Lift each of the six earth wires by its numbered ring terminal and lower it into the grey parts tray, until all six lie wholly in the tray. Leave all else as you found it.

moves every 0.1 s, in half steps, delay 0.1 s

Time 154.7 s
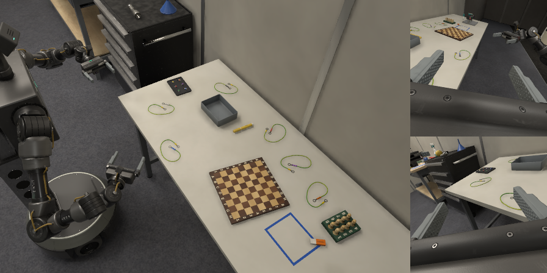C549 R422777465522507597597504478110e348793390 L376757576565507424424502435110e279783647

hold
R500496500 L500496500
R500488500e500488500 L500488500e500488500
R500474500e500474500 L500474500e500474500
R500460500e500460500 L500462500e500460500
R500450500e502454499 L498452501e501454502
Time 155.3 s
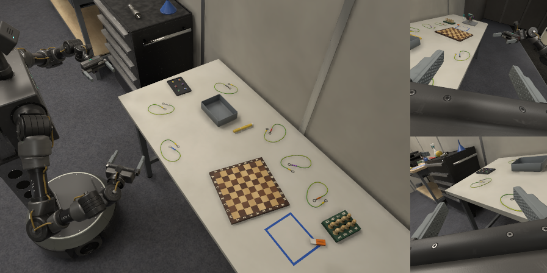C549 R423774465522507597597504478110e348791390 L376755576565507424424501435110e280781647

R500444500e504452498 L500444500e504448503
R500448500e502452499 L500446500e504450503
R498454501e500454500 L500454500e500454500
R498452501e500454500 L500452500e500454500
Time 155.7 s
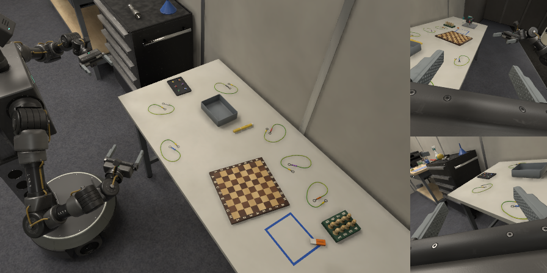C549 R423764465522507597597504478110e348782390 L376744576565507424424502435110e280771648

R500454500e500454500 L500454500e500454500
R500454500e500454500 L500454500e500456500
R500456500e500456500 L500456500e499456498
R500454500e500454500 L500454500e500454500
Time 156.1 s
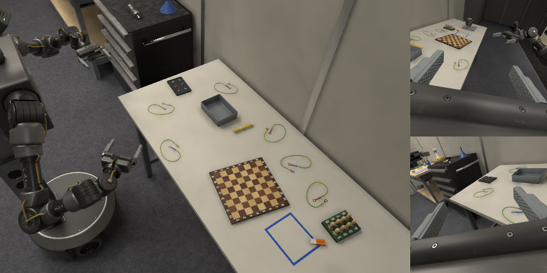C549 R423755465522507597597504478110e348773390 L376735576565507424424502435110e280762648

R500454500e500454500 L497454499e498454501
R500456500e500456500 L498458501e497456499
R500456500e500456500 L500456500e499456498
R500454500e500454500 L500454500e500454500
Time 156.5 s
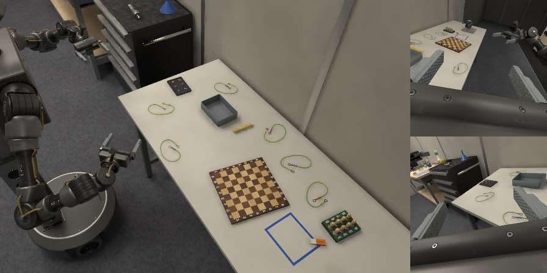C549 R423746465522507597597504478110e348764390 L375726576565507424424502435110e280753648

R500454500e500454500 L500454500e500454500
R500456500e498454501 L500456500e499456498
R498466501e495456503 L500466500e495460496
R498478501e495470503 L500478500e495472496
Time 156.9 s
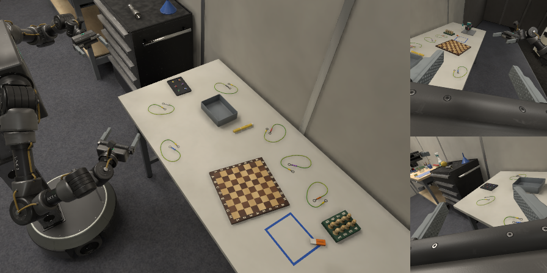C549 R423737465522507597597504478110e348755390 L376718576565507424424502435110e280744648

hold
hold
hold
hold
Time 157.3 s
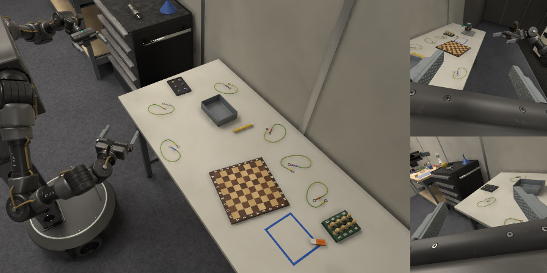C549 R422735465522507597597504478110e348751390 L376715576565507424424501435110e279741647

hold
R513504500496500500460 L500508491504502503460
R531512499492500502460 L503520480508506507460
R560524497486500503460 L508540464516510512460
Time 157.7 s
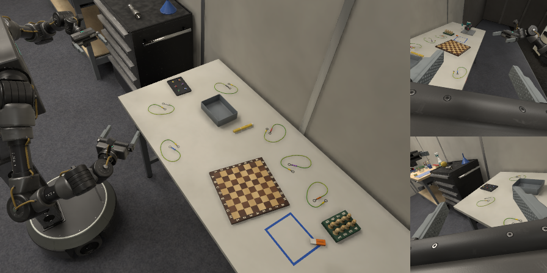C549 R424735465522508597597504478101e349751390 L375716575564509424423502436109e280741647

R587534497480500504460 L513560448521516518460
R612542497473498505460 L516578432530520522460
R623550500469498505460 L516588423536524524460
R618556509464500506467 L516594421540524524460
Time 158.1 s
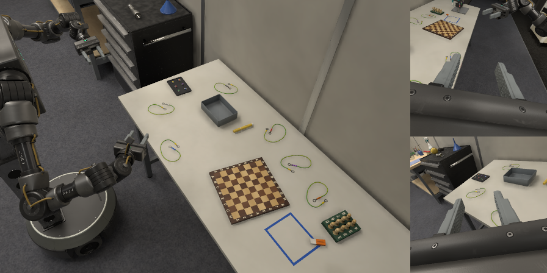C549 R441742465520522595598504478043e364742387 L378728564553528420417501445051e291739646

R600560521460500506500 L514594420540524524473
R570562542456500508500e602440525 L513594423542524523500
R546566560452500508500e593458538 L513592423543526520500e626458446
R524570574448500510500e588478555 L514590424543524518500e624436447
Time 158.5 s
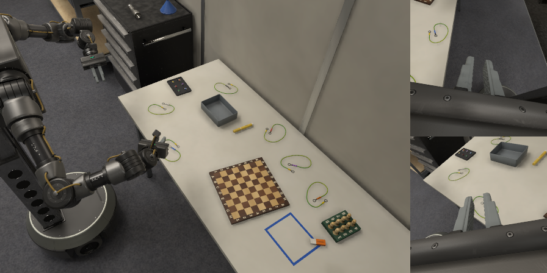C549 R459754470517547586598502479017e387728388 L381747548534556424408501460017e314735639

R512572582446498509500 L514592424545524517500e625426437
R507570585446498509500e593490589 L514590429546524514500e620424424
R504566584447496508500e592484600 L515588431545524512500e612436404
R506558574452498508500e584478602 L514578438539520509500e596442401
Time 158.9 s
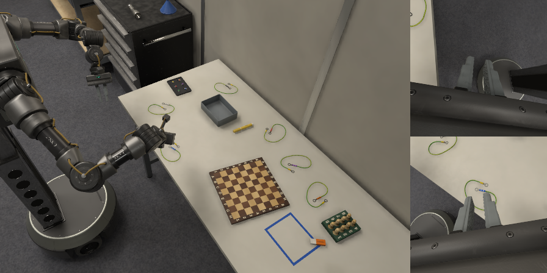C549 R462768486512576564598501479017e404725402 L384765533515579441403500477017e338722626

R503548564460498506500e571480598 L510564447533518507500e575454403
R502536546470498503500e551484577 L508546464524512503500e551470425
R498522530479498502500e531488554 L504528478516508500500
R499510514 L502514490509504500500
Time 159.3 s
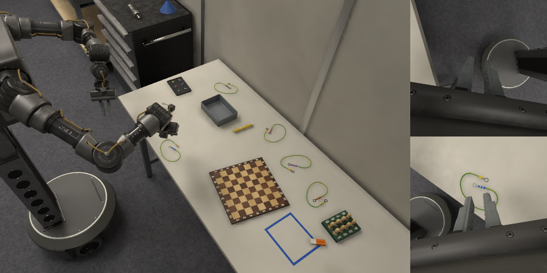C549 R463777497509589544598500481017e418721420 L386777524505590457401500487017e354713608

L500502496
hold
hold
hold
B500500497
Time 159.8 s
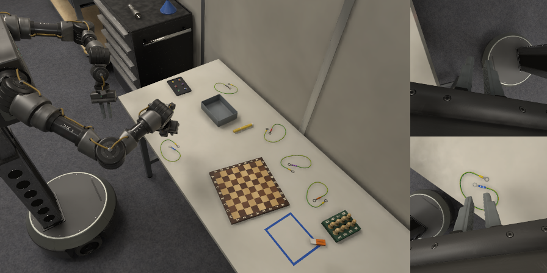C549 R463778498508591541598500481017e420721423 L386778523505591460401500489017e356712605

B500500487
B500500473
R500500496 B500500458
B500500446
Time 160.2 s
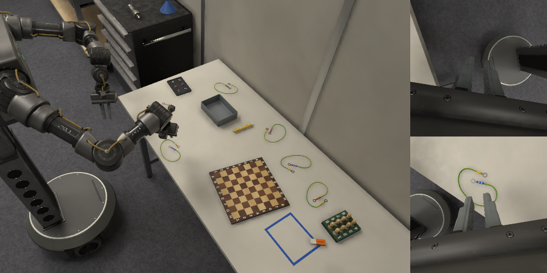C549 R462778493509591541597500478017e417721419 L387778520503591459400500492017e359712603

R499500494 L500500496 B500500436
B500500429
R499498498 L499500498 B500500423
B500500422
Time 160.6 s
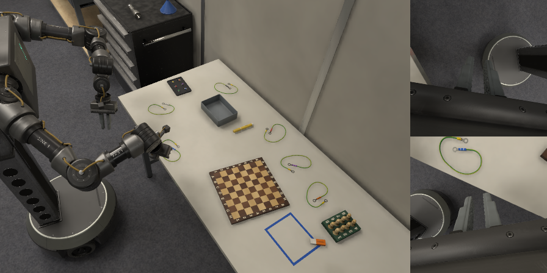C549 R457778462516591539592500461017e400720398 L388778502496591459400500510017e375713589

B500500424
B500500428
B500500434
B500500444
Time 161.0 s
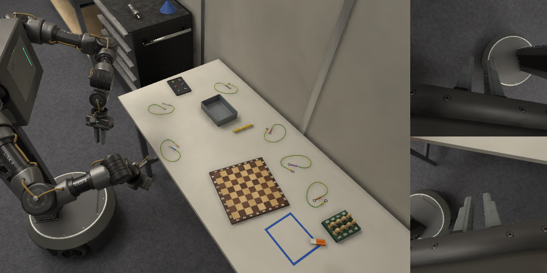C549 R444778426525591534581500442017e373720376 L385778481487591461405500532017e391713568

B500500456
R500498504 B500500469
L500498504 B500500482
R503500505 B502500494
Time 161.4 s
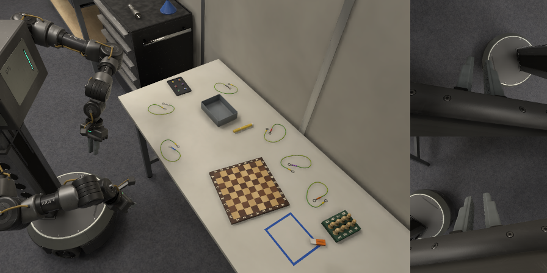C549 R431778406529591531572500431017e355720366 L380778468482591464410500544017e399712553

R503500505 L503500505 B507500500
B516500501
B525500501
B534500501
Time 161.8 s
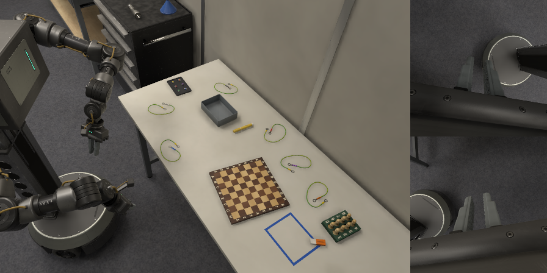C549 R433777405530591530572500430017e357721365 L383778468482591464411501545017e403712553

B542500501
B548500500
B554500500
B560500500
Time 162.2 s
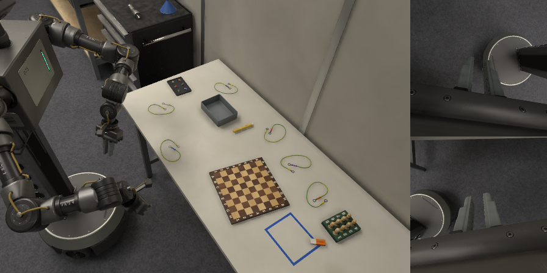C549 R450778404529591530572500430017e374721365 L400778467482591464411500545017e419713552

L500500500 B566500501
B569500501
B572500500
B573500500
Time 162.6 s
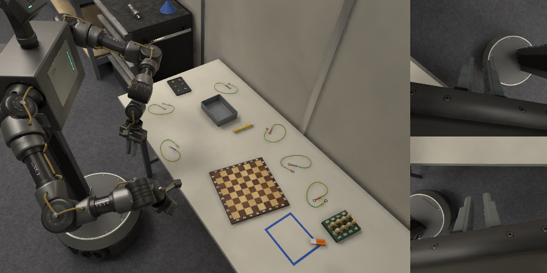C549 R477778404529591530572500430017e400721364 L427778466482591464411500545017e446713552

B573500500
B573500501
B571500501
B570500501
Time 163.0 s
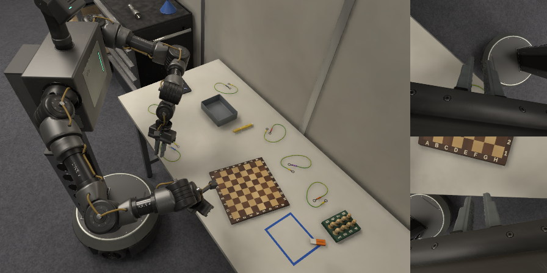C549 R508778403529591530572500430017e431721363 L457778465482591464411500545017e476713551

B566500500
B560500500
B554500500
B548500500
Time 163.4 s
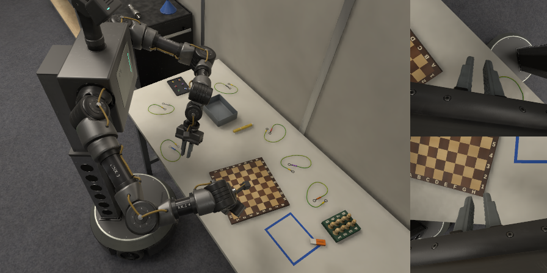C549 R536778402529591530572500431017e459721363 L485778465482591464411500545017e503713550

B541500500
B532500500
B525500500
B516500500
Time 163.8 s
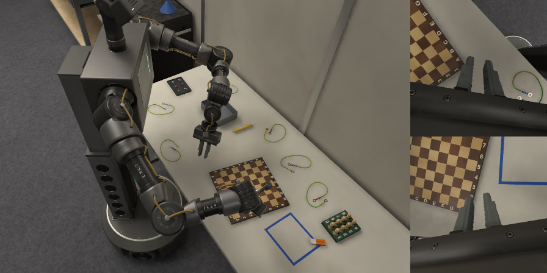C549 R553778402529591530572500431017e476721362 L503778464482591463411500545017e521713550

hold
B501500503
B499500510
B500500518
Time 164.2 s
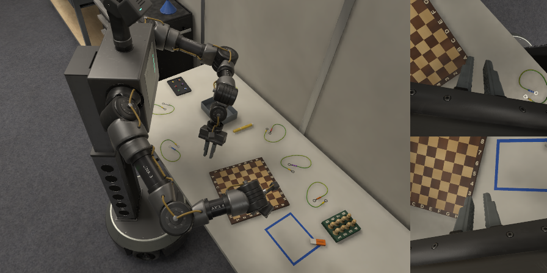C549 R558778402529591530572500431017e481721362 L507778464482591463410500545017e525713550

B500500526
R505502504 B500500534
L502500504 B500500541
R499498503 B500500548
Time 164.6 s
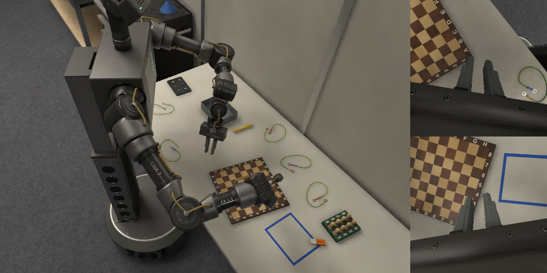C549 R564778412527591532577500436017e490721367 L509778471485591462408500538017e521713557

B500500554
R501498502 B500500561
R502500504 L501500502 B500500566
L501500502500498500500 B500500571
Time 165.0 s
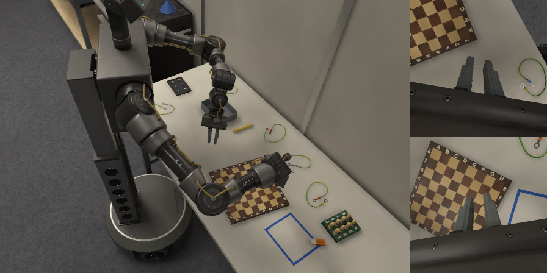C549 R576778436522591536586500448017e510721380 L512778485491591460403500524017e512712573

B500500575
B500500579
B500500582
B500500585
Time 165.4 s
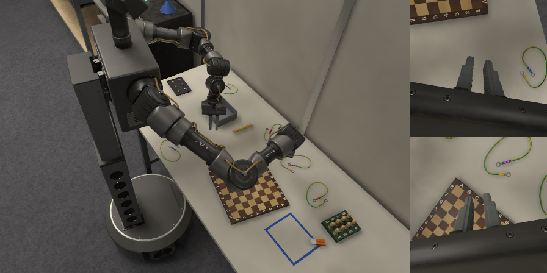C549 R586778472513591540595500468017e534721403 L514778507500591459400500501017e494713592

B500500586
R499498503 B500500587
R498498501 B500500588
B500500588
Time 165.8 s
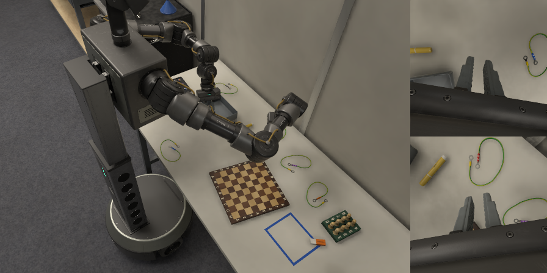C549 R589778515503591542600500492017e555721435 L510778530510591460403500477017e470713608

B500500585
B500500583
B500500580
B500500578
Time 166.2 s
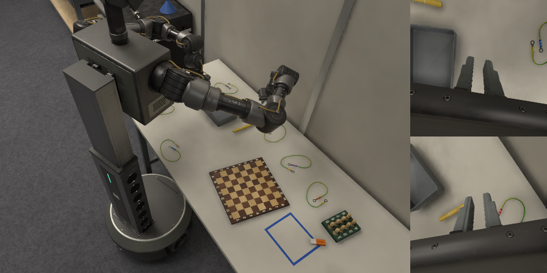C549 R580778557493591541599500517017e567721472 L499778553519591464412500453017e442713618

B500500574
B500500569
B500500564
B500500558
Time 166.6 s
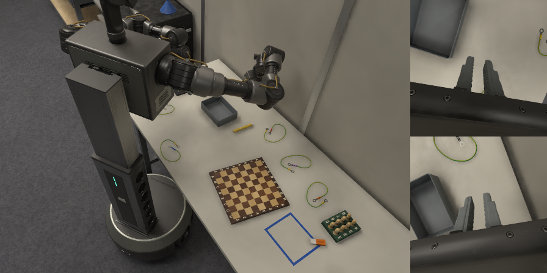C549 R564778591484591539593500538017e570721505 L486778569526591469424500435017e416713621

R501500497 B500500550
B500500545
B500500537
R501498497 B500500530
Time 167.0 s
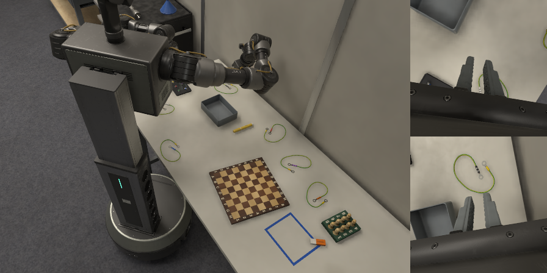C549 R549778612478591536586500552017e567721528 L475778579531591473434500425017e398713619

B500500522
L501500497 B500500515
R504500498 L503500496500502500500
hold
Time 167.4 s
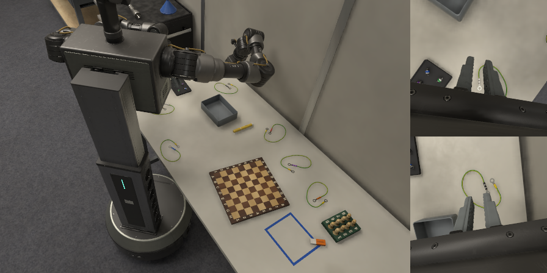C549 R541778621476591534582500558017e565721538 L470778583533591476440500420017e389713618

hold
hold
hold
hold
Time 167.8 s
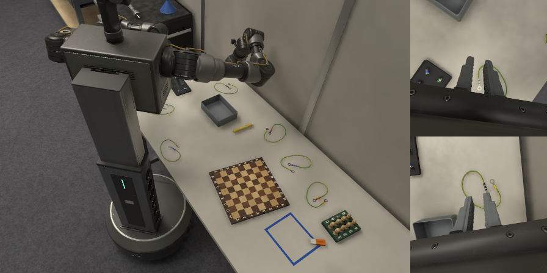C549 R541778621476591534582500558017e565720539 L470778583532591475439500420017e390713617

R504514500500494500500e502496499
R512532501500488500500e503492501
R522556502500480500500e502488508
R525566505500476500500e495496512
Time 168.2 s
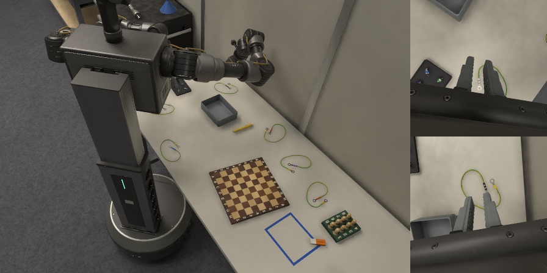C549 R542781621475591533580500561017e566720539 L470778583533591475439500421017e390713617

R524560503500478500500
R515542503502484499500
R507522501502492499500
hold
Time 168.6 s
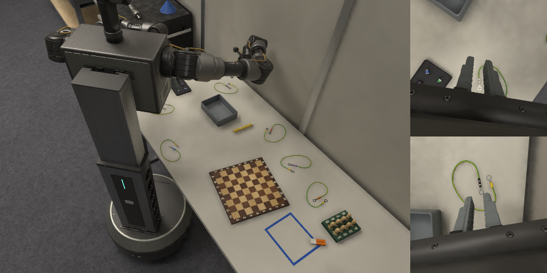C549 R546792622470591530570500571017e564720542 L470778583532591475439500421017e390713617

R500500500500500500500
hold
hold
hold
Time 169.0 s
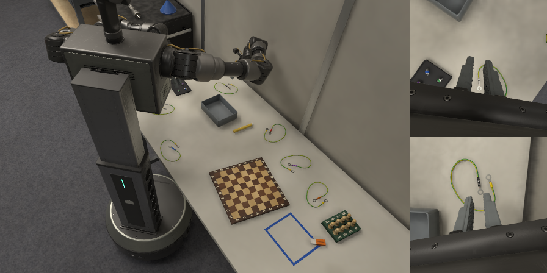C549 R546793622469591530569500572017e564720542 L470778583533591475439500421017e390713617

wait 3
R500498500
hold
hold
R492514506
R483530514500502500500
R472554524500504500500
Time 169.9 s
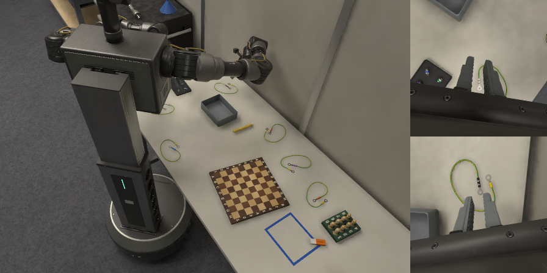C549 R546793622470591530569500572017e564720542 L470778583532591475439500421017e390713617

R465568532500504500500
R467574531500504500500
R471566527500504500500
R483548516
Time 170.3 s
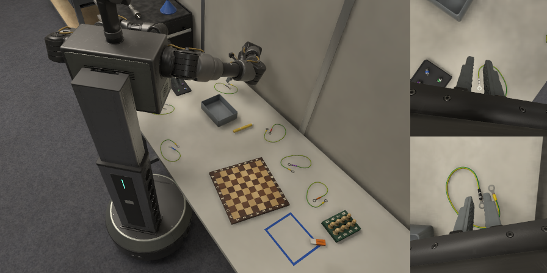C549 R540806628470590530571500571017e557727549 L470778583532591475439500421017e390713617

R492528506
R498512501
hold
hold
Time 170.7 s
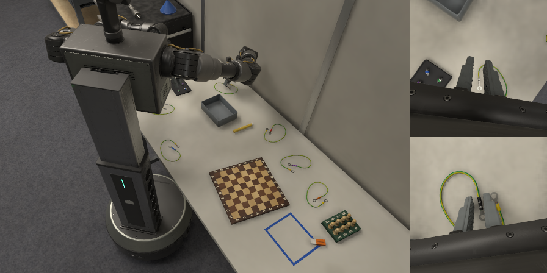C549 R538813630470591530572500570017e553730551 L470778583532591475439500421017e390713617

hold
R500502500
R500504500
R500506500
R500506500
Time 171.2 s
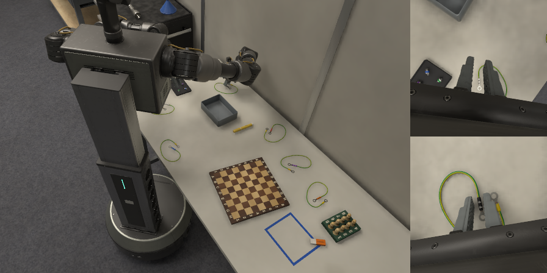C549 R538813630470591531572500570017e553730551 L470778583532591475439500421017e390713617

R499506498
R497506499
R498506501
R500506500
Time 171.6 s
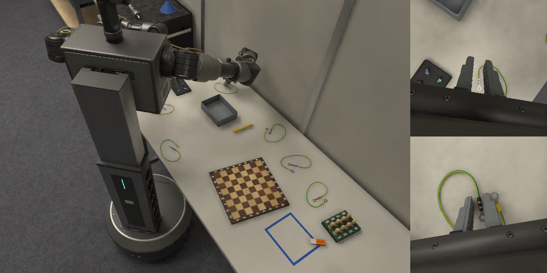C549 R538814630470591530572500570017e553731552 L470778583532591475439500421017e390713617

R500506500
R500506500
R498506501
R500506500
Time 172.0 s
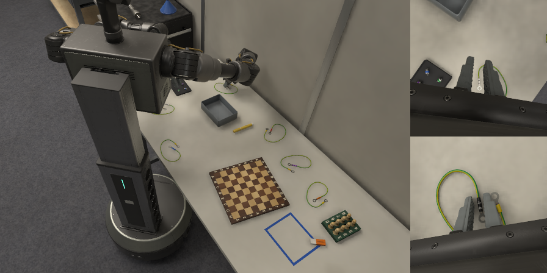C549 R538816630470591530572500570017e552731552 L470778583532591475439500421017e390713617

R500510500
R500500500
hold
hold
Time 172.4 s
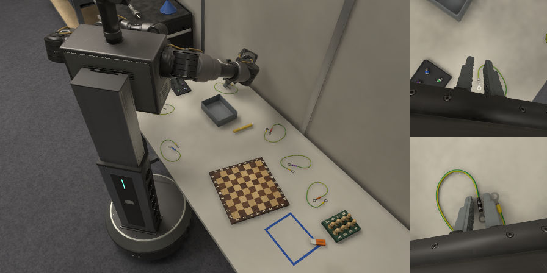C549 R538816630470590531572500570017e552731552 L470778583533591476439500421017e390713617

hold
hold
hold
R498500501500500500483
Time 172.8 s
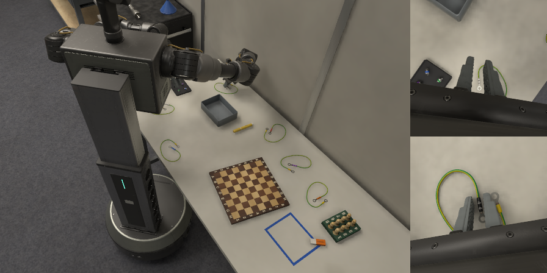C549 R538816630470591530572500570017e552731552 L470778583533591475439500421017e390713617

hold
hold
hold
hold
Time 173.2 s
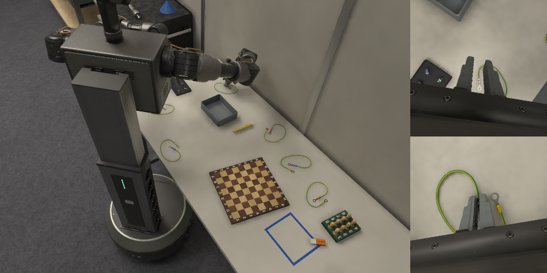C549 R538816630470591530572500570005e552731552 L470778583532591475439500421017e390713617

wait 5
R502500499
hold
hold
hold
R500484500
R500464500
R498428501
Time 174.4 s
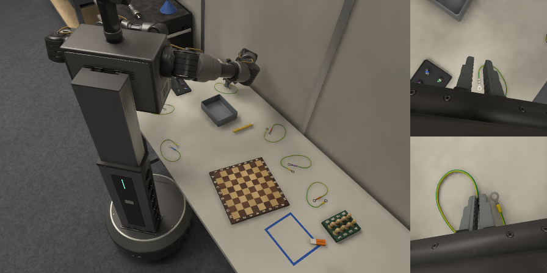C549 R538815630470591530572500570005e553731552 L470778583532591475439500421017e390713617

R497398499500502500500
R500372500500504500500
R500360500500508500500
R501356502502512499500e535432493
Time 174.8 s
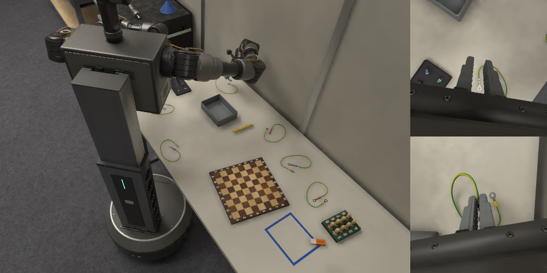C549 R538797630471590531573499568005e559724549 L470778583532591475439500421017e390713617

R500356504501516497500e535414493
R500354504501518497500e534390500
R501352506502520499500e528384501
R505354509502520499500e519378506
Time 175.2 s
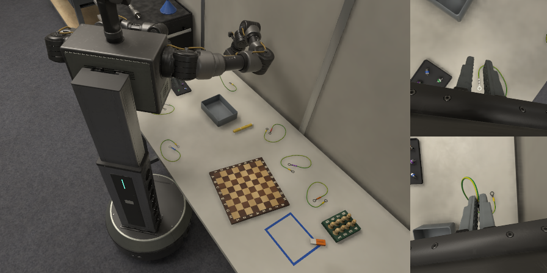C549 R538769631476591535579497561005e566708547 L470778583532591475439500421017e390713617

R507356512501520497500e507378510 Le500500500
R509356518501520497500e497372511
R510358522501520497500e487376514
R511366524501520497500e480384513
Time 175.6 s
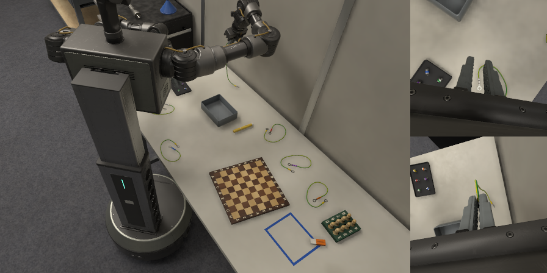C549 R540741633482590539587496549005e568684548 L470778583532591475439500421017e390713617

R511384524501520497500e474396514
R511414524501518497500e473416512
R511444524501516497500e475440513
R511474521501512497500e482466512
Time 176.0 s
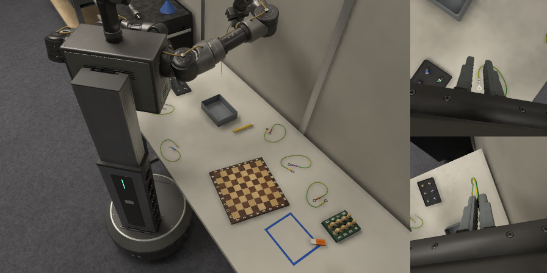C549 R542718638489590542593494537005e563663550 L470778583533591475439500421017e390713617

R510490519e487478509
R505500513e492488506
R502500508502502499500e495490503
hold
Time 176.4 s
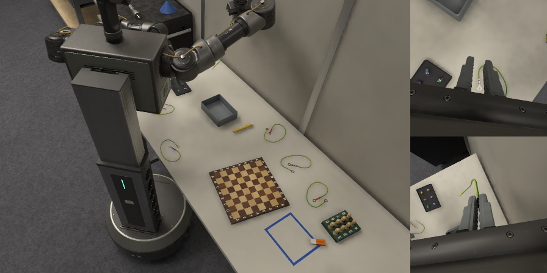C549 R544715641492590542594493532005e560658552 L470778583532591475439500421017e390713617

R500500500
R500498500
hold
hold
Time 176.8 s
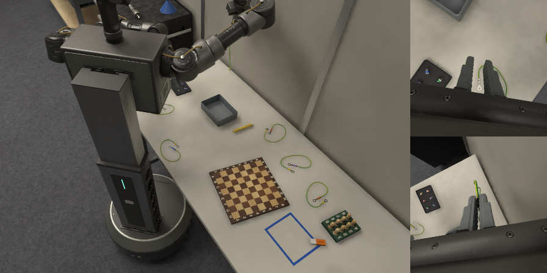C549 R544715642493590543595492531005e560657552 L470778583533591475439500421017e390713617

hold
hold
B498500500
B490500501
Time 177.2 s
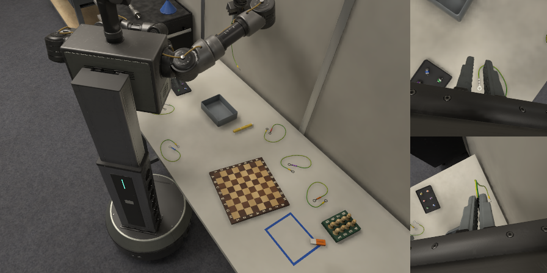C549 R544715642493590543595492531005e560657552 L470778583532591475439500421017e390713617

B478500503
B466500504
B455500505
B446500506
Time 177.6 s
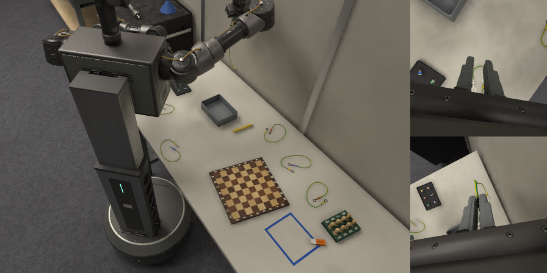C549 R542716636493590542594493532005e558657546 L468779576532591475440500420017e387713609

B438500507
B435499508
B432499509
B433499507
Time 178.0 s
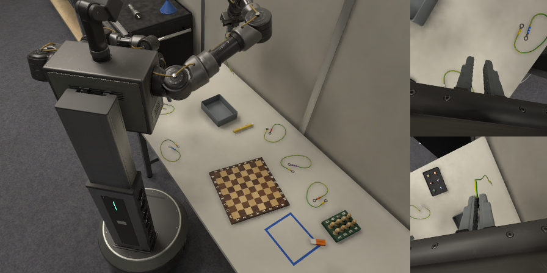C549 R534715613492590543594492534005e552657524 L461778552533591476441500419017e380713585

B435500505
B442500506
B449500506
B458500506
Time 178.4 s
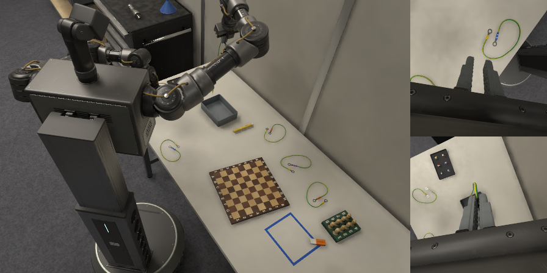C549 R526714588491590543593492535005e547657501 L455778526534591477443501418017e373713558

B470500504
B483500502
B493500497
B499500487
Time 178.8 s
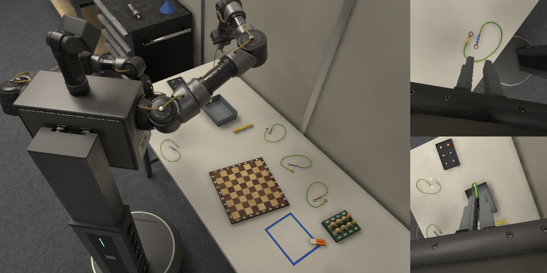C549 R522714576491590543593492537005e544657489 L451778514534591478444501417017e370713544

R503504505498500501500 B501500475
R504500498 B501500472
B500500482
R500496496
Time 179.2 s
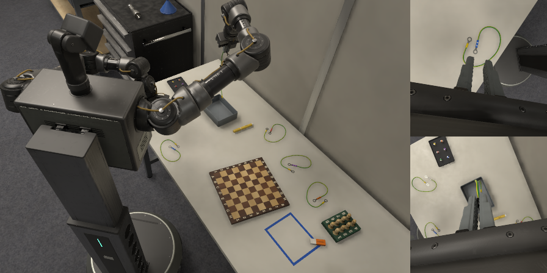C549 R530715571493590542595493532005e546657481 L456778512533591475440500420017e376713546

hold
hold
R496502505
hold
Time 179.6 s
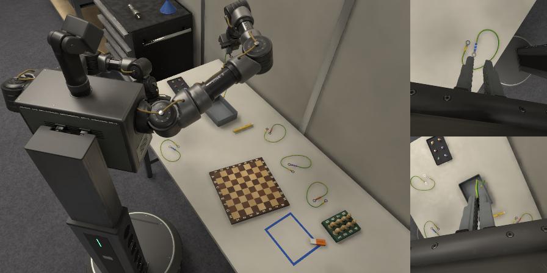C549 R531715569493590543595493531005e547657480 L457778511532591475439500421017e377713546

hold
hold
hold
hold
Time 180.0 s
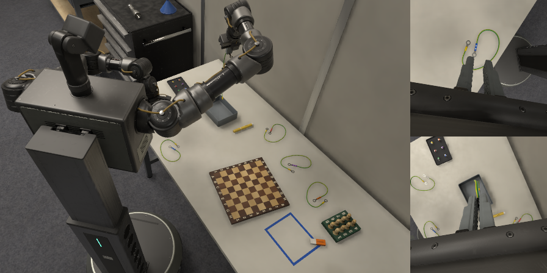C549 R531715569493590543595493531005e547657480 L457778510532591475439500421017e377713546

hold
hold
hold
hold
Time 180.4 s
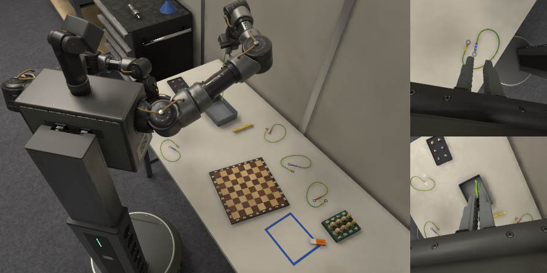C549 R531715569493590542595493531005e547657480 L457778511532591475439500421017e377713546

hold
hold
hold
hold
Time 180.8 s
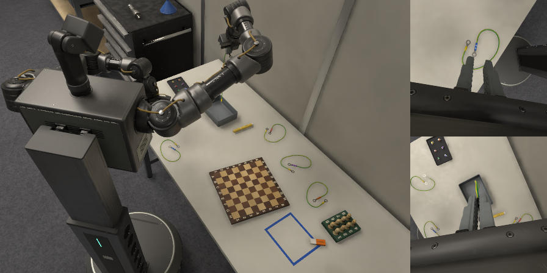C549 R531715569493590543595493531005e547657480 L457778511532591475439500421017e377713546

hold
hold
hold
hold
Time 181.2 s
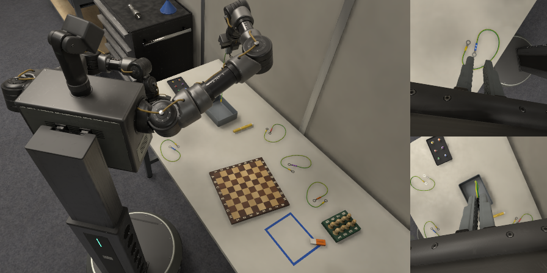C549 R531715569493590543595493531005e547657480 L457778511532591475439500421017e377713546

hold
hold
hold
hold
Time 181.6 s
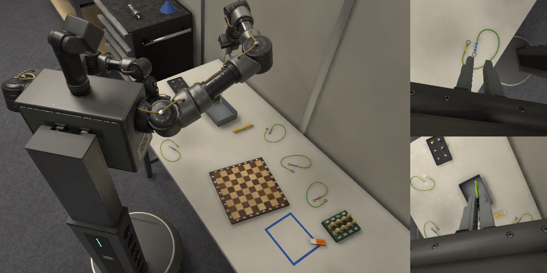C549 R531715569493590543595493531005e547657480 L457778511532591475439500421017e377713546

hold
hold
hold
hold
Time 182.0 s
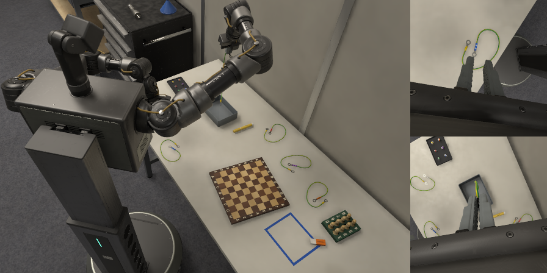C549 R531715569493590543595493531005e547657480 L457778511532591475439500421017e377713546

R495508498 L500516500
R488518495500502500500 L501536502
R477540492 L503558501
R471556488501504502500 L503570501499498498500
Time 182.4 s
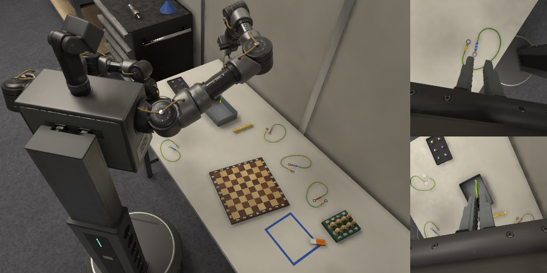C549 R530717569493590543595493530005e547658480 L457783511532591475439500421017e377714545

R466566487501506502500 L501564502
R465568485501508502500 L499546503
R464566483499510503500 L501522502
R466566480500518504500 L500508500
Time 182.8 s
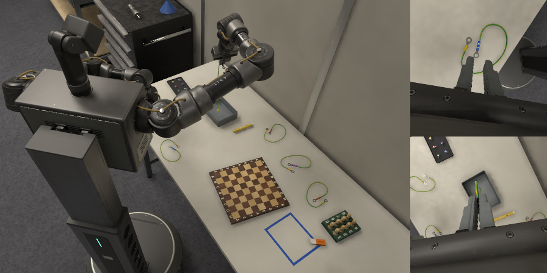C549 R523730566495590543596493526005e549664480 L457794511533591475439500421017e376722543

R473560476499532507500
R480558472499544507500
R483554468500550509500
R483554468500552509500e497518511
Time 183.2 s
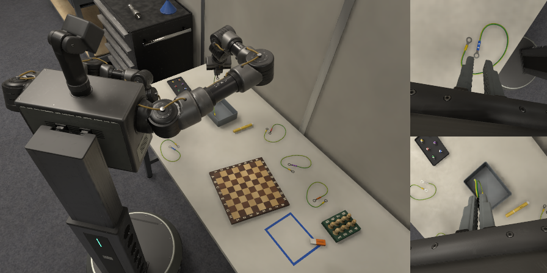C549 R518742561501590543600498503005e550670480 L457794511533591475439500420017e376722543

R489550474500554509500
R494548480500554509500
R500548484501554511500
R501546486503552510500
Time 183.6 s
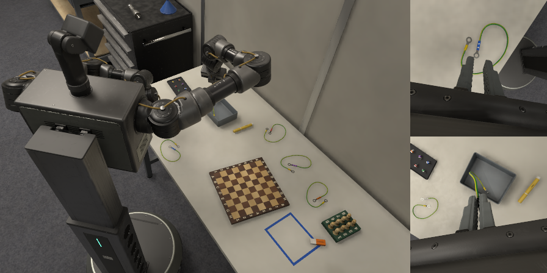C549 R516752556510590542594504467005e549674484 L457794511533591475439500420017e376722543

R504544486505554509500
R502546487504554507500
R496558493504552507500
R491572496504552507500e468534542
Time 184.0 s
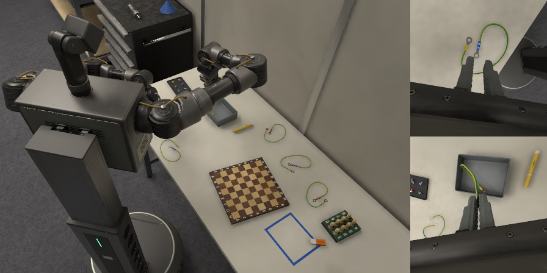C549 R517761554520590539576511436005e547679488 L457794511533591475439500420017e376722543

R483584507504546507500
R480590518504540507500
R478592535503528505500
R481588549504516503500
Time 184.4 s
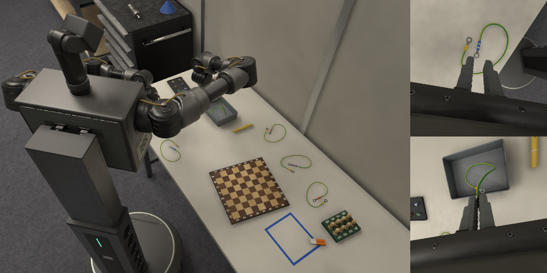C549 R514778556526590534553516417005e540688497 L457794511533591475439500420017e376722542

R490582562503508501500
R503580564
R518574563
R528568560502500499500
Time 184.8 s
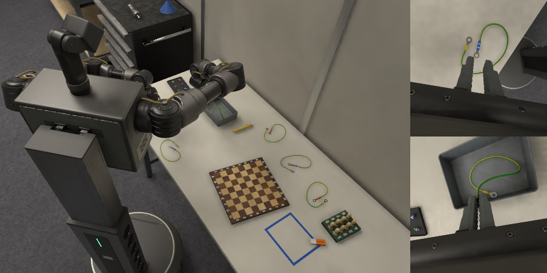C549 R513795568528590533548517414005e530700504 L457794511533591475439500420017e376722542

R531560545
R529556532
R528550519
R525544512
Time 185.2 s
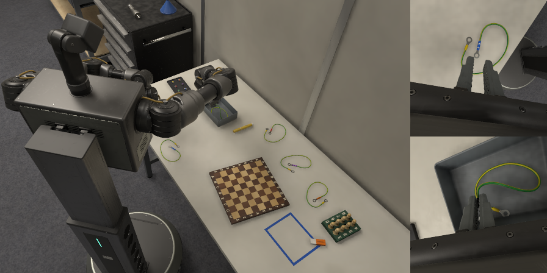C549 R518807576528590533547517413005e524709507 L457794511533591475439500420017e376722542

R520534507
R510520506
R504508503
hold
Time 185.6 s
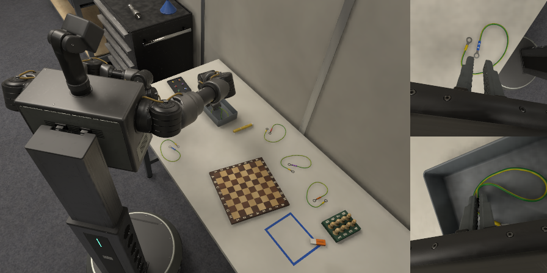C549 R522813577528590533548517414005e521714507 L457794511533591475439500420017e376722542

hold
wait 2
R500498500500500500512 L506512494
L514528488
R500488500e503486505 L527552479500498500500
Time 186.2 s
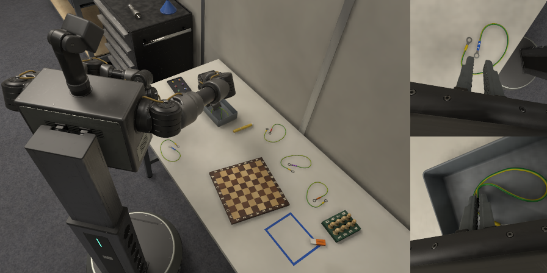C549 R522813577528590533548517414005e521714507 L458795511533591475439500420017e376722542

R500476500 L536566474
R502454499 L537572471
R506438494500498500500 L531568477
R521426484499494498500 L518556483
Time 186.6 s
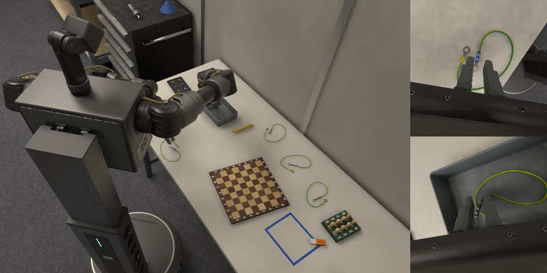C549 R522809577528590533548517414017e523710508 L464806506533591475440500420017e383729536

R539428472498490496500 L508540494
R566444453498484496500 L501524497
R585466438495478496500 L500514500500498500500
R602486427494474494500
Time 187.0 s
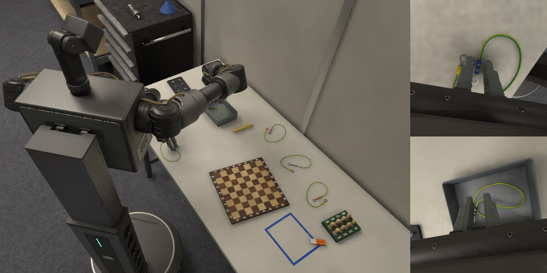C549 R529795572527590535554516417017e534700501 L466815504533591475440500420017e386734532

R607494424496470493500e577472411 L502500499500500500483
R610500421496470493500
R608500422496470493500 L500500500500500500500
R611502420496472493500
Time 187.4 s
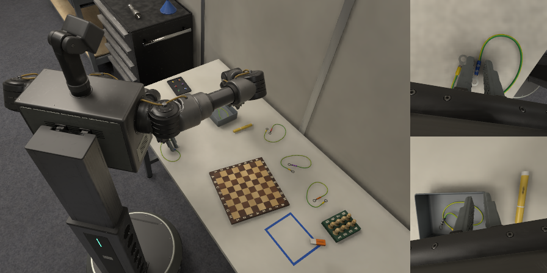C549 R549793558525589537569511428017e549695484 L466816504533591475440500420016e386734531

R610502421498472492500
R613502419498472492500 L500502500
R608502422498470492500
R596500430498474492500
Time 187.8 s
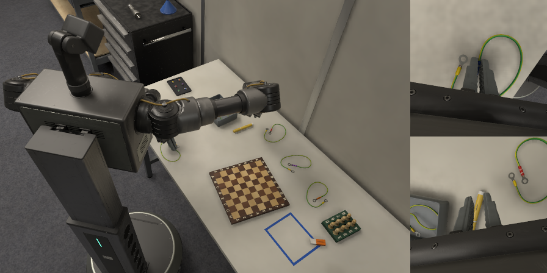C549 R571794542522589540582505443017e559694465 L466816504533591475440500420005e386734531

R580500441498478492500
R558500460499486494500
R536500474499490498500
R517500489499496498500
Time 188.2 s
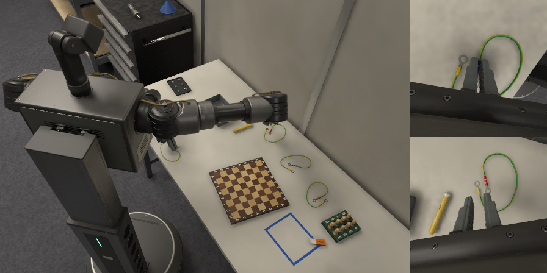C549 R587794530520589542590500456017e562693453 L466816504533591475440500420005e386734531

hold
hold
hold
R505514509 L500484500
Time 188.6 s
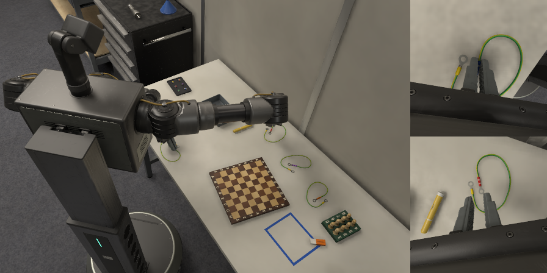C549 R589794529520589542591500458017e563693452 L466816504533591475440500420005e386734531

R510528519500498500500 L500464500
R518550533 L500428500
R523564542500496500500 L500398500
R524572544500496500500 L501372502500498500500
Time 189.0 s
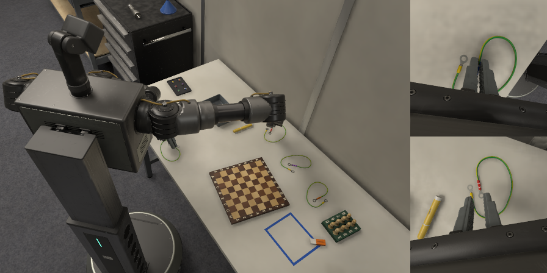C549 R591799532519589542591500458017e561697458 L466809504533591476441500420005e385731534

R521570539 L500360500500496500500
R513556525 L500356500502492499500
R505542513 L500352500502490499500e510396531
R502524504502500499500 L500354504504490498500e510368531
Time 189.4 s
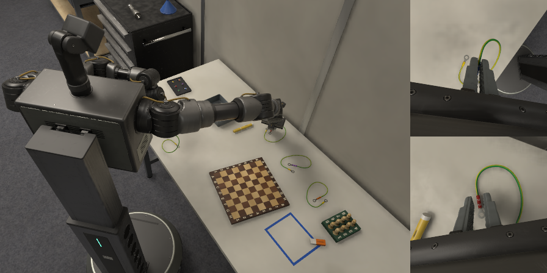C549 R595813540518589542592500460017e554710471 L467783505535591477443501418005e385717541

R500512500 L498354508504490498500e505354527
R501504497 L494354519502488499500e493352522
R499502498500500500483 L488354533502488499500e480358513
L484352550502488499500e464352508
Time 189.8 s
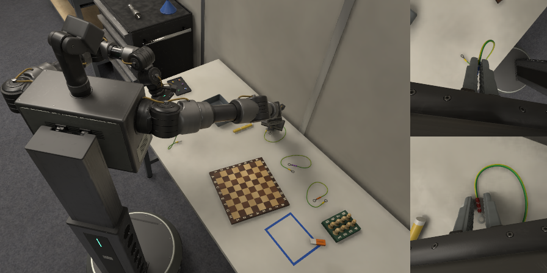C549 R596816540518588543592500460017e552714472 L466755506538591483450504414005e386691546

L479360561502490499500e451372506
L475368579504488498500e441394504
L470382593504488498500e434400499
L466416609504488498500e430422501
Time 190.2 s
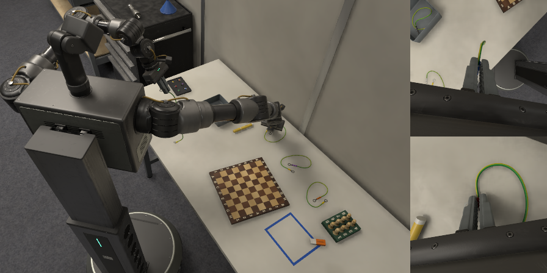C549 R595816540518588543592500461005e552714472 L462727518540591487457506410005e377665547

L461446621504488498500
L456478630504488498500
L454494638504488498500
L454500638504488500500
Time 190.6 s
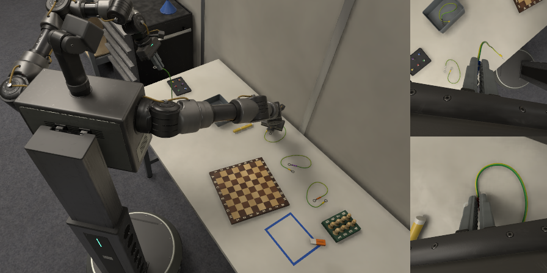C549 R596816540518588543592500460005e552714472 L455714540542590493464509407005e364655548

L456500633504488500500
L460500619504488500500
L465500608504488500500
L470500591504488500500
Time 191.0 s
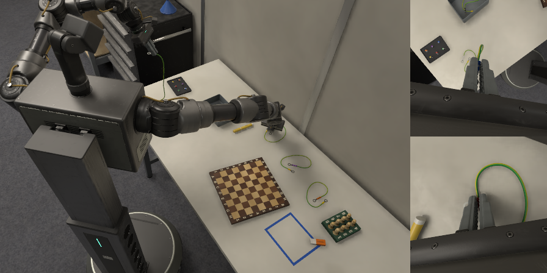C549 R596816540518588543592500460005e552713472 L446714566543590498472511405005e357655550

L475500579504490500500
L481500562504492500500
L486500546
L489500531
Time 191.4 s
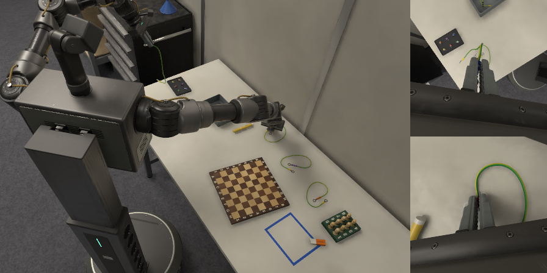C549 R596816540518589543592500460005e552713472 L440714583543590503478513403005e357655550

L494498519
L498500508
L499500503
hold
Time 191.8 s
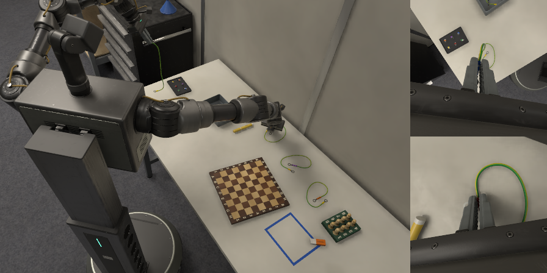C549 R596816540518589543592500460005e552714472 L439714587543590504479514403005e358655550

hold
hold
hold
R501486502
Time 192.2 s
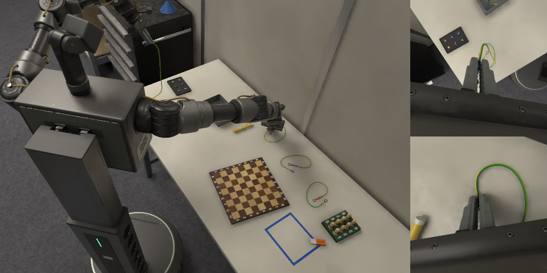C549 R596816540518589543592500460005e552714472 L439714587543590504479514403005e357655550

R501464502
R501426502
R499396498500502500500
R499370498501510502500
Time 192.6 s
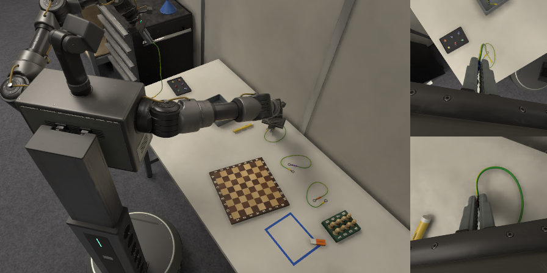C549 R596809540518588543592500460005e555708470 L439715587543590503479514403005e357655550

R499358498500518504500
R500352500501526506500
R501354502502532508500
R499354503505538509500
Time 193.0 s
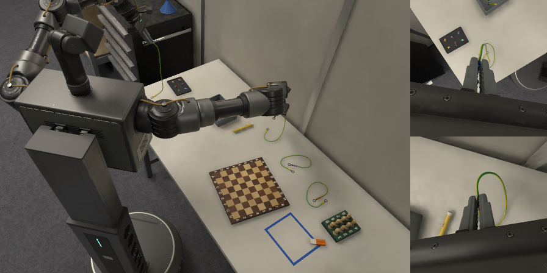C549 R596783540521588542587502451005e561691460 L439714587543590504479514403005e357655550

R494352506505542509500e501432486
R484352509504542507500
R473354517502542508500
R458352527504542507500
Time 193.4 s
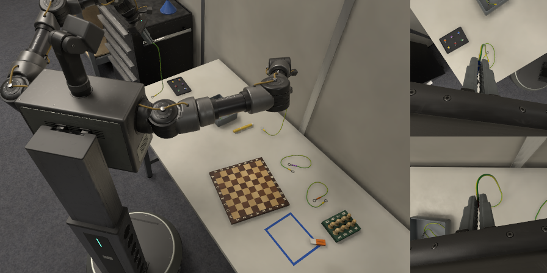C549 R595755540527588538571509430005e561678456 L439714587543590504479514403005e358655550

R444354535504542507500
R430366542504540507500e462422561
R416380552506542508500e447406571
R404412558506542506500e434406581
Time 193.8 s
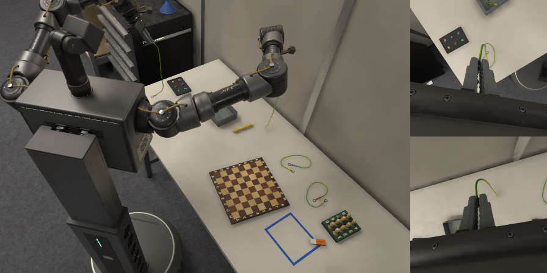C549 R585727546532589533549514414005e557665464 L439714587543590504479514403005e358655550

R394444564506542506500e425420588
R383474570506542506500e416440597
R380492573507542505500e406452600
R380498573507540505500e399464600
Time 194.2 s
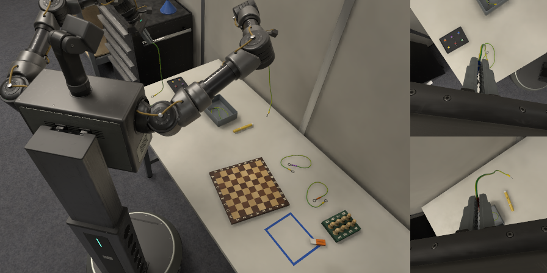C549 R565715558537589527522520405005e543650480 L439714587543590504479514403005e358655550

R385498569507540505500e392472594
R396500560507540505500e394488586
R407500555509540504500e397496578
R420500545507536505500e405502564
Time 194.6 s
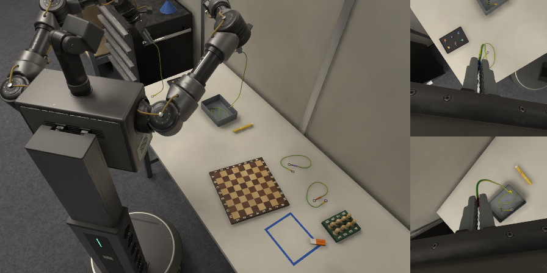C549 R543715572541589520494525403005e523644499 L439715587543590504479514403005e358655550

R432500539506532503500e413506554
R448506530505524502500
R460510524504516500500
R475512516
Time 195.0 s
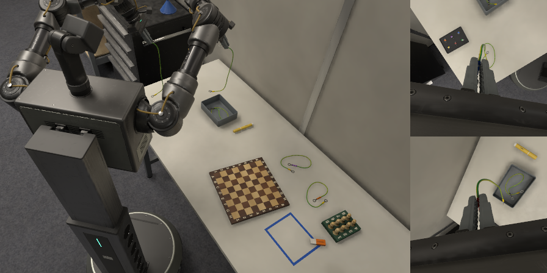C549 R529715580543589515473529408005e506645510 L439714587543590504479514403005e358655550

R484510509
R493506504
hold
hold
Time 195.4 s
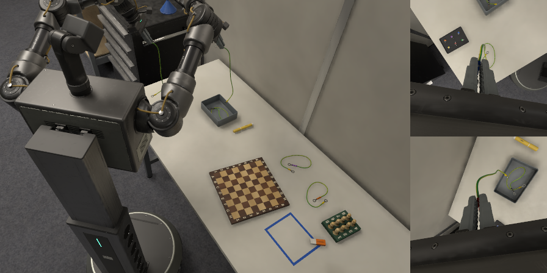C549 R525717583543589515470530409005e502647513 L439714587543590504479514403005e357655550

hold
hold
hold
hold
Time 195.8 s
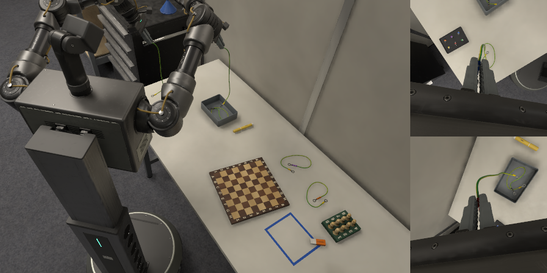C549 R525717583543589515470530409005e502648513 L439714587543590504479514403005e357655550

hold
hold
hold
hold
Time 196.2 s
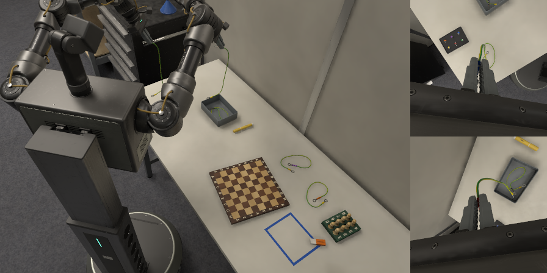C549 R525717583543589515470530409005e502648513 L439714587543590504479514403005e357655550

hold
hold
hold
hold
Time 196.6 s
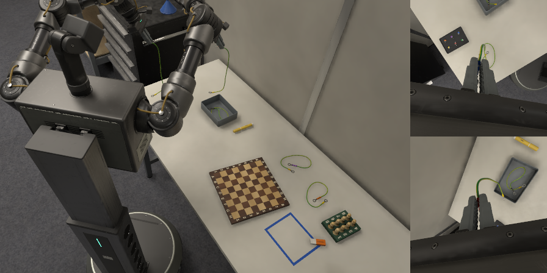C549 R525717583543589515470530409005e502648513 L439714587543590504479514403005e357655550

hold
hold
hold
hold
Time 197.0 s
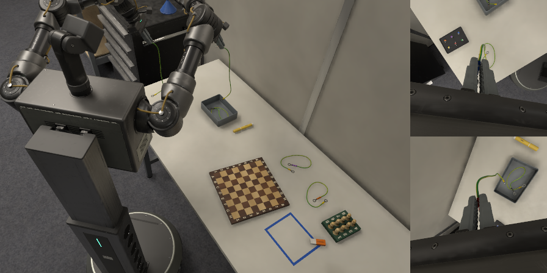C549 R525717583543589515470530409005e502648513 L439714587543590504479514403005e357655550

hold
hold
hold
hold
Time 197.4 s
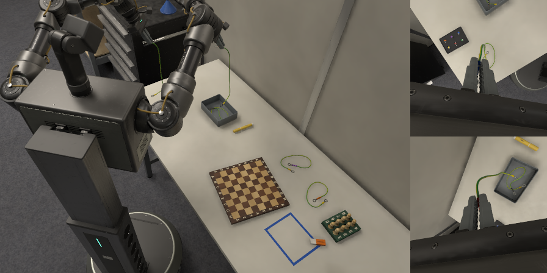C549 R525717583543589515470530409005e502648513 L439714587543590504479514403005e357655550

hold
R496506493
R490516485
R480534475
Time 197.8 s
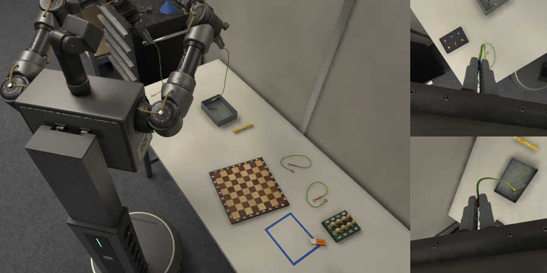C549 R525717582543589515470530409005e502647513 L439714587543590504479514403005e357655550

R471546463500498500500e522492486
R467556456498498501500e524494485
R466558453498496501500e524502489
R465560455498494501500e526512493
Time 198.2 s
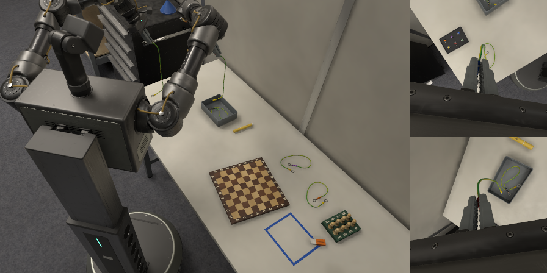C549 R520726576544589515471530409005e507647510 L439715587543590504479514403005e358655550

R467560459498488501500
R469556467496474500500
R470556473495460498500
R470552478494450497500
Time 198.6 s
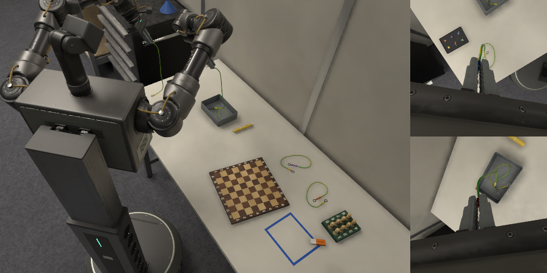C549 R514737568542589518480528406005e512649509 L439714587543590504479514403005e358655550

R473552480493446495500
R477550487491446496500
R483550493491446496500e534538495
R492548502493446495500e541544492
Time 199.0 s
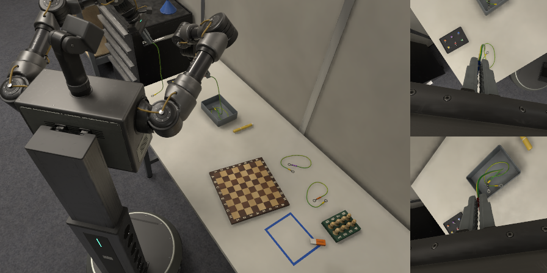C549 R508748565537589527514524404005e516653508 L439714587543590504479514403005e358655550

R498546505494444494500e546552489
R500544509494446494500e544550485
R499546507494446492500e544558485
R502554504495446491500
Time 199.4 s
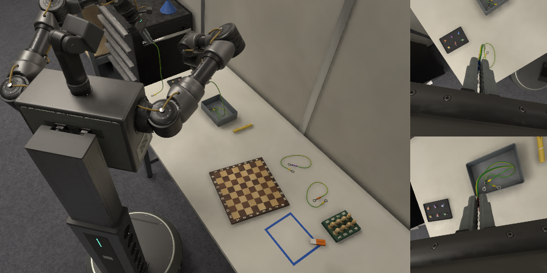C549 R507757565529589535549518415005e525662506 L439715587543590504479514403005e357655550

R505566497495448491500
R511582487496452493500e543562475
R520592478497458495500e549580469
R537590467498472496500e552574461
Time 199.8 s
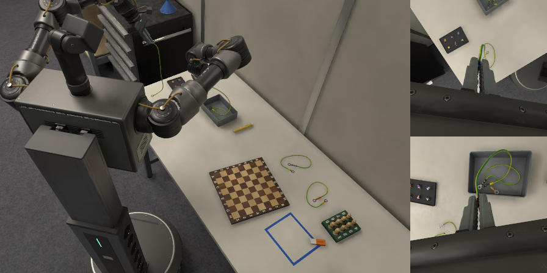C549 R508770565521589540577511437005e532673503 L439715587543590504479514403005e357655550

R548586463501484497500e552572454
R558582464501490497500e548568449
R561582474499492498500e541564453
R561578495500490500500e523554467
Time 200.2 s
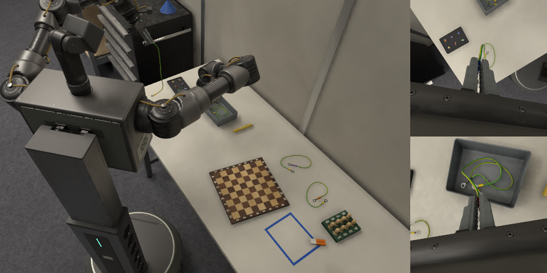C549 R516787559517589542585508448005e541688495 L439714587543590504479514403005e357655550

R558576510499488498500
R539566522501488497500e497550495
R520558528501488497500e489554501
R504552529501488497500
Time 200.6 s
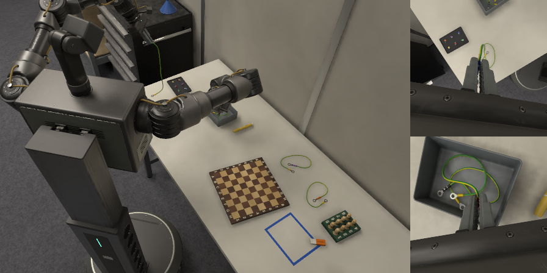C549 R527802560515589543589507455005e544698491 L439714587543590504479514403005e357655550

R497546529499488498500
R494534523
R496520514500494500500
R498508505
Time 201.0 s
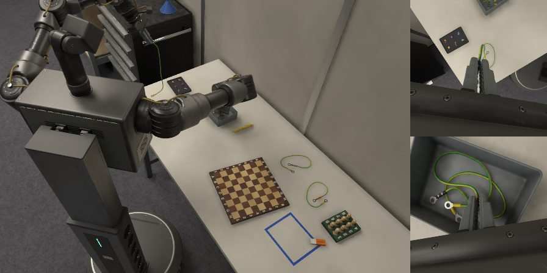C549 R528811565513589543592506461005e540706494 L439714587543590504479514403005e357655550

hold
hold
hold
hold
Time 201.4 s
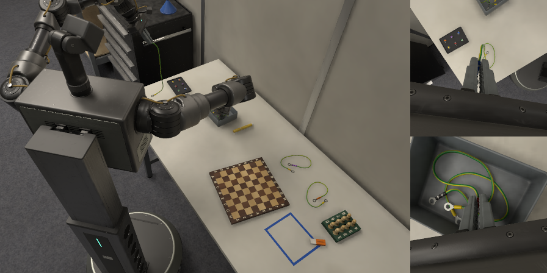C549 R528813566512589544593506463005e539707494 L439714587543590504479514403005e357655550

R500500500500500500512
hold
hold
R500498500
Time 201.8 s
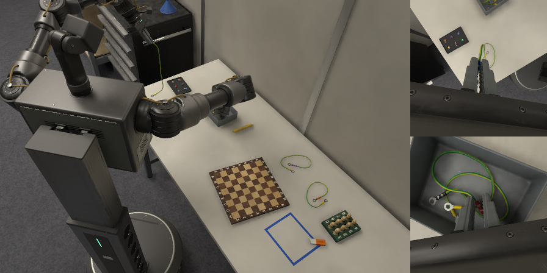C549 R528813566512589544593506463017e539707494 L439714587543590504479514403005e357655550

R500492500
R498482501
R500462500502502499500
R502440499
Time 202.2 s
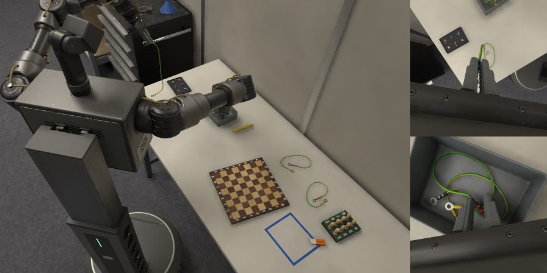C549 R528811566512589544593506463017e540706494 L439714587543590504479514403005e357655550

R508424494499510498500
R517424486497518499500
R527434479497530499500
R539450470497542499500e507464496
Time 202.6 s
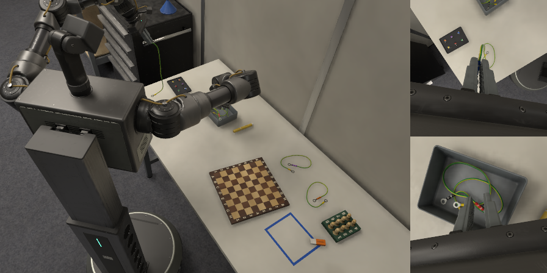C549 R529798565515589543590505457017e543698491 L439714587543590504479514403005e357655550

R543462466496550497500e503474501
R546466464498554496500e499482503
R546470459496556497500e499488503
R548470458496556497500e498484505
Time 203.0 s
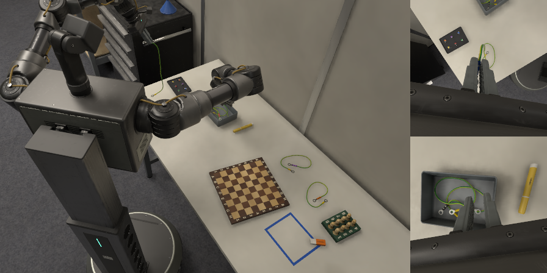C549 R537789558528589535573504432017e545693490 L439714587543590504479514403005e357655550

R550470457496556497500
R548470458496558497500
R544472460496554500500
R537474464496548500500
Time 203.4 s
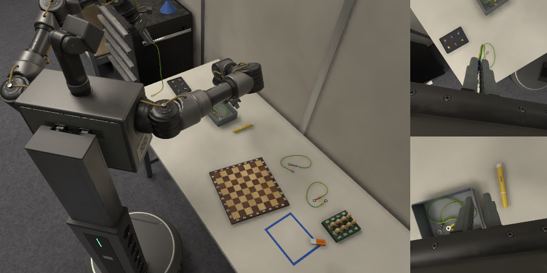C549 R546783550540589521543502410017e545690491 L439714587543590504479514403005e358655550

R528480471497536499500 L500500500
R517486482497526499500e496486509
R510494490e496484509
R504496495500506500500e497488504
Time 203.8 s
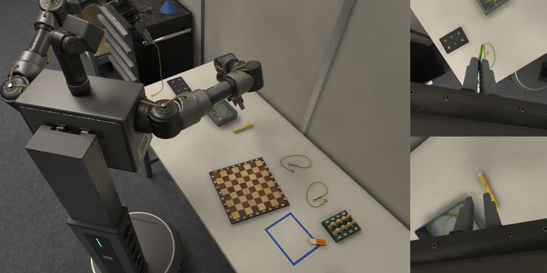C549 R552779545543590508518501402017e544688491 L439714587543590504479514403005e358655550

R501500497500502500500e500498500
hold
hold
B503500495
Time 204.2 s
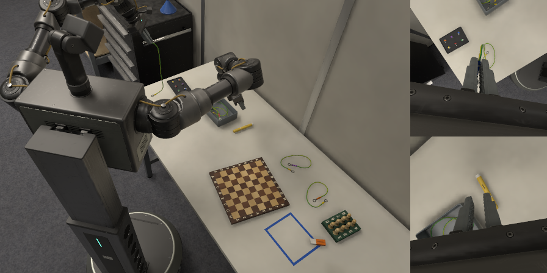C549 R553779544543590507515500401017e544687492 L439715587543590504479514403005e358655550

B511500482
R502500499 L503500501 B522499463
B532498447
R511508503 B537498440
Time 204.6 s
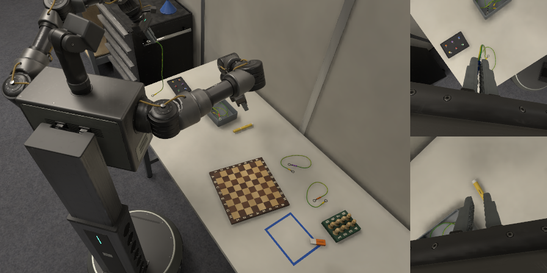C549 R559778540544590505510500401017e548687489 L447714588544590502474515405005e365655556

L511504503 B539498439
B535498444
B526499458
L490494494 B514500477
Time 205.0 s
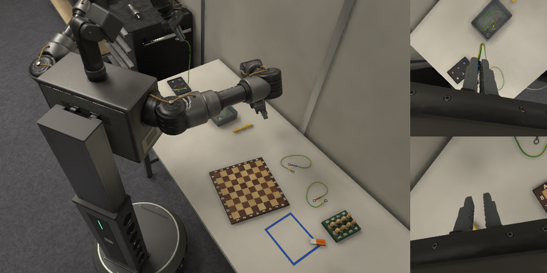C549 R582780526543590497493500400017e561687477 L481715594542590494458513410005e392655575

B506500487
R490494498 B505500480
B509499462
R504504500 B514499445
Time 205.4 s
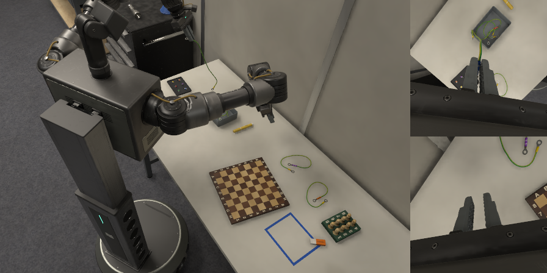C549 R587779519544590495487500401017e564687472 L490714593542590491452514413005e402655580

L515504499 B517499438
R510506497 B517499438
R501500497 B515499446
L490496498 B511499459
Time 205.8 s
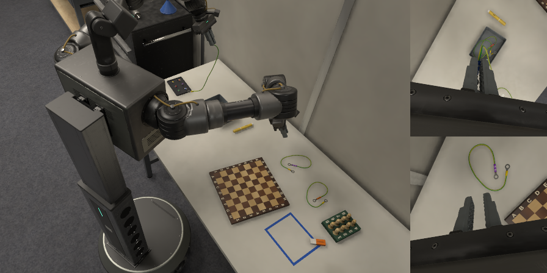C549 R601780494542590487470500404017e569687451 L518715583540590484438514423005e427655585

B506500477
R493494504 L490498503
R497498506 L494500506
hold
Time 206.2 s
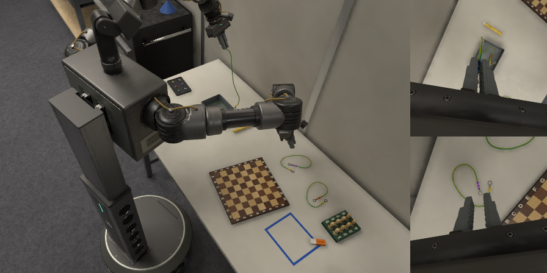C549 R604779481541590484463500407017e570687441 L528714576539590481432514428005e439655586

hold
hold
hold
hold
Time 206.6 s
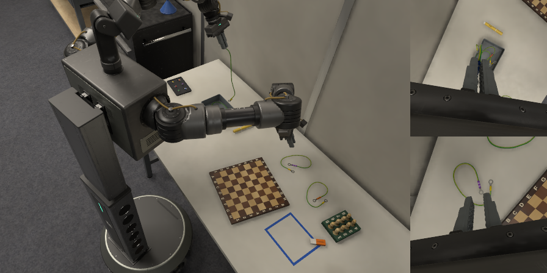C549 R604779482541590484463500407017e570687441 L528715577539590481432514428005e439655586

R498498501
hold
hold
hold
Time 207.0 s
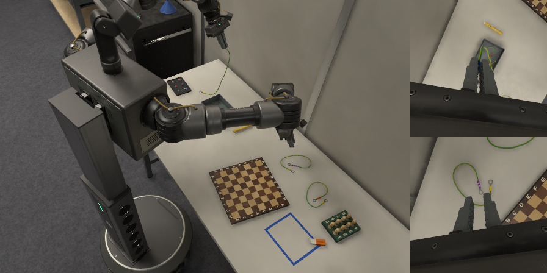C549 R604779482541590484463500407017e570687441 L528715577539590481432514428005e439655586

hold
hold
hold
hold
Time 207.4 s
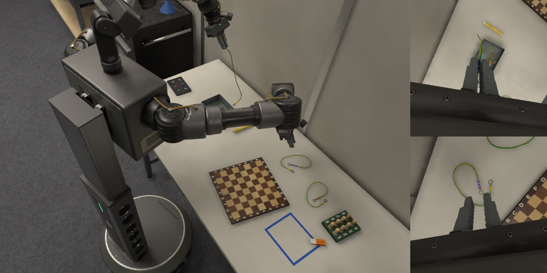C549 R604779482541590484463500407017e570687441 L528715577539590481432514428005e439655586

hold
hold
hold
hold
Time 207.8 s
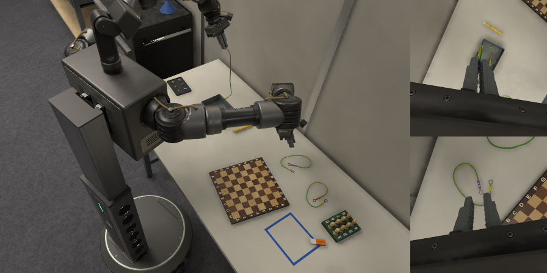C549 R604779482541590484463500407017e570687441 L528715577539590481432514428005e439655586

hold
hold
hold
hold
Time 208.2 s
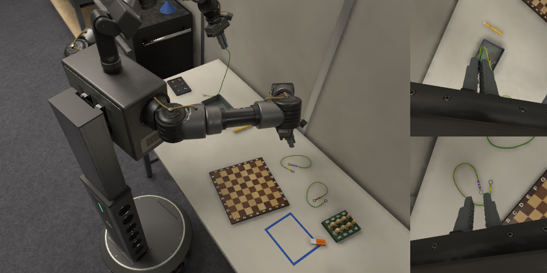C549 R604779482541590484463500407017e570687441 L528715577539590481432514428005e439655586

hold
hold
hold
hold
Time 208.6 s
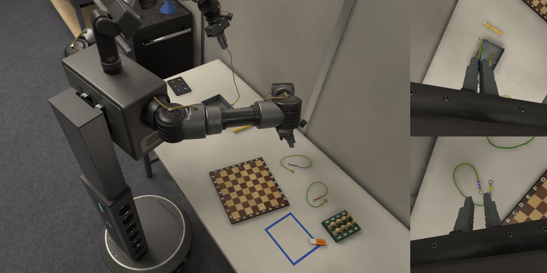C549 R604779482541590484463500407017e570687441 L528715577539590481432514428005e439655586

hold
hold
hold
hold
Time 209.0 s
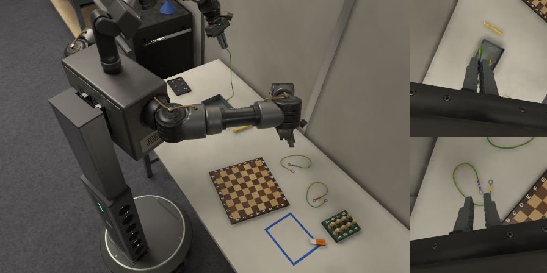C549 R604779482541590484463500407017e570687441 L528715577539590481432514428005e439655586

hold
hold
hold
hold
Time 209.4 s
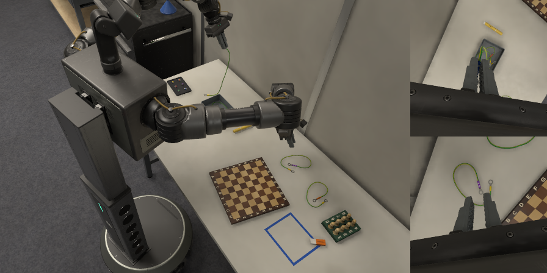C549 R604779482541590484463500407017e570687441 L528715577539590481432514428005e439655586

hold
hold
hold
hold
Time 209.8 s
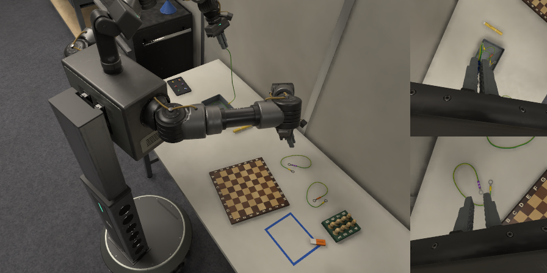C549 R604779482541590484463500407017e570687441 L528715577539590481432514428005e439655586

hold
hold
R500502500
R500516500500498500500 L495508496
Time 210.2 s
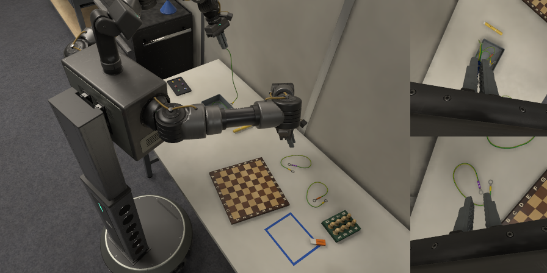C549 R604779482541590484463500407017e570687441 L528715577539590481432514428005e439655586

R501532502 L491520491500498500500
R501552502500496500500 L483540484500496500500
R500562504500494500500 L475554479498496501500
R499560503500494500500 L470566473497496499500
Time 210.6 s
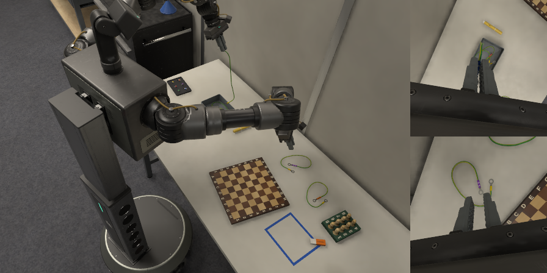C549 R604785482541590484464500407017e570690442 L526718575539590482433514427005e437657588

R499544503500496500500 L470566473497494499500
R501522502 L468568474498490501500
L468564479496484502500
R500500500 L466562487495470503500
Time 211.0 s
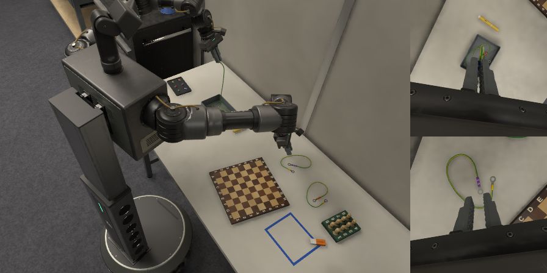C549 R604794483541590485467499406017e569696444 L521731570540590483437513424005e433666594

L465558494492456502500
L462556498492448502500
L463554499490446503500
L471552502490448503500
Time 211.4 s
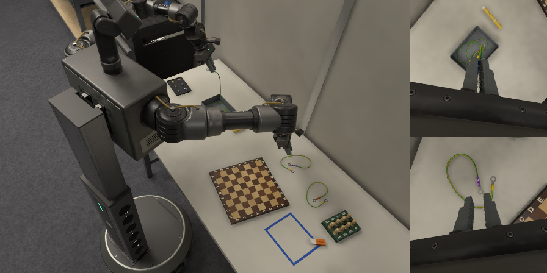C549 R605794483541590485467500406017e569696444 L514743569542590489459509409005e428675599

L480550504489446501500
L486546508491446500500
L488544507491446500500
L489544508491446500500
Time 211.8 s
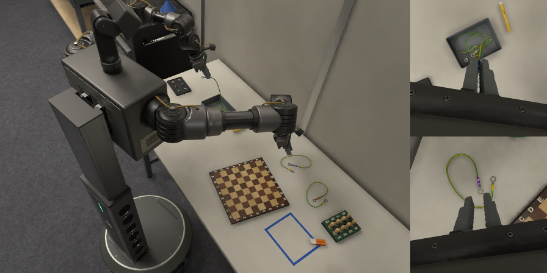C549 R605794483541590485467500406017e569696444 L509753569543590499494502400005e427683600

L490548507490446498500
L490558503492448498500
L493570495492448498500
L498584483493454499500
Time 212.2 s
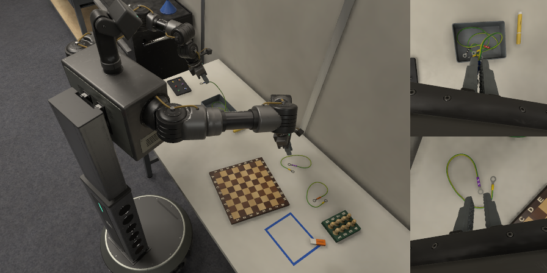C549 R604794483541590485467500406017e569696444 L507763571542590509530495405005e429690599

L505592475493460499500
L520592465496472497500e541560462
L536588460499482498500
L551582464499490498500
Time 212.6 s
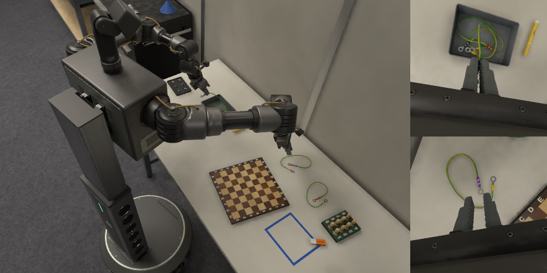C549 R605794483541590485467500406017e569696444 L508780566540590516554491417005e435702594

L560578472
L568574486
L567570498
L555562509
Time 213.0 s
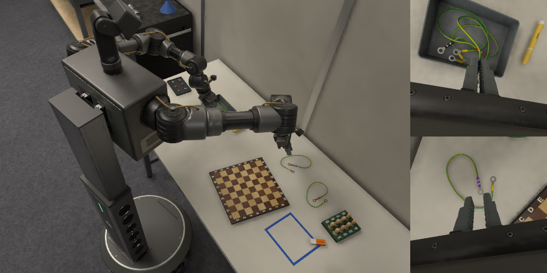C549 R605794483541590485467500406017e569696444 L519796561539590517558490419005e444713583

L539554513
L529548516
L523544517
L515532515
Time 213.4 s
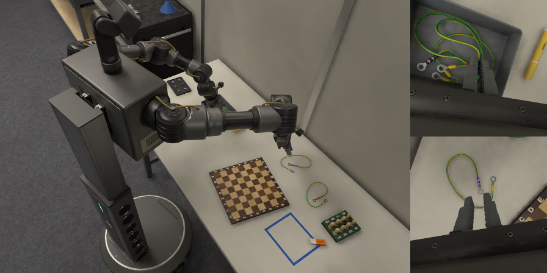C549 R605794483541590485467500406017e569696444 L528807563539590517558490419005e449719575

L509518509
hold
hold
L500500500
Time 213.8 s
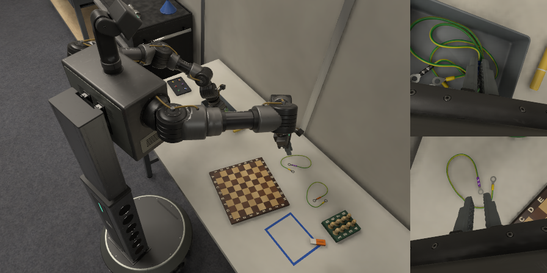C549 R605794483541590485467500406017e569696444 L531812565540590517558490419005e450721572

hold
hold
hold
hold
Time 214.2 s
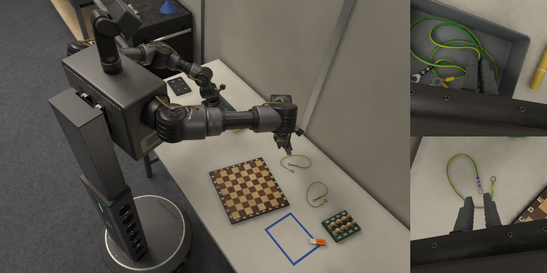C549 R605794483541590485467500406017e569696444 L531812565540590517558490419005e450722572

hold
hold
hold
hold
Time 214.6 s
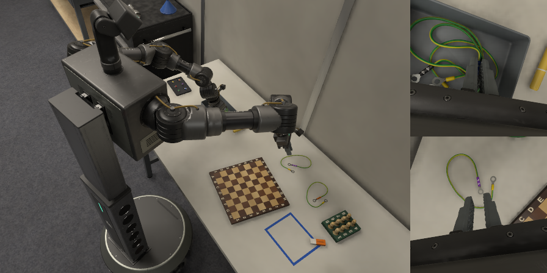C549 R605794483541590485467500406017e569696444 L531812565540590517558490419005e450722572

hold
R508512498 L498500501500498500512
R519528492500498500500 L498498501
R534550486 L500490500500500500500
R543564484 L500474500
R544572485 L498452501500502500500
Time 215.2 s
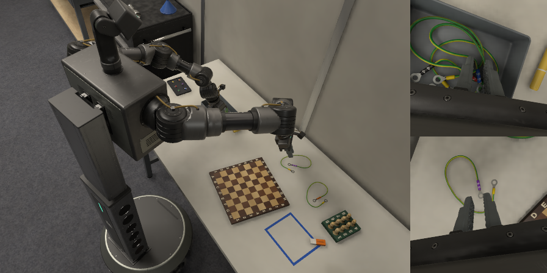C549 R608799481541590486468500405017e569699444 L530811565540590517558490420017e450721572

R539568488502498499500 L488434504500504500500
R524556494 L466428509501510502500
R512540496 L441434518501518502500
R502524499 L410452528502530504500
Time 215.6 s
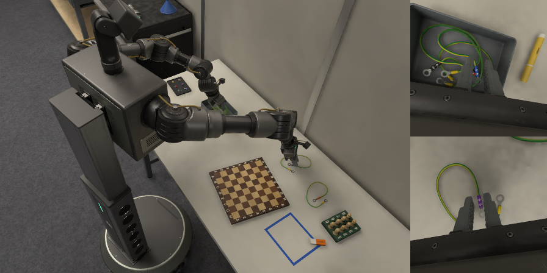C549 R616812479541590486468500405017e566709447 L528800565540590517556490418017e448715579

R500512500 L385472535502538504500
L367490540503542505500e384470589
R498502501499500498483 L362498540503544505500
L360502539503546505500
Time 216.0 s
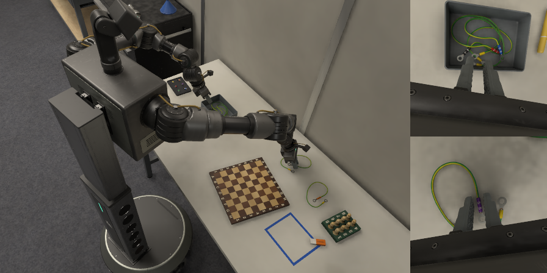C549 R616816479541590486469500405017e565712448 L508793572541591509536493407017e430708596

R500502500500500500500 L362504538503546505500
L361504541503546505500
L362504540503544505500
L362504538504544503500
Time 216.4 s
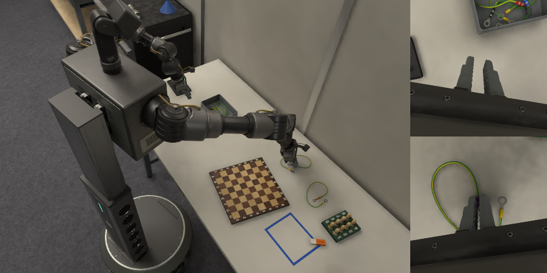C549 R616816479542590486469500405005e565712449 L481793579540592500507497400017e404704608

L363504537504544503500e363476515
L374504536504540503500e380474505
L394502532504534503500
L427500521501524502500
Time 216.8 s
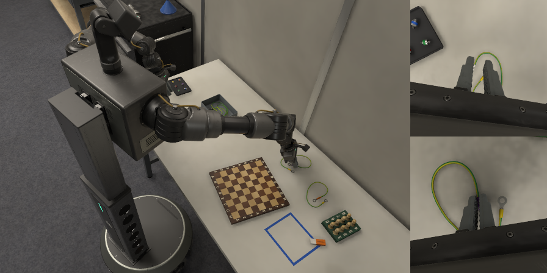C549 R616816479542590486469500405005e565712449 L454794587537593491478499402017e378700611

L453500514501516502500
L479500507
hold
hold
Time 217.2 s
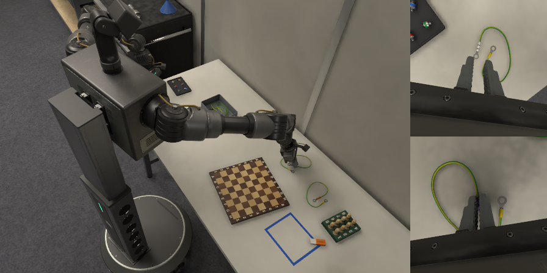C549 R616816479542590486469500405005e565712449 L443794590535593488466500406017e367698610

hold
hold
R500484500 L509514495
R500462500e511466492 L517530493
R502422499500498500500 L528552489
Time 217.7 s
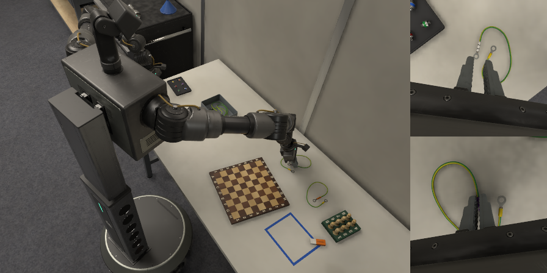C549 R616814479542590486469500405005e565711448 L444796590534593488466500406017e368698610

R502392499500496500500 L535566488
R501366502498486501500 L537574485
R502356504498476501500 L531568486
R502350504498462501500e512398434 L520554491
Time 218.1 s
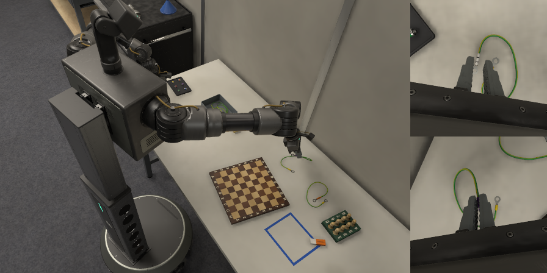C549 R616793479543590489475500403005e569697441 L451809587534593487466500406017e377707610

R500348504498454501500 L509540495
R498350508498448501500 L504524498
R492346515498444501500 L500512500
R484348525498442501500
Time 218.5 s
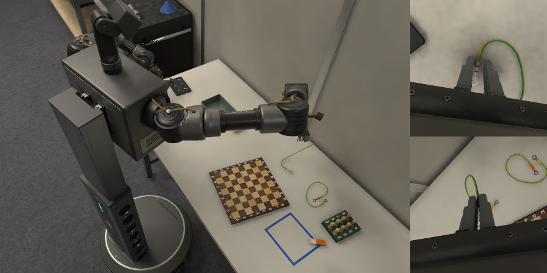C549 R616764480544590501506499400005e571679428 L453816587534593488466500406017e381713608

R473348535497442499500e485420463 L498502501500500500483
R460348549497444499500
R449350561497444499500
R435366573497444499500 L500502500
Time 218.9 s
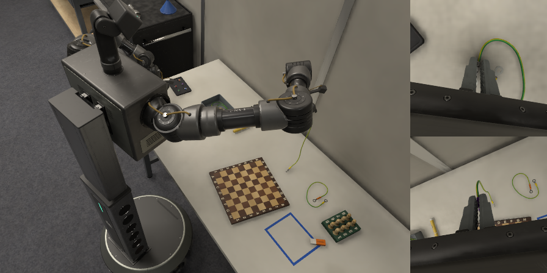C549 R610735487541590517543497410005e568664419 L453816586534593488466500406006e381713608

R426390583497442499500e480434527
R415428596497442499500e480436543
R406458607497442499500e484452554
R397484612497444499500e489472565
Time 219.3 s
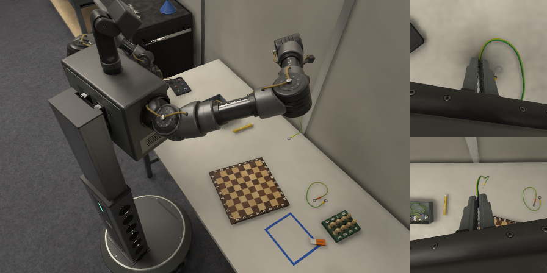C549 R595716504533590529574495432005e564651423 L453816586534593488466500406005e381713608

R395494613499444498500e491484568
R393500614500444500500e489488576
R394500611500444500500e486490580
R392500612500444500500e482492585
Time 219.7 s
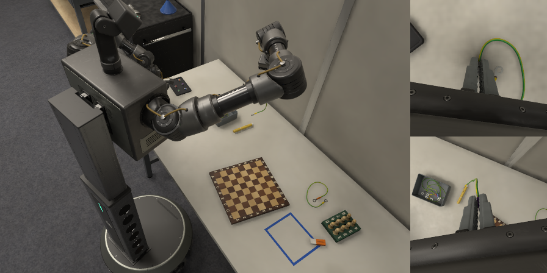C549 R575714526521590538593493464005e562646437 L453816586534593488466500406005e381713608

R393500614501442497500e478494589
R394500611501444497500
R398498607501444497500
R406500596502444499500
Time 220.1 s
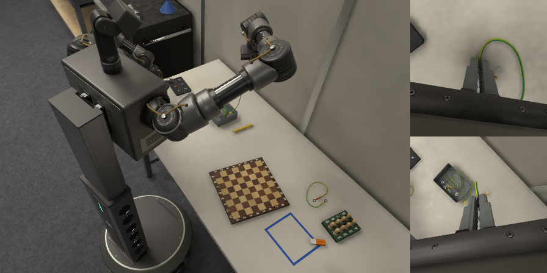C549 R554714547507590543600491502005e557645454 L453816586534593488466500406005e381713608

R417500583502444499500
R429500570502448499500
R441498559502454499500
R452502546502464499500
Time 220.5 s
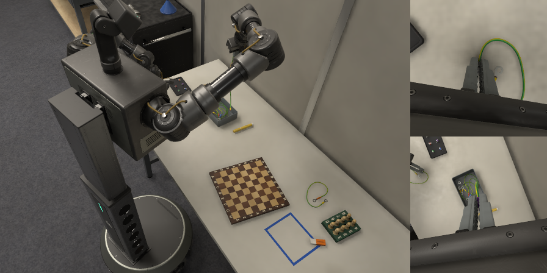C549 R538714563492590543592490538005e551646470 L453816586534593488466500406005e381713608

R463508536502476499500
R477510524
R487510514500496500500
R497506506
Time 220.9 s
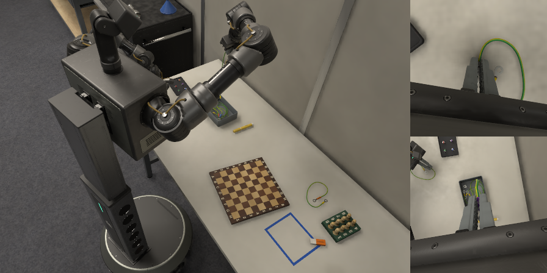C549 R531716570486590542586490551005e547647478 L453816586534593488466500406005e381713608

hold
hold
hold
hold
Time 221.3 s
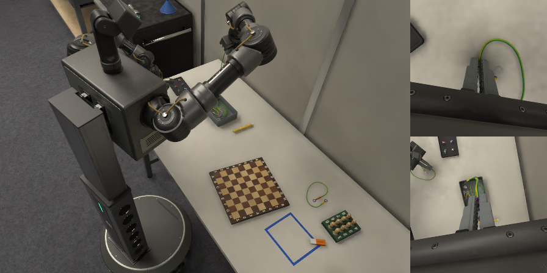C549 R531716571486590542585490551005e546647479 L453816586534593488466500406005e381713608

hold
hold
hold
hold
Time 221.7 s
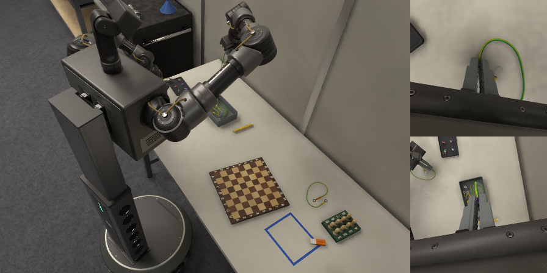C549 R531716571486590542585490551005e546647479 L453816586534593488466500406005e381713608

hold
hold
hold
hold
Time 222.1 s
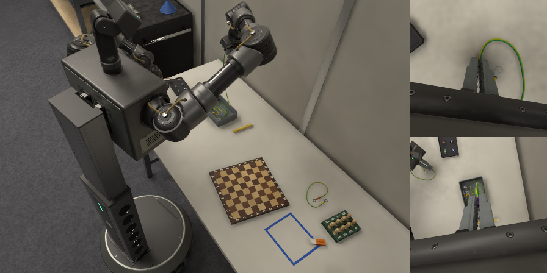C549 R531716571486590542585490551005e546647479 L453816586534593488466500406005e381713608

hold
hold
hold
hold
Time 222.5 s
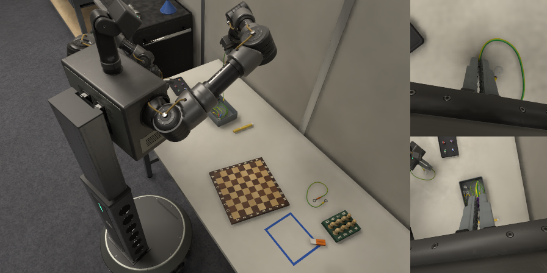C549 R531716571486590542585490551005e546647479 L453816586534593488466500406005e381713608

hold
hold
hold
hold
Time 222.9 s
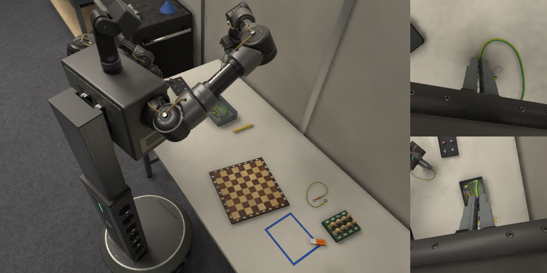C549 R531716571486590542585490551005e546647479 L453816586534593488466500406005e381713608

hold
hold
hold
R496508497 L500486500
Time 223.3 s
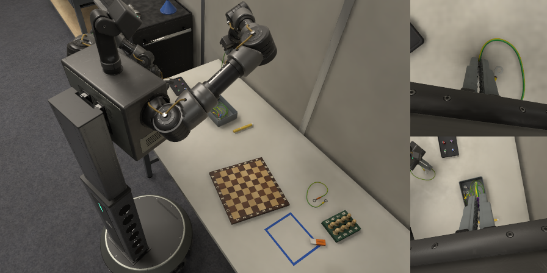C549 R531716571486590542585490551005e546647479 L453816586534593488466500406005e381713608

R490520494500502500500 L500464500
R479538491500506500500 L501426502
R470554487501508502500 L500396500e483430516
R465564482501508502500 L500372500
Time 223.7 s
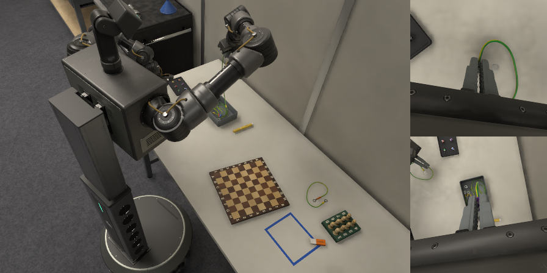C549 R528722570487590542587490549005e547649479 L453807587535593488466500406005e379709609

R466568480499510503500 L500360500
R473566478499516503500 L502356499
R479568473498526505500 L500354500
R488566465499538507500 L499356498e482408501
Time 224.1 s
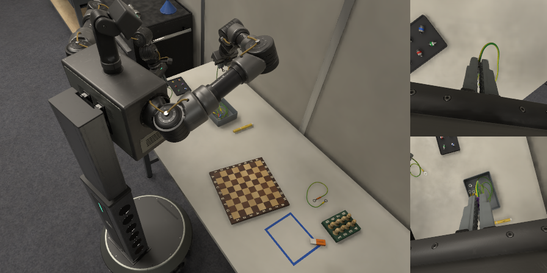C549 R522735566489590543591491541005e550656479 L453780587535593488466501406005e375693612

R495566462498548510500 L499356498e486408496
R500564462498554510500 L501352497e486408491
R503560467498554510500 L502352499e484414488
R503556476498554510500 L500354500e483416484
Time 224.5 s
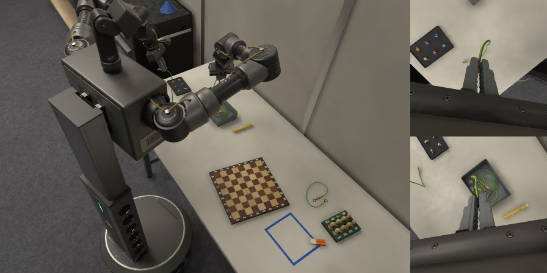C549 R521748559497589545600498510005e554664478 L453752587535593488466501406005e371675611

R505550484500554509500 L500356500e488420482
R502550487500554509500 L500366500e490426481
R504550486502554508500 L500382500e494436480
R500558487503554510500 L500412500
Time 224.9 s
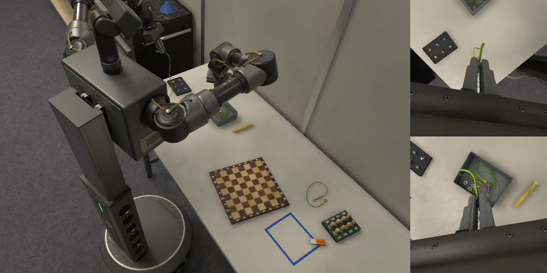C549 R522758555508590544596505473005e553671481 L453725587535593488466500406005e369660608

R494570485503554510500 L502444499
R487584489502552508500 L502474499
R481592499502546508500 L500492500
R475594518503534505500
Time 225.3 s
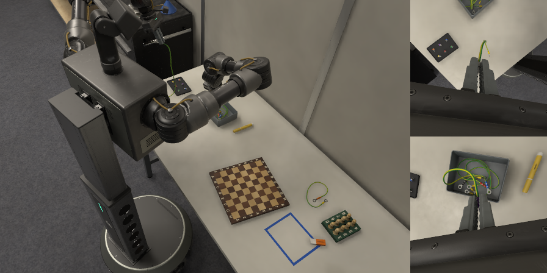C549 R521772553517590541580511442005e550682487 L453715586534593488466500406005e368653605

R472588537502524504500e453568548
R476584556501516502500e447564549
R485578565501510502500e446560543
R498574572e450558534
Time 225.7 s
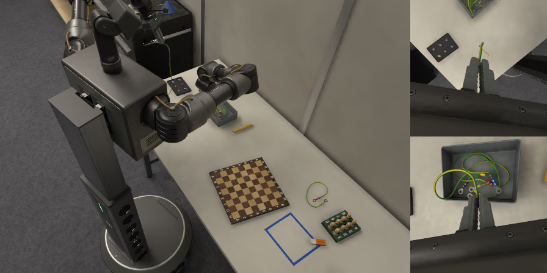C549 R516790561521590538570513429005e542696496 L453715587534593488466500406005e368653605

R507568571e450554529
R511562562e452546526
R511554546
R512548535
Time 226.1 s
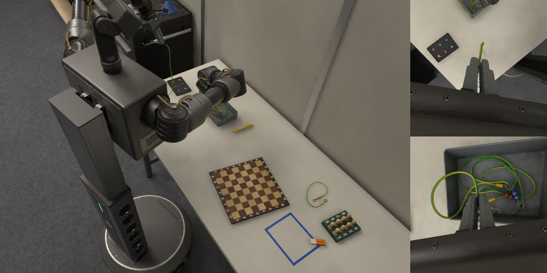C549 R517803574521590538569514429005e531706502 L453715587534593488466500406005e368653605

R510542527
R507534517502500499500
R504520512
hold
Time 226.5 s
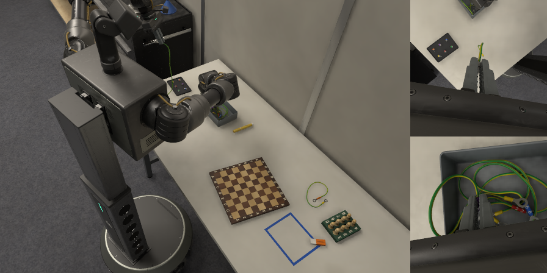C549 R519811578522590538569514429005e525713504 L453715587534593488466500406005e368653605

R501502502
hold
hold
hold
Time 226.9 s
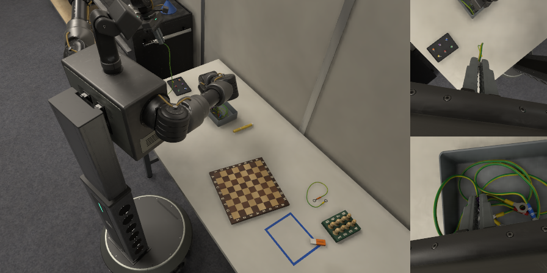C549 R519812579522590539569514429005e524714505 L453715587534593488466500406005e368653605

hold
hold
hold
hold
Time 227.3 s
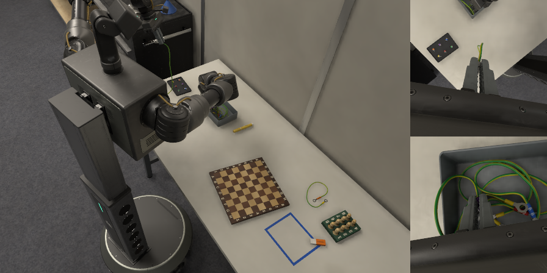C549 R519812579522590539569514429005e524714505 L453715587534593488466500406005e368653605

hold
hold
hold
R503490496
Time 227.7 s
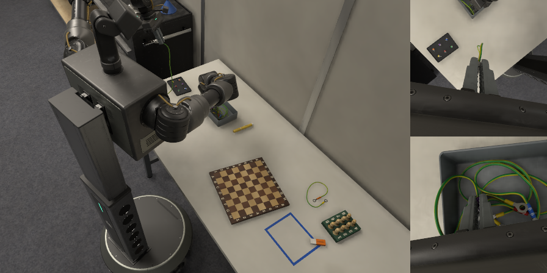C549 R519812579522590539569514429005e524714505 L453715587534593488466500406005e368653605

R505482493
R511476483
R517478473
R523486463
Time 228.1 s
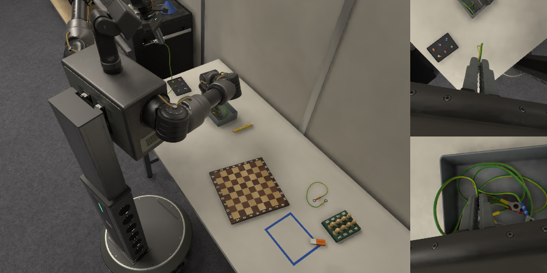C549 R520808577522590539569514429005e527712504 L453715587534593488466500406005e368653605

R527496458
R526510459
R520520469
R509524484
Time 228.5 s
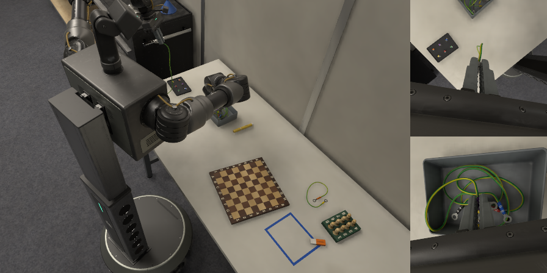C549 R525808569522590539569514429005e535710498 L453715587534593488466500406005e368653605

R503520494
R500510500
hold
hold
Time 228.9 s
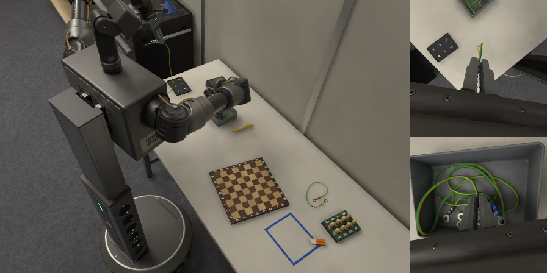C549 R526811568522590539569514429005e536712497 L453715587534593488466500406005e368653605

hold
hold
hold
hold
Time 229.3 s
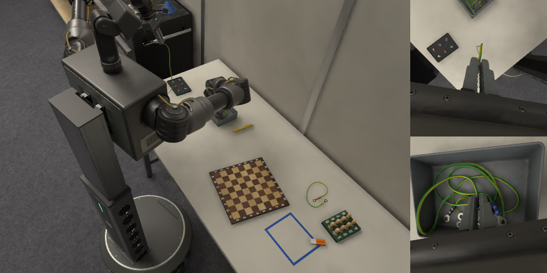C549 R526811568522590539569514429005e536712497 L453715587534593488466500406005e368653605

hold
hold
hold
hold
R503492496
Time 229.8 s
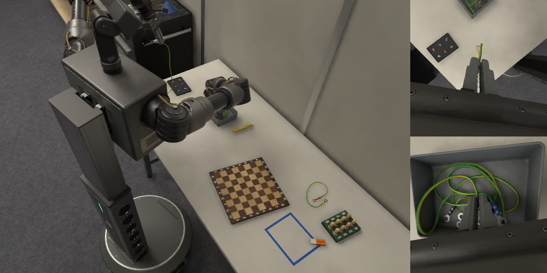C549 R526811568522590539569514429005e536712497 L453715587534593488466500406005e368653605

R508482494
R519476485
R528480476
R534494470
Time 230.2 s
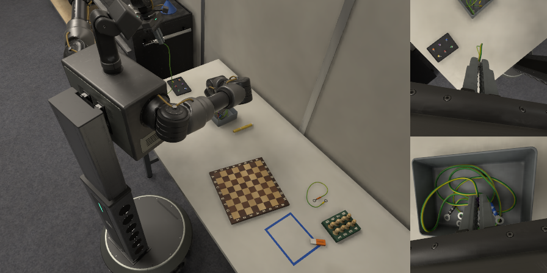C549 R527809567522590539569514429005e538710495 L453715587534593488466500406005e368653605

R531510472e523496479
R520522482
R510522493
R502514499
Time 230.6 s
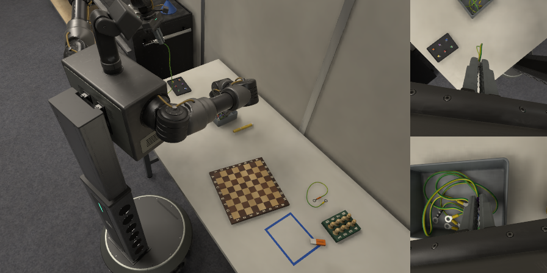C549 R533810562522590539569514429005e543709491 L453715586534593488466500406005e368653605

R500506500
hold
hold
hold
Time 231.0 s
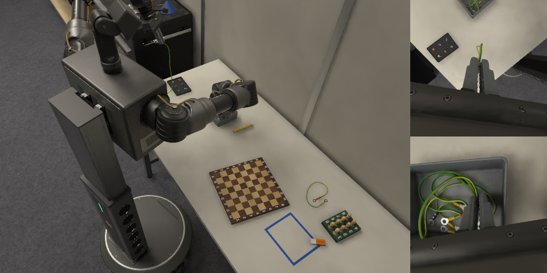C549 R533812562522590539569514429005e542711491 L453715587534593488466500406005e368653605

hold
R500500500500500500512 L506500499500502500500
R500498500 L515500499502504499500
R500488500 L529500496501508497500
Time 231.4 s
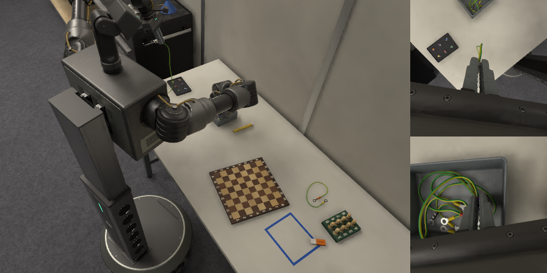C549 R533812562522590539569514429006e542711491 L453715587534593488466500406005e368653605

R501472497 L543498495503510496500
R503450494 L560500493503514496500
R511434487500502500500 L575500492505514497500
R527432465499504498500 L593500487504516495500
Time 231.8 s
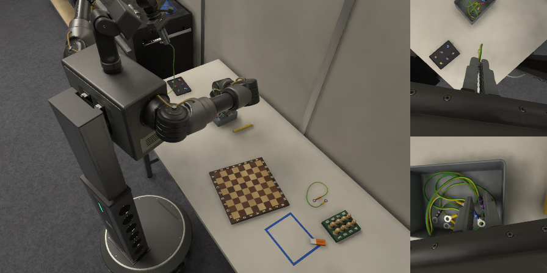C549 R533807561522590539569514429017e544707490 L461715586535593486459502409005e376653606

R543444441499506498500 L606498486504516495500
R563466410499508498500e558462430 L623498484504516495500e613486482
R576486391497512499500e563472414 L634498483504516495500e624484472
R584496378496514497500e561480402 L638500483506516494500
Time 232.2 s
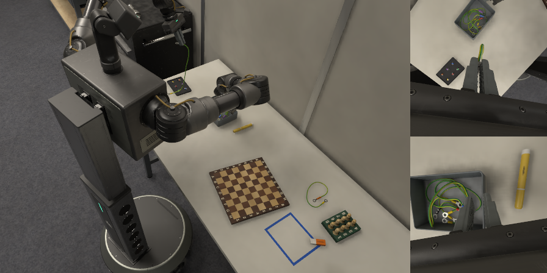C549 R541796551524589538566513426017e553698481 L481715584536592485450505414005e395651604

R586500377496512497500e556486393 L636500484506516494500
R585498375498512496500e551486384 L625498487506516494500
R585498375498512496500e543484382 L611498488504514495500
R583498376496514497500e537488378 L592498489504514495500
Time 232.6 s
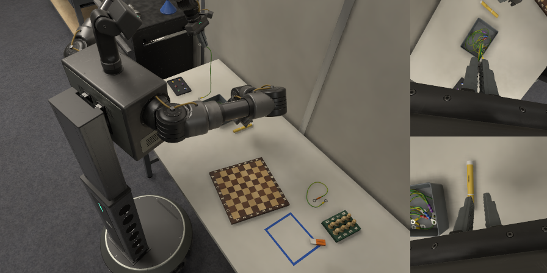C549 R557795527529589534560511421017e565695460 L507715580536592484440509420005e420649596

R585498375496514497500e526504366 L579498491504512495500
R585500375496514497500e518508361 L562502494504508495500
R585500375498512496500e507502365 L547506495503506496500
R587498374496512497500e500492373 L530508497
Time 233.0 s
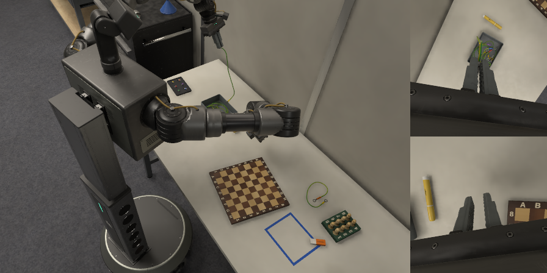C549 R574795502534589529553508415017e570694435 L524715578537591483434513426005e435650587

R583498376496512497500 L516508500
R584498378496514497500e484502381 L507506501
R583498376496514497500
R583498376496512497500
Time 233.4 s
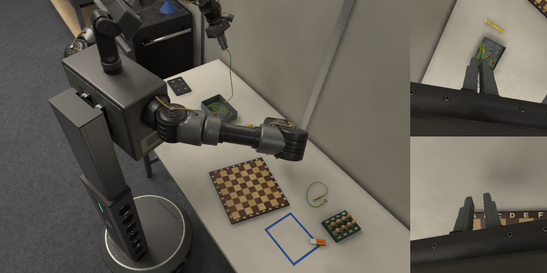C549 R591795478537590524545505411017e569694410 L528717578537591483433513427005e439651584

R586498372496512497500
R585498375496514497500
R582498379496514497500
R575498387496512497500
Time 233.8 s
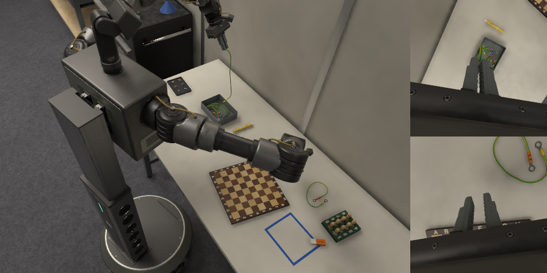C549 R607794453540590519537503407017e564693393 L528717578537591483433514427005e439651584

R565498401498510496500
R547498432499508498500e492492481
R530498454
R514496483
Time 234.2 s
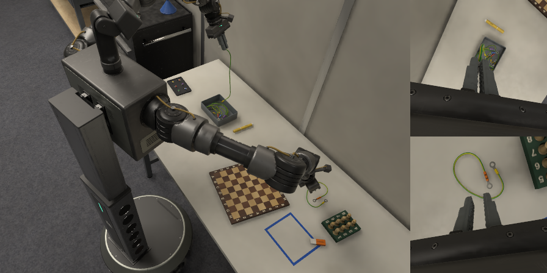C549 R620794433543589514531501405017e560693385 L528717578537591483433514427005e439651584

L498500501
hold
hold
hold
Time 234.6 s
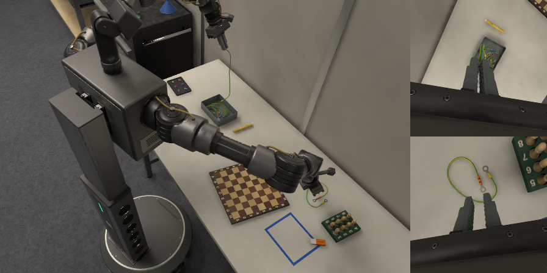C549 R622794431543589514530501405017e560692385 L528717578537591483433513427005e439651584

R500500500
hold
hold
hold
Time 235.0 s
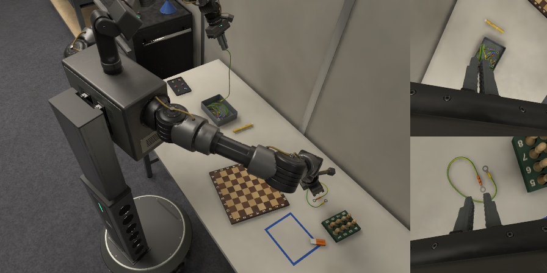C549 R622794431543589514530501405017e560692385 L528717578537591483433513427005e439651584

hold
hold
hold
hold
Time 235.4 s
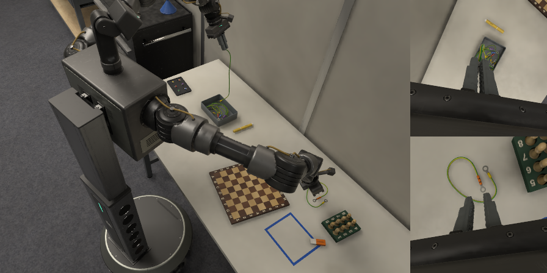C549 R622794431543589514530501405017e560692385 L528717578537591483433513427005e439651584

hold
R508512502499500498500 L495506496
R522528507 L491516491500498500500
R538550511501500497500 L482536483
R549564515501500497500 L474552477498496501500
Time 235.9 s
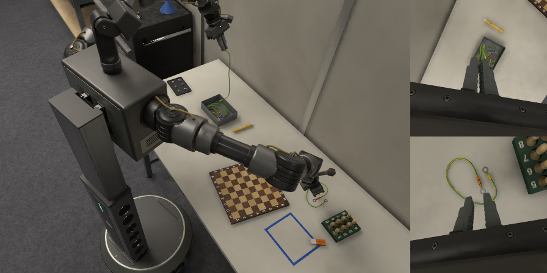C549 R624796432543589514530500405017e561693387 L527718577537591483433514427005e438652585

R549572515501500497500e517560566 L467564472
R542568514501500497500 L466564471498494501500
R526556506 L464562472498490501500
R514540504501500497500 L466558475496482502500
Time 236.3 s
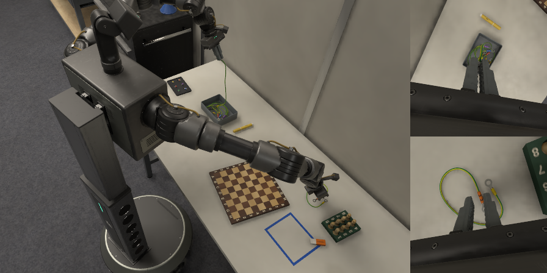C549 R633810434544589514530500405017e565703400 L522729572537591484435513425005e434658591

R504524500 L465556485494470501500
R500514500 L464556492492458502500
R500504500 L463554499492450502500
R500502500500500500483 L466554500490448503500
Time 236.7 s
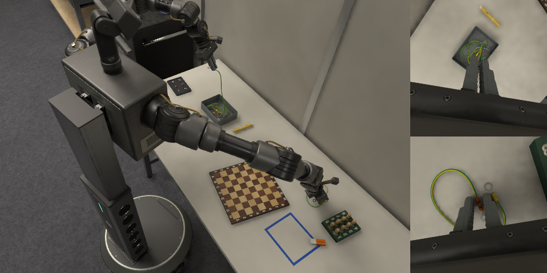C549 R635816435545588515530500405017e565709404 L515741569539591488451510413005e430666596

R500502500 L471552502490446503500
L480548504492446502500
L486544508492448502500
L490544507491448500500
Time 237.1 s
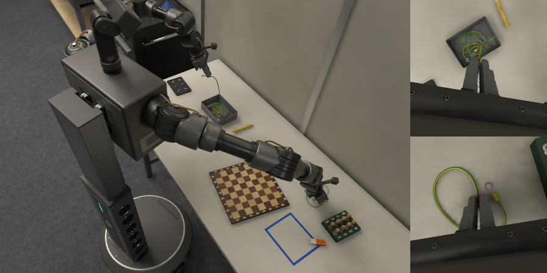C549 R635816435545588515530500405006e565709404 L509751569541591497485503401005e428673599

L491544509493446499500
L490548507493446499500
L492556502492448498500e519538492
L493568495492450498500e524544489
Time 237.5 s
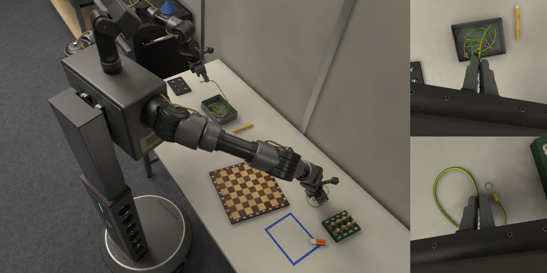C549 R635816435545588515530500405005e565709404 L507760571540591506521498402005e430680598

L498582483492454498500
L506592477495458498500
L520592466496470497500
L534588461497482499500
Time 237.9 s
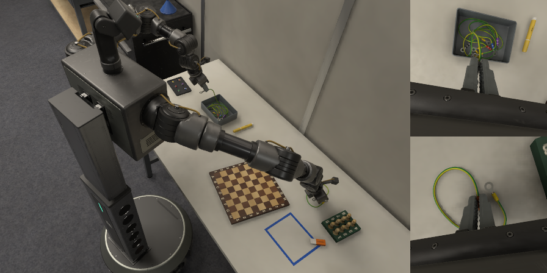C549 R635816435545588514530500405005e565709404 L507775568538591514551492414005e436691595

L549582465499490498500
L558578473
L565574486
L568570495
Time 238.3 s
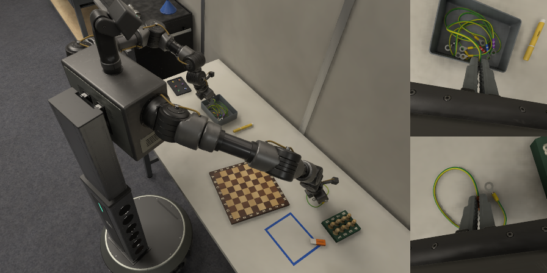C549 R635816435545588515530500405005e565709404 L515792562537591517559491419005e445704585

L558562507
L542554514
L530548518
L525542516
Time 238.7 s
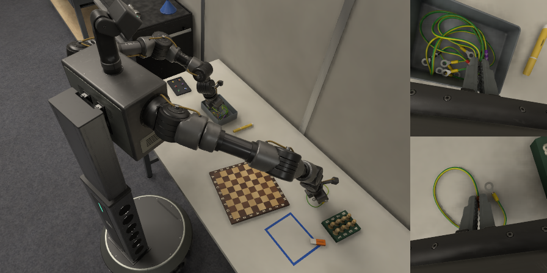C549 R635816435545588515530500405005e565709404 L527804562537591517559491420005e451713576

L517532514500500500500
L512518509
L505508504
hold
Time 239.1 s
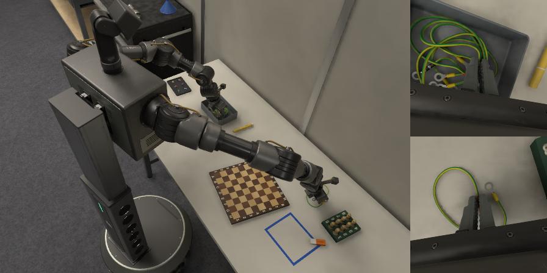C549 R635816435545588515530500405005e565709404 L530811565537591517559491419005e453717571

hold
hold
hold
hold
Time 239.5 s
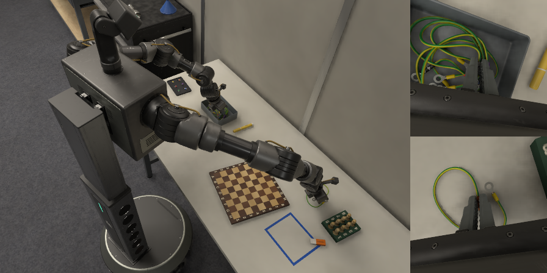C549 R635816435545588515530500405005e565709404 L530811565537591517558491419005e453717571

hold
hold
hold
hold
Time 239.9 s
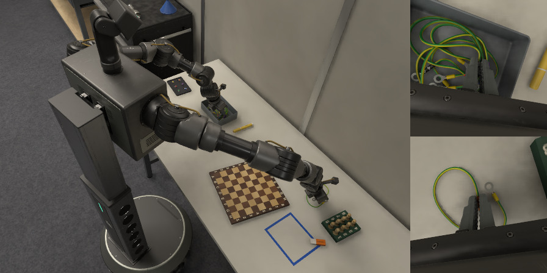C549 R635816435545588515530500405005e565709404 L530811565537591517558491419005e453717571

hold
hold
hold
hold
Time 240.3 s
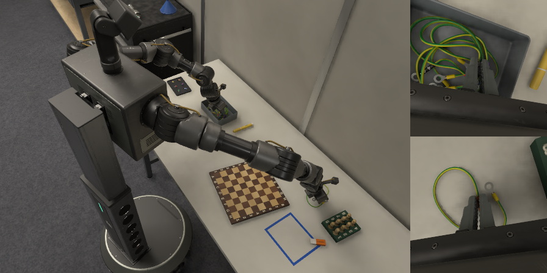C549 R635816435545588515530500405005e565709404 L530811565537591517558491419005e453717571

hold
hold
hold
hold
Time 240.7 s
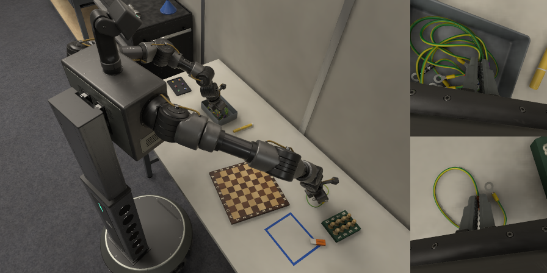C549 R635816435545588515530500405005e565709404 L530811565537591517558491419005e453717571

hold
hold
hold
hold
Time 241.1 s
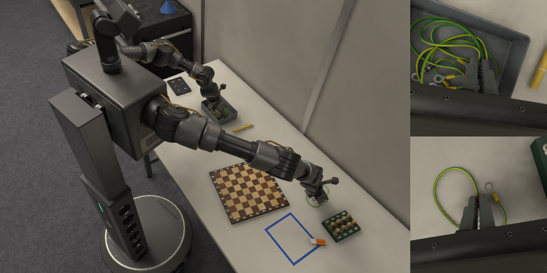C549 R635816435545588515530500405005e565709404 L530811565537591517558491419005e453717571

hold
hold
hold
hold
hold
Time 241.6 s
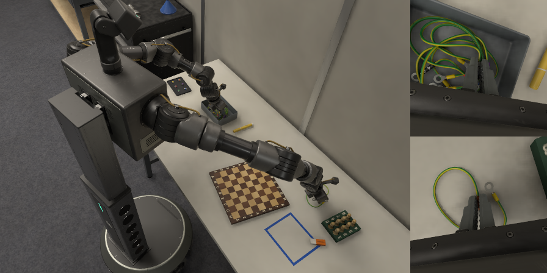C549 R635816435545588515530500405005e565709404 L530811565537591517558491419005e453717571

hold
hold
R500486500 L500500500500500500512
R500464500 L500498500
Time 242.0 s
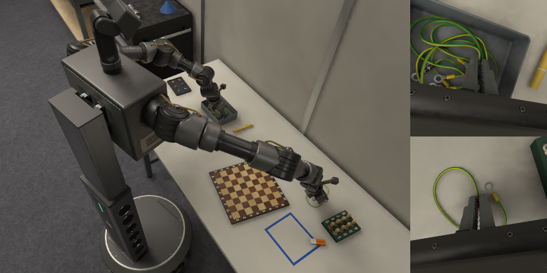C549 R635816435545588515530500405005e565709404 L530811565537591517558491419005e453717571

R500428500 L500488500
R500398500500498500500 L498474501
R500372500500494500500 L496452505
R500360500500488500500 L494432510500500500540e492448532
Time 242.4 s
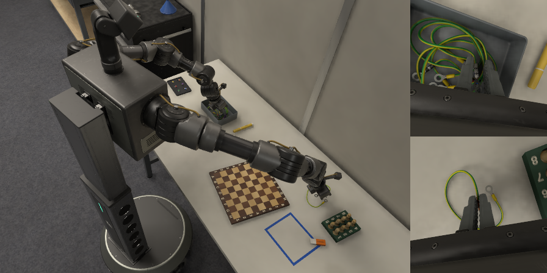C549 R635804435545588515530500405005e565701398 L530809565537591517559491419017e453716572

R499354503498482501500 L484416525500500500540e485436544
R497354504498478501500 L470408541503500501539
R497354506498474501500 L453408564504498500500
R494354510498472501500 L441412580505498502500
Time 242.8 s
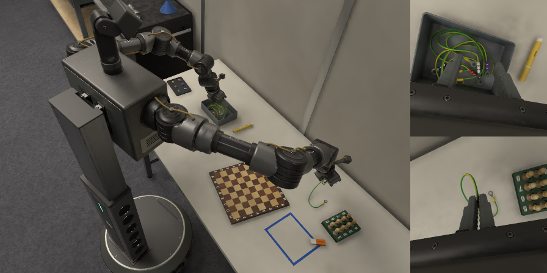C549 R635777435544588519540500409005e561689386 L527794569537591517559491419060e450705580

R491352521498472501500 L433416591505498502500
R484354534500472500500e497460499 L431418591505498502500
R477356546500472500500e504454512 L432418593505498502500
R470356559498472501500e510450527 L431418591506498503500
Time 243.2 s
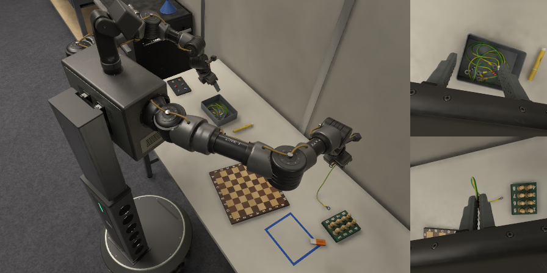C549 R633748439540588526557499418005e559682381 L515777585537590522560495420070e437692593

R462366573497472499500e514446538 L440428582506500503500
R454378588497470499500e513438545 L447438571505500502500
R447408604498470501500e510432549 L464456551
R442440613498472501500e510440553 L476472531501498502500
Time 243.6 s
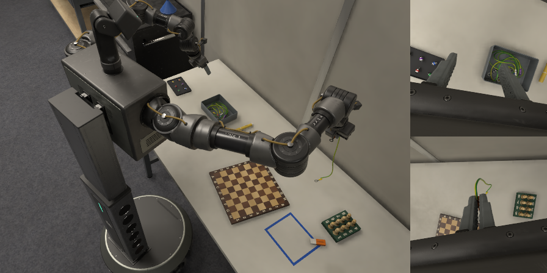C549 R626722452535588533571498430005e560672387 L503763601536590525560499420070e424681602

R437472620500472500500e511456555 L490488515
R436490625500472500500
R434500626500472500500
R429500629500472500500
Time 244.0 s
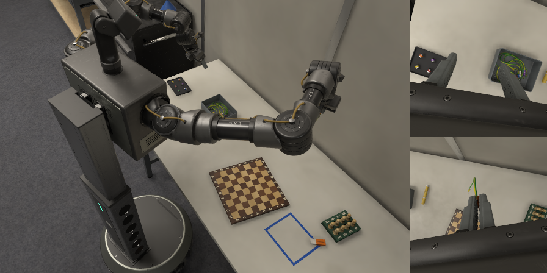C549 R614714475528588537583497445005e563662398 L500759606535590526561499420070e420679604

R424500629500472500500
R422498626500472500500
R418498619500472500500e504478580
R415498616502472499500e501476581
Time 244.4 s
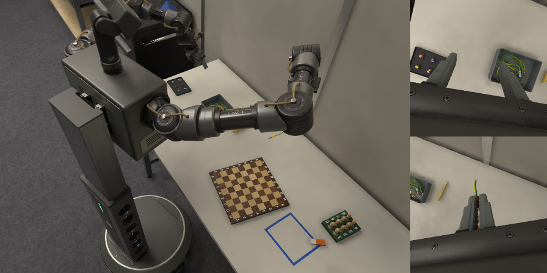C549 R600715500521589541592496461005e566658414 L500759606535590526561500421070e420679603

R412500611502472499500
R407500609500470500500
R402498605500472500500
R399498604499472498500
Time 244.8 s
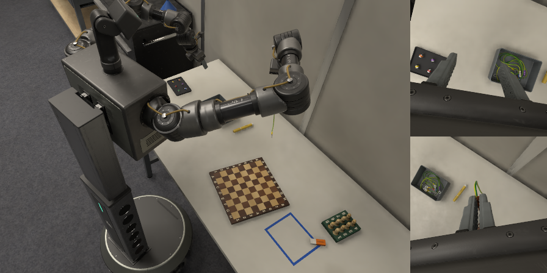C549 R583715522513589545598496480005e565654431 L500759605535590526561500421070e420679603

R396498601501472497500e479484593
R393500601502472499500e474484596
R395498597500472500500
R400498592500472500500
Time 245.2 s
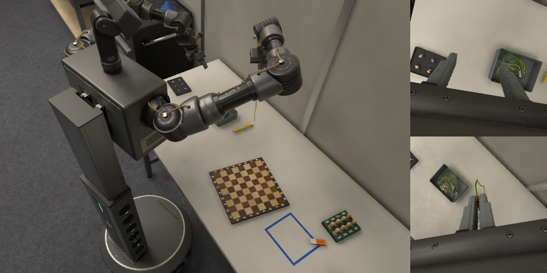C549 R563715542505589546600495499005e562651449 L500759606535590526561500421070e420679603

R408500583500472500500
R419500573502472499500
R432498564502474499500
R442498552502478499500
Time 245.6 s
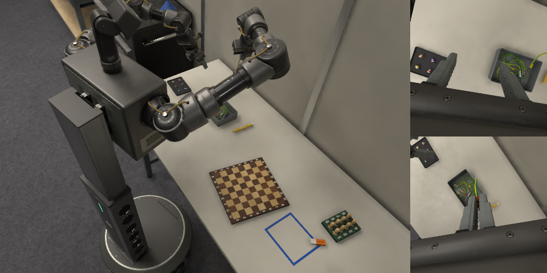C549 R544715559497589546598494518005e555650466 L500759606535590526561499421070e420679603

R456504540500484500500
R464508531500490500500
R477510521
R486510512 L500500500
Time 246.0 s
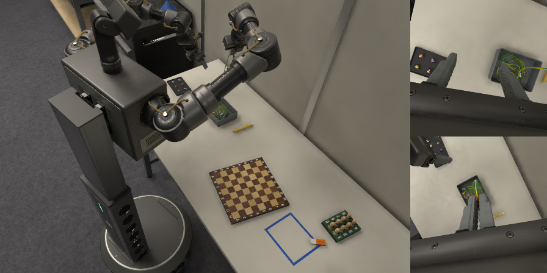C549 R535715568492589545595494529005e550651475 L500759606535590526561500421070e420679603

R496506505
hold
hold
hold
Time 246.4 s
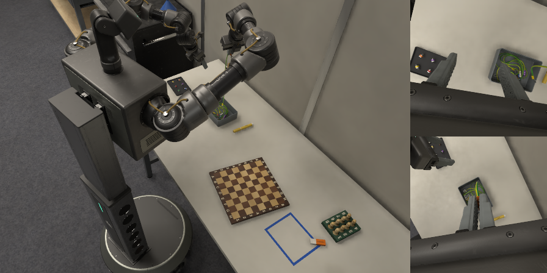C549 R533717570492589545595494530005e549652477 L500759606535590526561500421070e420679603

hold
hold
hold
hold
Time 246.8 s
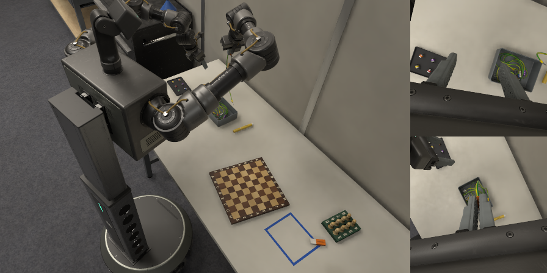C549 R533717570492589545595494530005e549652477 L500759606535590526561499421070e420679603

hold
hold
hold
hold
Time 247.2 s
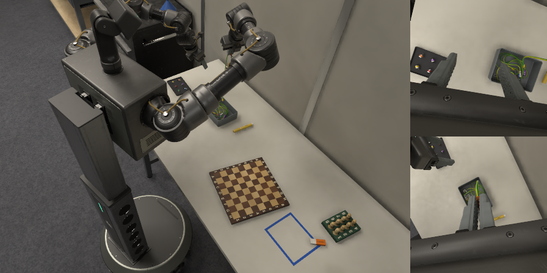C549 R533716570492589545595494530005e549652477 L500759606535590526561499421070e420679604

hold
hold
hold
hold
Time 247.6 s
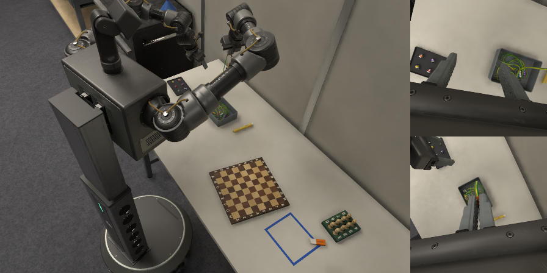C549 R533716570492589545595494530005e549652477 L500759606535590526561499421070e420679604

hold
hold
hold
hold
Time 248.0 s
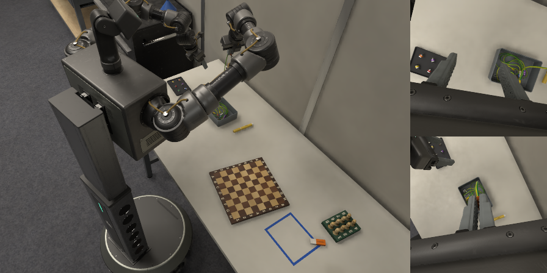C549 R533716570492589545595494530005e549652477 L500759606535590526561499421070e420679603

hold
hold
hold
hold
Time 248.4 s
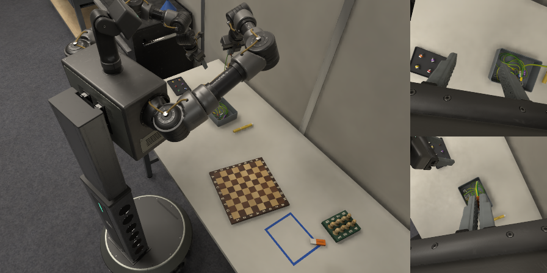C549 R533716570492589545595494530005e549652477 L500759606535590526561499421070e420679603

R495506498
R488516495
R475536491500502500500
R466552487
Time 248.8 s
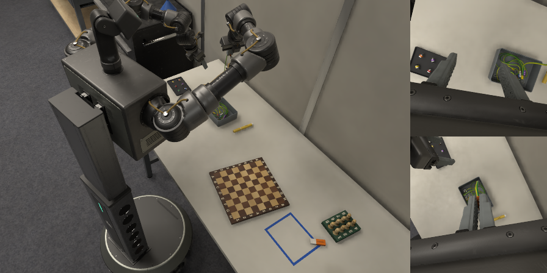C549 R532718570492589545595494530005e550652477 L500759606535590526561499421070e420679603

R457562484500504500500
R457562484501506502500
R458562482499510503500
R464560479500518504500
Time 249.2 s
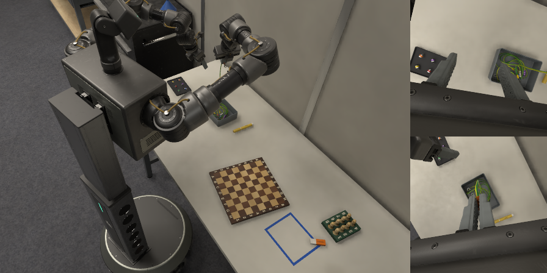C549 R525729567493589546596494527005e552658478 L500759606535590526561499421070e420679603

R471558475499530507500
R478556471500542509500
R483554468498550510500
R486554469498552510500
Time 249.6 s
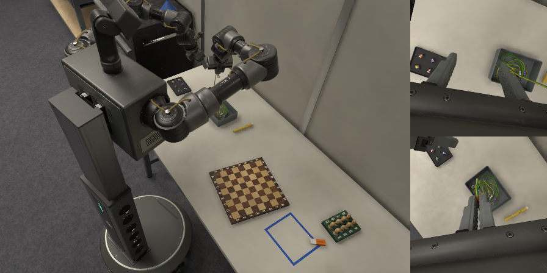C549 R519740562498588547600498508005e553665480 L500759606535590526561499421070e420679604

R490552473500554509500
R494548480500554509500
R499546485501552511500
R502544487503552510500
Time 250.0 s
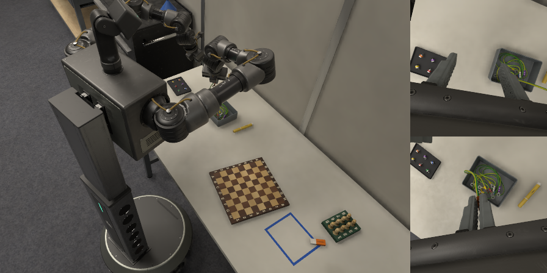C549 R517751557508589545596505472005e552672484 L500759606535590526561500421070e420679603

R504546486503554510500
R504546486504554507500
R497556490504552507500
R491568496505550509500e469542539
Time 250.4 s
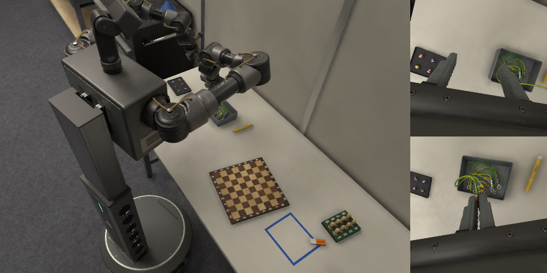C549 R517760554518589542580512441005e549678488 L500759606535590526561500421070e420679603

R482584505505546509500e464560542
R479592516504540507500e457570543
R477592533502530504500e453574543
R481586549503518501500e450566538
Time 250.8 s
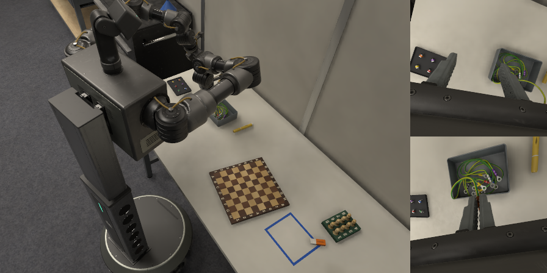C549 R515775555526589538556518419005e542689496 L500759606535590526561500421070e420679603

R488580559503508501500
R500578564503504501500
R516574564
R526570561
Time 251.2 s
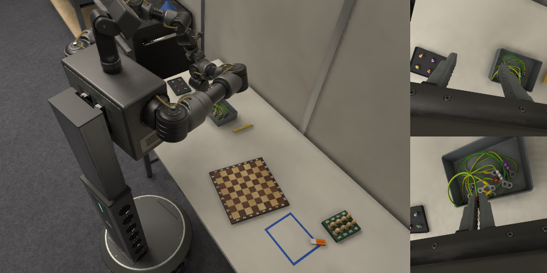C549 R513792566529589536548519415005e532702503 L500759606535590526561499421070e420679603

R532562547
R530552534
R527544522
R525540514
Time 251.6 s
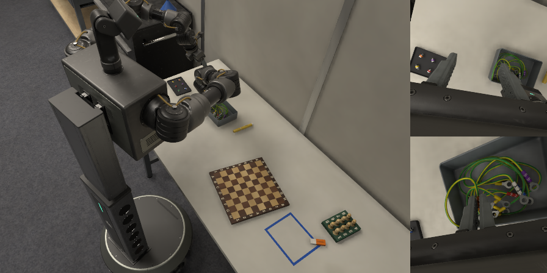C549 R518804576529589536548519414005e526710505 L500759606535590526561499421070e420679603

R520530507
R512518505
R504506503500500500500
hold
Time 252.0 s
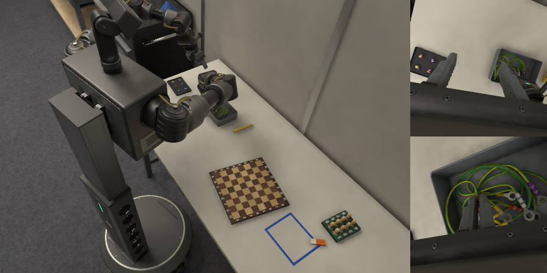C549 R522811578529589537549520415005e524715505 L500759606535590526561500421070e420679603

R500500500
hold
hold
hold
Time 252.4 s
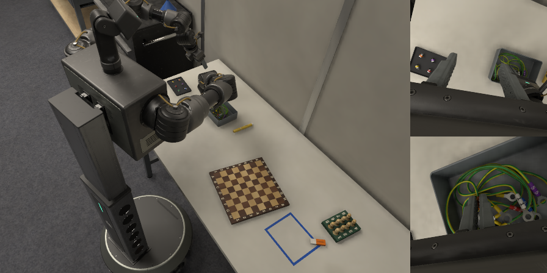C549 R522811578529589536548519415005e523715505 L500759606535590526561499421070e420679603

hold
R500500500500500500512 L489500492
L477500483
R500488500 L455500467499500503500
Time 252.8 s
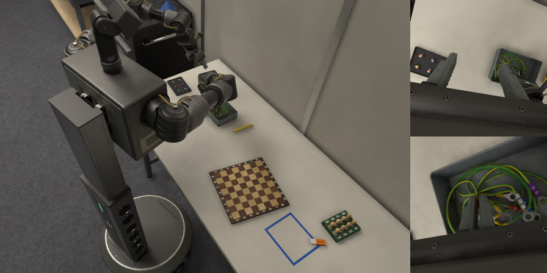C549 R522811578529589536549519415005e523715505 L500759605535590526561499421070e420679604

R499474498 L437500454
R501446497 L417500438497500504500e464486513
R502422495499500498540 L408500429496500505500
R505394488495502496540e522422507 L412500434497500506500e473476505
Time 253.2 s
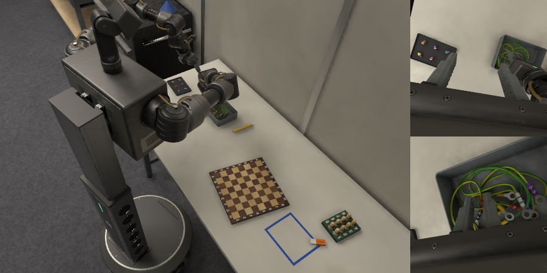C549 R522806578528589536549519415017e525712505 L489759597534591526561500421070e414678606

R504378482492504493539e515410510 L425500445497500506500e485470501
R508368473486504491500e510402510 L448500462e493470499
R509364466484504491500e498390513 L466500475e496482500
R510372463482504492500e485374510 Le498494501
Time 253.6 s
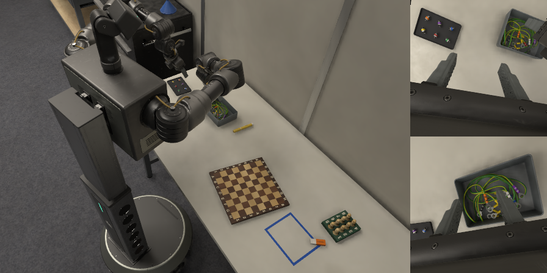C549 R523784574533589532548514413064e529696506 L474759586531592524561500421070e410673607

R508390468484504491500e475374509 L495500496
R506418474487504493500e473398505 L499500498498500501500
R502446483491504496500e479434502
R502474492 L500500500
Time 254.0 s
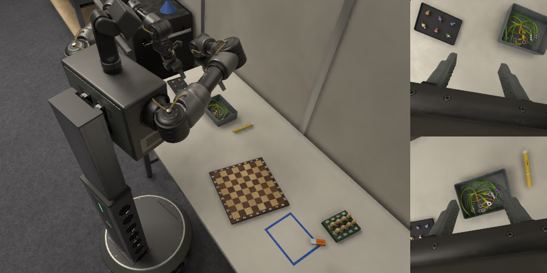C549 R524762568538590523547503412070e526673507 L472759585531592523561500421070e410672606

hold
R502500499498500501500
hold
hold
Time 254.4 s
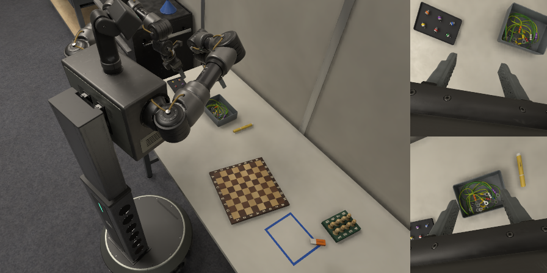C549 R524759567539590520545500411070e525669507 L472759585531592523561500421070e410672607

hold
hold
hold
hold
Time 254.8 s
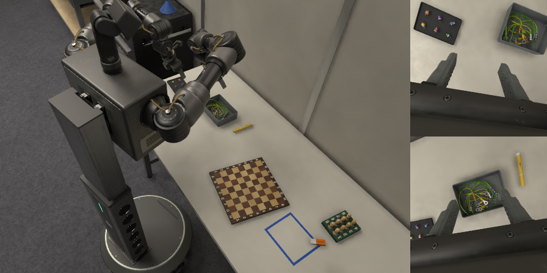C549 R524759567539590520546500411070e525669507 L472759585531592523561500421070e410672607

hold
hold
hold
hold
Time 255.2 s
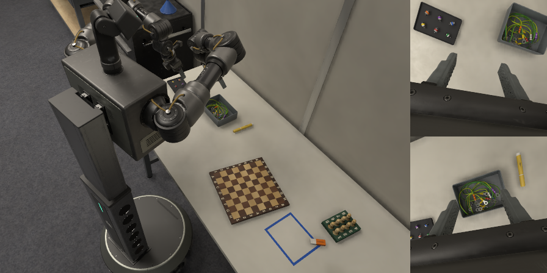C549 R524759567539590520546500411070e525669507 L472759585531592523561500421070e410672607

hold
hold
hold
hold
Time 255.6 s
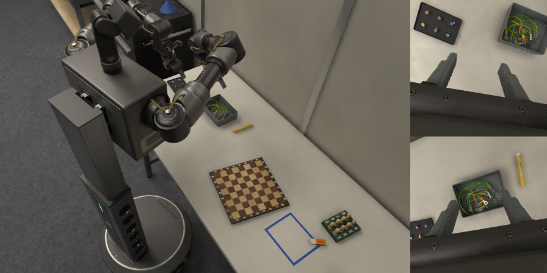C549 R524759567539590520546500411070e525669507 L472759585531592523561500421070e410672607

done
